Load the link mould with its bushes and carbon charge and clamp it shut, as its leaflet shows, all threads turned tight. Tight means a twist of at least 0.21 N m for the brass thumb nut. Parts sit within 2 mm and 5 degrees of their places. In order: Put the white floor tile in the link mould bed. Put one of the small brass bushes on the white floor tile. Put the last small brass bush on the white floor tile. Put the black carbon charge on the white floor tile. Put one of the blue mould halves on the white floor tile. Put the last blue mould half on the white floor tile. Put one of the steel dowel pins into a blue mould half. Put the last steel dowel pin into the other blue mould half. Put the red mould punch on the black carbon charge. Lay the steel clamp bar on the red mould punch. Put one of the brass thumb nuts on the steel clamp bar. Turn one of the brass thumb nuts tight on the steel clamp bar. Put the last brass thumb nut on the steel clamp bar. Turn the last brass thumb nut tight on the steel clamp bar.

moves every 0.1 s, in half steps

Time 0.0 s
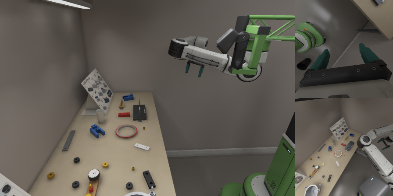C524 R586592557485599498422489562094e543535494

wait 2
R501498501
R504496504501500499500
R508494506503498497500
R511494509504498496500e497514503
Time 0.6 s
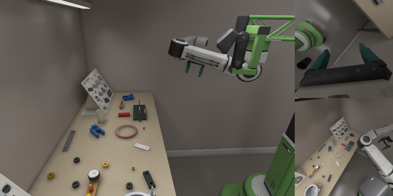C524 R586591558486599499422490561094e543535494

R514492512506498495500e498520507
R517490515507496493500e500524511
R521486516507496493500e498522510
R522484518509494492500e500524511
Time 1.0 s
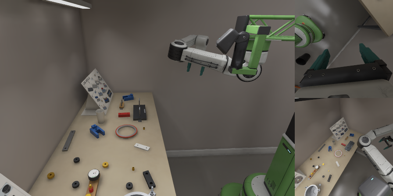C524 R590589561490599503420490559094e543539496

R523482519510494490500e498528510
R523480519512494489500e500532511
R525478521512492486500e501536513
R525476521512490486500e502542517
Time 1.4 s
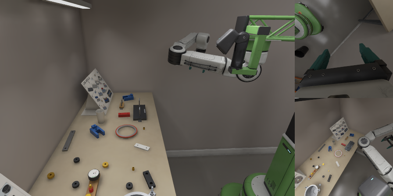C524 R595585565499599511416493554094e543546498

R525472521512490483500e504546519
R526470522513488482500e504544516
R523470522512486481500
R521468519512484478500e509552519
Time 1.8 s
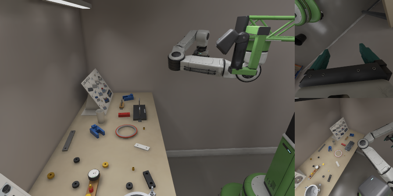C524 R600579569510597520411499546094e544554502

R519464518512484475500e512566522
R515468516511482473500e515568522
R509468516509480472500e514562515
R504468513508478471500e518562516
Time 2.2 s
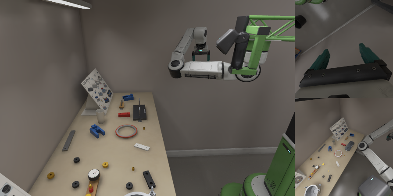C524 R603571573525592530407514534094e546568506

R500470511507476466500e522566515
R494476508504474463500e525572512
R487480507503474462500e529570514
R481484504500472462500e532572511
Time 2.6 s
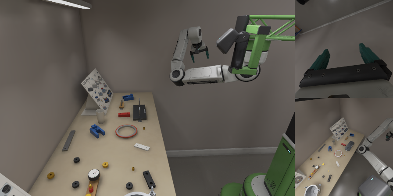C524 R602566575542582539409538517094e552583509

R479488504497472459500e536574510
R481488504497476456500e542570513
R493482510499484455500e547560524
R507472516500494453500e553546536
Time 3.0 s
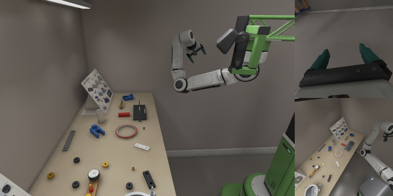C524 R598563576558566547424565502094e560597512

R518460522503502453500e558536544
R525454523507508452500e562526551
R528454523507512452500e566526550
R523460522506514451500e569526547
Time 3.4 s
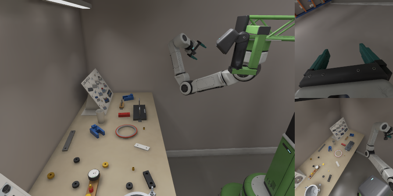C524 R603554581580540545452588507094e574604522

R519468520503514448500e574526543
R516478520500514448500e578528536
R514486520497516448500e580526532
R511498523496516446500e581528525
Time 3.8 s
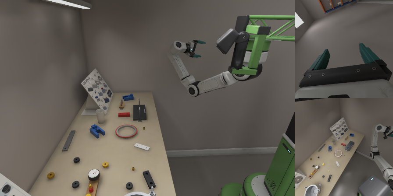C524 R606548585593506535490599510094e590609530

R508510523493516446500e584530520
R506520524490516446500e586530513
R506532524488516446500e585530505
R503542524486516444500e584530498
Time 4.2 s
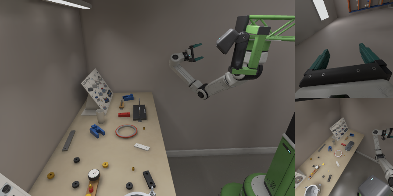C524 R607553590592469525531595502094e608616533

R495540521489512444500e578526495
R471510510497500445500e569516498
R431464488512482442500e556504505
R384418458526462440500e545490516
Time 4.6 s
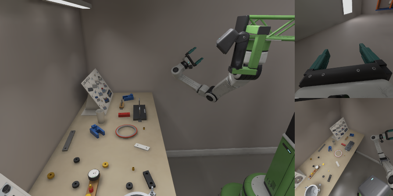C524 R600554592571434525567574502094e623619533

R348400426533450436500e538480522
R332410392536448433500e536474524
R330438366536450430500e538472522
R336472346538454429500
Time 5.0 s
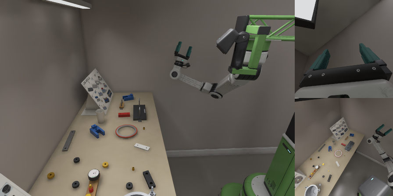C524 R566537571522405522585530544094e630615538

R350510334536458428500
R363544325535458426500
R372570323531456425500e538468520
R379580339524454426500e516468520
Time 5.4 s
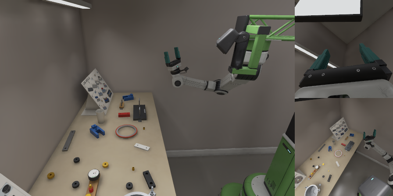C524 R536545536466406497567474569094e638609541

R384576365512452431500e491470522
R386566388503452434500e471468525
R391562402496454435500e455468523
R401562409492460436500e448468521
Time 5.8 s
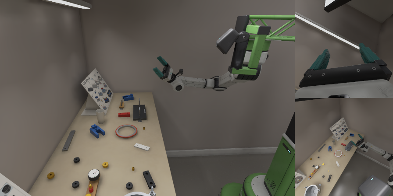C524 R512561511431432476521449583094e633604545

R411564414489466439500e446470518
R422566417489472439500e444472514
R432568421491478440500e444472511
R443568427489482442500e445472508
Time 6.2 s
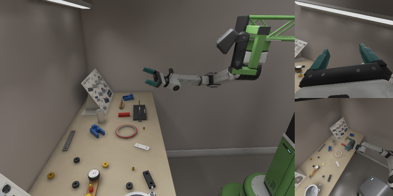C524 R495576494414465463481456588094e622598548

R451568433490488443500
R461568441492492447500
R470566448493496449500e448472503
R477564455493500452500e450474500
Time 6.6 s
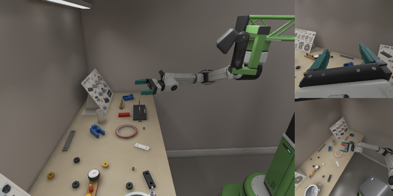C524 R486591481409498458460474588094e611593549

R481558463494506456500e452476499
R488554467496508457500e452478496
R492548474498510460500e453476494
R496546479498512463500e456480492
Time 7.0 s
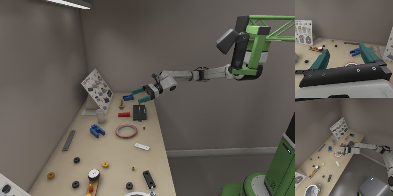C524 R483603474411525463459490591094e601588548

R496542481500514467500e456478492
R500538486500516470500e459484489
R502532490499516473500e462482489
R504526493501518477500e465484489
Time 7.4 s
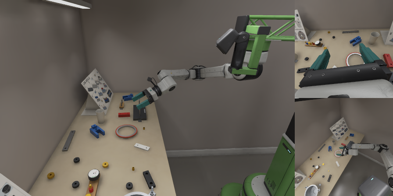C524 R483612471415544472469499595094e592585546

R504522496502518479500e465482489
R504520496502518482500e468486489
R504516499502518484500e471486489
R506512500500516486500e473486489
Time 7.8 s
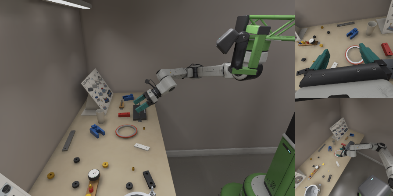C524 R484616470419556484482501598094e585582543

R506508500502516487500e475486491
R507508502502516490500e476488489
R506506500502514493500e479490489
R506504503502512493500
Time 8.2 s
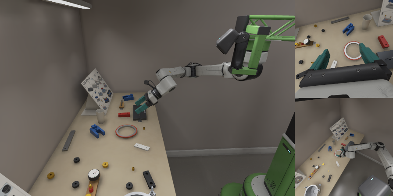C524 R485618471422562493493502600094e580579541

R504502502502512493500
R504500502503510494500e485492492
R504500502502508496500
R506500500501506499500e490490495
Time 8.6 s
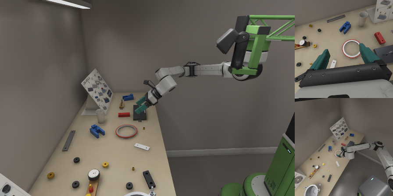C524 R486618471424565500500500600094e577578540

R504500502501506499500
hold
hold
R501500499500502500500
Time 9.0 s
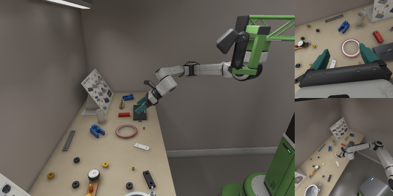C524 R486618471425566502503500600094e576577539

hold
hold
hold
R500502497500496497500
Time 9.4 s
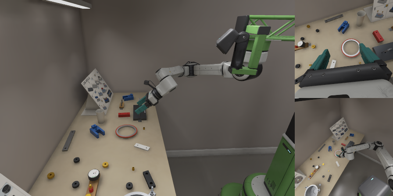C524 R487619471425566503504500600094e576577539

R502508493499492493500
R505516487500484486500
R508524482502476482500
R509530475502470476500
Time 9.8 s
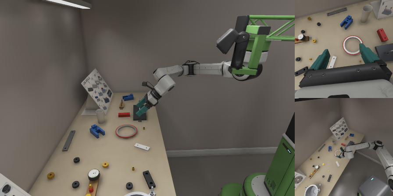C524 R487621469430571497495500600094e576575539

R514538471502464473500
R514542468504458475500
R514546465506452478500
R514550459508446485500
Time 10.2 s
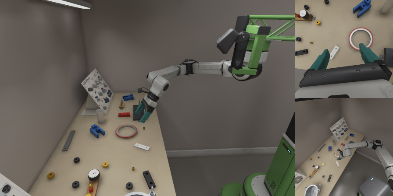C524 R490631462450584480463500593094e572573537

R514552457504442493500
R513550455496444504500
R510544458487450512500
R508536465481458518500
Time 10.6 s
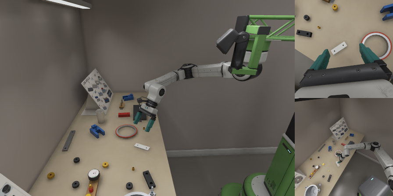C524 R492642452461583460430501571094e572581535

R507528469478462521500
R508528471475466520500
R508528471474468519500
R506528475475472515500
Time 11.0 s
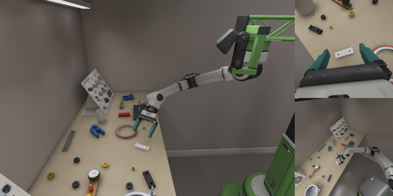C524 R494648446463568437414501551094e581599532

R505528479480476511500
R503528486488484508500
R503524492496492504500
R501512499499498501500
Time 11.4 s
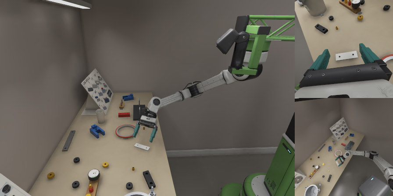C524 R495654443468559426408500540094e585610526

hold
hold
hold
R501500499
hold
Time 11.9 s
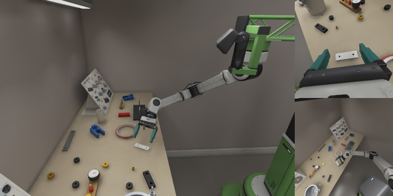C524 R495654443468559426408500540094e585611526

hold
hold
R499504499
R496512496
R495524494
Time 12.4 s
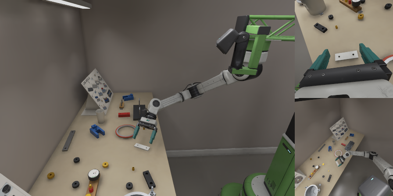C524 R494656442468559426408500540094e585611525

R495534494
R497538497
R500538497
R500528500
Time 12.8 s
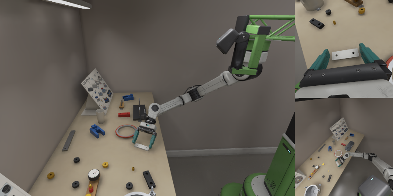C524 R494664441468559426408500540094e585615522

R500518500
hold
hold
R500500500500500500486
hold
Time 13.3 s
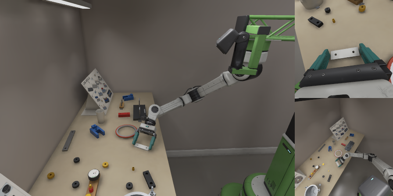C524 R494666441468559426408500540094e586617520

hold
hold
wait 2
R501498501500500500492
hold
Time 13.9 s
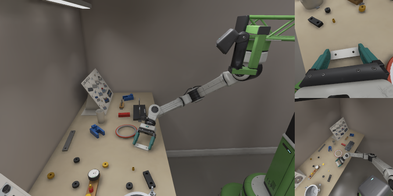C524 R494666441468559426408500540088e586617521

hold
hold
R500490500
R500476500
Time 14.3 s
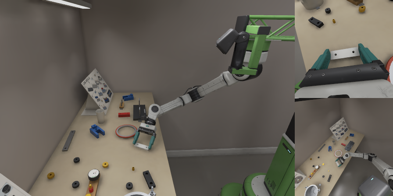C524 R494664441468559426408500540088e586616521

R498452504
R497434511500502500500
R488422534500510500500
R478424559500520500500
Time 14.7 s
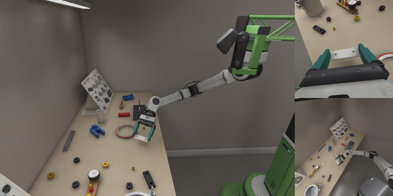C524 R492650447464560428411500545088e585609527

R467442591499528501500
R461464611499534501500
R457478623499538499500
R459484626500540500500
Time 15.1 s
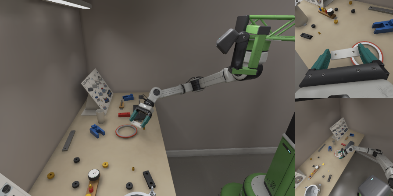C524 R483643470447559439425501566088e591603535

R466484631500540500500
R476482632500540500500
R485482633501540501500
R493484633501542501500
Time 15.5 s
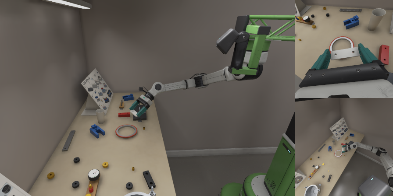C524 R479640499431559458448500585088e598599542

R504484633500542500500
R513484633500540500500
R517486632500538500500
R519490628500538500500e540480520
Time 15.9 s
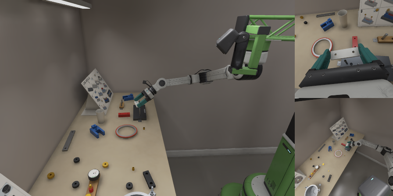C524 R481637527422559479475500597088e608593548

R519512611500534500500
R517534588500526500500
R511554556500516500500
R505562526500508500500
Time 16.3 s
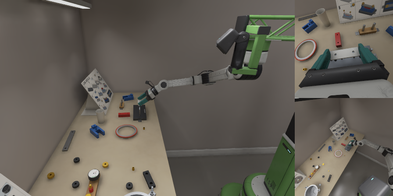C524 R484643543419559492491501600088e613595549

R500552508503504500500
R500532503
R500514500
hold
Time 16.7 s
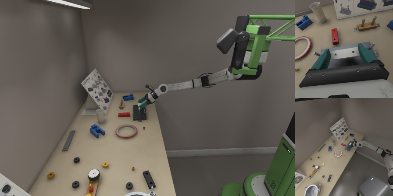C524 R484651544419559494493500600088e613599546

hold
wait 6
R500500500
R497502500
R497504500
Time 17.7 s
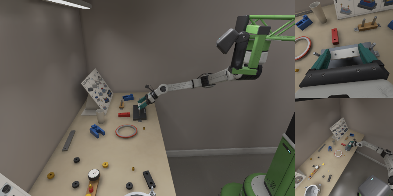C524 R484651544419559494492500600088e612599546

R497506500
R500508500
R500510500
R501510501
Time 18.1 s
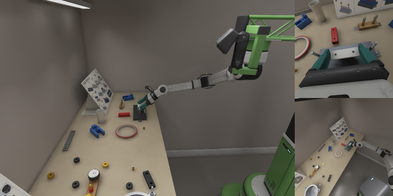C524 R484653544419559494492500600088e612601545

R500510500
R500510500
R500508500
R501508501
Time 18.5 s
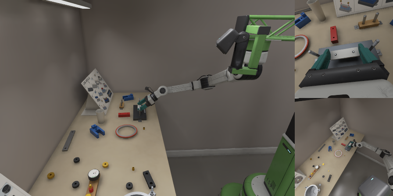C524 R484656544419559494492500600088e612602544

R500508500
R501510499
R501510499
R500510500
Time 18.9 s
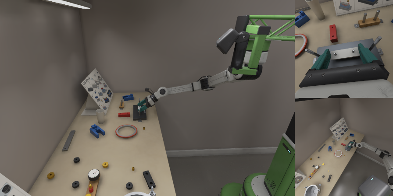C524 R484658544419559494493500600088e612604543

R500508500
R500508500
R500510500
R500508500
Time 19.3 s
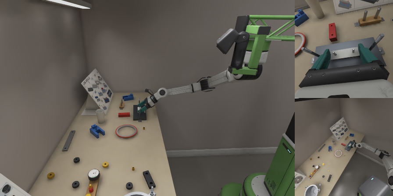C524 R484660544419559494492500600088e611605542

R501506499
R501504499
hold
R500500500
R500500500
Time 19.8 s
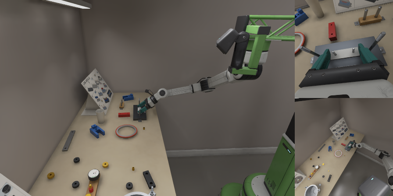C524 R484661544419559494493500600088e611606542

hold
hold
R500500500500500500510
hold
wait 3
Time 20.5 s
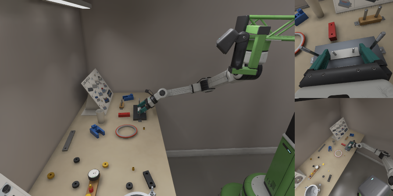C524 R484661544419559494492500600094e611606542

hold
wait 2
R500488500
R503476500
R517462503
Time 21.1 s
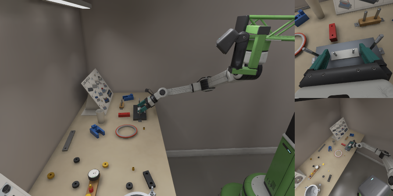C524 R484658544419559494492500600094e612604543

R531456507
R542460510
R546472509500500500460
R534478493499496499460
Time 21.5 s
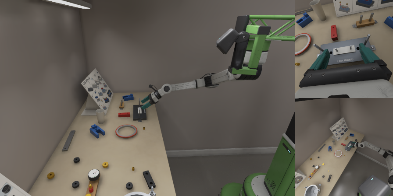C524 R492651546419559494493500600094e620599547

R518480472499492499460
R512486442500488500500
R515492414500482500460
R519496389500476500460
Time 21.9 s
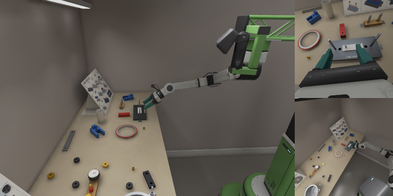C524 R496648535420559487484500599069e624598548

R524498373500472500461
R525500366500470500500
R525498366500470500500
R521498365497470500500
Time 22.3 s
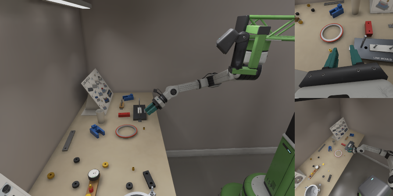C524 R501648507425559471464499593034e623599548

R517500363497470500500
R511500363500470500500
R506500363500470500500
R496500364500470500500
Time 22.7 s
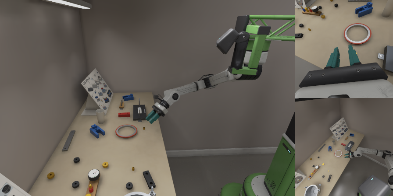C524 R503648478433559455444500583030e614601545

R490498364500470500500
R484498367500470500500
R479498369500470500500
R470500372500470500500
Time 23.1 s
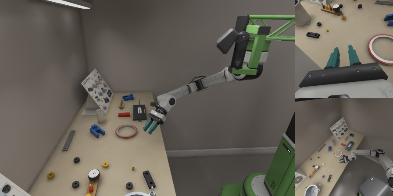C524 R501648453443559443429500571030e594603538

R463500373500470500500
R460498373500472500500
R460498376500472500500
R460500378500472500500
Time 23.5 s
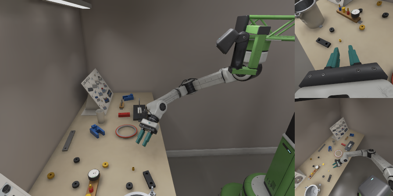C524 R492648422459559431414500551030e573603522

R461506386499474501500
R469520408499480501500
R476534437500486500500
R487534468500492500500
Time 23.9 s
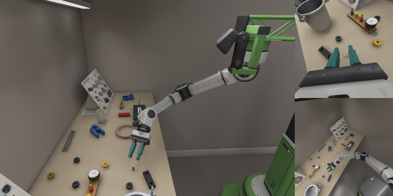C524 R485652401471559425407501536030e561607503

R496528490
R499514501
hold
hold
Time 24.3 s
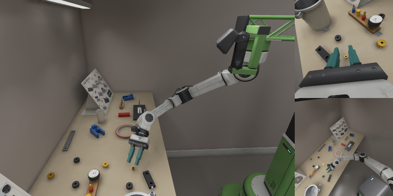C524 R485656400472559424406501535030e561609500

hold
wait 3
R500504500
R500512500
R501522501
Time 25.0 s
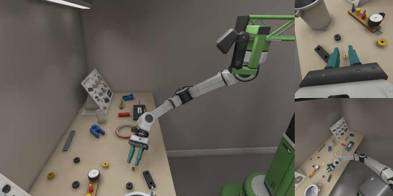C524 R484657400472559424406500535030e562610499

R501528501
R501534501
R500532500
R500524500
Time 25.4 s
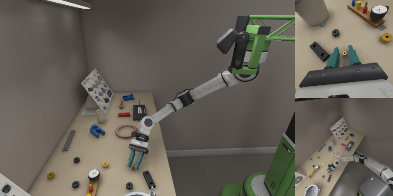C524 R485664401472559424406501535030e564613497

R500514500
R500508500
hold
hold
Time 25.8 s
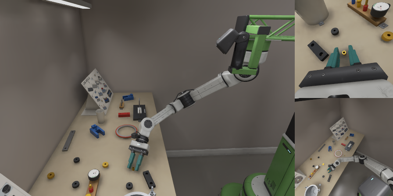C524 R484666400472559424406501535030e564614496

R500498500500500503476
hold
R501500501500500500500
hold
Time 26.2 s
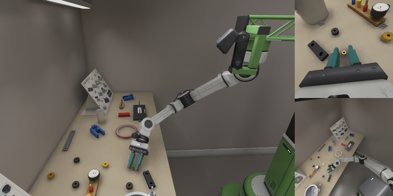C524 R485666401471559424406500535026e564615496

hold
hold
hold
hold
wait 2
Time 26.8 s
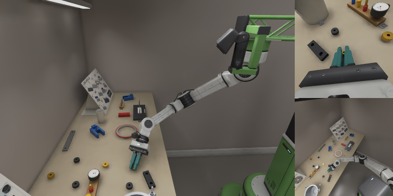C524 R485666401471559424406500535010e564615496

R500488500
R500472500
R500448506500502500500
R498428516500504500500
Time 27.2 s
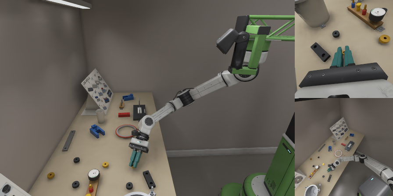C524 R484660401471559425407500536010e563612499

R492422544500512500500
R485430575500522500500
R478454608499530499500
R475478628499536499500e544482576
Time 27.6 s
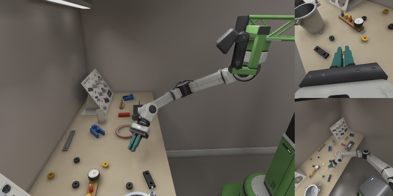C524 R481646416460559430413500550010e565602513

R473492635500538500500e550488571
R475494636500538500500
R477494639500540500500
R479494641501540499500
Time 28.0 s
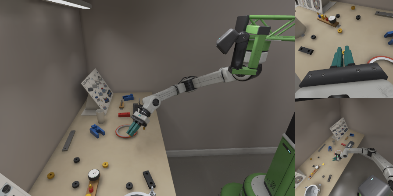C524 R476645445441559444431500572010e576599528

R484494641501540499500
R490494641500540500500
R494492643500540500500
R498492641500540500500
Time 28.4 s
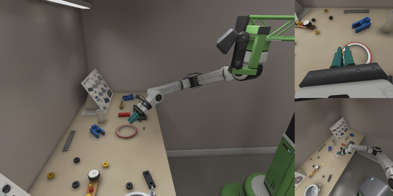C524 R474644472429559461452500588010e587597538

R504494642500540500500
R510494642500540500500
R515494642503540500500
R520494641501540499500
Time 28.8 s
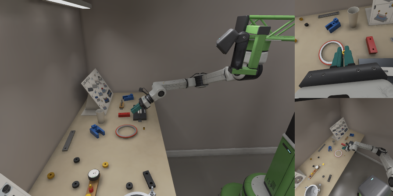C524 R475642507420559486483500599010e600598543

R523494641500540500500
R525494641500540500500
R527500637500540500500
R526508627500536500500e527508502
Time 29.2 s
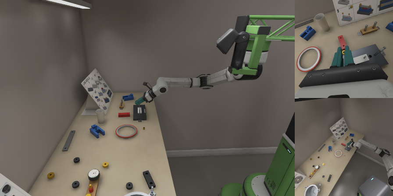C524 R481641537420559510513501599010e610601544

R520526597503528500500e517512498
R512542565503520500500
R506544530500510500500
R503532509
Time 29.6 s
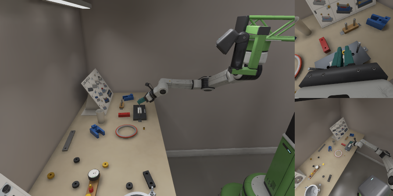C524 R484649552422559522528500596010e612605543

R500518500
hold
hold
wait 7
R500502500
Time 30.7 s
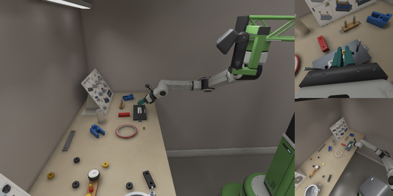C524 R484651552422559522527500596010e612606542

R500504500
R501508499
R501510499
R500510500
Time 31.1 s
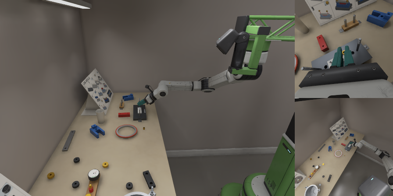C524 R484653552422559522527500596010e612606542

R500510500
R500510500
R500510500
R500510500
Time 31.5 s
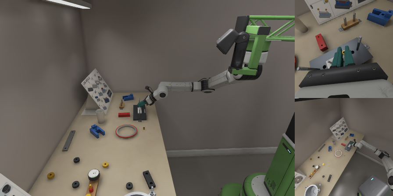C524 R484655552422559522527500596010e612607541

R501510499
R501508499
R500508500
R500510500
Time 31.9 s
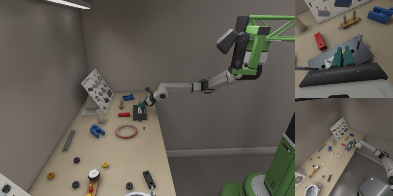C524 R484657552422559522527500596010e611608541

R500508500
R500508500
R500506500
hold
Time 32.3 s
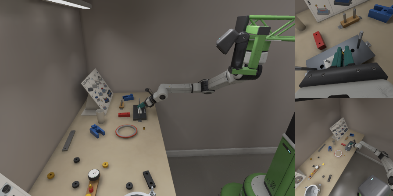C524 R484659552422559522527500596010e611609540

hold
hold
R501500499500500500510
hold
R500500500
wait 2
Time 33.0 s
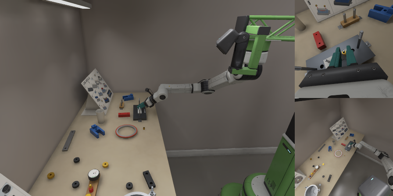C524 R484659552422559522527500596020e611609540

hold
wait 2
R500486500
R503472497
R512454489500498500500e514482515
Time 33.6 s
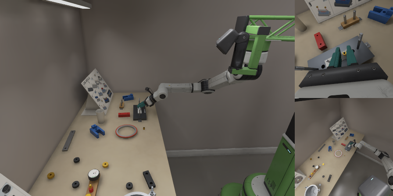C524 R484656552422559522527500596020e612608541

R523444472501494499509
R548456446500488497500
R569480419499482496500
R575494396499476496500
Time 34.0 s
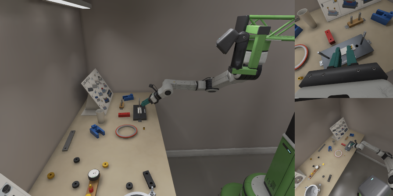C524 R493648541422560516520499598022e622607543

R569500380499474496500e557508499
R542502367499472496500e521506496
R510500359499472496500e480508494
R480504359499472496500
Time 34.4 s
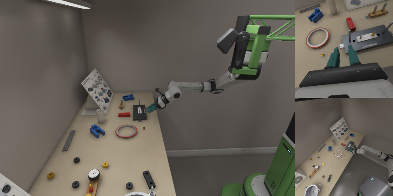C524 R503648514422562500500499600029e627609542

R460506370499476496500
R459520395500480497500
R470534421500486497500
R484536457500492497500
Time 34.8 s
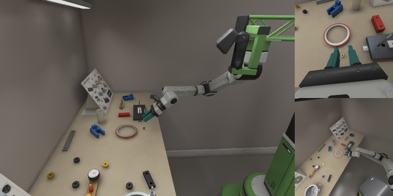C524 R495652491424564489485500599029e613613537

R493528484
R500516497
hold
hold
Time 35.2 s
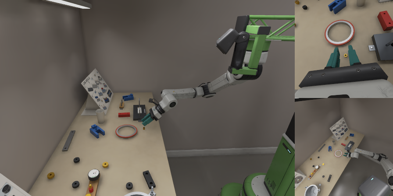C524 R494656489425565488484500599029e611614536

hold
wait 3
R500504500
R500510500
R499522499
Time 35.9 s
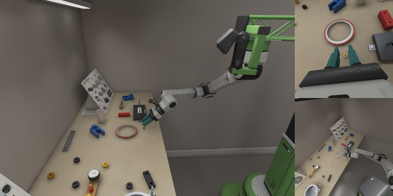C524 R494657489425565488484500599029e612614535

R497530500e500504497
R500534500
R500532500
R500524500500500503500
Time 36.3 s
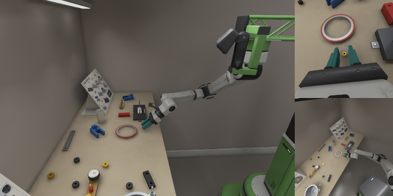C524 R494664489425565488484500599029e612616534

R501516499
R503506500500500500500
hold
hold
R500500500500500500477
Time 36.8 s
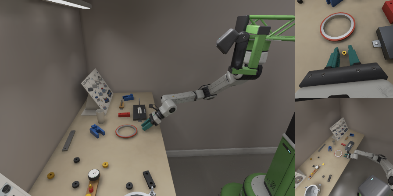C524 R494666489424564488484500599029e612617533

hold
hold
hold
hold
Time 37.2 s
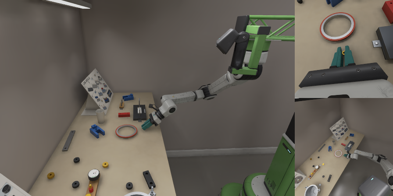C524 R494666489424564488484500599011e612617533

hold
hold
R500498500500500500496
hold
hold
R500500500
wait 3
R500488500
R500474500
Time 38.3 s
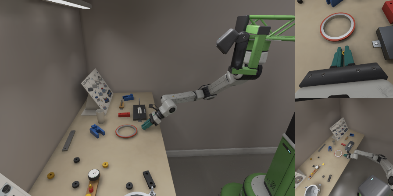C524 R494665489424564488484500599011e612617534

R501452504
R505434511
R517426533
R531432559500502500500
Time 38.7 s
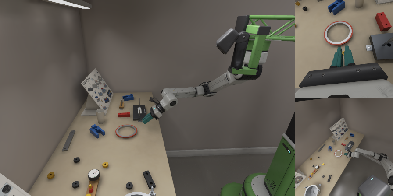C524 R496653492424564488484500599011e614612538

R541454588500504500500e557448546
R543480607500506500500e565446543
R519494617500506500500
R485500616500506500500
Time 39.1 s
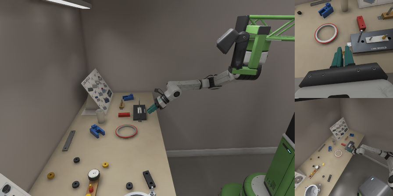C524 R503646513424564491488500599011e625601547

R447502604500506500500
R425502590500506500500
R426506570
R438512553501504501500
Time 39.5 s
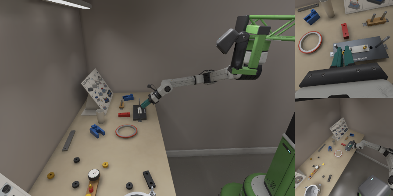C524 R491647531424565493491500600011e614594549

R462518530
R483522511
R496514501
hold
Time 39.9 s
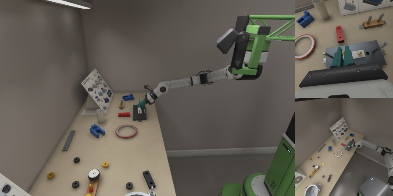C524 R484651537423564495493499600011e610595548

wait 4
R500500500
hold
hold
hold
R500502500
R500504500499500499500
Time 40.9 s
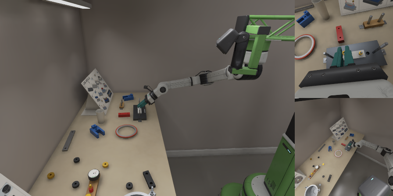C524 R484651537424564495493499600011e610595548

R501506499
R501508499
R500510500
R500510500
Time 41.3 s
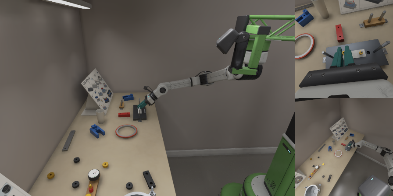C524 R484653537424565494493500600011e609596547

R500510500
R501510501
R500510500
R500510500
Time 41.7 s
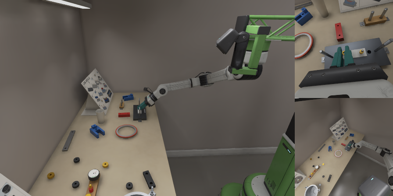C524 R484655537424565494493500600011e609597546

R500510500
R501510499
R501510499
R500510500
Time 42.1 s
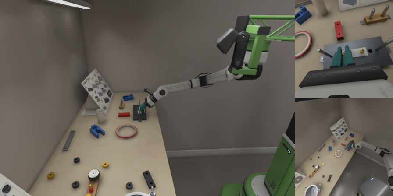C524 R484658537424565494493500600011e609599546

R500508500
R500506500
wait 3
R500500500500500500510
R500500500500500500509
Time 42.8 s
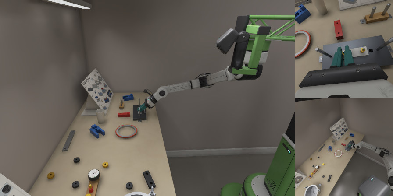C524 R484659537424565494493500600011e609600545

hold
hold
hold
hold
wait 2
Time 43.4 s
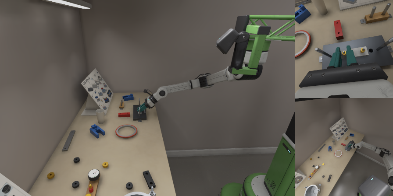C524 R484659537424565494493500600020e609600545

R500488500
R500474500
R501450501
R502430496
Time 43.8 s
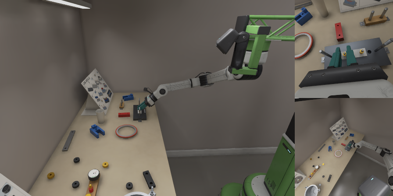C524 R484654537424564494493500600020e609597547

R503416480500498500500
R506418456500496497540
R508444424499496496540
R512474393499494496540
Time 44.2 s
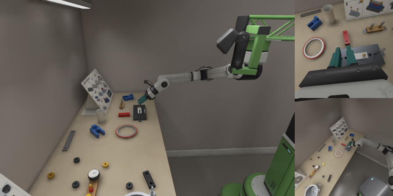C524 R485638528425566493491500600020e609588551

R514496375502492496540
R515506370502492496540
R514510369500492494540
R515510367500492494540
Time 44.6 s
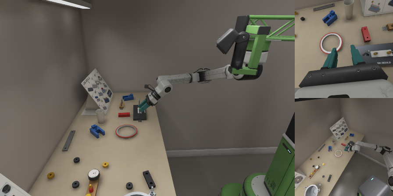C524 R488638501428568489485500599047e603592547

R515510367500492494540e449526469
R517512369500492494538e443524463
R517512369500492494500e438526457
R517512366502492496500e434528450
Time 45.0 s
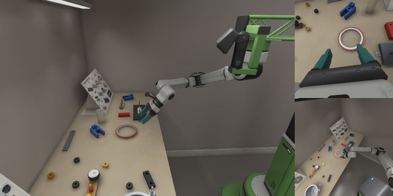C524 R492641473431571485480501598083e592598540

R515510367503494494500
R517510369503494494500
R517510369500492494500
R517510369500492494500
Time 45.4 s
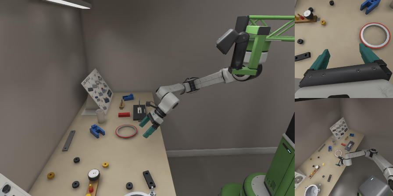C524 R495643444435574483474500597094e577603526

R517510369502492496500
R515510367502492496500e435508410
R515510367502492496500e438504405
R515512370502492496500e444504399
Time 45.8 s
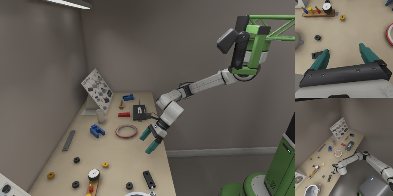C524 R498646416439576480469500595094e563606506

R517514372502492496500
R516516380502494496500
R514528404502494496500
R508540432
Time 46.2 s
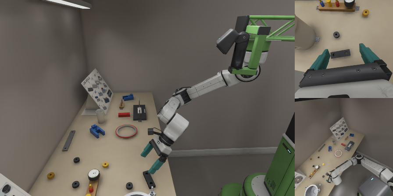C524 R502650391442579478465500593094e554607485

R504538466
R503528489
R501514499
R500506500500498500500
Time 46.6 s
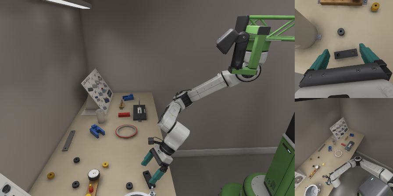C524 R502657387443579478464500593094e555609481

hold
hold
hold
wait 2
R500504500
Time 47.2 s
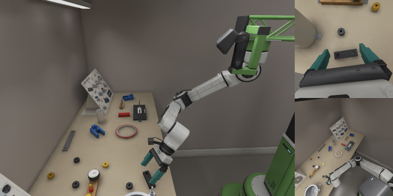C524 R502657387443579478463500593094e555609481

R501510501
R501520501
R499528501
R499532501
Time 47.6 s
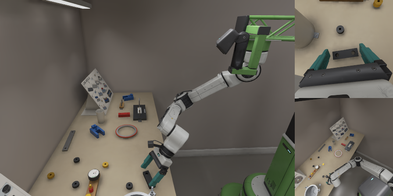C524 R502662387443579478463500593094e556611481

R501530501
R503524500
R500516500
hold
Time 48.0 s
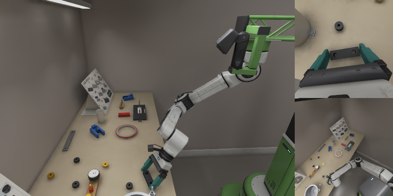C524 R502666387443579478463500593094e558613480

hold
R500498500499500499486
hold
hold
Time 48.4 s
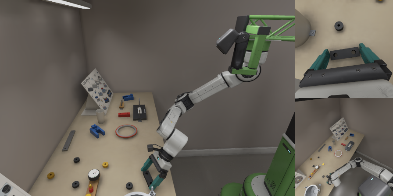C524 R502666387443579477463501593094e558613481

hold
hold
hold
hold
R501500501501500501491
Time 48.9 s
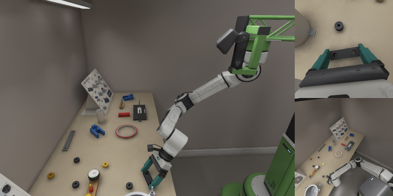C524 R502666387443579477463501593088e558613481

hold
hold
R500500500500500500500
R500498500
R500490500
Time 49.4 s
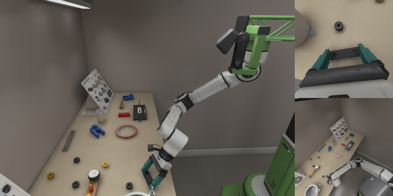C524 R502666387443579477463500593088e558613481

R500474500
R500452503
R498434513
R496424537500502500500
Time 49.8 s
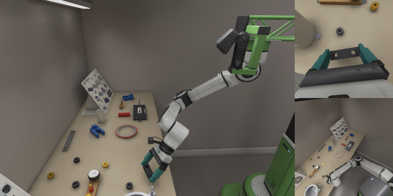C524 R502655389443579477463500593088e556610483

R492426565500504500500
R490448594499506499500
R485472616500508500500e525484594
R485486627500508500500e538486599
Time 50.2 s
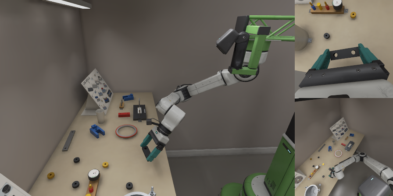C524 R499645410441579480468500595088e558606499

R483488628501506499500e547490596
R486490628501506499500e552490591
R486490628500508500500
R486490628500508500500
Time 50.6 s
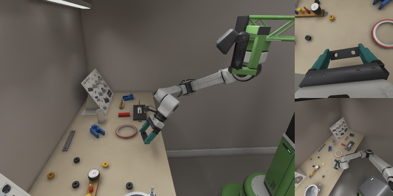C524 R496643438441579483473500596088e569603518

R483488628500508500500
R483488628500508500500
R485490630500508500500
R486490628501506499500
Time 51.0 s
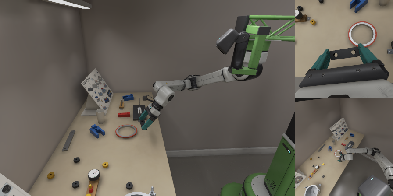C524 R493641462440579486478501597088e583600533

R486490628501506499500
R483488628500508500500
R483488628500508500500
R485488630500508500500
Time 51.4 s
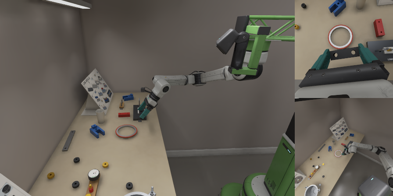C524 R489639493440579489483500599088e594595542

R486490628500508500500
R485490627501508501500
R485488627501508501500
R486490628500506500500
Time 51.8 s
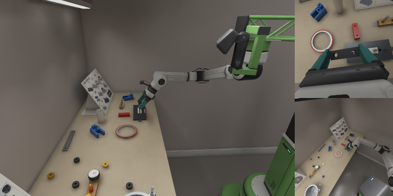C524 R486637521439579493489500599088e601591547

R486496625500506500500
R487514609501506501500
R489538587501506501500
R494558555
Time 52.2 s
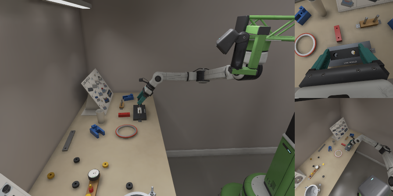C524 R484642543439579495493500600088e602591548

R496562525500502500500
R500550506
R500534500
R501516499
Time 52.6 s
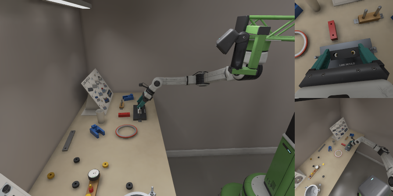C524 R483651544439579496493500600088e602596545

hold
hold
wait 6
R500500500
R499502501
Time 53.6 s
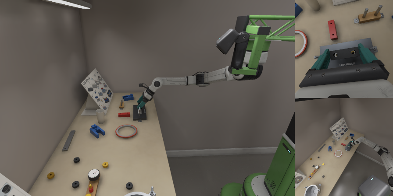C524 R484652544439579496493500600088e602596545

R499504501
R500508500
R500510500
R500510500
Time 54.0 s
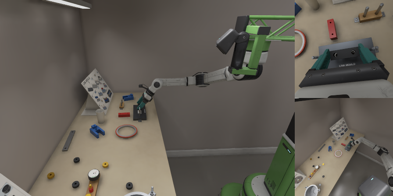C524 R483654544439579496493500600088e601597544

R500508500
R501508499
R500508500
R500510500
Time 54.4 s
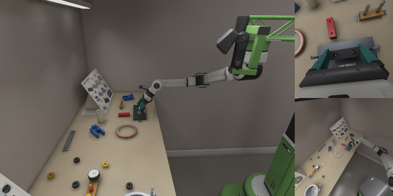C524 R483656544439579496493500600088e601598544

R500510500
R500508500
R500508500
R501510499
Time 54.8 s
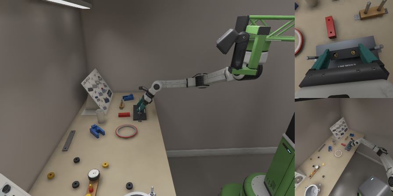C524 R483658544439579496493500600088e601599543

R501510499
R500508500
R500504500
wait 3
R500500500500500500510
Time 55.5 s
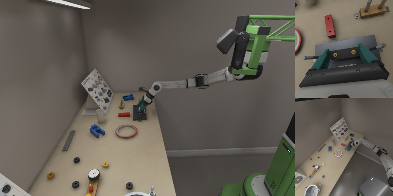C524 R483659544439579496493500600088e601600542

hold
hold
hold
hold
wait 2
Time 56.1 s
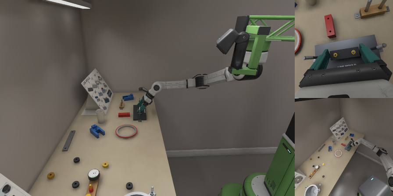C524 R483659544439579496493500600094e601600542

R500486500
R500472500
R500446500
R503426500
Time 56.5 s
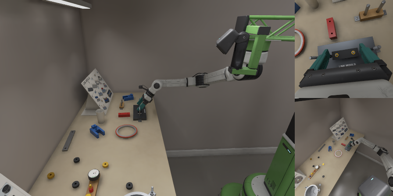C524 R483653544439579496493500600094e601597544

R501412501
R500416500
R499436499
R501460499
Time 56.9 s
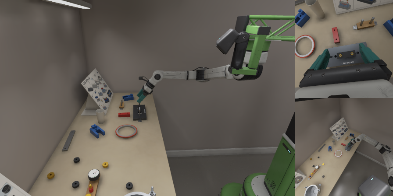C524 R483637544439579496493500600094e602589548

R500482500
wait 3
R501500499
hold
R503500500 B501500500
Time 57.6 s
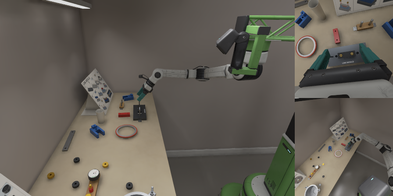C524 R483634544439579496493500600094e602587549

R504500499 B502500500
R506500497 B503500500
R507498499 B503500500
R508498500 B504500500
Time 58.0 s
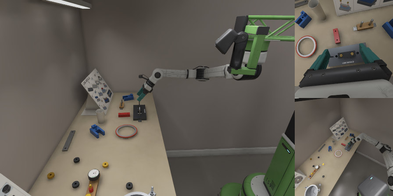C524 R483634544439579495493500600094e602588549

R510500499 B505500500
R511500498 B505500500
R513500496 B506500500
R514498498 B507500500
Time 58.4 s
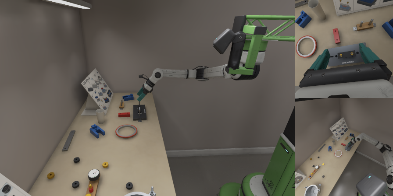C524 R484634544439579496493500600094e602588550

R516500499 B507500500
R517498498 B508500500
R519498496 B509500500
R519502496 B509501500
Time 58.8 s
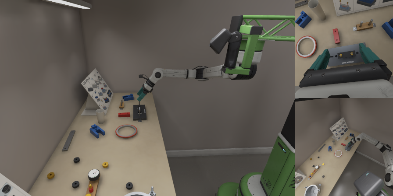C524 R483634544439579496493500600094e602588552

R521500496 B510501500
R523498495 B511500500
R521500496 B511500500
R524500497 B511500500
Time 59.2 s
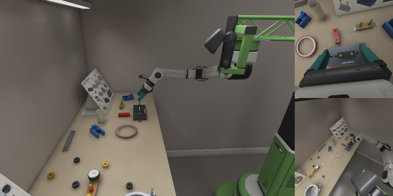C524 R483634544439579496493500600094e602589553

R526500495 B512500500
R526500495 B513500500
R527500494 B513500500
R530500494 B514500500
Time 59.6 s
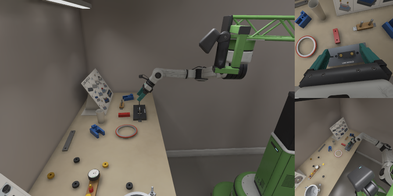C524 R484634544439579496493500600094e602590555

R531500495 B514500500
R528500495 B514500500
R531498495 B515501500
R531498495 B515501500
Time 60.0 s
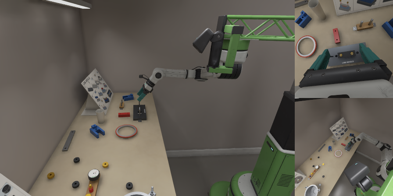C524 R484634544439579496493500600094e602590556

R533500494 B516500500
R533500494 B516500500
R533500494 B516500500
R534498493 B516500500
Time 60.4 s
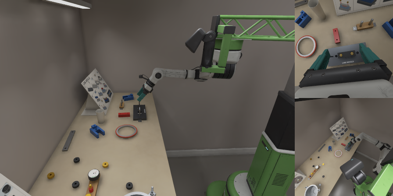C524 R484634544439579496493500600094e602591557

R534498495 B516500500
R534500495 B517501500
R536500494 B517501500
R534500493e533510491 B517500500
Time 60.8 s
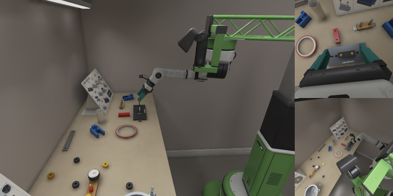C524 R484634544439579496493500600094e602591558

R536500494 B517500500
R536500494 B517500500
R536500491 B517500501
R536500494 B517500501
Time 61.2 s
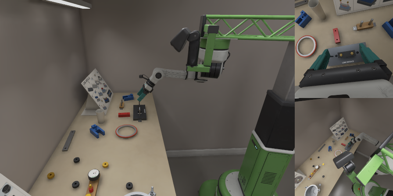C524 R484634544439579496493500600094e602593557

R536500494 B517500500
R536498494 B517501500
R536500494 B517501500
R534500493 B517500500
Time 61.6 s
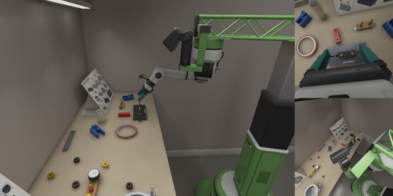C524 R484634544439579496493500600094e602593556

R534500495 B517500500
R533500494 B517500500
R534500493 B516500500
R533498494 B516500500
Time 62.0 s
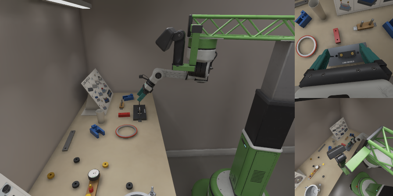C524 R484635544439579496493500600094e602593555

R533498494 B516500500
R531500495 B516501500
R531500495 B515501500
R531500495 B514500500
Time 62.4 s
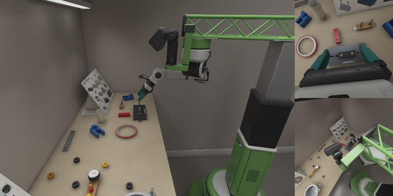C524 R484634544439579496493500600094e602592553

R531500495 B514500500
R530500494 B514500500
R527500494 B514500500
R526498495 B513500500
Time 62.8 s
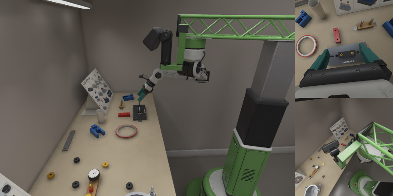C524 R484635544439579496493500600094e603591551

R526498495 B513500500
R526500495e525502482 B512500500
R524500497e523504481 B511500500
R521500496 B511501500
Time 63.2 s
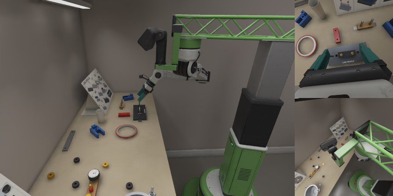C524 R484635544439579496493500600094e603591548

R521500496 B511501500
R520500495 B510500500
R519498496 B509500500
R517498498 B508500500
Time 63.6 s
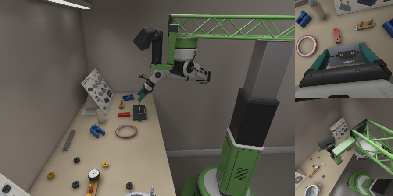C524 R484634544439579496493500600094e603591546

R517500498 B508500500
R516500499 B507500500
R514500498 B506500500
R513500496 B506500500
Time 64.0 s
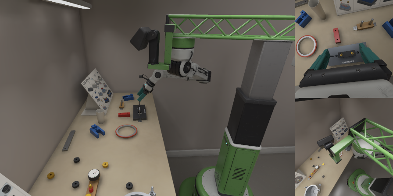C524 R484634544439579496493500600094e603590544

R510500496 B506500500
R509500497 B505500500
R508498500 B503500500
R506498500 B503500500
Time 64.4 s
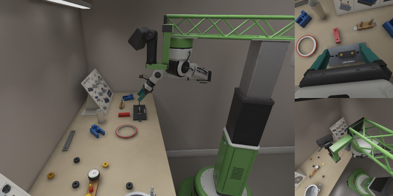C524 R484634544439579496493500600094e603589543

R504500499
B502500500
R503498500
hold
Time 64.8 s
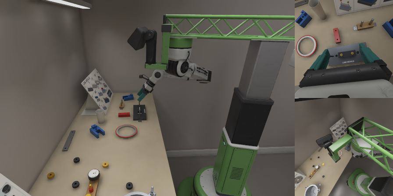C524 R484634544439579495493500600094e602589542

hold
R497502508500498497484
R491504522500496494500
R483508543502494487500
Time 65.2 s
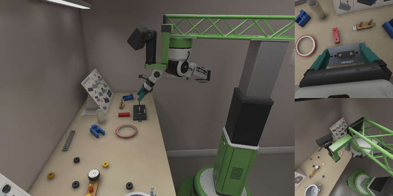C524 R483635546440580495492500600094e601588545

R475512561502492482500
R466516584504488475500
R460518601505484470500
R454518612507482469500
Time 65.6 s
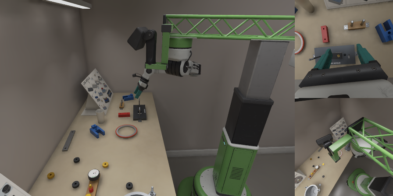C524 R476638563456589492483500599078e584580560

R454520615508482468500
R454518617509484469500
R454518617511484468500
R455518616512484469500
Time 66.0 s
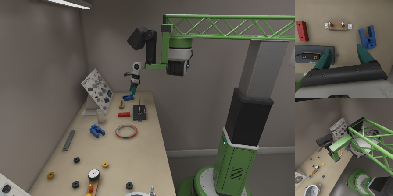C524 R466642588479598493470501595078e557572571

R458520610514484471500
R467524594512486475500
R475526573509488480500
R487526545506494489500
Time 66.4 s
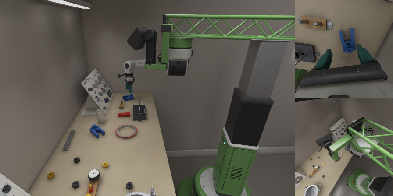C524 R458647608498600498460501592078e532570573

R495524521504498496500
R501516507
hold
R503502500501500499500
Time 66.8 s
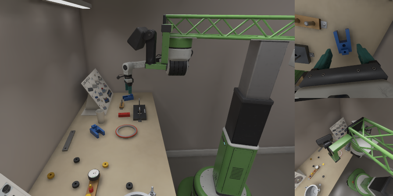C524 R457650610500600500459500591078e528571572

R503500500
hold
hold
hold
R503506500
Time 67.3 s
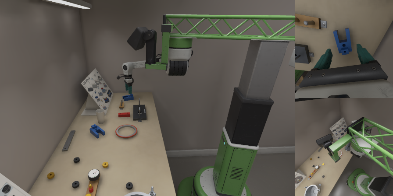C524 R458650610500600500459500591078e528571572

R503512500
R503524500
R503534500
R503542500
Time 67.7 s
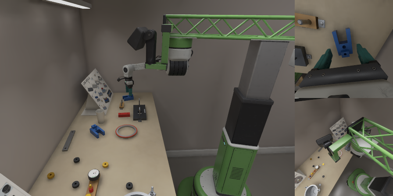C524 R458656610500600500459500591078e527574571

R500544500
R500542500
R500538500
R500528500
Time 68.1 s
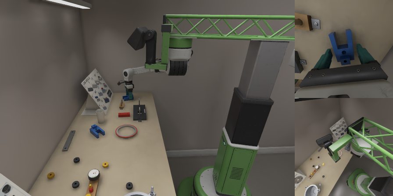C524 R459665610500600500459500591078e525579570

R500518500
hold
hold
R500500500500498500469
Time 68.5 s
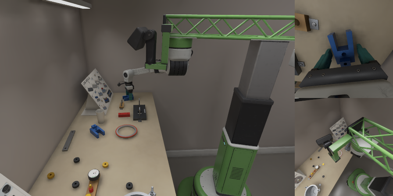C524 R458667611500600500459500591078e524580569

hold
hold
hold
hold
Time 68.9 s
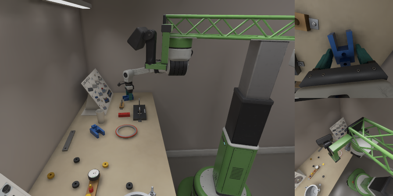C524 R458667611500600500458500591068e524580569

hold
hold
hold
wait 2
R501486499
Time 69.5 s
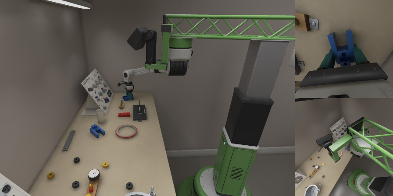C524 R458667611500600500458500591056e524580569

R501472499
R502446496500504500500
R500424486500510500500
R501414458500526500500
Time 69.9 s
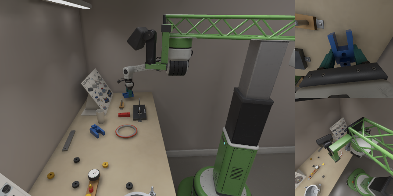C524 R459657609500600500462500592056e528574571

R504422428500544500500e551460513
R506446407499558501500e549474509
R506468395499564501500
R510482391499568499500
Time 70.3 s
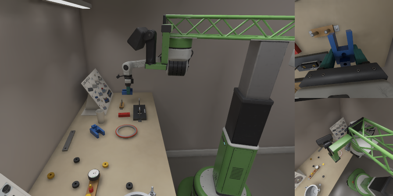C524 R460645591500600501500499600056e538567573

R513484391499568499500
R519486394499568501500
R524486397499568501500
R533484401499568499500
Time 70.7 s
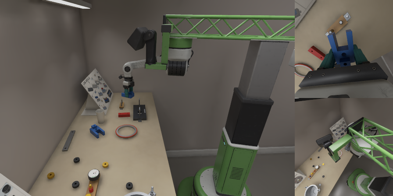C524 R464642569500600500548500588056e544565574

R540484402499568499500e528504498
R548484405500568500500
R555484407500568500500
R561486410499568501500
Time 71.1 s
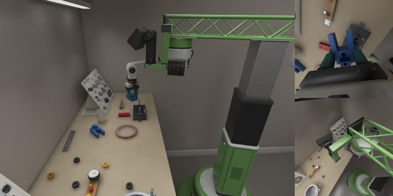C524 R474639549500600501584500554056e551566573

R561488413499566501500
R553494422499560499500
R544502436499548499500
R528512460499530499500
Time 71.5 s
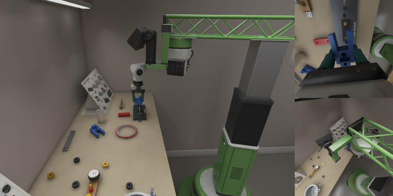C524 R485638532500600500599500514056e557569572

R515516481500516500500
R503510492
R500502497
hold
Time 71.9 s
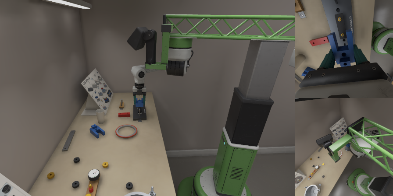C524 R487641530500600500600500507056e557571571

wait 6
R501498501
R501500504
R503504506
R501506504
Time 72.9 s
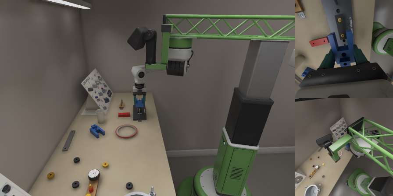C524 R487641530500600500600500507056e558571571

R500508500
R499508499
R500508500
R500508500
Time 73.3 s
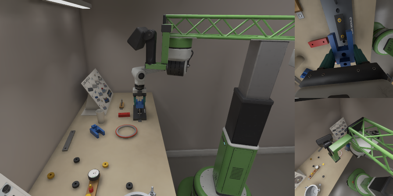C524 R487643530500600500600500507056e558572571

R500508500
R500508500
R500508500
R500508500
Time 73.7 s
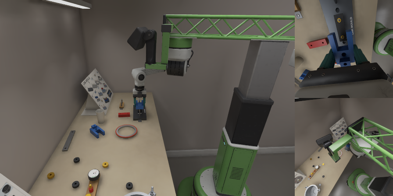C524 R487646531500600500600500507056e558574571

R500508500
R500508500
R500508500
R500508500
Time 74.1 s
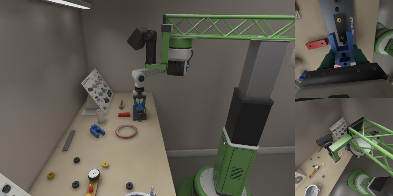C524 R487648531500600500600500507056e558575570

R501508499
R501508499
R500508500
R499508501
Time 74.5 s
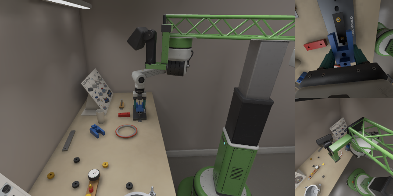C524 R487650530500600500600500507056e558576570

R500508500
R500508500
R500508500
R500508500
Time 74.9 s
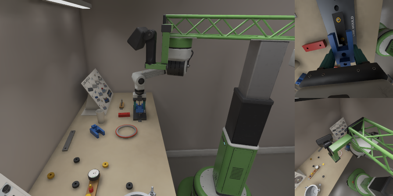C524 R487653531500600500600500507056e558578570

R501508499e504514496
R501508499e502512496
R500506500
R500504500
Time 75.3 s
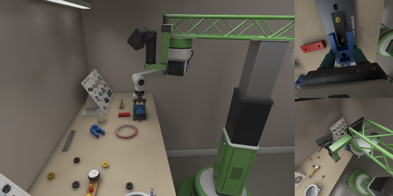C524 R487655530500600500600500507056e558580569

R500502500
hold
hold
hold
R501498499499500499500
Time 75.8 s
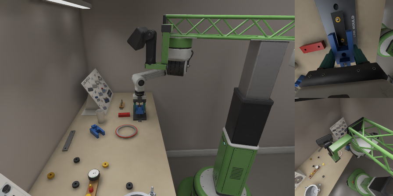C524 R487655530500600500600500507056e558580569

R501500499
R501504499
R501506499
R501508499
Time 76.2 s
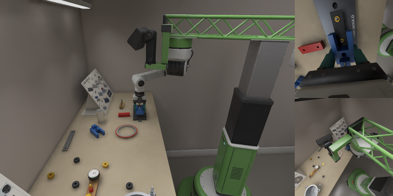C524 R487657530500600500600500507056e558581569

R500508500
R500508500
R500508500
R500508500
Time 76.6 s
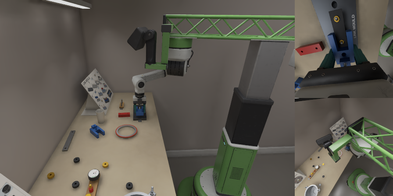C524 R487659530500600500600500507056e558582569

R499508499
R500508500
R500508500
R501506501
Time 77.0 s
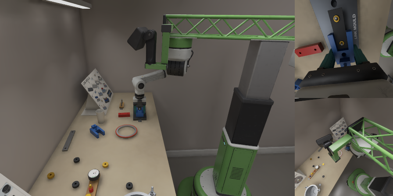C524 R487661530500600500600500507056e558583568

R500506500
hold
hold
R500498500
hold
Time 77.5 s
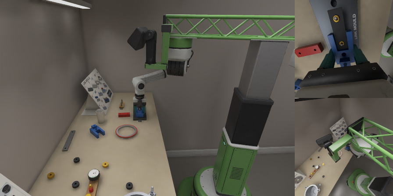C524 R487662530500600500600500507056e558583568

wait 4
R500500500500500500510
R500500500500500500508
hold
hold
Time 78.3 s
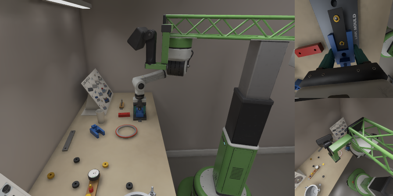C524 R487662530500600500600500507064e558583568

hold
hold
hold
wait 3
R500488500
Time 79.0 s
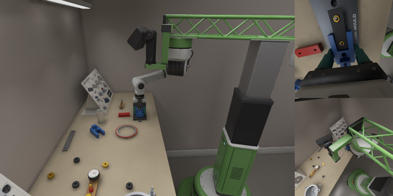C524 R487662530500600499600500507064e558583568

R500472500
R500446500
R497426497
R483414485503494500500
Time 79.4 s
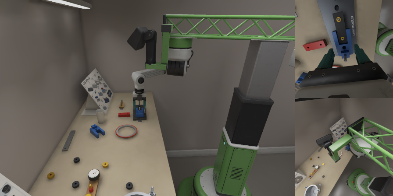C524 R486649530500600500600500507064e558577570

R464418471507488502514
R436446453513480502500
R413476436518474502500
R398498423521470505500
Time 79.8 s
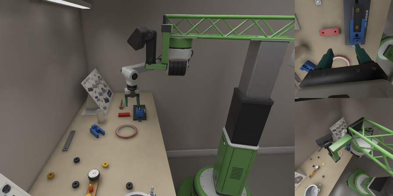C524 R474639521498600508598500521069e535572573

R392508420521468508500
R389510417521466508500
R389510417520466509500
R391510416519468512500
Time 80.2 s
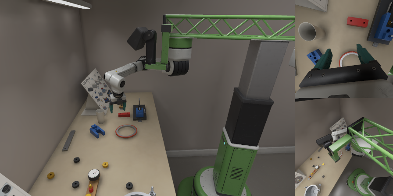C524 R448642501488596524589500546078e497572562

R391510416519468512500
R389510417518468513500
R393510422517468515500
R409514432514472512500
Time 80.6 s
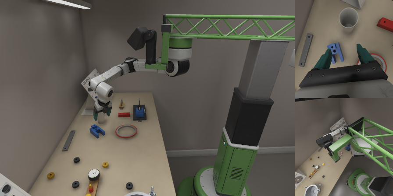C524 R425644484473591532576500565078e473571543

R428520447510478510500
R457524469507486507500
R481522488
R494514497500498503500
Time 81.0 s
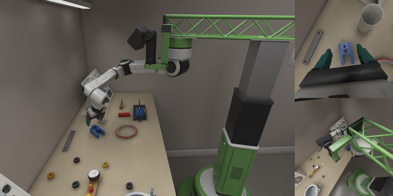C524 R417649478467588533570499571078e465573533

hold
hold
hold
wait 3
R501504501
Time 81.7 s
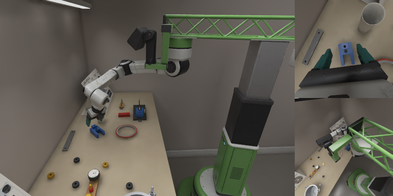C524 R417649478466588533570500571078e466573533

R501512501
R501524501
R501534501500498500500
R501542501
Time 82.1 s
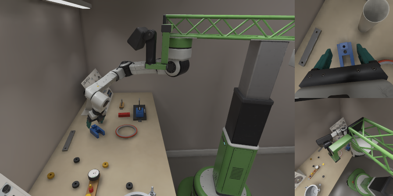C524 R417654478466588533570500572078e466576533

R501544501
R500542500
R501538499
R501528499
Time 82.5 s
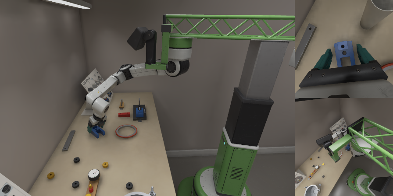C524 R417663478466588533570500572078e467581531

R500516500
R500506500
hold
R500500500500500500469
R500498500
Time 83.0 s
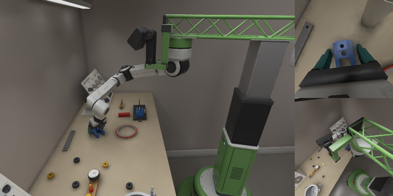C524 R417665478466588532569500572078e467582531

hold
hold
hold
R500500500
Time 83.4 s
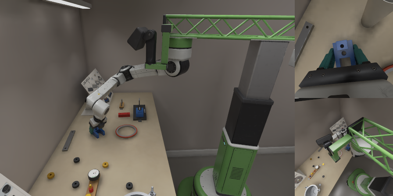C524 R417665478466588532569500572056e467582531

hold
hold
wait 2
R500488500
R500472500
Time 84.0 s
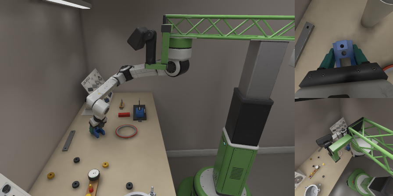C524 R417664478466588532569500572056e467582531

R500446500
R501424499
R503406503
R507400510501502499500
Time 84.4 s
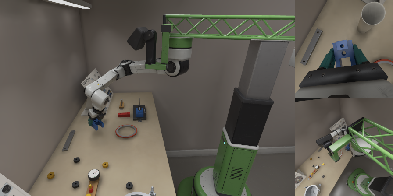C524 R418647479466588532569500572056e466574534

R523408530500508500500
R542424551500514500500
R563454578500520500500
R578480597500524500500
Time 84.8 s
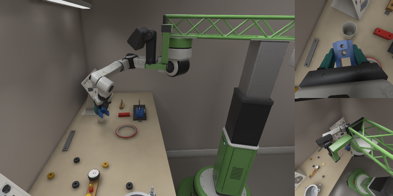C524 R428634492470588536577500564056e473565544

R587496607501528499500
R589498606501528499500
R589500606500528500500
R587500607500528500500
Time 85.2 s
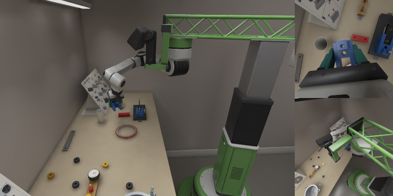C524 R447634515478588541588500547056e493563561

R587500607501528499500
R587500605501528499500
R589500606500528500500
R587500605500528500500
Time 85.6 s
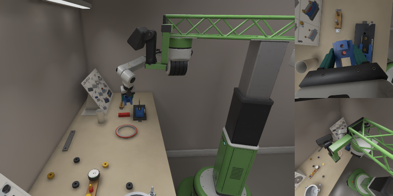C524 R465634538487588545596500528056e520560572

R586500603500526500500e634470520
R582502599500524500500e624468510
R571506584500522500500
R556512565500518500500
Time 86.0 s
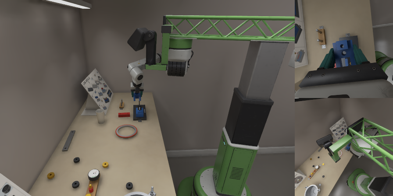C524 R482636557495588546599500511056e547555574

R534516539501510499500
R516518517501504499500
R503512503500502500500
R500504500
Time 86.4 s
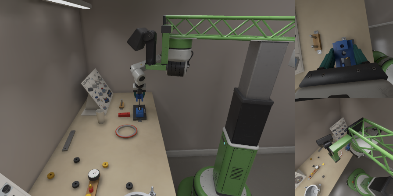C524 R485639561497588547600500507056e553556573

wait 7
R500498500
R500500500
R499504501
R500506500
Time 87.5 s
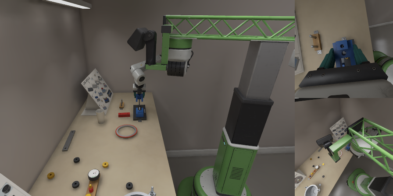C524 R485640561497588547600500507056e553557574

R500508500
R500508500
R500510500
R501510499
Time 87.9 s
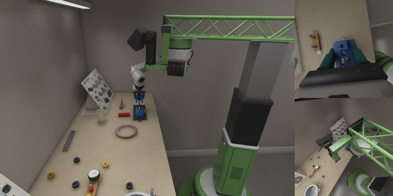C524 R485642561497588547600500507056e552559574

R501510499
R499508499
R499508499
R501508499
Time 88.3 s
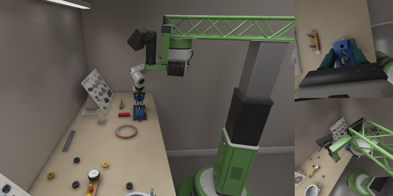C524 R485645561497588547600500507056e552560573

R501510499
R500510500
R500508500
R500508500
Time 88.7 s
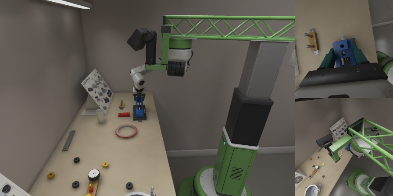C524 R485647561497588547600500507056e552562573

R500508500
R500510500
R501510499
R501508499
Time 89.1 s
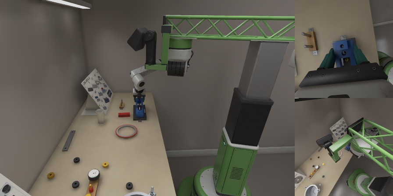C524 R485650561497588547600500507056e551564573

R500508500
R500508500
R501510499
R501510499
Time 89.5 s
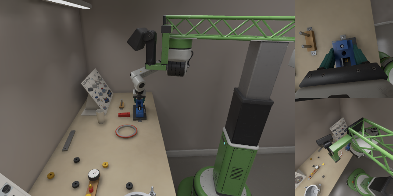C524 R485652561497588547600500507056e551566573

R500508500
R500504500
hold
hold
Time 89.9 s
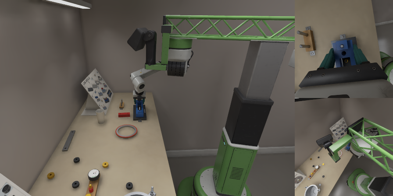C524 R485654561497588547600500507056e551567573

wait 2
R500500500
hold
R500504500
R500506500
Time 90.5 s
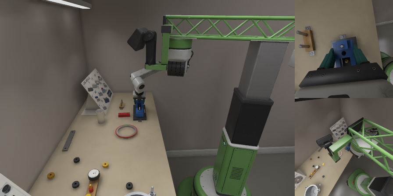C524 R485655561497588547600500507056e551567573

R500508500
R500508500
R500508500
R500508500
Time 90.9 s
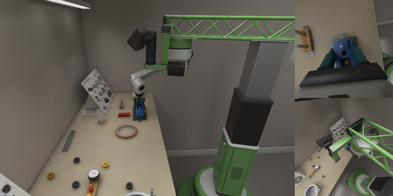C524 R485657561497588547600500507056e551569573

R500508500
R500508500
R500510500
R501510499
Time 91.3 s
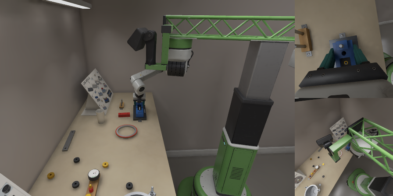C524 R485659561497588547600500507056e550570573

R501508499
R501506499
hold
hold
R500498500
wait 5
R500500500500500500510
R500500500500500500508
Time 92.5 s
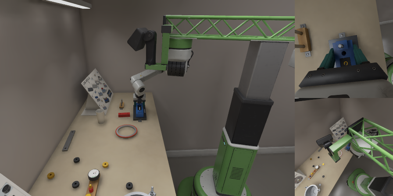C524 R485660561497588547600500507056e550571572

hold
hold
hold
hold
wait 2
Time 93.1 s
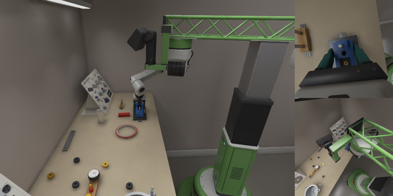C524 R485660561497588547600500507064e550571573

R500490500
R500476500
R501456499
R500438500
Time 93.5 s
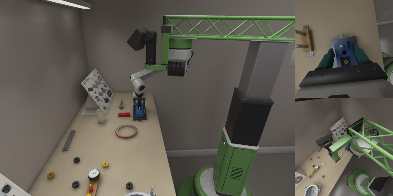C524 R485655561497588547600500507064e551568573

R489424505497502500500
R474422513492502500500
R450442522482502498500
R428470532473504498500
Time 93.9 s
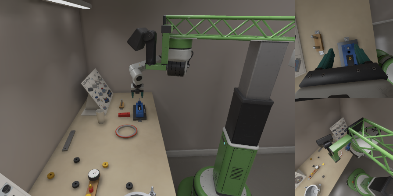C524 R479640564498591541600500506064e551559574

R413496538469506499500
R405512542465506500466
R404520544465506500500
R407522541467506500500
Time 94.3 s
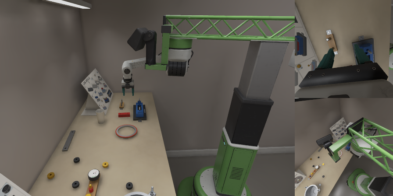C524 R460641573500599517600500501064e539564574

R421524533473504501500
R440526526479502501500
R466526516487502501500
R487524507
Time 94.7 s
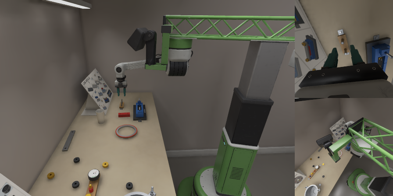C524 R446647578500600500600500499036e527571572

R497514503
hold
hold
hold
hold
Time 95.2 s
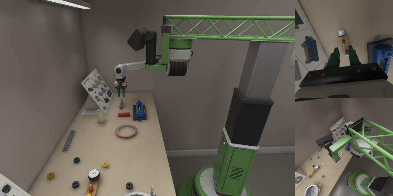C524 R446648579500600500600500499030e526573572

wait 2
R503506500
R503516500
R500530500
R499538499
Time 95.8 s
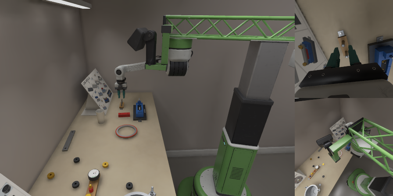C524 R446652579500600500600500499030e526574571

R500534500
R500524500
hold
R500502500
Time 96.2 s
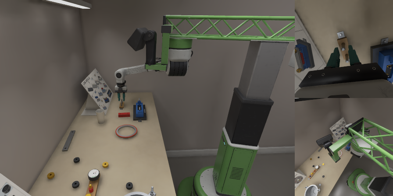C524 R446657579500600500600500499030e525577570

hold
R500500500500500500477
hold
hold
hold
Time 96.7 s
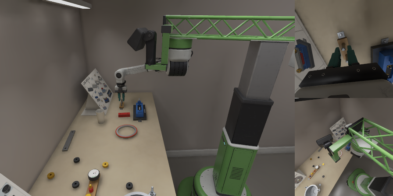C524 R446658579500600500600500499019e525577570

hold
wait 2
R501498499500500500496
hold
hold
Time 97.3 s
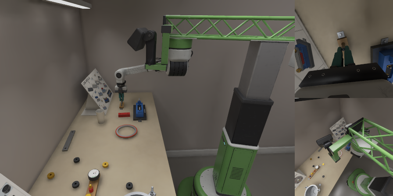C524 R446657578500600500600500499010e525577570

hold
hold
hold
R500488500
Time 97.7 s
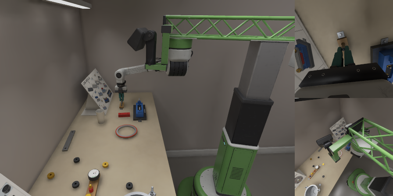C524 R446657578500600500600500499010e525577570

R501472499
R507448496500498500500
R516432485
R539436463500496500500
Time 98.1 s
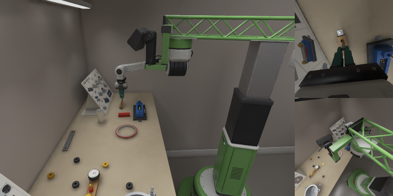C524 R447648577500600500600500500011e528572572

R564450443500492500500
R580462436499492499500
R585470439497492500500
R586482449497494500500
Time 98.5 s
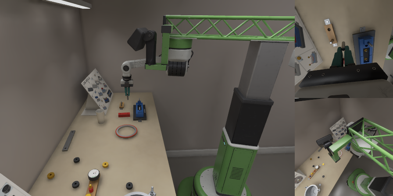C524 R463639565499600500600501505011e544566574

R588494459499496499500e581500493
R583502471
R574506480
R556506486
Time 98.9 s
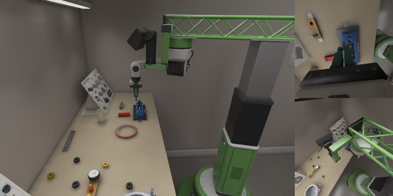C524 R480639558500600500600500507011e561565572

R537504493
R517502498
hold
R500500500
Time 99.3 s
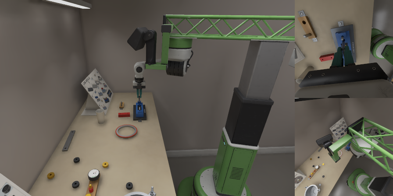C524 R485639557500600500600500507011e565565570

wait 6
R500500500
R500502500
R500504500
R500508500
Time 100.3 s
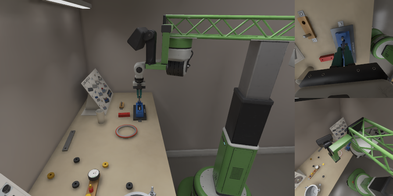C524 R485640557500600500600500507011e565566570

R500510500
R500510500
R500510500
R500510500
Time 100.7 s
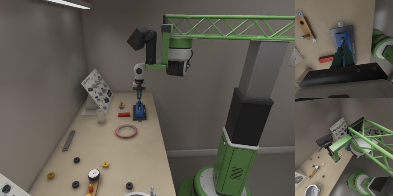C524 R485643557500600500600500507011e565567570

R500510500
R501510499
R501510499
R500508500
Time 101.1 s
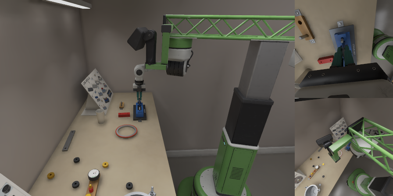C524 R485645557500600500600500507011e565568570

R500508500
R500510500
R500512500
R500510500
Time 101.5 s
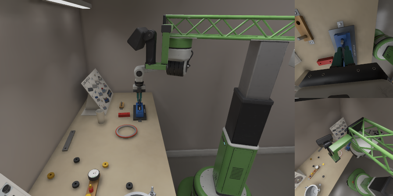C524 R485647557500600500600500507011e564570570

R500508500
R500510500
R500510500
R501510499
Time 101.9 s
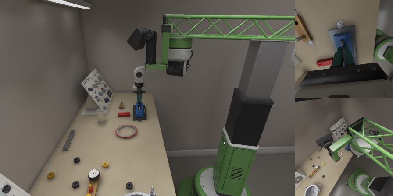C524 R485649557500600500600500507011e564571570

R501510499
R500510500
R500510500
R500508500
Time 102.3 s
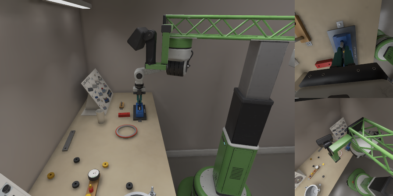C524 R485652557500600500600500507011e564572570

R500508500
R500510500
R500510500
R500510500
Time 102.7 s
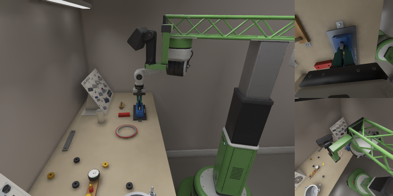C524 R485654557500600500600500507011e564573570

R500510500
R500510500
R500508500
R500508500
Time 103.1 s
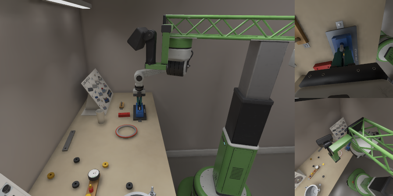C524 R485656557500600500600500507011e564575569

hold
R500500500
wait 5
R500500500500500500510
hold
hold
hold
hold
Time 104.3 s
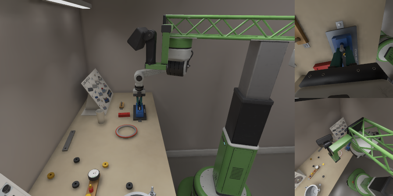C524 R485656557500600500600500507016e564575569

hold
hold
hold
R500490500
R500476500
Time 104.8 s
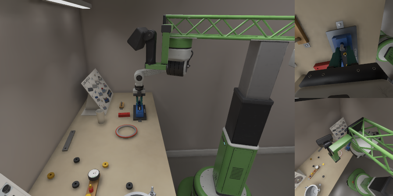C524 R485655557500600500600500507021e564574569

R497456500
R490440504500500500509
R469436510500502500500
R446444518500504500500
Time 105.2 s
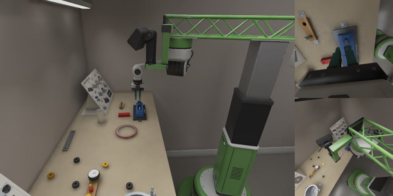C524 R480643559500600500600500506025e562568571

R419470527500504500500
R399496532500506500500
R390512535500506500500
R394518534500506500500
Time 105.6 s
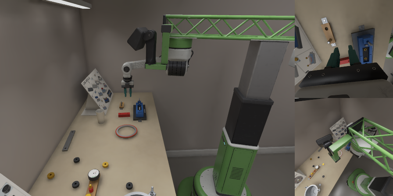C524 R459642566500600499600500502030e543567573

R411524528501506501500
R433528522501504501500
R463526513501502501500
R484522507
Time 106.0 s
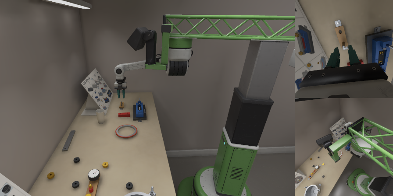C524 R447647570500600499600500499030e528571572

R497514503
hold
hold
hold
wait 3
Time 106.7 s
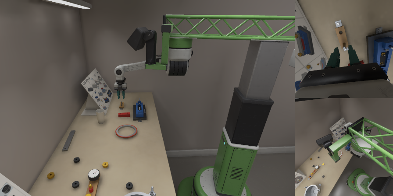C524 R447648570500600500600500499030e528572572

R500506500
R500516500
R500530500
R500540500
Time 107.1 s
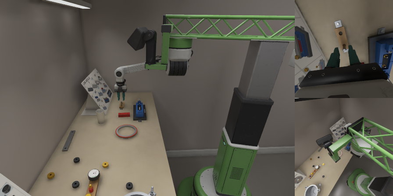C524 R447653570500600500600500499030e527574571

R500534500
R500522500
R500510500
hold
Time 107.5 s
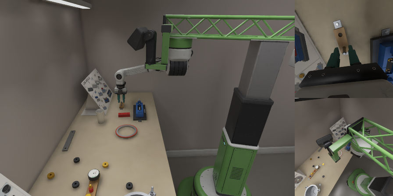C524 R447658570500600500600500499030e527577571

hold
R500498500500500500477
hold
hold
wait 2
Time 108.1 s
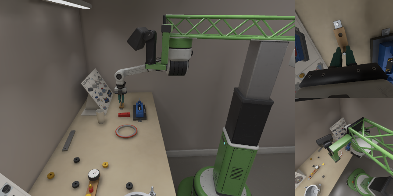C524 R447657570500600500600500499012e526577571

hold
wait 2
R501500499500500500496
hold
R500500500
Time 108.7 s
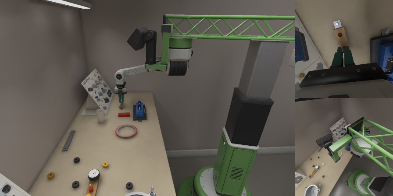C524 R447657570500600500600500499010e527577571

hold
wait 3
R500488500
R501474499
R504450496
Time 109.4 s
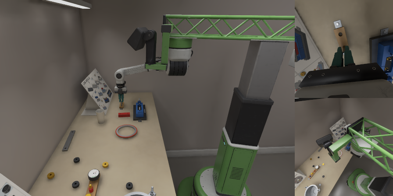C524 R447655570500600500600500499010e527575571

R509432489e515472508
R526426473499498499500e531468509
R547434453
R566458436500496500500
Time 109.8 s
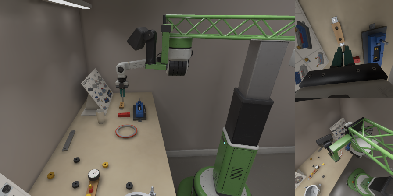C524 R451642566500600500600500500010e533568573

R573480423500494500500
R578494419499494499500
R579498420499494499500
R579500423
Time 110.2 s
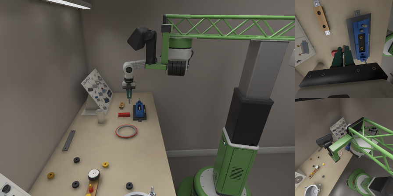C524 R468638548500600500600500504010e546566573

R574502427499496499500
R568506438
R560506449499498499500
R545506466
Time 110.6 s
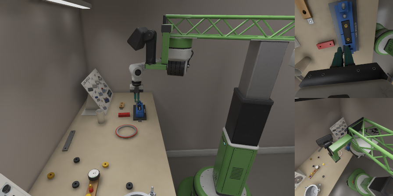C524 R481639536500600500600500506010e555566573

R529504478
R513502490
hold
R500500500
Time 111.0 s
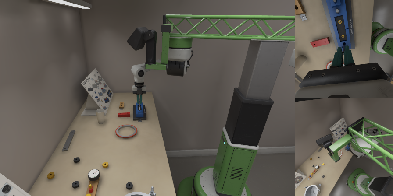C524 R487639532500600500600500506010e557567572

hold
hold
hold
R500498500
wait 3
R500500500
R501502499
R501506499
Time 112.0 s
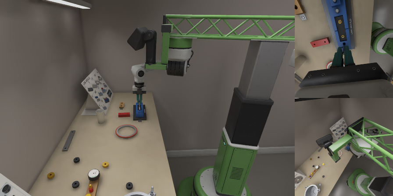C524 R487640532500600500600500506010e557567572

R500508500
R500510500
R500510500
R500510500
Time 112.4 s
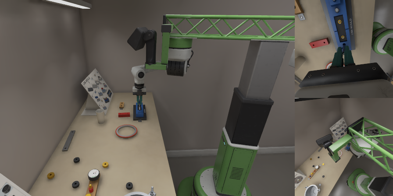C524 R487642532500600500600500506011e557568572

R500510500
R501510499
R500510500
R500510500
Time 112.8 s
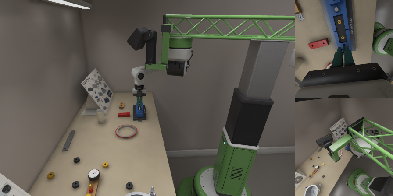C524 R487644532500600500600500506011e557569572

R500512500
R500512500
R500510500
R500510500
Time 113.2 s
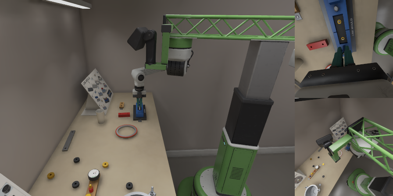C524 R487647532501600500600500506011e557571572

R500510500
R500510500
R501510499
R501510499
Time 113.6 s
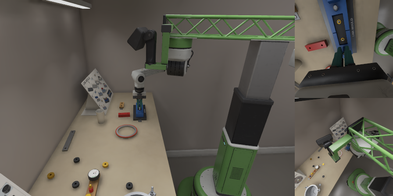C524 R487649532500600500600500506011e557572571

R500510500
R500512500
R500512500
R500510500
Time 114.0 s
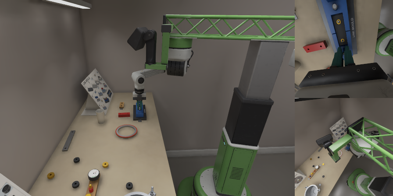C524 R487652532500600500600500506011e557574571

R500510500
R500510500
R500510500
R500510500
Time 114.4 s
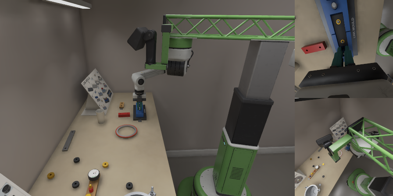C524 R487654532501600500600499506011e557575571

R500510500
R501510499
R501508499
R500506500
R500500500
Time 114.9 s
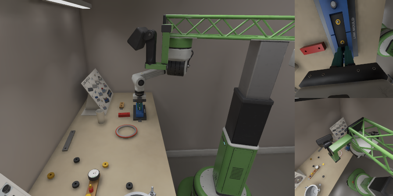C524 R487656532500600500600500506011e557576571

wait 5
R500500500500500500510
hold
hold
hold
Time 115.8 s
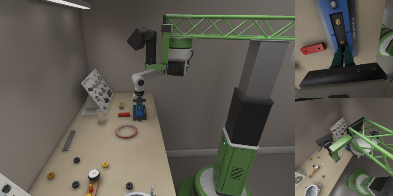C524 R487656532501600500600499506016e557576571

hold
hold
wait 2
R500488500
R500476500501498501500
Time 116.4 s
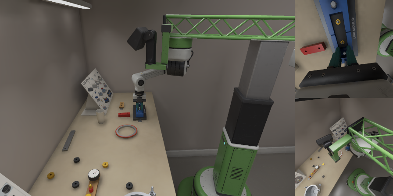C524 R487655532500600500600500506021e557576571

R493466501504486502500
R486466502508474500530
R479476504513460502500
R473488503514450503500
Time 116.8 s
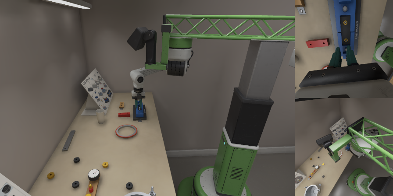C524 R484649532499600505597500524021e552569573

R467498503514444506500
R465502503515440508500
R465502503515440510500
R466502502515440513500
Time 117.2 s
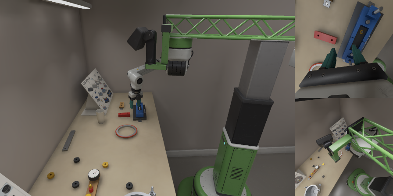C524 R478649533491599513581500558050e544564574

R465502500512440513500
R463502499511440514500
R463502499508442517500
R465504497505442517500
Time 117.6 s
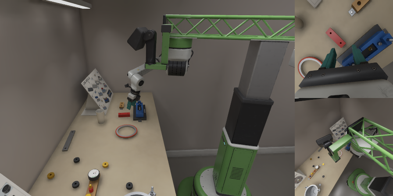C524 R469650533472595514543500590051e543560574

R465504497505440517500
R466508496504442519500e503472503
R469510496502448517500e493472501
R475512496500456514500e489480500
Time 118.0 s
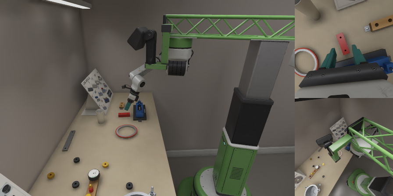C524 R461651532457590501502500600051e543555574

R484516498500472508500
R493516498498486504500
R497510497
hold
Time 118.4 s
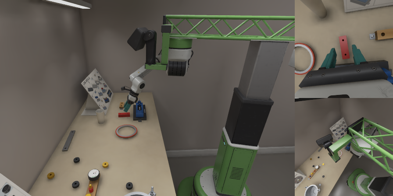C524 R459654532453588494488500599051e542554574

R500500500500500500500
hold
hold
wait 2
R500504500
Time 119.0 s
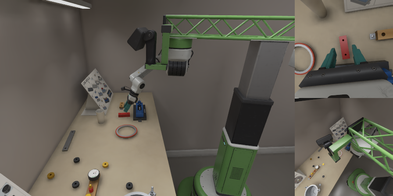C524 R459654532454588494488500599051e542554574

R500512500
R500522500
R500530500500498500500
R500536500
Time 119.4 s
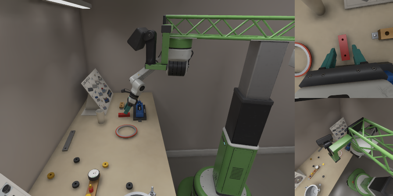C524 R459660532454588494487500599051e541558574

R500536500
R500526500
R501514499
R501506501
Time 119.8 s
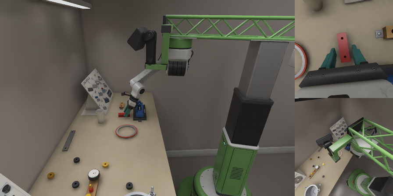C524 R459665532454588494487500599051e541563574

hold
R500500500
R500500500500500500469
hold
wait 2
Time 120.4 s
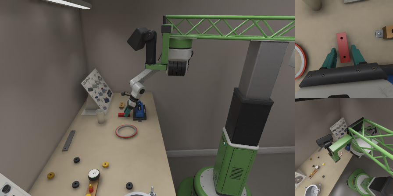C524 R459665532454588494487500599043e541564574

hold
hold
hold
hold
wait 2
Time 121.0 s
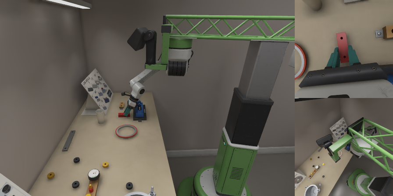C524 R459665532454588494487500599029e541564574

R501488499
R503476500500504500500
R507460504500518500500e525490501
R515448508500532500500e542500498
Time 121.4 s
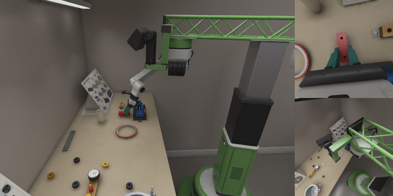C524 R460660532454588496493500600029e543562574

R525450512500548500500e555520495
R532458514500558500500e554540490
R533462515501564501500e543550487
R536464515501566501500e530548488
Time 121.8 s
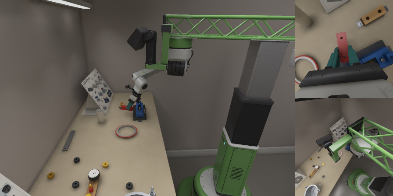C524 R466651535456588515533500595029e554569572

R536464515500566500500
R536466515500566500500
R538468514501566499500
R539470513501566499500
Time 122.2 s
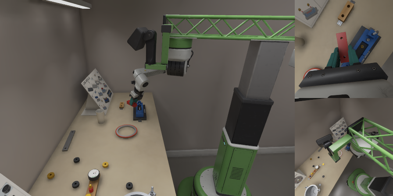C524 R474644539468588534573500568029e557577570

R539474513501564499500e479530495
R539480510500564500500e466500505
R536494510500560500500e457478510
R532508508501554499500e460476513
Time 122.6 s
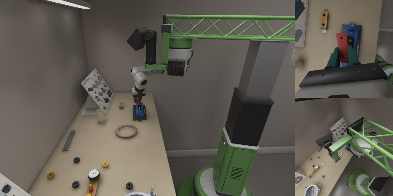C524 R482640541487588545596501528029e551579571

R525528506501540499500e462476509
R516544502500524500500e467480506
R507542502500512500500e479492504
R503530500
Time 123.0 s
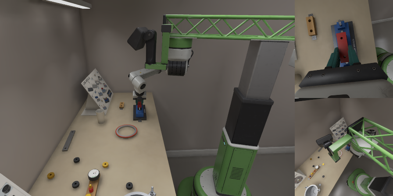C524 R486647542496588547600500508029e544575572

R500516500
hold
hold
hold
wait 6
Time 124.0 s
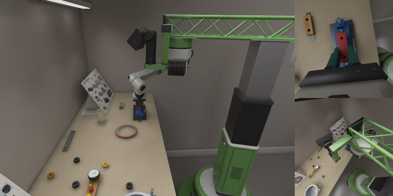C524 R486650542497588547600500507029e544576572

R501502501
R500504503499500499500
R500506503
R500508500500500500500
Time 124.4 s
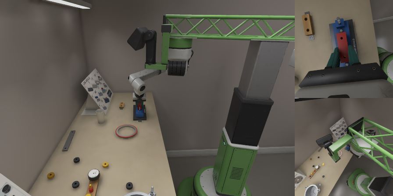C524 R486651543497589546600499507029e545576572

R501508499
R501508499
R500508500
R500508500
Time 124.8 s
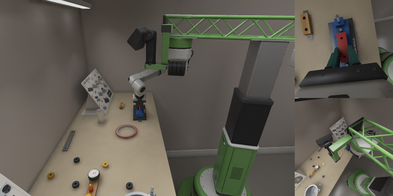C524 R486653542497589546600500507029e545578571

R500508500
R500508500
R500506500
R500504500
hold
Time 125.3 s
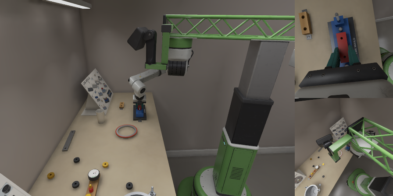C524 R486655542497589546600500507029e545579571

R500498500
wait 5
R500498500500500500510
R500500500500500500508
hold
hold
hold
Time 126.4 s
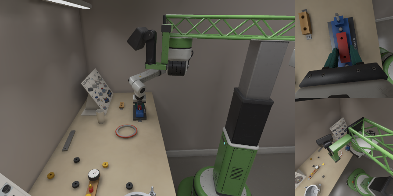C524 R486655543497589546600500507036e545579571

hold
hold
hold
R500488500
R500474500
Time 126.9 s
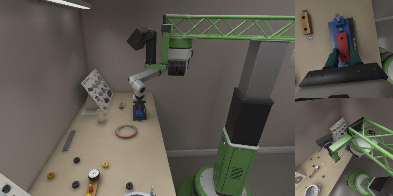C524 R486654542497589546600500507037e545578571

R496452496500496500500
R490436487500490500540e480450511
R477434470500474500540e460442510
R462444448497458500540e447452505
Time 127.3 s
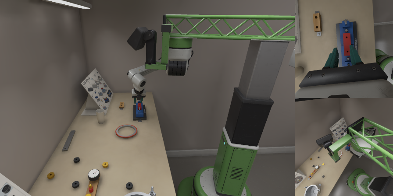C524 R482640538491589545598500521037e540569573

R451470431497446500540
R444492420497440500540
R442504418499436499537
R443506416499436499500
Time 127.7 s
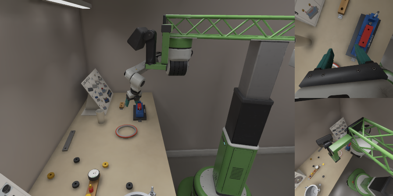C524 R471639521473589536579499561071e525566572

R445508418496436498500
R445510418496436498500
R443508419499436499500e430484481
R442508420499434499500e433478478
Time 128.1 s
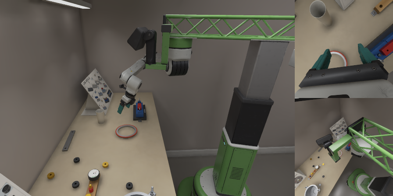C524 R458640503462590518542499591086e509564568

R439508426497436497500e441478478
R439508429497436497500e444476476
R436508432499436499500
R436508434499436499500
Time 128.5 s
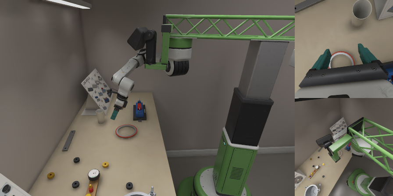C524 R445642488459591499495499600086e496559563

R431508438500436497500
R430508443500436497500
R430508445500436497500
R428508450500436497500
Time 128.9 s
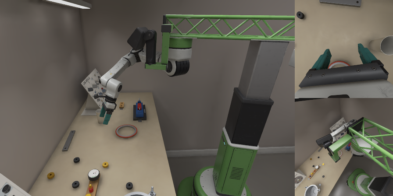C524 R430644476467592481450500587086e484554555

R424506454500436497500
R425508458499438499500
R423508459500438500500
R421508462503436500500
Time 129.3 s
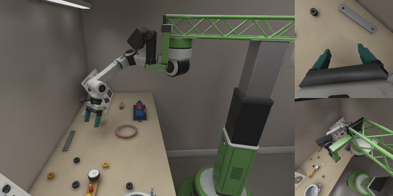C524 R413646466480593469417500555086e474558546

R421508462503434500500
R420510465503434500500
R420512465503436500500
R422518466503438500500
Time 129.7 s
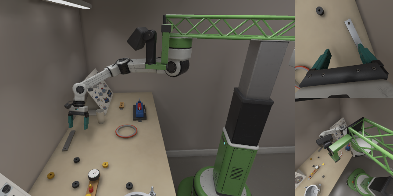C524 R396649459497594465401501511086e463570530

R434532471501446501500
R451544480501460501500
R472542491501478501500
R490530498
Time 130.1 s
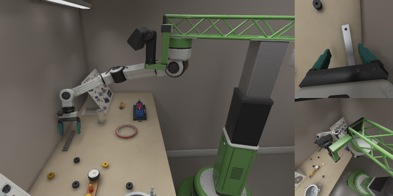C524 R388657455506594466401501486086e456579511

R497516503
R500506503501500501500
hold
hold
R499498501
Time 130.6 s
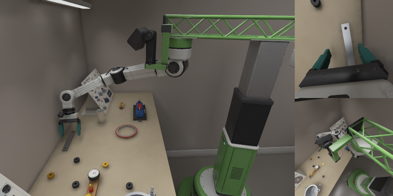C524 R388658455505594466401501486086e456580510

hold
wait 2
R503506500
R503516500
R503532500
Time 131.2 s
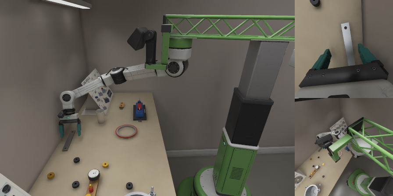C524 R388660455505594466401501486086e456581510

R503540500500500503500
R501534499
R500520500500500500500
R500510500
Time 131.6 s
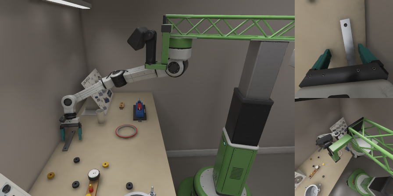C524 R388667455505594466401500485086e456585507

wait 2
R500498500500500500460
R500498500500500500460
R500500500500500500460
hold
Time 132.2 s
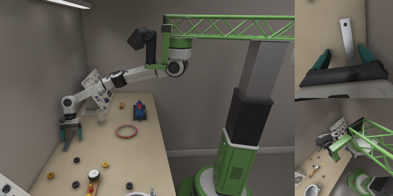C524 R388667455505594466401500485085e456585507

hold
R501498499500500500460
R501498499500500500460
R500498500500500500460
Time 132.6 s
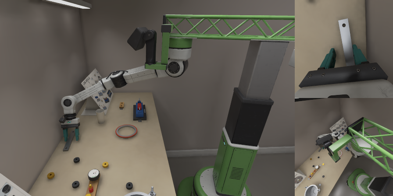C524 R388667455505594466401500485049e456585507

R501500501500500500465
hold
hold
hold
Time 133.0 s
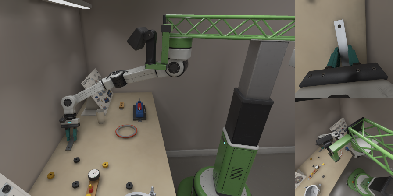C524 R388667455505594466401500486028e456585507

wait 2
R500488500
R504474502
R515460510
R530450521
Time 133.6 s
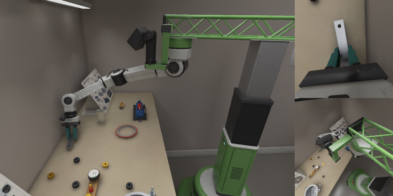C524 R389663456505594466401500485027e457582511

R536442527
R535436525
R525420518
R519406515
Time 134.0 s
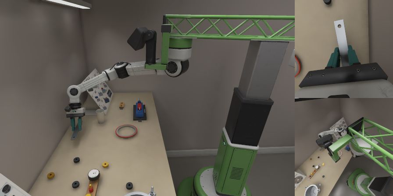C524 R396650461505594466401500486027e460573524

R533414529
R555434550
R577462573500502500500
R594484585
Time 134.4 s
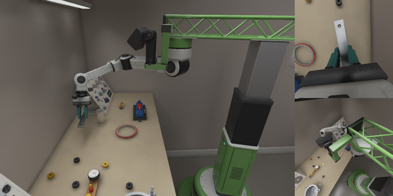C524 R407636471504594467401499486027e469564540

R600496592499502499500
R603498592499502499500
R602500594499502499500
R602500594500502500500
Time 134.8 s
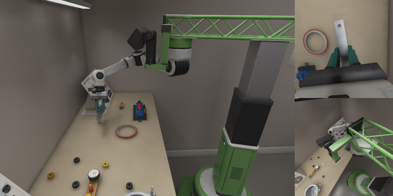C524 R428636490504594466401499488027e490562559

R602500594500504500500
R603498592
R602498591499502499500
R600500592e628480534
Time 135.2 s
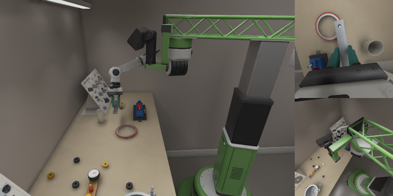C524 R450636510503594466401499490027e517560571

R602500594500502497500e627482524
R602498594e628486514
R599498591500502500500e629486505
R596500588500502500500
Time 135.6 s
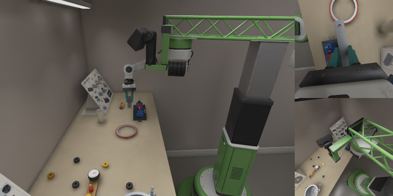C524 R471636529503594466400500491027e545556574

R583508576500502500500
R565514560500502500500
R540518537
R518518516
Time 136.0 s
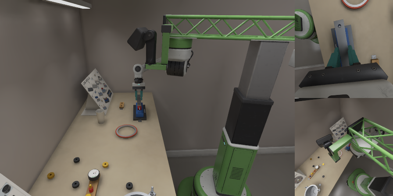C524 R486639542502594466400500493027e562556572

R504512504
hold
hold
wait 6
R500498500
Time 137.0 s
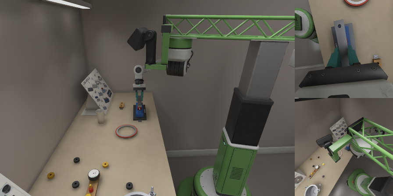C524 R486641543502594466400500492027e562557572

R500500500
R500502500
R500506500
R500508500
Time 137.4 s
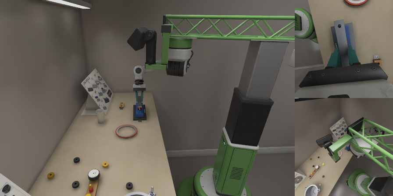C524 R486643543502594466400500493027e562558572

R500508500
R500508500
R500508500
R500508500
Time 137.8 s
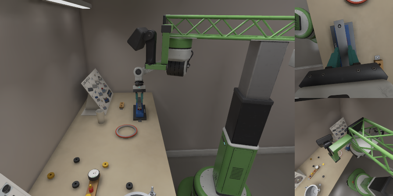C524 R486645543502594466400500492027e561559572

R501508499
R501508499
R500508500500502500500
R500508500
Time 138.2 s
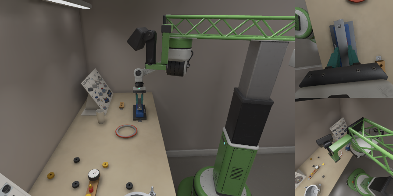C524 R486647543502594466400500493027e561561572

R500508500
R500508500
R500508500
R501508501
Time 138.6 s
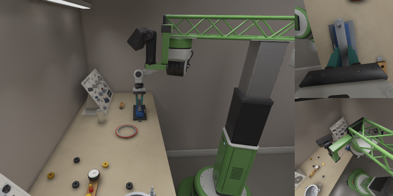C524 R486650543502594466400500493027e561562572

R501506501
R500504500
hold
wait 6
R500500500500500500510
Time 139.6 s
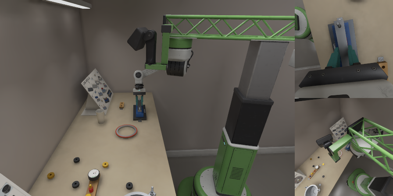C524 R486651543502594466400500493027e560563572

R500500500500500500508
hold
hold
hold
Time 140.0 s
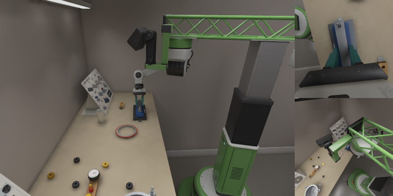C524 R486651543502594466400500493035e560563572

hold
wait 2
R500488500
R500474497
R499456490
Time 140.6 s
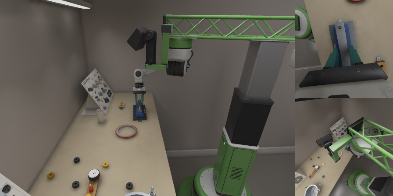C524 R486647542502594466400500493035e561562572

R494444479503498500515
R486448450503496500500
R478466419506496500500
R472488394508494500500
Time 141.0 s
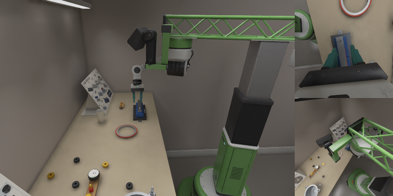C524 R482638529503595470400500491046e556555573

R470504383508492500500
R468512379507492502500
R468512376507494502500
R468510376510494502500
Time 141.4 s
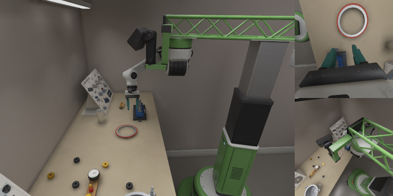C524 R476641503504597476401500485050e532555574

R467510377510494502500
R467512377507494502500e347532451
R468512379507494502500e348536432
R467510377508494503500e350530416
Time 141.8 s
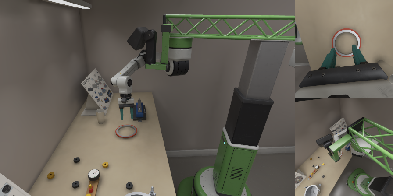C524 R469643477504598482402500480050e498561564

R467510377508492503500e359530402
R467510377508492503500e369526387
R467512377508494503500
R467510377508494503500
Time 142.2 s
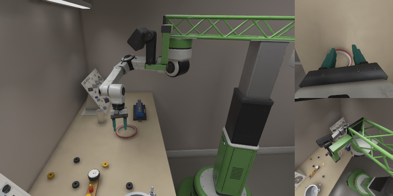C524 R461646451503599489403500475050e470566540

R467510377508492503500
R467510377508492503500
R470512377508492503500
R468514382508494503500
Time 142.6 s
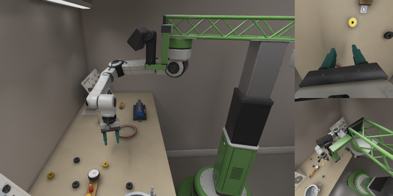C524 R455648428502600495404500471050e453569511

R469518389506494503500
R476528410506494503500
R485538437
R491536467501498501500
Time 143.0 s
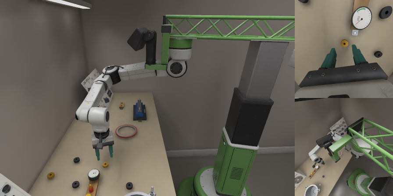C524 R450655407501600500406501467050e449573488

R496528490
R499514501
R500504503
hold
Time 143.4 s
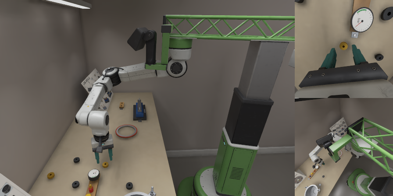C524 R450658407500600500406500467050e450575486

hold
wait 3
R500504500
R501510501
R501522501
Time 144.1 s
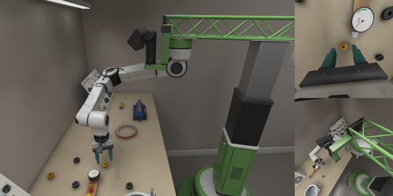C524 R450659407500600500406500467050e450575486

R501530501
R501534501
R500532500
R500524500
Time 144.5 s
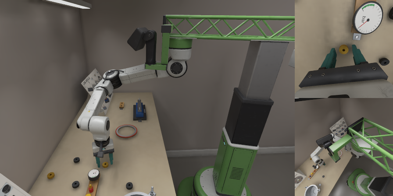C524 R450666407500600500406500467050e451579485

R501516501
hold
hold
R500498500499500501469
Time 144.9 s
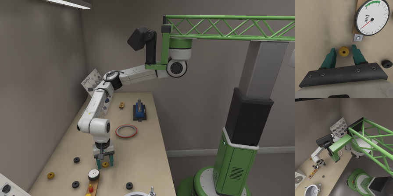C524 R450668407500600500406500467050e451580485

hold
hold
hold
hold
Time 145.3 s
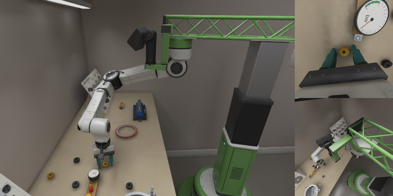C524 R450668407500600500406500467048e451580485

hold
hold
hold
hold
hold
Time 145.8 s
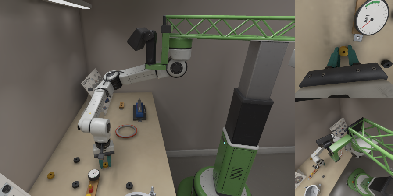C524 R450668407500600500406500467027e451580485

R500488500
R501472501
R503446506
R506428519501498499500e494464525
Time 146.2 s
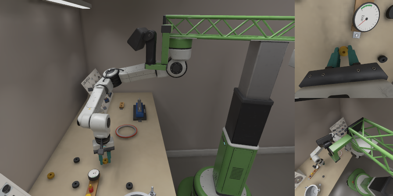C524 R450660408500600500406500467027e450577487

R514424547501492499500
R524434579500488500500
R535454607500484500500
R541474623501482499500
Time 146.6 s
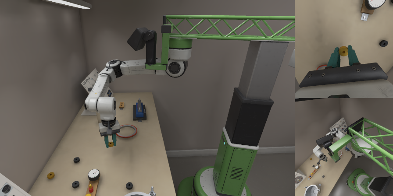C524 R456648427499600499409499458027e451568503

R543484630501482499500
R543486630501482499500
R543486630501480499500
R543486630501480499500
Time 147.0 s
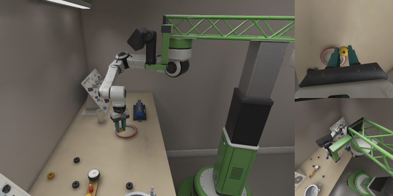C524 R465645454500600500416500445027e461560529

R543488630501482499500e588466620
R541486629501482499500
R541486629500480500500
R543486630500480500500
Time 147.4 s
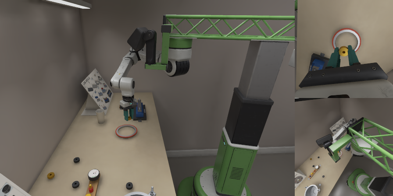C524 R474642482499600500425499434027e483551554

R543486630501482499500
R541486629501482499500
R540486627500480500500
R540488622500482500500
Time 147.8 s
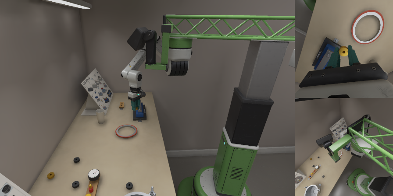C524 R482639510500600500435500424027e514537568

R534496606501484499500
R526504583501488499500e597494513
R515512551500492500500e565520510
R508518523e534530510
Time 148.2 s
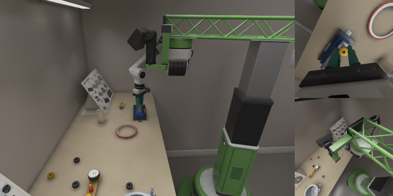C524 R487640524500600500441500420027e536534572

R501514507e510522505
hold
hold
hold
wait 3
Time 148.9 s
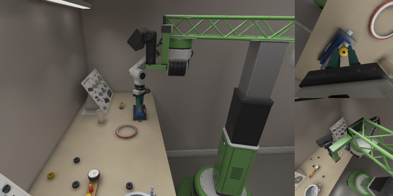C524 R487642525500600500441500419027e537537572

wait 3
R500502500
R500506500
R500508500
R500510500
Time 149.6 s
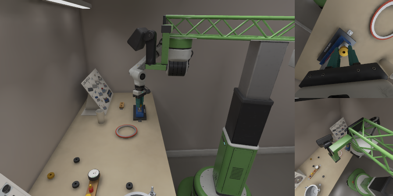C524 R487643525500600500441500419027e537538572

R500510500
R500510500
R500510500
R500510500
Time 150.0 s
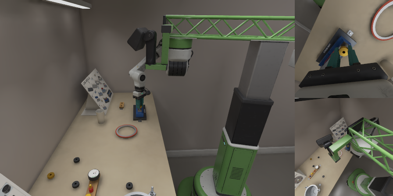C524 R487645525500600500441500419027e536540573

R500510500
R500508500
R501508499
hold
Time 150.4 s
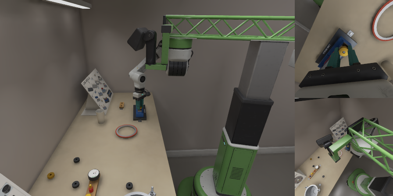C524 R487647525500600500441500419027e536542573

R500498500
R500500500500500500504
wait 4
R500500500500504500500
R500500500500526500500
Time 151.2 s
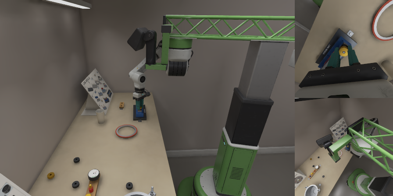C524 R487648525500600500438500421027e536542573

R500500500500552500500
R500500500500580500500
R500500500500602500500
R500500500500612500500
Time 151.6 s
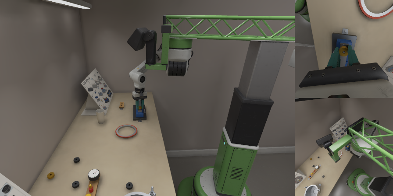C524 R487648525500600500404500473027e539546574

R500500500500614500500e528540504
R500500500500614500500
R500500500500614500500
R500500500500614500500e527544499
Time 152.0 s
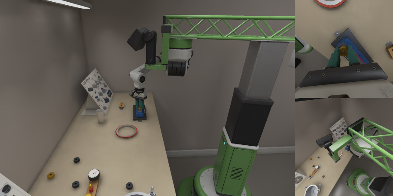C524 R487648525500600500411500545027e544554574

R500500500500614500500
R500500500500614500500
R500500500500614500500e524548494
R500500500500614500500
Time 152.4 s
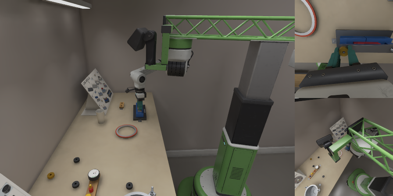C524 R487648525500600500484500599027e550564573

R500500500500614500500
R500500500500614500500
R500500500500612500500e520554486
R500500500500612500500
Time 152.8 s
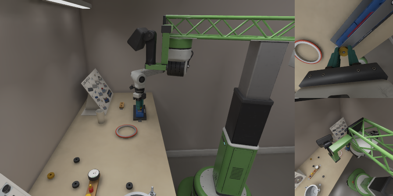C524 R487648525500600500562500578027e555575571

R500500500500614500500
R500500500500614500500e519558479
R500500500500614500500
R500500500500614500500
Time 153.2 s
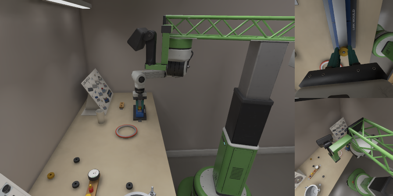C524 R487648525500600500600500506027e559587567

R500500500500610500500
R500500500500592500500
R500500500500570500500
R500500500500540500500e503526486
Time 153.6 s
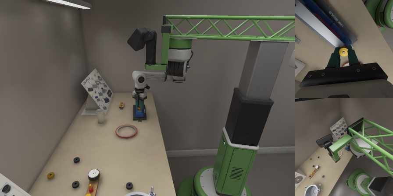C524 R487648525500600500585500447027e561596563

hold
hold
R500500500500500500510
R500500500500496500500
R500500500500474500500
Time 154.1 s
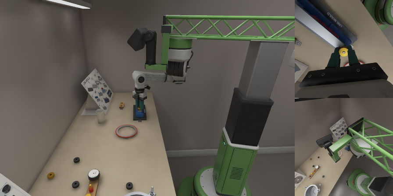C524 R487648525500600500584500446027e561598562

R500500500500448500500
R500500500500420500500
R500500500500400500500
R501500499500392500500
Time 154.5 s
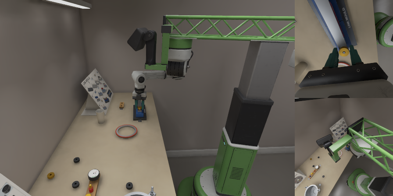C524 R487648525500600500600500497037e559589566

R501500499500390500500e485448519
R500498500500390500500
R500498500500390500500
R500500500500388500500
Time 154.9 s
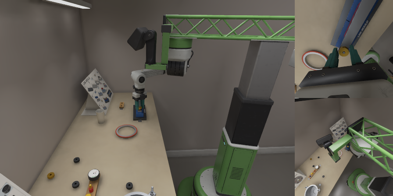C524 R487648525500600500571500571037e555577571

R500500500500388500500e483452514
R500498500499390499500
R501498499499390499500
R500498500499390501500
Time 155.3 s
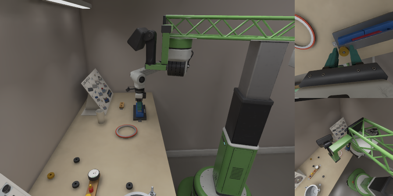C524 R487648525500600500507500600037e550566573

R500500500499390501500e481460504
R500500500500388500500
R500500500500388500500
R500498500500390500500
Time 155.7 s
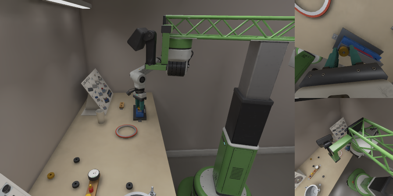C524 R487648525500600500424500565037e546557574

R500498500500390500500e477466499
R501500499499390499500
R500500500499390499500
R500500500500388500500
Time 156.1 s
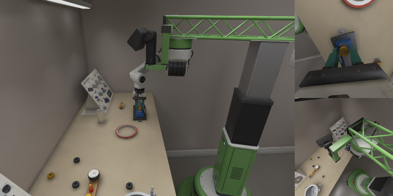C524 R487648525500600500400500490037e540549574

R500498500500388500500
R503498500500390500500
R500498500500390500500
R500500500500390500500e479472495
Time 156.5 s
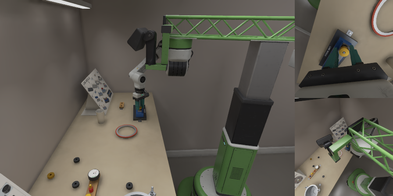C524 R487648525500600500439500420037e534541573

R500500500500392500500
R500500500500410500500
R500500500500432500483
R500498500500462500500
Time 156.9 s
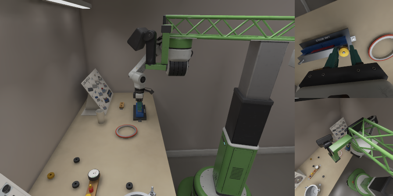C524 R487648525500600500501500400037e530536571

hold
hold
hold
hold
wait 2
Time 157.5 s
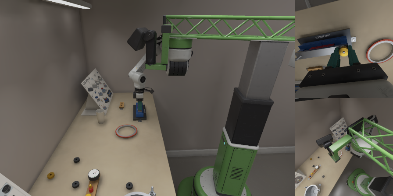C524 R487648525500600500507500400027e530535571

R500500500500524500500
R500500500500552500500
R500500500500580500500
R500500500500598500500
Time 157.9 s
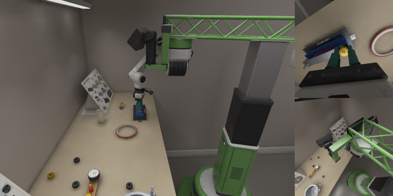C524 R487648525500600500473500404027e532538572

R500500500500608500500e527536508
R500500500500610500500
R500500500500610500500
R500500500500610500500
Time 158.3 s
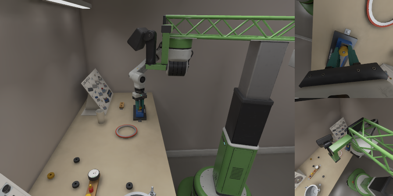C524 R487648525500600500412500453027e537545574

R500500500500610500500
R500500500500610500500e531544504
R500500500500610500500
R500500500500610500500
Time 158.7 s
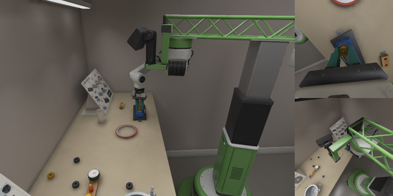C524 R487648525501600500405500531027e543554574

R500500500500610500500
R500500500501612501500
R500500500501612501500
R500500500500610500500e526546495
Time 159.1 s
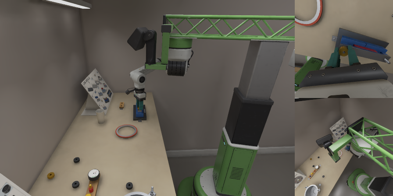C524 R487648525500600500458500591027e548562574

R500500500500610500500
R500500500501610501500
R500500500501610501500e524554488
R500500500500610500500
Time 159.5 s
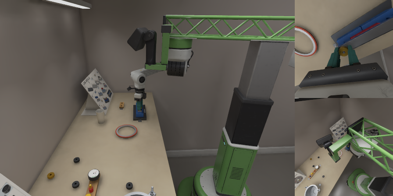C524 R487648525500600500537500593027e553572572

R500500500500610500500
R500500500500610500500
R500500500500610500500
R500500500500610500500e518558478
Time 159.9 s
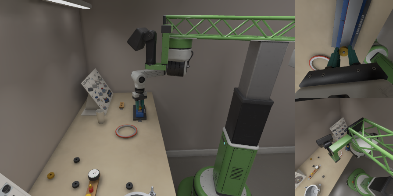C524 R487648525500600500593500537027e557583569

R500500500500610500500
R500500500500608500500
R500500500500590500500
R500500500500566500500
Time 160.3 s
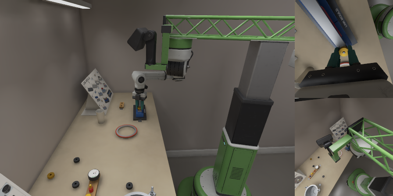C524 R487648525500600500593500463027e560594564

R500500500500538500500
hold
hold
hold
R500500500500500500510
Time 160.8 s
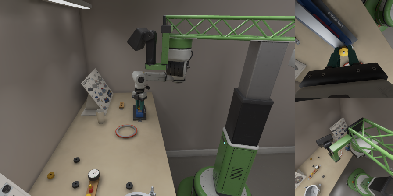C524 R487648525500600500585500448027e561597562

R500500500500496500500
R500500500500474500500
R500500500501448501500
R500500500501422501500e494464517
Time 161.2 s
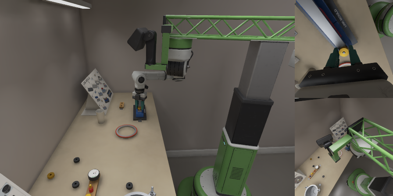C524 R487648525500600500596500472037e560594564

R501500499500402500500
R501500499499392499500
R500500500500390500500
R500498500500390500500
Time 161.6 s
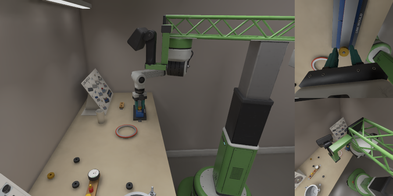C524 R487648525500600500587500549037e557582569

R500498500500390500500e483450516
R500500500500390500500
R500500500500390500500
R500498500499390499500
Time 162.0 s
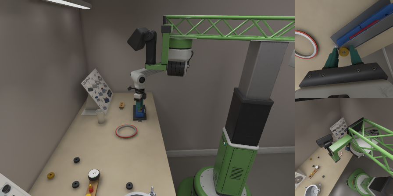C524 R487648525500600501525499597037e553571572

R500498500499390499500e481456509
R500500500499390501500
R500500500499390501500
R500498500500390500500
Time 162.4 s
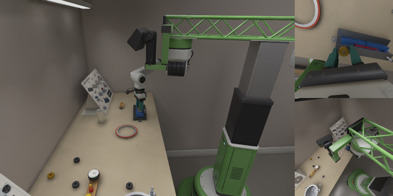C524 R487648525500600500446500584037e548561574

R500498500500390500500
R501500499500390500500e476464501
R500500500500390500500
R500500500499388499500
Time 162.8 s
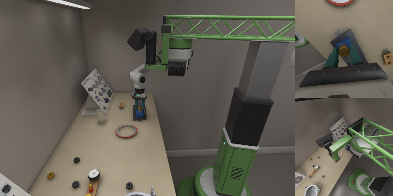C524 R487648525500600500402500519037e543553574

R500498500499390499500
R500498500500390500500
R501500499500390500500e477468496
R500500500500390500500
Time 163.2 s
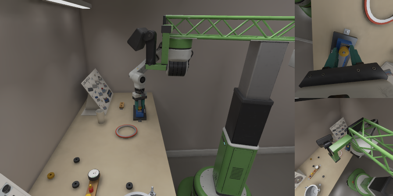C524 R487648525500600500419500441037e537544573

R500498500500390500500
R500498500500390500500
R500500500499392499500
R500500500500410500500
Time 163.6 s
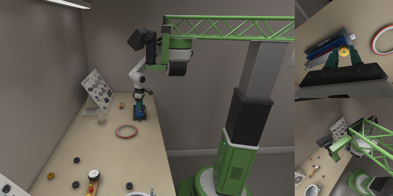C524 R487648525500600500485500401037e531537572

R500498500500432500483e487486495
R501498499500462500500
hold
hold
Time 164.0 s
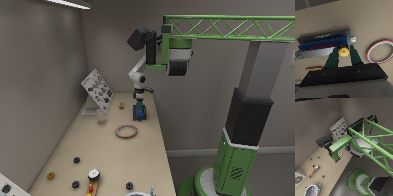C524 R487648525500600500508500400032e529535571

R500500500
hold
hold
hold
R500500500500524500490
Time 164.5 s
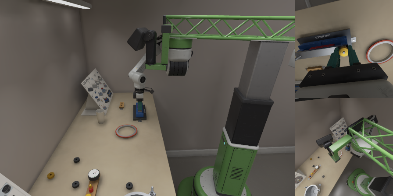C524 R487648525500600500506500400028e529535571

R500500500500552500500
R500500500500580500500
R500500500500600500500
R500500500500608500500
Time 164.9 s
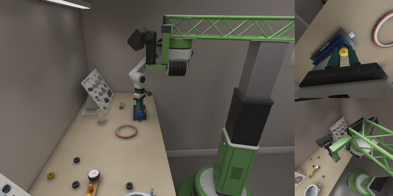C524 R487648525500600500446500416028e533539572

R500500500500610500500
R500500500500610500500e528538507
R500500500500610500500
R500500500500610500500
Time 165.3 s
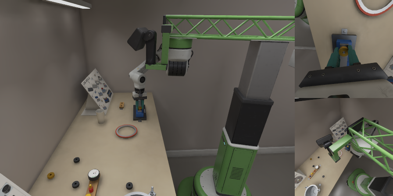C524 R487648525500600500402500481028e539547574

R500500500500610500500
R500500500500610500500e530542502
R500500500500610500500
R500500500500612500500
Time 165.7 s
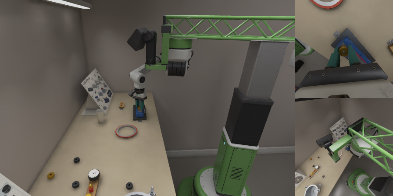C524 R487648525500600500419500558028e544555574

R500500500500612500500
R500500500500610500500e527546497
R500500500500610500500
R500500500500610500500
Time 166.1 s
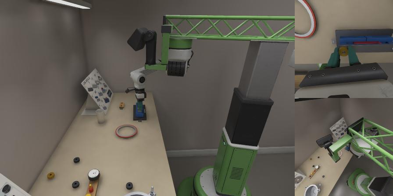C524 R487648525500600500487500599028e550564573

R500500500500610500500
R500500500500610500500e522552488
R500500500500610500500
R500500500500610500500
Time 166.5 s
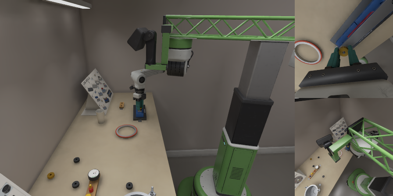C524 R487648525500600500563500578028e555575571

R500500500500610500500
R500500500500610500500e519558479
R500500500500610500500
R500500500500612500500
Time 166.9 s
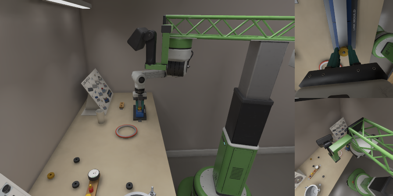C524 R487648525500600500600500508028e559586567

R500500500500608500500
R500500500500590500500
R500500500500568500500
R500500500500538500500
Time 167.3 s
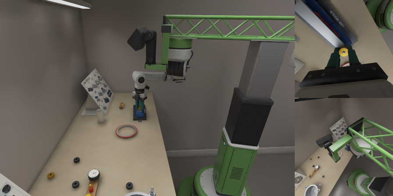C524 R487648525500600500587500450028e561596563

hold
hold
R500500500500500500510
R500500500500496500509
R500500500500474500500e498492504
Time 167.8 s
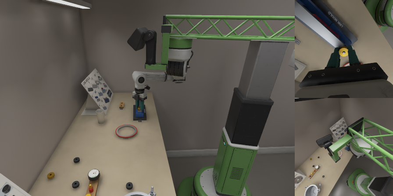C524 R487648525500600500586500449028e561596563

R500500500500448500500
R500500500500420500500
R500500500500400500500
R501500499500392500500
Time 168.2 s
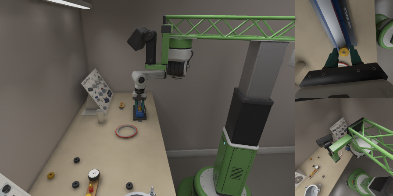C524 R487649525500600500600500501037e559588567

R501500499500390500500e484448521
R500498500500390500500
R500498500500390500500
R500498500500390500500
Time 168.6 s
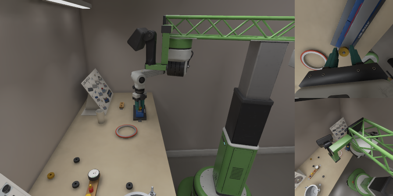C524 R487649525500600500568500573037e555576571

R500500500499390499500e481454512
R500500500499390499500
R500500500500390500500
R500498500500390500500
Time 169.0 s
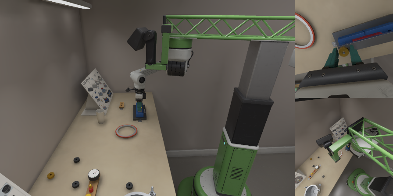C524 R487649525500600500494500600037e550566573

R500498500499390501500
R501500499499390501500e484460504
R501500499500390500500
R500498500500390500500
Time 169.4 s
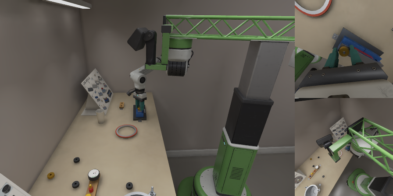C524 R487649525500600500423500564037e545557574

R500498500500390500500
R500500500500390500500e473464498
R500500500500390497500
R500498500500390500500
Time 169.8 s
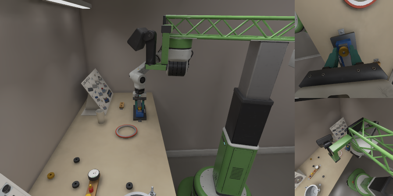C524 R487649525500600500401500488037e539548574

R500498500500390500500e476468495
R500500500500390500500
R500500500499390499500
R500498500499390499500
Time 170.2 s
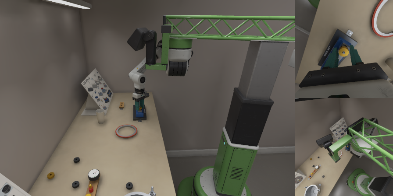C524 R487649525500600500441500419037e533541573

R500498500500394500500
R501500501500410500500e496494498
R501500499500432500483e513514505
R500500500500462500500
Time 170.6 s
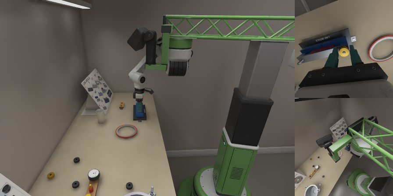C524 R487649525500600500503500400037e532538572

hold
hold
hold
hold
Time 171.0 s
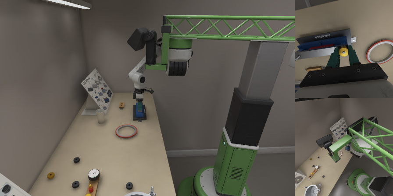C524 R487649525500600500508500400029e532538572

hold
hold
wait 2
R501500501500524500500
R501500501500552500500
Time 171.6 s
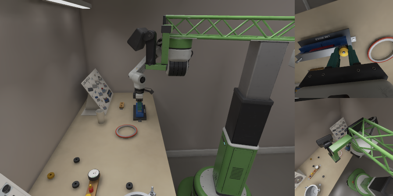C524 R487649525500600500496500400028e532539572

R503500500500580500500
R501500499500600500500e529536508
R501500499500610500500
R501500499500610500500
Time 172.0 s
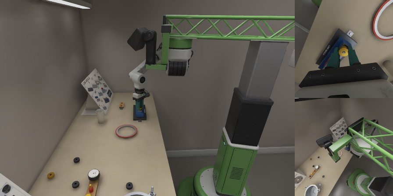C524 R487649525500600500431500428028e537545574

R501500499500610500500
R501500499500610500500
R501500499500612500500e527546502
R501500499500612500500
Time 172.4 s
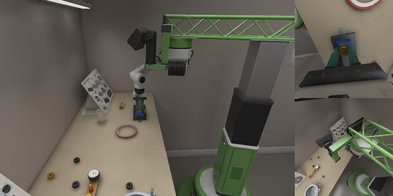C524 R487649525500600500400500502028e543553574

R501500499500610500500
R500500500500610500500
R500500500500612500500e526548495
R499500499500612500500
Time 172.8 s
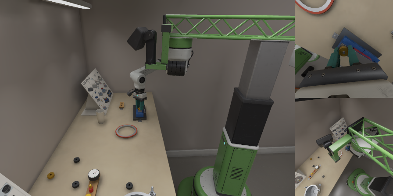C524 R487649525500600500433500574028e549562574

R499500499500610500500
R499500499500610500500e526550492
R499500499500610500500
R500500500500610500500
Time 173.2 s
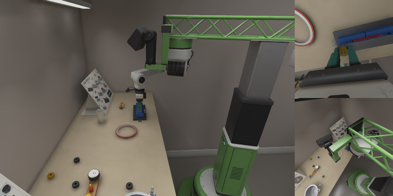C524 R488649525500600500507500600028e553573572

R500500500501612501500e523554484
R500500500501612501500
R500502500501610501500
R500502500500610500500
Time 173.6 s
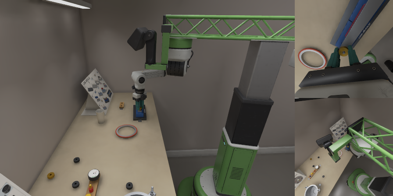C524 R487649525500600500578500563028e558584568

R500502500500610500500e516562474
R500502500500610500500
R500502500500612500500
R500502500500608500500e506532483
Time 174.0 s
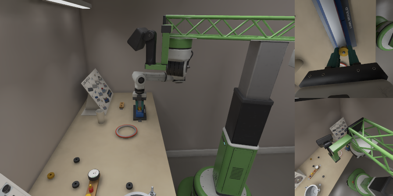C524 R487649525500600500599500486028e561597562

R500502500500590500500
R500502500500568500500e506520489
R500500500500538500500
hold
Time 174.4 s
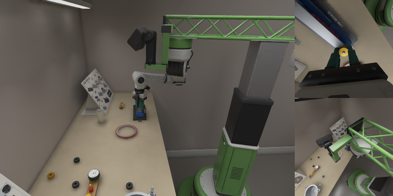C524 R487649525500600500585500447028e561600560

R500500500500502500500
hold
R500500500500500500510
R500500500500500500509
R500500500500494500500
R500500500500474500500
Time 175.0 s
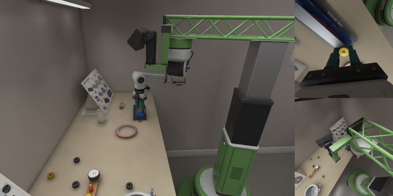C524 R487649525500600500586500448036e561600560

R500500500500450500500
R500500500500422500500
R500498500500400500500
R500498500500392500500
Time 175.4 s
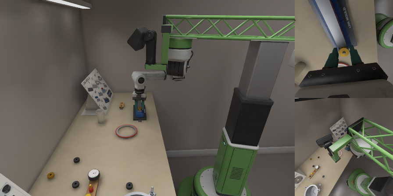C524 R487649525500600500600500499037e559591565

R500498500499390501500e489448521
R501500499500390500500
R503500500500390500500
R500500500500390500500
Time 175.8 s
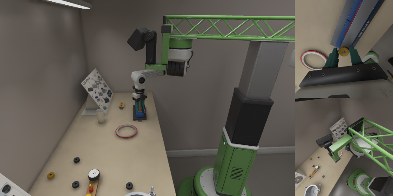C524 R487649525500600500569500572037e556579570

R500498500499392499500e484454515
R500498500499392499500
R500500500500390500500
R500500500499390501500
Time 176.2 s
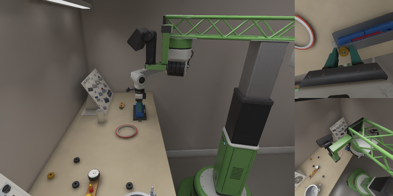C524 R487649525500600500496500600037e551569573

R500498500499390501500
R500498500500390500500
R501500499500390500500e476458503
R500500500500390500500
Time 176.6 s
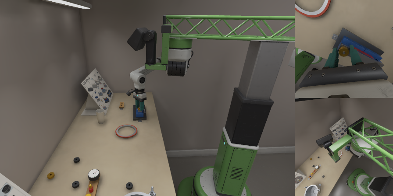C524 R487649525500600500424500566037e546559574

R501498501500390500500
R500500500500390500500e475462499
R500500500499390499500
R500498500499390499500
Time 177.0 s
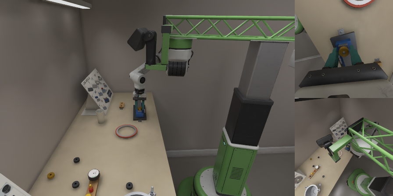C524 R487649525500600500400500490037e540550574

R500498500500392500500
R501500499500392500500e473470495
R501500499500390500500
R500498500500390500500
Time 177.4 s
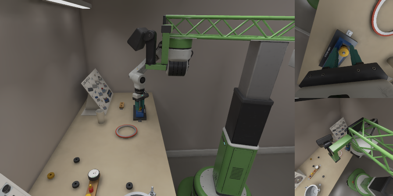C524 R487649525500600500438500421037e535542573

R500498500500394500500
R500500500500410500500
R501500501500432500483e487486495
R500498500500462500500
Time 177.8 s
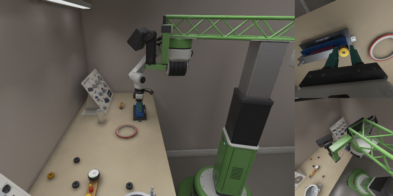C524 R487649525500600500500500400037e530537572

hold
R500500500
hold
hold
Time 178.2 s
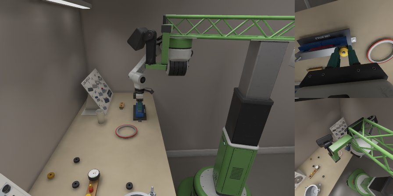C524 R487649525500600500505500400027e530536572

R500500500500500500492
hold
R500500500500500500504
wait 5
R500500500500526500490
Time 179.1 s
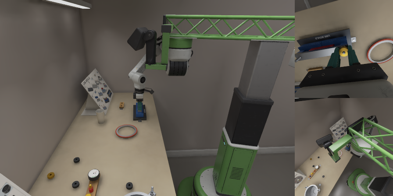C524 R487649525500600500505500400027e530536572

R500500500500556500500
R500500500500584500500
R500500500500602500500
R500500500500612500500
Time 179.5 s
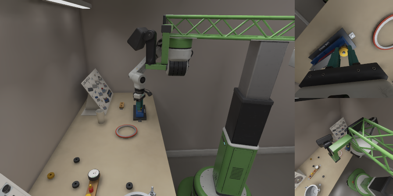C524 R487649525500600500451500413026e534541573

R500500500500614500500e531542507
R500500500500616500500
R500500500500616500500
R500500500500616500500
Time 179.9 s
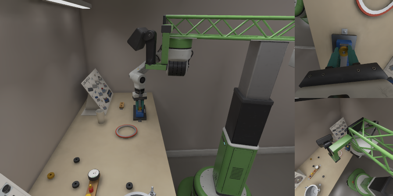C524 R487649525500600500405500469026e540549574

R500500500500616500500
R500500500500614500500e531546501
R500500500500614500500
R500500500500616500500
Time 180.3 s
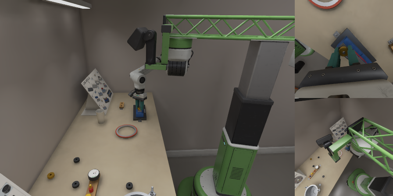C524 R487649525500600500420500560026e546558574

R500500500500616500500
R500500500500616500500e527550494
R500502500500616500500
R500502500500614500500
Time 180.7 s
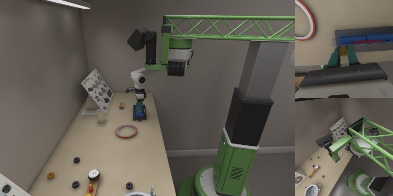C524 R487649525500600500493500600026e552568573

R500502500500614500500
R500502500500616500500e523558484
R500502500500612500500
R500502500500594500500
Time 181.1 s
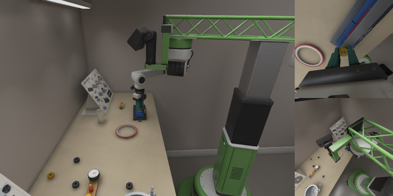C524 R487649525500600500569500572026e556580570

R500500500500574500500
R500500500500554500500
R500500500500540500500
R500500500500536500500
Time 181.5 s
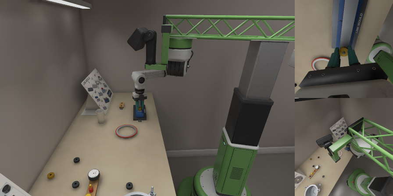C524 R487649525500600500592500539026e558585568

R500500500500536500500e505524490
R500500500500536500500
R500500500500494500500
hold
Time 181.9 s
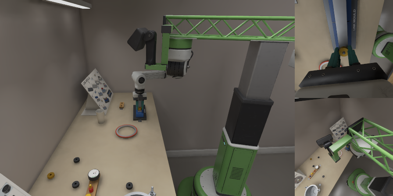C524 R487649525500600500598500521026e559588567

hold
hold
hold
R500500500500504500500
R500500500500512500500
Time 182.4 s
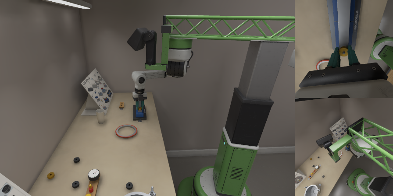C524 R487649525500600500597500525026e559587567

R500500500500518500500
R500500500500518500500
R500500500500512500500
hold
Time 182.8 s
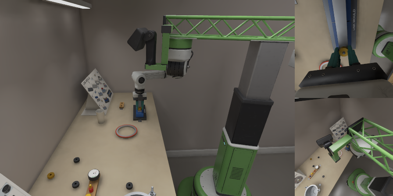C524 R487649525500600500599500517026e559589566

hold
R500500500500502500511
R500500500500498500500
hold
hold
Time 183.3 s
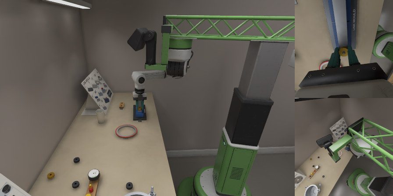C524 R487649525500600500599500517031e559589566

hold
hold
hold
hold
R500486500
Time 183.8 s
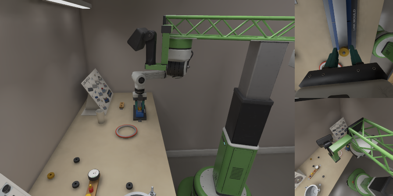C524 R487649525500600500599500517037e559589566

R500474497500498500500
R492462486501494501500
R480458472503492500514
R461472446506484500500
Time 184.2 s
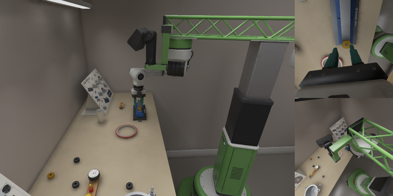C524 R484641521500600501598500522037e554586568

R443492425508478503500
R429504404510472505500
R423508394510468505500
R420508391510466505500e313484456
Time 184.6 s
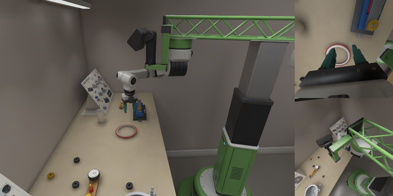C524 R469642500496600508591500542051e521588566

R420506391510468505500e322474442
R419506390510468507500e341488421
R419508390510466507500e361500408
R419506390510466507500
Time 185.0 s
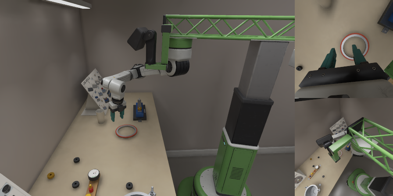C524 R452643477489598514578499563051e486585550

R419506390508468509500
R416506390507468510500
R416506390507466510500
R416506390507466510500
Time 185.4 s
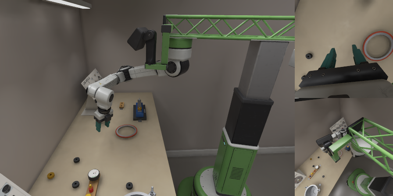C524 R434645453480597516560499580051e465583528

R417506388505466511500
R417506388504466510500
R416506390504466510500
R414504388504466513500
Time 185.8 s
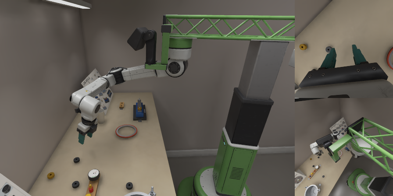C524 R419647432471595514542499591051e454580504

R414504388504466513500
R414504388501468513500
R414504388501468513500
R418504393501468513500
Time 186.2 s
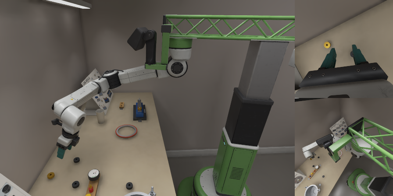C524 R399648405459591507516499599051e450578480

R425506400501470513500
R441520426500476511500
R458534452498484507500
R477536478498492504500
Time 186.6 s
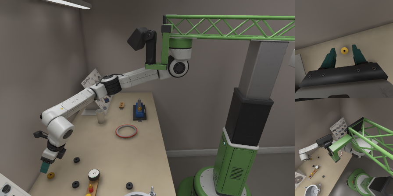C524 R389653390454589501502500600051e453579461

R490530495
R496516504
hold
hold
hold
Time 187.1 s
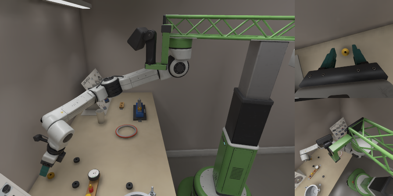C524 R388656390453588501501500600051e454581459

hold
R500500500
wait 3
R500504500
R501510501
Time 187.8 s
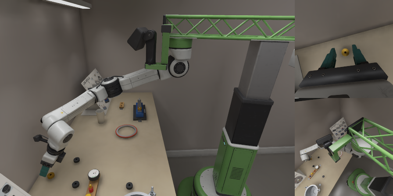C524 R388657390453588501501500600051e454581459

R501522501
R500530500
R500532500
R500530500
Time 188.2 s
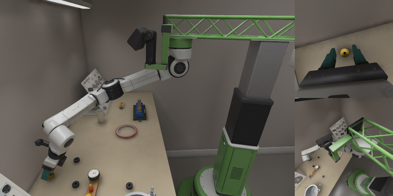C524 R388663390453588501501500600051e455584457

R501524499
R501516499
hold
hold
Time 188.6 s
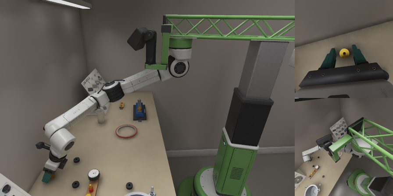C524 R388666390453588501501500600051e456586456

R500498500500500500469
hold
hold
hold
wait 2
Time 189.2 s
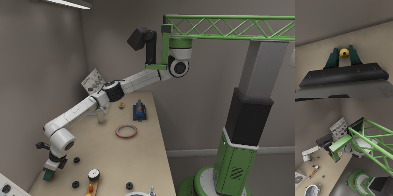C524 R388666390453588501501500600029e456586456

hold
hold
hold
R500500500500500500493
R500500500500500500504
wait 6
R501488501
R501472501
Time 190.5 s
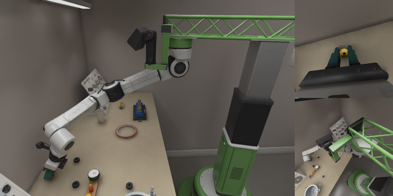C524 R388666390453588501501500600027e456586456

R503446506
R508428517
R524424546500502500500
R540436575
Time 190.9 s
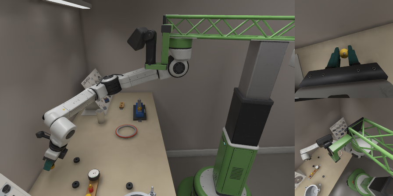C524 R390652394453588501501500600027e452579467

R553460601501504499500
R562480615501506499500
R566490622501506499500
R567492624500506497500
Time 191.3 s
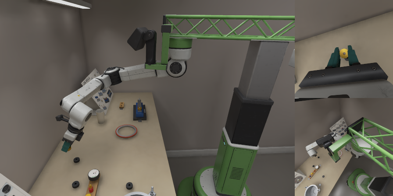C524 R403646417452588502504500600027e451576494

R567492624500506497500
R567494624501506499500
R567492624501506499500
R566492622500506500500
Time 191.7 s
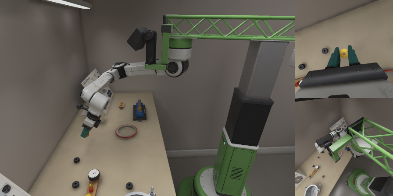C524 R417644443453588504508500600027e459574521

R566492622500506500500
R566492622501506499500
R566492622501506499500
R566492622501506499500
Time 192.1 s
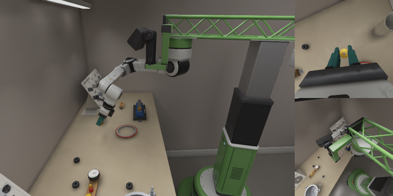C524 R431642469453588506512500599027e475571545

R566492622500506500500
R567492621499506499500
R567490621499506499500e632454582
R567492621501506499500e636444572
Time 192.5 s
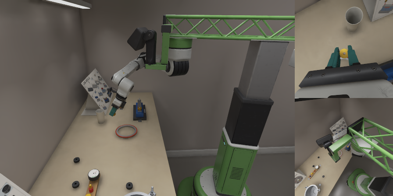C524 R445641495454588507517500599027e501563565

R566492619501506499500e643444555
R566490619500506500500e650440540
R564490621500504500500e648430523
R564492621500504500500e640426506
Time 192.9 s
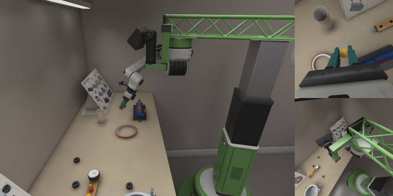C524 R459639521454588510520500598027e532550574

R564490621500506500500e630420493
R567490621500506500500
R564490618500506500500
R560492614500506500500e587450470
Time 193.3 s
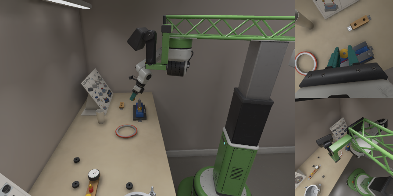C524 R473637547454588512525500597027e557534570

R552500599e581486476
R541508579500502500500e570514484
R525516547500502500500e548530493
R514520520e528536498
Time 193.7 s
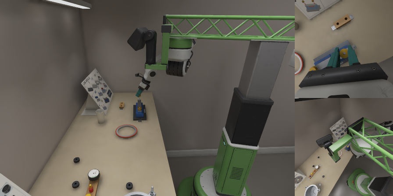C524 R482639564455588512527500596027e572534566

R504514504
hold
hold
R500498500
hold
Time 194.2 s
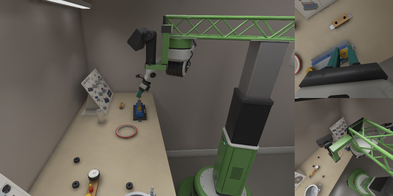C524 R482640565455588513527500596027e573537566

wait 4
R500500500
R500502500
R500506500
R499508499
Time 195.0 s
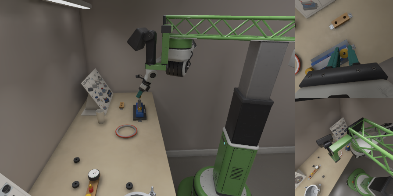C524 R482641565455588513527500596027e573538567

R499510499
R500510500
R501510499
R501510499
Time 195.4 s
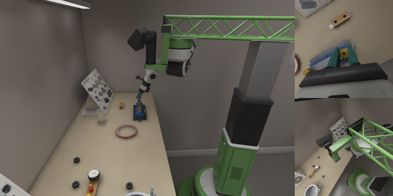C524 R482644565455588513527500596027e573540567

R501510499
R500510500
R500510500
R500508500
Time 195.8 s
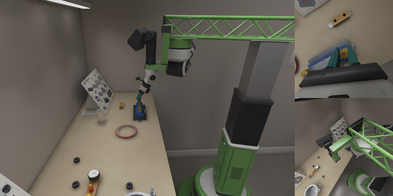C524 R482646565455588513527500596027e573543567

R500506500
hold
R500500500
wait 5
R500500500500500500510
hold
hold
hold
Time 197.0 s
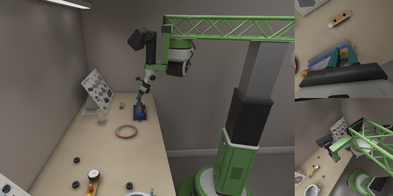C524 R482646565455588513527500596027e573543568

hold
hold
hold
R501500499499500496500
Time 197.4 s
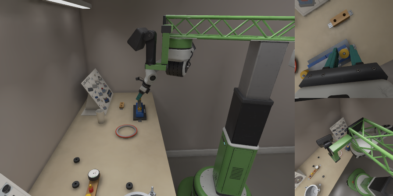C524 R482646565455589513527500596037e573543568

R501502499496500490500
R503502500495500480500
R506502500494500473500
R506502497491500467500e447490511
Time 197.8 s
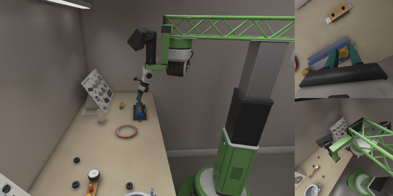C524 R483647565470595509527500596037e565538569

R506502497490500463500e454506513
R506504497488500464500
R507504499491500467500
R504502499494500476500
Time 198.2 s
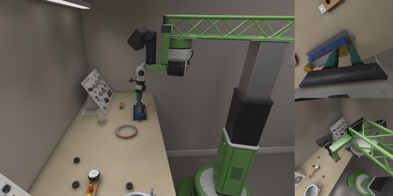C524 R484647564494600502527500596037e554539572

R501500499496498484500
R503500500497476491500
R501500499499450496500
R500500500500420500500
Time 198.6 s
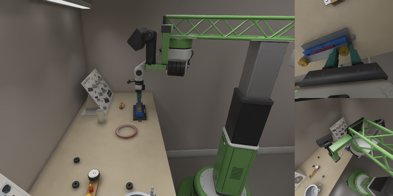C524 R485647564500600500509500600037e550539572

R499500501501398501500
R500498500500388500500
R500498500500384500500
R500500500500384500500
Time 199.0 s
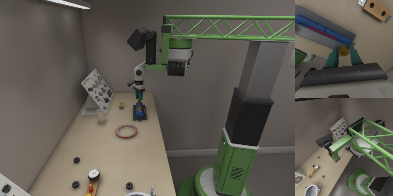C524 R484647564500600500428500569037e551540572

R501500499500384500500
R500500500500384500500
R500500500500384500500
R500500500500384500500
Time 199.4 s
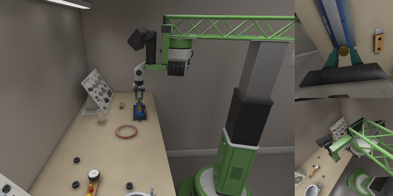C524 R484648564500600500400500501037e552542572

R500500500500384500500
R501498501500384500500
R501498501500386500500
R501500499500404500500
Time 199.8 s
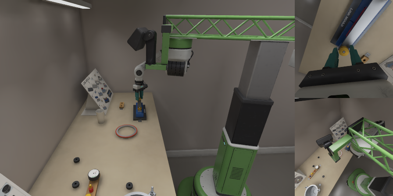C524 R484647564500600500440500420037e553542573

R500500500500426500483
R500500500500458500500
R500500500501484499500
hold
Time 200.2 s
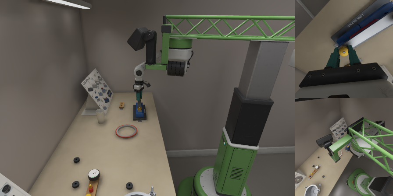C524 R484648564500600500463500407028e553543573

hold
hold
hold
hold
R500500500500526500504
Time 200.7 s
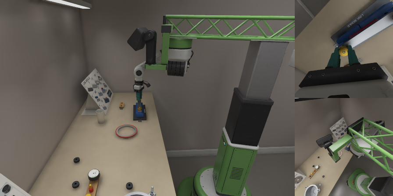C524 R484648564500600500461500408027e552542573

R500500500500556500500
R500500500500584500500
R500500500500604500500
R500500500500612500500
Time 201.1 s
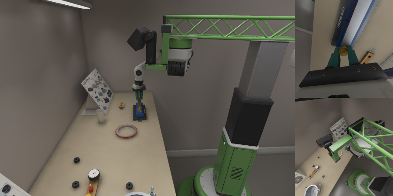C524 R484648564500600500419500442027e552542573

R500500500500614500500
R500500500500616500500
R500500500501616501500
R500500500501616501500
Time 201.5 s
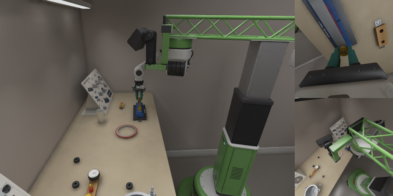C524 R485648564500600500403500522027e551541572

R500500500500616500500
R499500499500614500500
R499500499501614501500
R499500499501616501500
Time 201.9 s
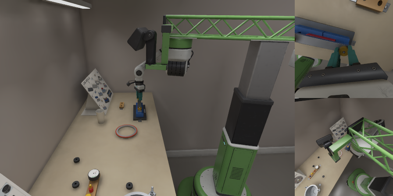C524 R485648564500600500462500592027e551540572

R500500500500616500500
R500500500500616500500
R499500501501616501500e500498500
R499500501500616500500
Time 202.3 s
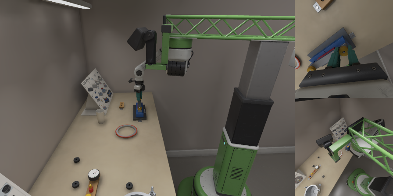C524 R485648564500600500545501589027e550539572

R499500501500616500500
R499500501501614499500
R499500501501614499500
R499500501501616499500e507514502
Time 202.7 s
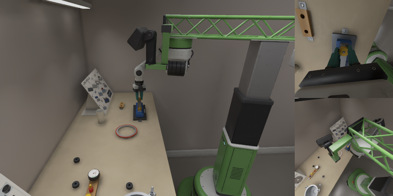C524 R485648564500600500597500526027e549538572

R499500501501616499500
R499500501501616501500e503510500
R499500501501616499500
R500500500501616499500
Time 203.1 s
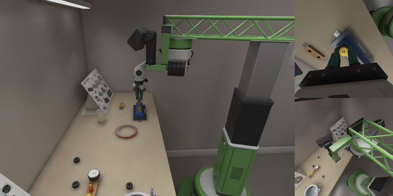C524 R484648564500600500583500444027e550540572

R500500500500612500500
R500500500500594500500
R500500500500570500500
R500500500500540500500
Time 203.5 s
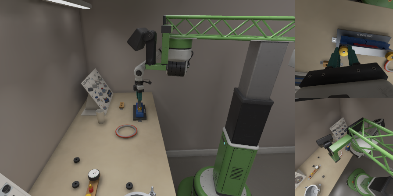C524 R484648564500600500535500406027e549538572

hold
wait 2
R500500500500500500510
R500500500500496500500
R500500500500474500500
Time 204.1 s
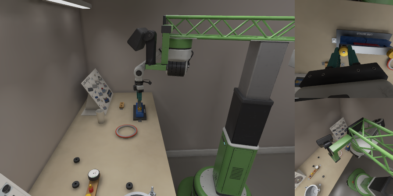C524 R484648564500600500534500406027e549538572

R500500500500448500500
R500500500500418500500
R501498501500396500500
R501498501500388500500
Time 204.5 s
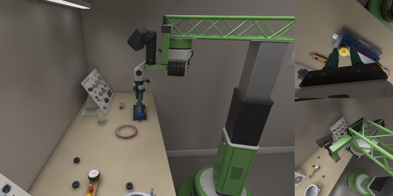C524 R484648564500600500578500438037e550539572

R500500500500386500500
R499500499500384500500
R500498500500384500500
R500498500500386500500
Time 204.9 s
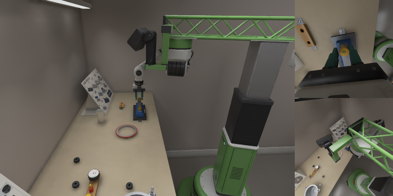C524 R484648564500600500598500518037e551540572

R500500500500386500500
R501500499500384500500
R501500499500384500500
R500500500500386500500
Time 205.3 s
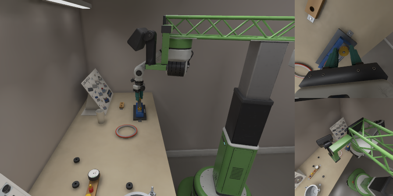C524 R485648564500600500552500586037e551541572

R500500500499386501500
R500500500499384501500
R500498500500384500500
R500498500500386500500
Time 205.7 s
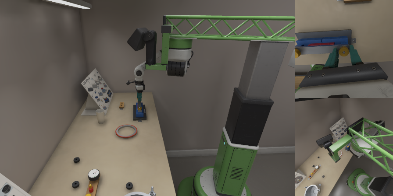C524 R484648564500600500470500595037e552542572

R500500500500386500500
R500500500500386500500
R500500500500384500500
R501500499500384500500
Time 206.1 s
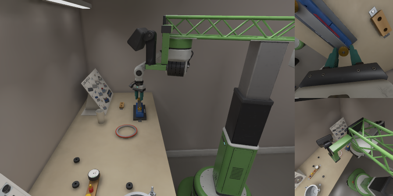C524 R484648564500600500409500541037e553543573

R500500500500386500500
R500498500500386500500
R500498500500384500500
R501500499500384500500
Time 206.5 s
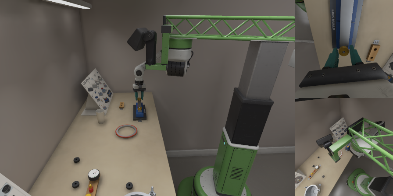C524 R484648564500600500409500458037e553543573

R500500500500388500500
R500500500500406500500
R500500500500430500483
R500500500500462500500
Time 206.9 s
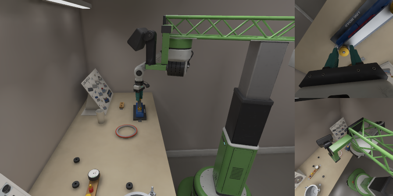C524 R485648564500600500456500410037e553544573

hold
R500498500500498500500
hold
hold
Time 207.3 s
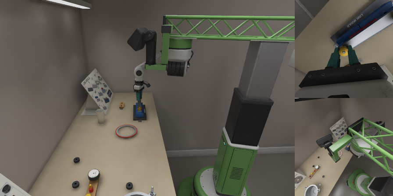C524 R484648564500600500462500408027e553544573

hold
hold
R500500500500526500500
R500500500500556500504
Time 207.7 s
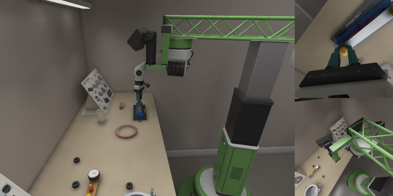C524 R484648564500600500450500413027e553544573

R500500500500584500500
R500500500500602500500
R500500500500612500500
R500500500500614500500e500504500
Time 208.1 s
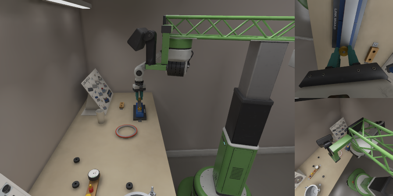C524 R485648564500600500404500471027e553543573

R500500500500616500500
R500500500500616500500
R500500500500614500500
R499500499500614500500
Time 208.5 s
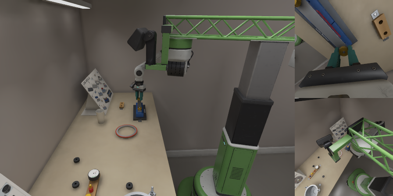C524 R485648564500600500415500552027e553543573

R499500499500616500500
R499500499500616500500
R500500500500616500500
R500500500500614500500
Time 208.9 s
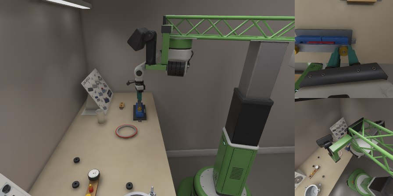C524 R485648564500600500483500599027e552542573

R500500500500614500500
R499500499500616500500
R497500500500616500500e501502501
R499500501500616500500
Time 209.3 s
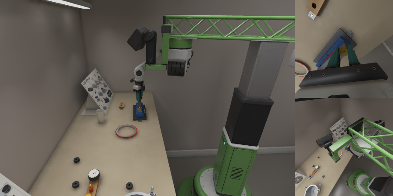C524 R485648564500600500563500578027e552542573

R499500501500616500500
R499500501500614500500
R499500501500614500500
R499500501500616500500
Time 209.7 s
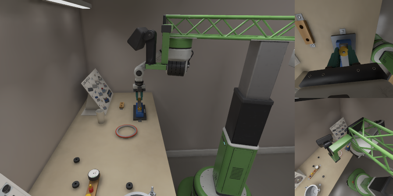C524 R485648564500600500600500504027e551541573

R500500500500616500500
R500500500500616500500
R500500500500614500500
R500500500500612500500
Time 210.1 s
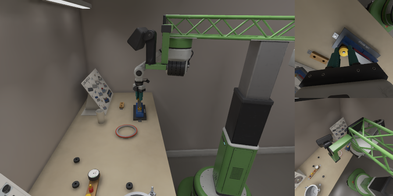C524 R484648564500600500570500428027e550540572

R500500500500594500500
R500500500500570500500
R500500500500540500500
hold
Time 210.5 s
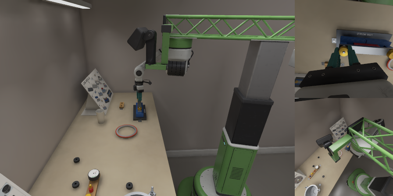C524 R484648564500600500532500405027e549539572

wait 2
R500500500500500500510
R500500500500496500500
R500500500500474500500
R500500500500448500500
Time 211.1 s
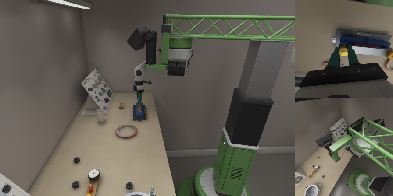C524 R484648564500600500540500408030e550539572

R500500500500418500500
R500498500500398500500
R500498500500388500500
R500500500500386500500
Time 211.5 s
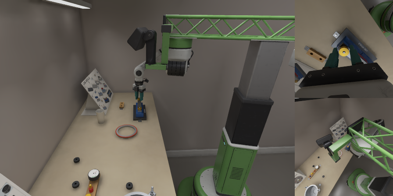C524 R484648564500600500589500455037e550540572

R500500500500386500500
R500500500500386500500
R500500500500384500500
R501500499500384500500
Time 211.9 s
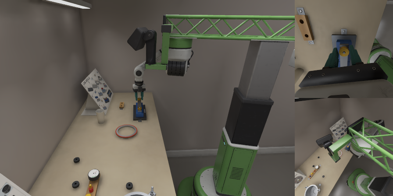C524 R484648564500600500593500537037e551541573

R501498499500386500500
R500498500500386500500
R500500500499386501500
R500500500499386501500
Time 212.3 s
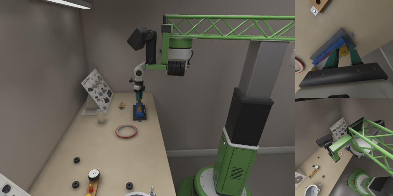C524 R484648564500600500544500590037e552542573

R500498500500386500500
R500498500500386500500
R500500500500386500500
R500500500500386500500e506510500
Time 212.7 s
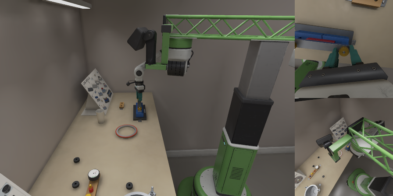C524 R485648564500600500453500588037e552542573

R500500500500386500500
R500500500500386500500
R500500500500384500500
R500500500500384500500
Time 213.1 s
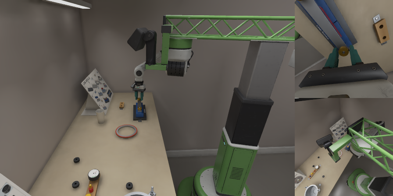C524 R484648564500600500403500523037e553544573

R500498500500386500500
R500498500500386500500
R500500500500386500500
R500500500500390500500
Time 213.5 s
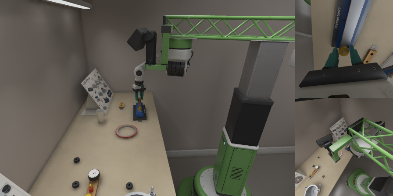C524 R484648564500600500418500442037e553544573

R500500500500406500500
R500500500500430500483
R500500500500462500500
R500498500501486499500
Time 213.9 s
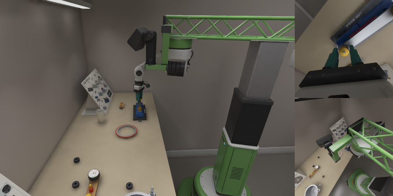C524 R484648564500600500458500409035e553544573

hold
hold
hold
hold
R501500499500500500504
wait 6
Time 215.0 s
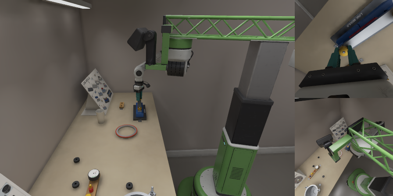C524 R484648564500600500459500409027e553544573

R500500500500526500500
R500500500500554500500
R500500500500582500500
R501500499500602500500
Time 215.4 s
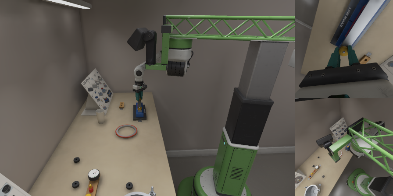C524 R484648564500600500423500436027e553544573

R501500499500612500500
R501500499500614500500
R499500499500616500500
R499500499500616500500
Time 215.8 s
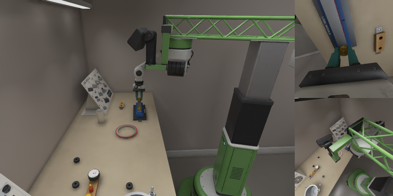C524 R485648564500600500401500515027e552543573

R499500499500614500500e503504500
R499500499500614500500
R499500499500614500500
R499500499500614500500
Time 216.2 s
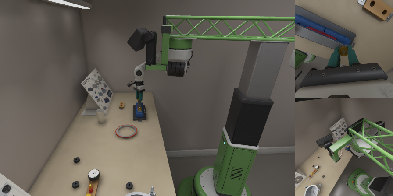C524 R485648564500600500445500584027e553544573

R499500499500614500500
R497500500500616500500
R497500500500616500500
R497500500501614499500
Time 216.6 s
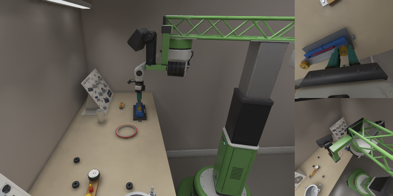C524 R485648564500600500527500596027e552543572

R497500500501614499500
R497500500501614501500e497502500
R499500501501614501500
R499500501501614501500
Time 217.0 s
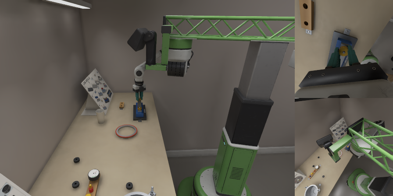C524 R485648564500600500584500554027e552542572

R499500501501614499500
R499500501501616499500
R499500501501616499500
R499500501501614499500
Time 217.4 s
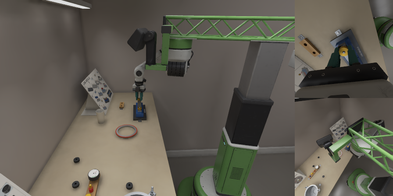C524 R484648564500600500593500462027e551541572

R499500501501614499500
R500500500501612499500e499500501
R500500500500594500500
R501500501500570500500
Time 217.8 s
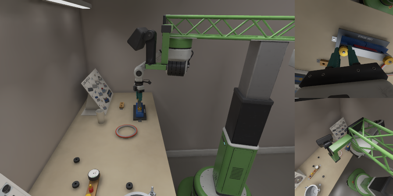C524 R484648564500600500543500410027e550541573

R501500501500538500500
R500500500500514500500
hold
hold
R500500500500500500510
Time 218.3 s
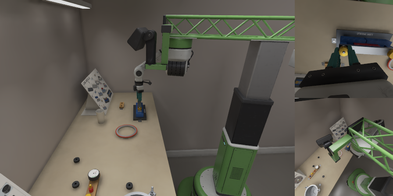C524 R484648564500600500533500405027e550541573

R500500500500496500500
R500500500500474500500
R500500500500446500500
R500500500500418500500
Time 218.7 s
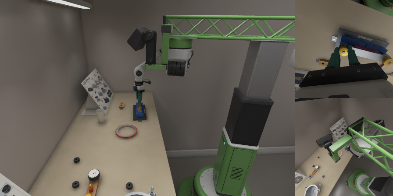C524 R484648564500600500557500418027e550541573

R501500501500398500500
R501500501500390500500
R500498500500388500500
R500498500500386500500
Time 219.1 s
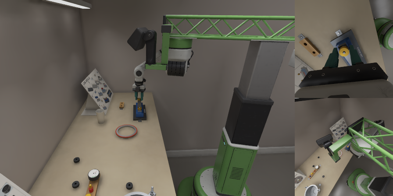C524 R484648564500600500599500484037e551541573

R500500500500386500500
R500500500500386500500
R500500500500386500500
R501498499500388500500
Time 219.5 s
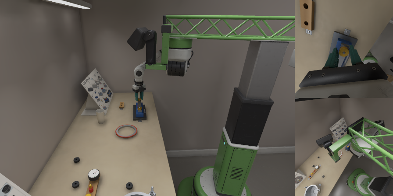C524 R484649564500600500577500563037e551542573

R501498499500388500500
R500498500500386500500
R500500500499386501500
R500500500499388501500
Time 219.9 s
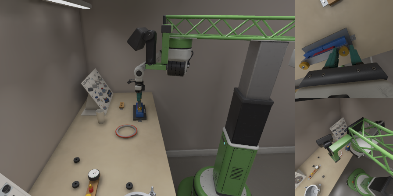C524 R485648564500600500505500600037e552543573

R500500500500388500500
R500500500500386500500
R500500500500386500500
R500500500500386500500
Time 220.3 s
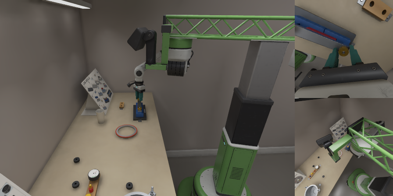C524 R484648564500600500437500578037e553543573

R500500500500386500500
R500500500500388500500
R501498499500388500500
R501498499500386500500
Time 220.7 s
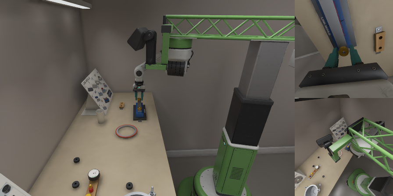C524 R484648564500600500400500495037e553544573

R500500500500386500500
R500500500500386500500
R500500500500390500500
R500500500500408500500
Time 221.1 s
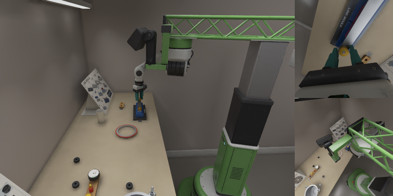C524 R485648564500600500435500424037e553544573

R500500500500432500483
R500498500500462500500
R500498500500486500500
hold
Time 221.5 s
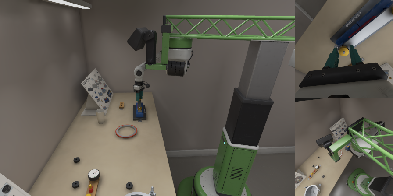C524 R484648564500600500455500411036e553544573

hold
hold
hold
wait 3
R500500500501526499500
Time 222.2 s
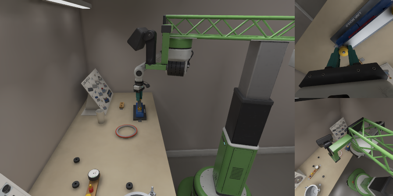C524 R484648564500600500455500411028e553544573

R500500500501554499500
R500500500500582500500
R500500500500600500500e503504500
R500500500500610500500
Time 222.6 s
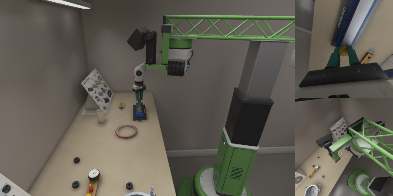C524 R484648564500600500415500448028e553544573

R500500500500614500500
R500500500500614500500
R499500499500614500500
R499500499500614500500
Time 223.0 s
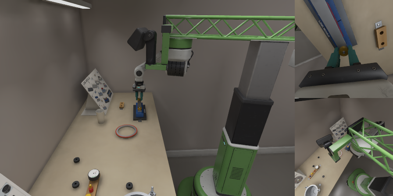C524 R485648564500600500404500529028e553544573

R499500499500614500500
R499500499500612500500
R499500499500612500500
R499500499500614500500
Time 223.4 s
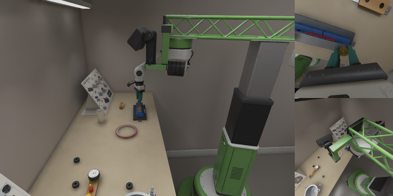C524 R485648564500600500457500590028e553543573

R499500499500614500500e497504500
R499500499500614500500
R499500501500614500500
R499500501500614500500
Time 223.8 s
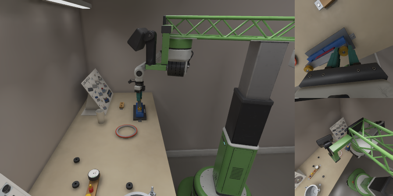C524 R485649564500600500538500592028e552543573

R499500501500614500500
R499500501500614500500
R499500501500614500500
R499500501500614500500
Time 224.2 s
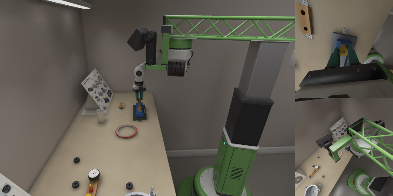C524 R485649564500600500594500533028e552542573

R499500501500614500500
R499500501500612500500
R500500500500612500500e497502500
R500500500500614500500
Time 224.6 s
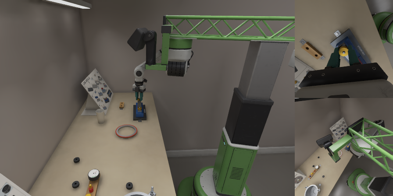C524 R484649564500600500588500453028e551541572

R500500500500610500500
R500500500500592500500
R500500500500570500500
R500500500500540500500
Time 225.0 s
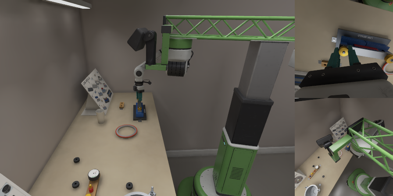C524 R484649564500600500539500408028e550541572

hold
hold
hold
R500500500500500500510
R500500500500496500509
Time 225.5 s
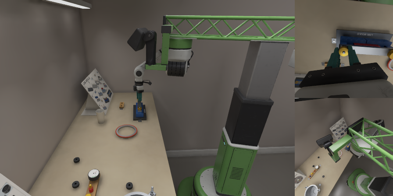C524 R484649564500600500533500406028e550541572

R500500500500474500500
R500500500500448500500
R500500500500420500500
R500500500500400500500
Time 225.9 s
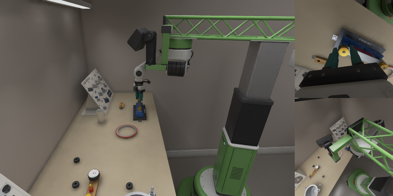C524 R484649564500600500571500430037e550541572

R500500500500392500500
R500498500500390500500
R500498500500388500500
R501500499500388500500
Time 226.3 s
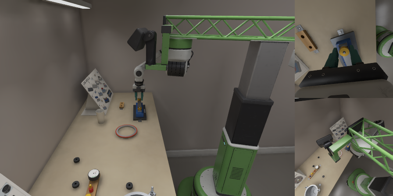C524 R484649564500600500600500504037e551542573

R501500499500388500500
R500500500500388500500
R500500500500390500500
R500498500500390500500
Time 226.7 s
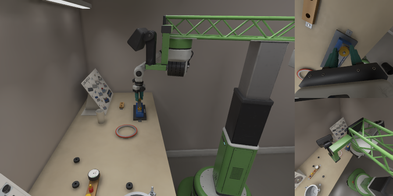C524 R484649564500600500566500575037e551543573

R500498500500388500500
R500500500500388500500
R500500500499390501500
R500498500499390501500
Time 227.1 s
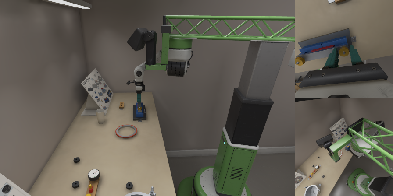C524 R484649564500600500500500600037e552543573

R501498501500390500500
R500500500500388500500
R500500500500388500500
R501500499500388500500
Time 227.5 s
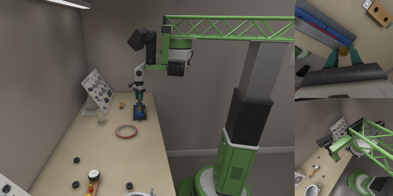C524 R484649564500600500420500560037e553544573

R501500499500390500500
R500500500500390500500
R500500500500388500500
R500500500500388500500
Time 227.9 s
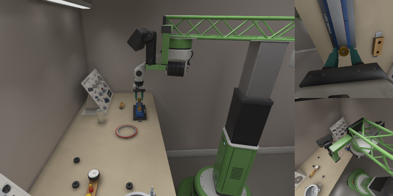C524 R484649564500600500402500482037e553544573

R500500500500390500500
R500498500500392500500
R500498500500408500500
R500500500500432500483
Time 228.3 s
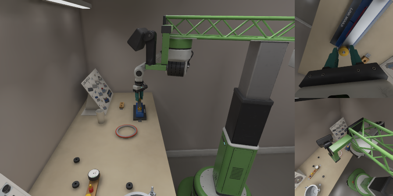C524 R484649564500600500438500422037e553544573

R500500500500462500500
hold
hold
hold
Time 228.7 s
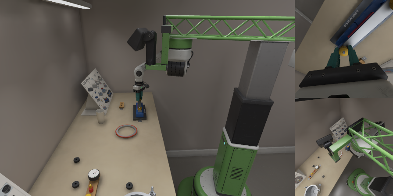C524 R484649564500600500446500416028e553544573

hold
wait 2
R500500500500524500500
R500500500500550500500
R500500500500578500500
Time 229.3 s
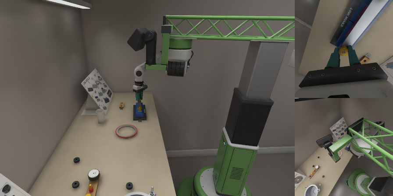C524 R484649564500600500427500431028e553544573

R500500500500598500500
R500500500500606500500e500504500
R500500500500608500500
R500500500500608500500
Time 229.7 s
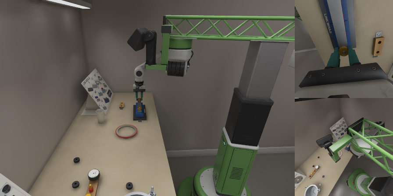C524 R485649564500600500400500502028e553544573

R499500499500608500500
R499500499500608500500
R499500499500608500500
R499500499500608500500
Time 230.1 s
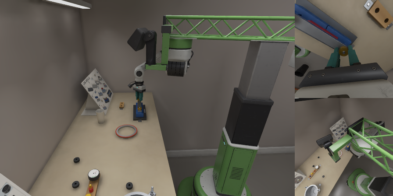C524 R485649564500600500432500573028e553544573

R499500499500608500500
R499500499500608500500
R499500499500604500500
R497500500500588500500
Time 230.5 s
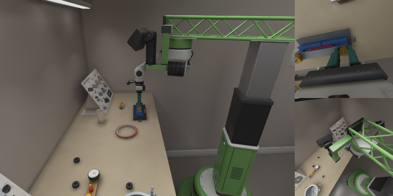C524 R485649564500600500502500600028e552543573

R497500500500570500500e501508501
R497500500500552500500
R497500500500540500500
R499500501500536500500
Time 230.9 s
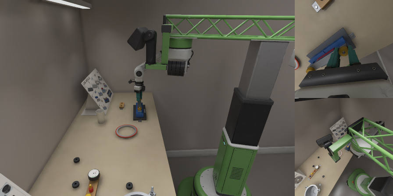C524 R485649564500600500538500593028e552544573

R499500501500534500500
R499500501500534500500
R497500500500534500500
R497500500500534500500
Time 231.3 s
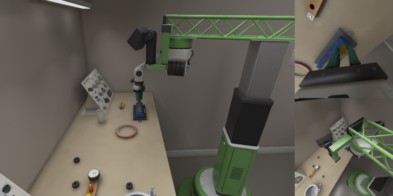C524 R485649564500600500560500580028e552544573

R499500501501536501500
R500500500501536501500
R501500499500534500500
R500500500500526500500
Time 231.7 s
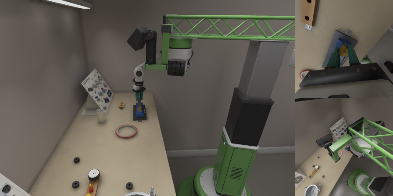C524 R484649564500600500578500563028e552543573

R500500500500516500490
R500500500500512500500
R500500500500512500500
R500500500500512500500
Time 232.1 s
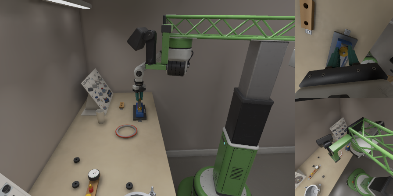C524 R484649564500600500584500555027e552543573

R501500499500512500500
R500500497500522500500
R500500500500500500500
hold
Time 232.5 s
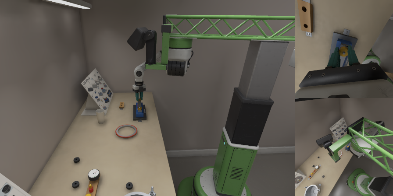C524 R484649564500600500586500551026e552543573

hold
hold
hold
R500500500500506500500
R500500500500512500500
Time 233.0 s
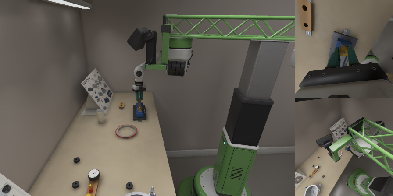C524 R484649564500600500586500551026e552543573

R500500500500516500500
R500500500500518500500
hold
hold
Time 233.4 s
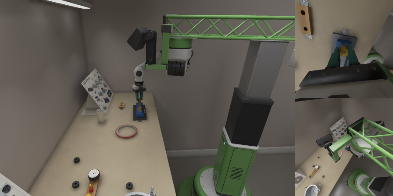C524 R484649564500600500590500544026e552543573

hold
R500500500500502500511
R500500500500498500500
hold
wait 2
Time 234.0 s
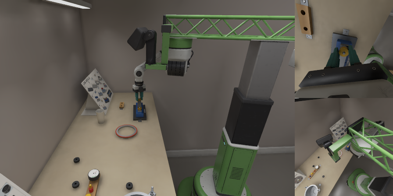C524 R484649564500600500590500544035e552543573

hold
hold
hold
R500488500
R500474500501498501500
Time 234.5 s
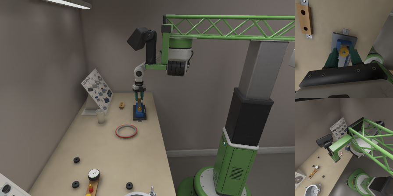C524 R484648564500600500590500544037e552543573

R497458506506494503500
R491450514513488507522
R484452521519482512500
R481458526525478515500
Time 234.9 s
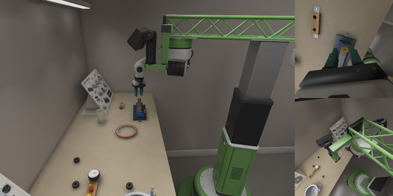C524 R483639567494599509586500551037e554535571

R479466530529474519500
R478470529528472521500e531490492
R477472528526472522500e544512494
R476472530526474525500e548514493
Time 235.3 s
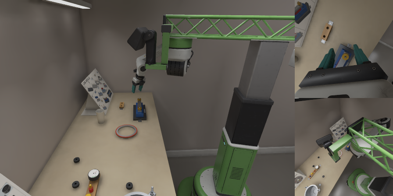C524 R478632573476594526574500567059e560532569

R475470529525474526500
R475468526525474526500
R477470525523474528500
R477470525520474528500
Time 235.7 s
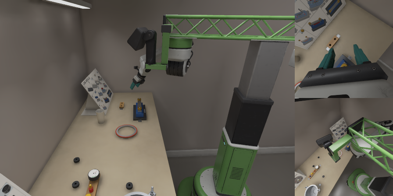C524 R472626579453581535559500581059e570534567

R478472521516476526500
R483476516513480523500
R488484511509486516500
R493490507505492511500
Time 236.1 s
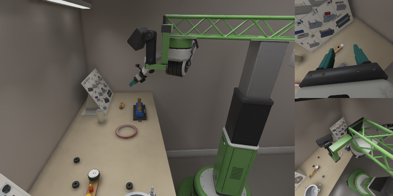C524 R469621583436569534547500588059e577537565

R496494504503496506500
hold
hold
hold
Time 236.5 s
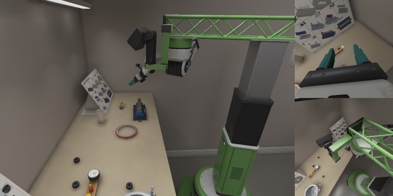C524 R468620583434567534545500589059e579538565

hold
hold
hold
hold
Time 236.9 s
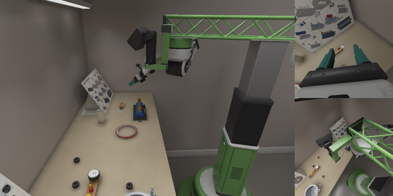C524 R468620583434567534545500589059e579538565

hold
hold
hold
hold
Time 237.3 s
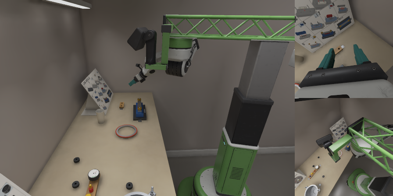C524 R468620583434567534545500589059e579538565

done
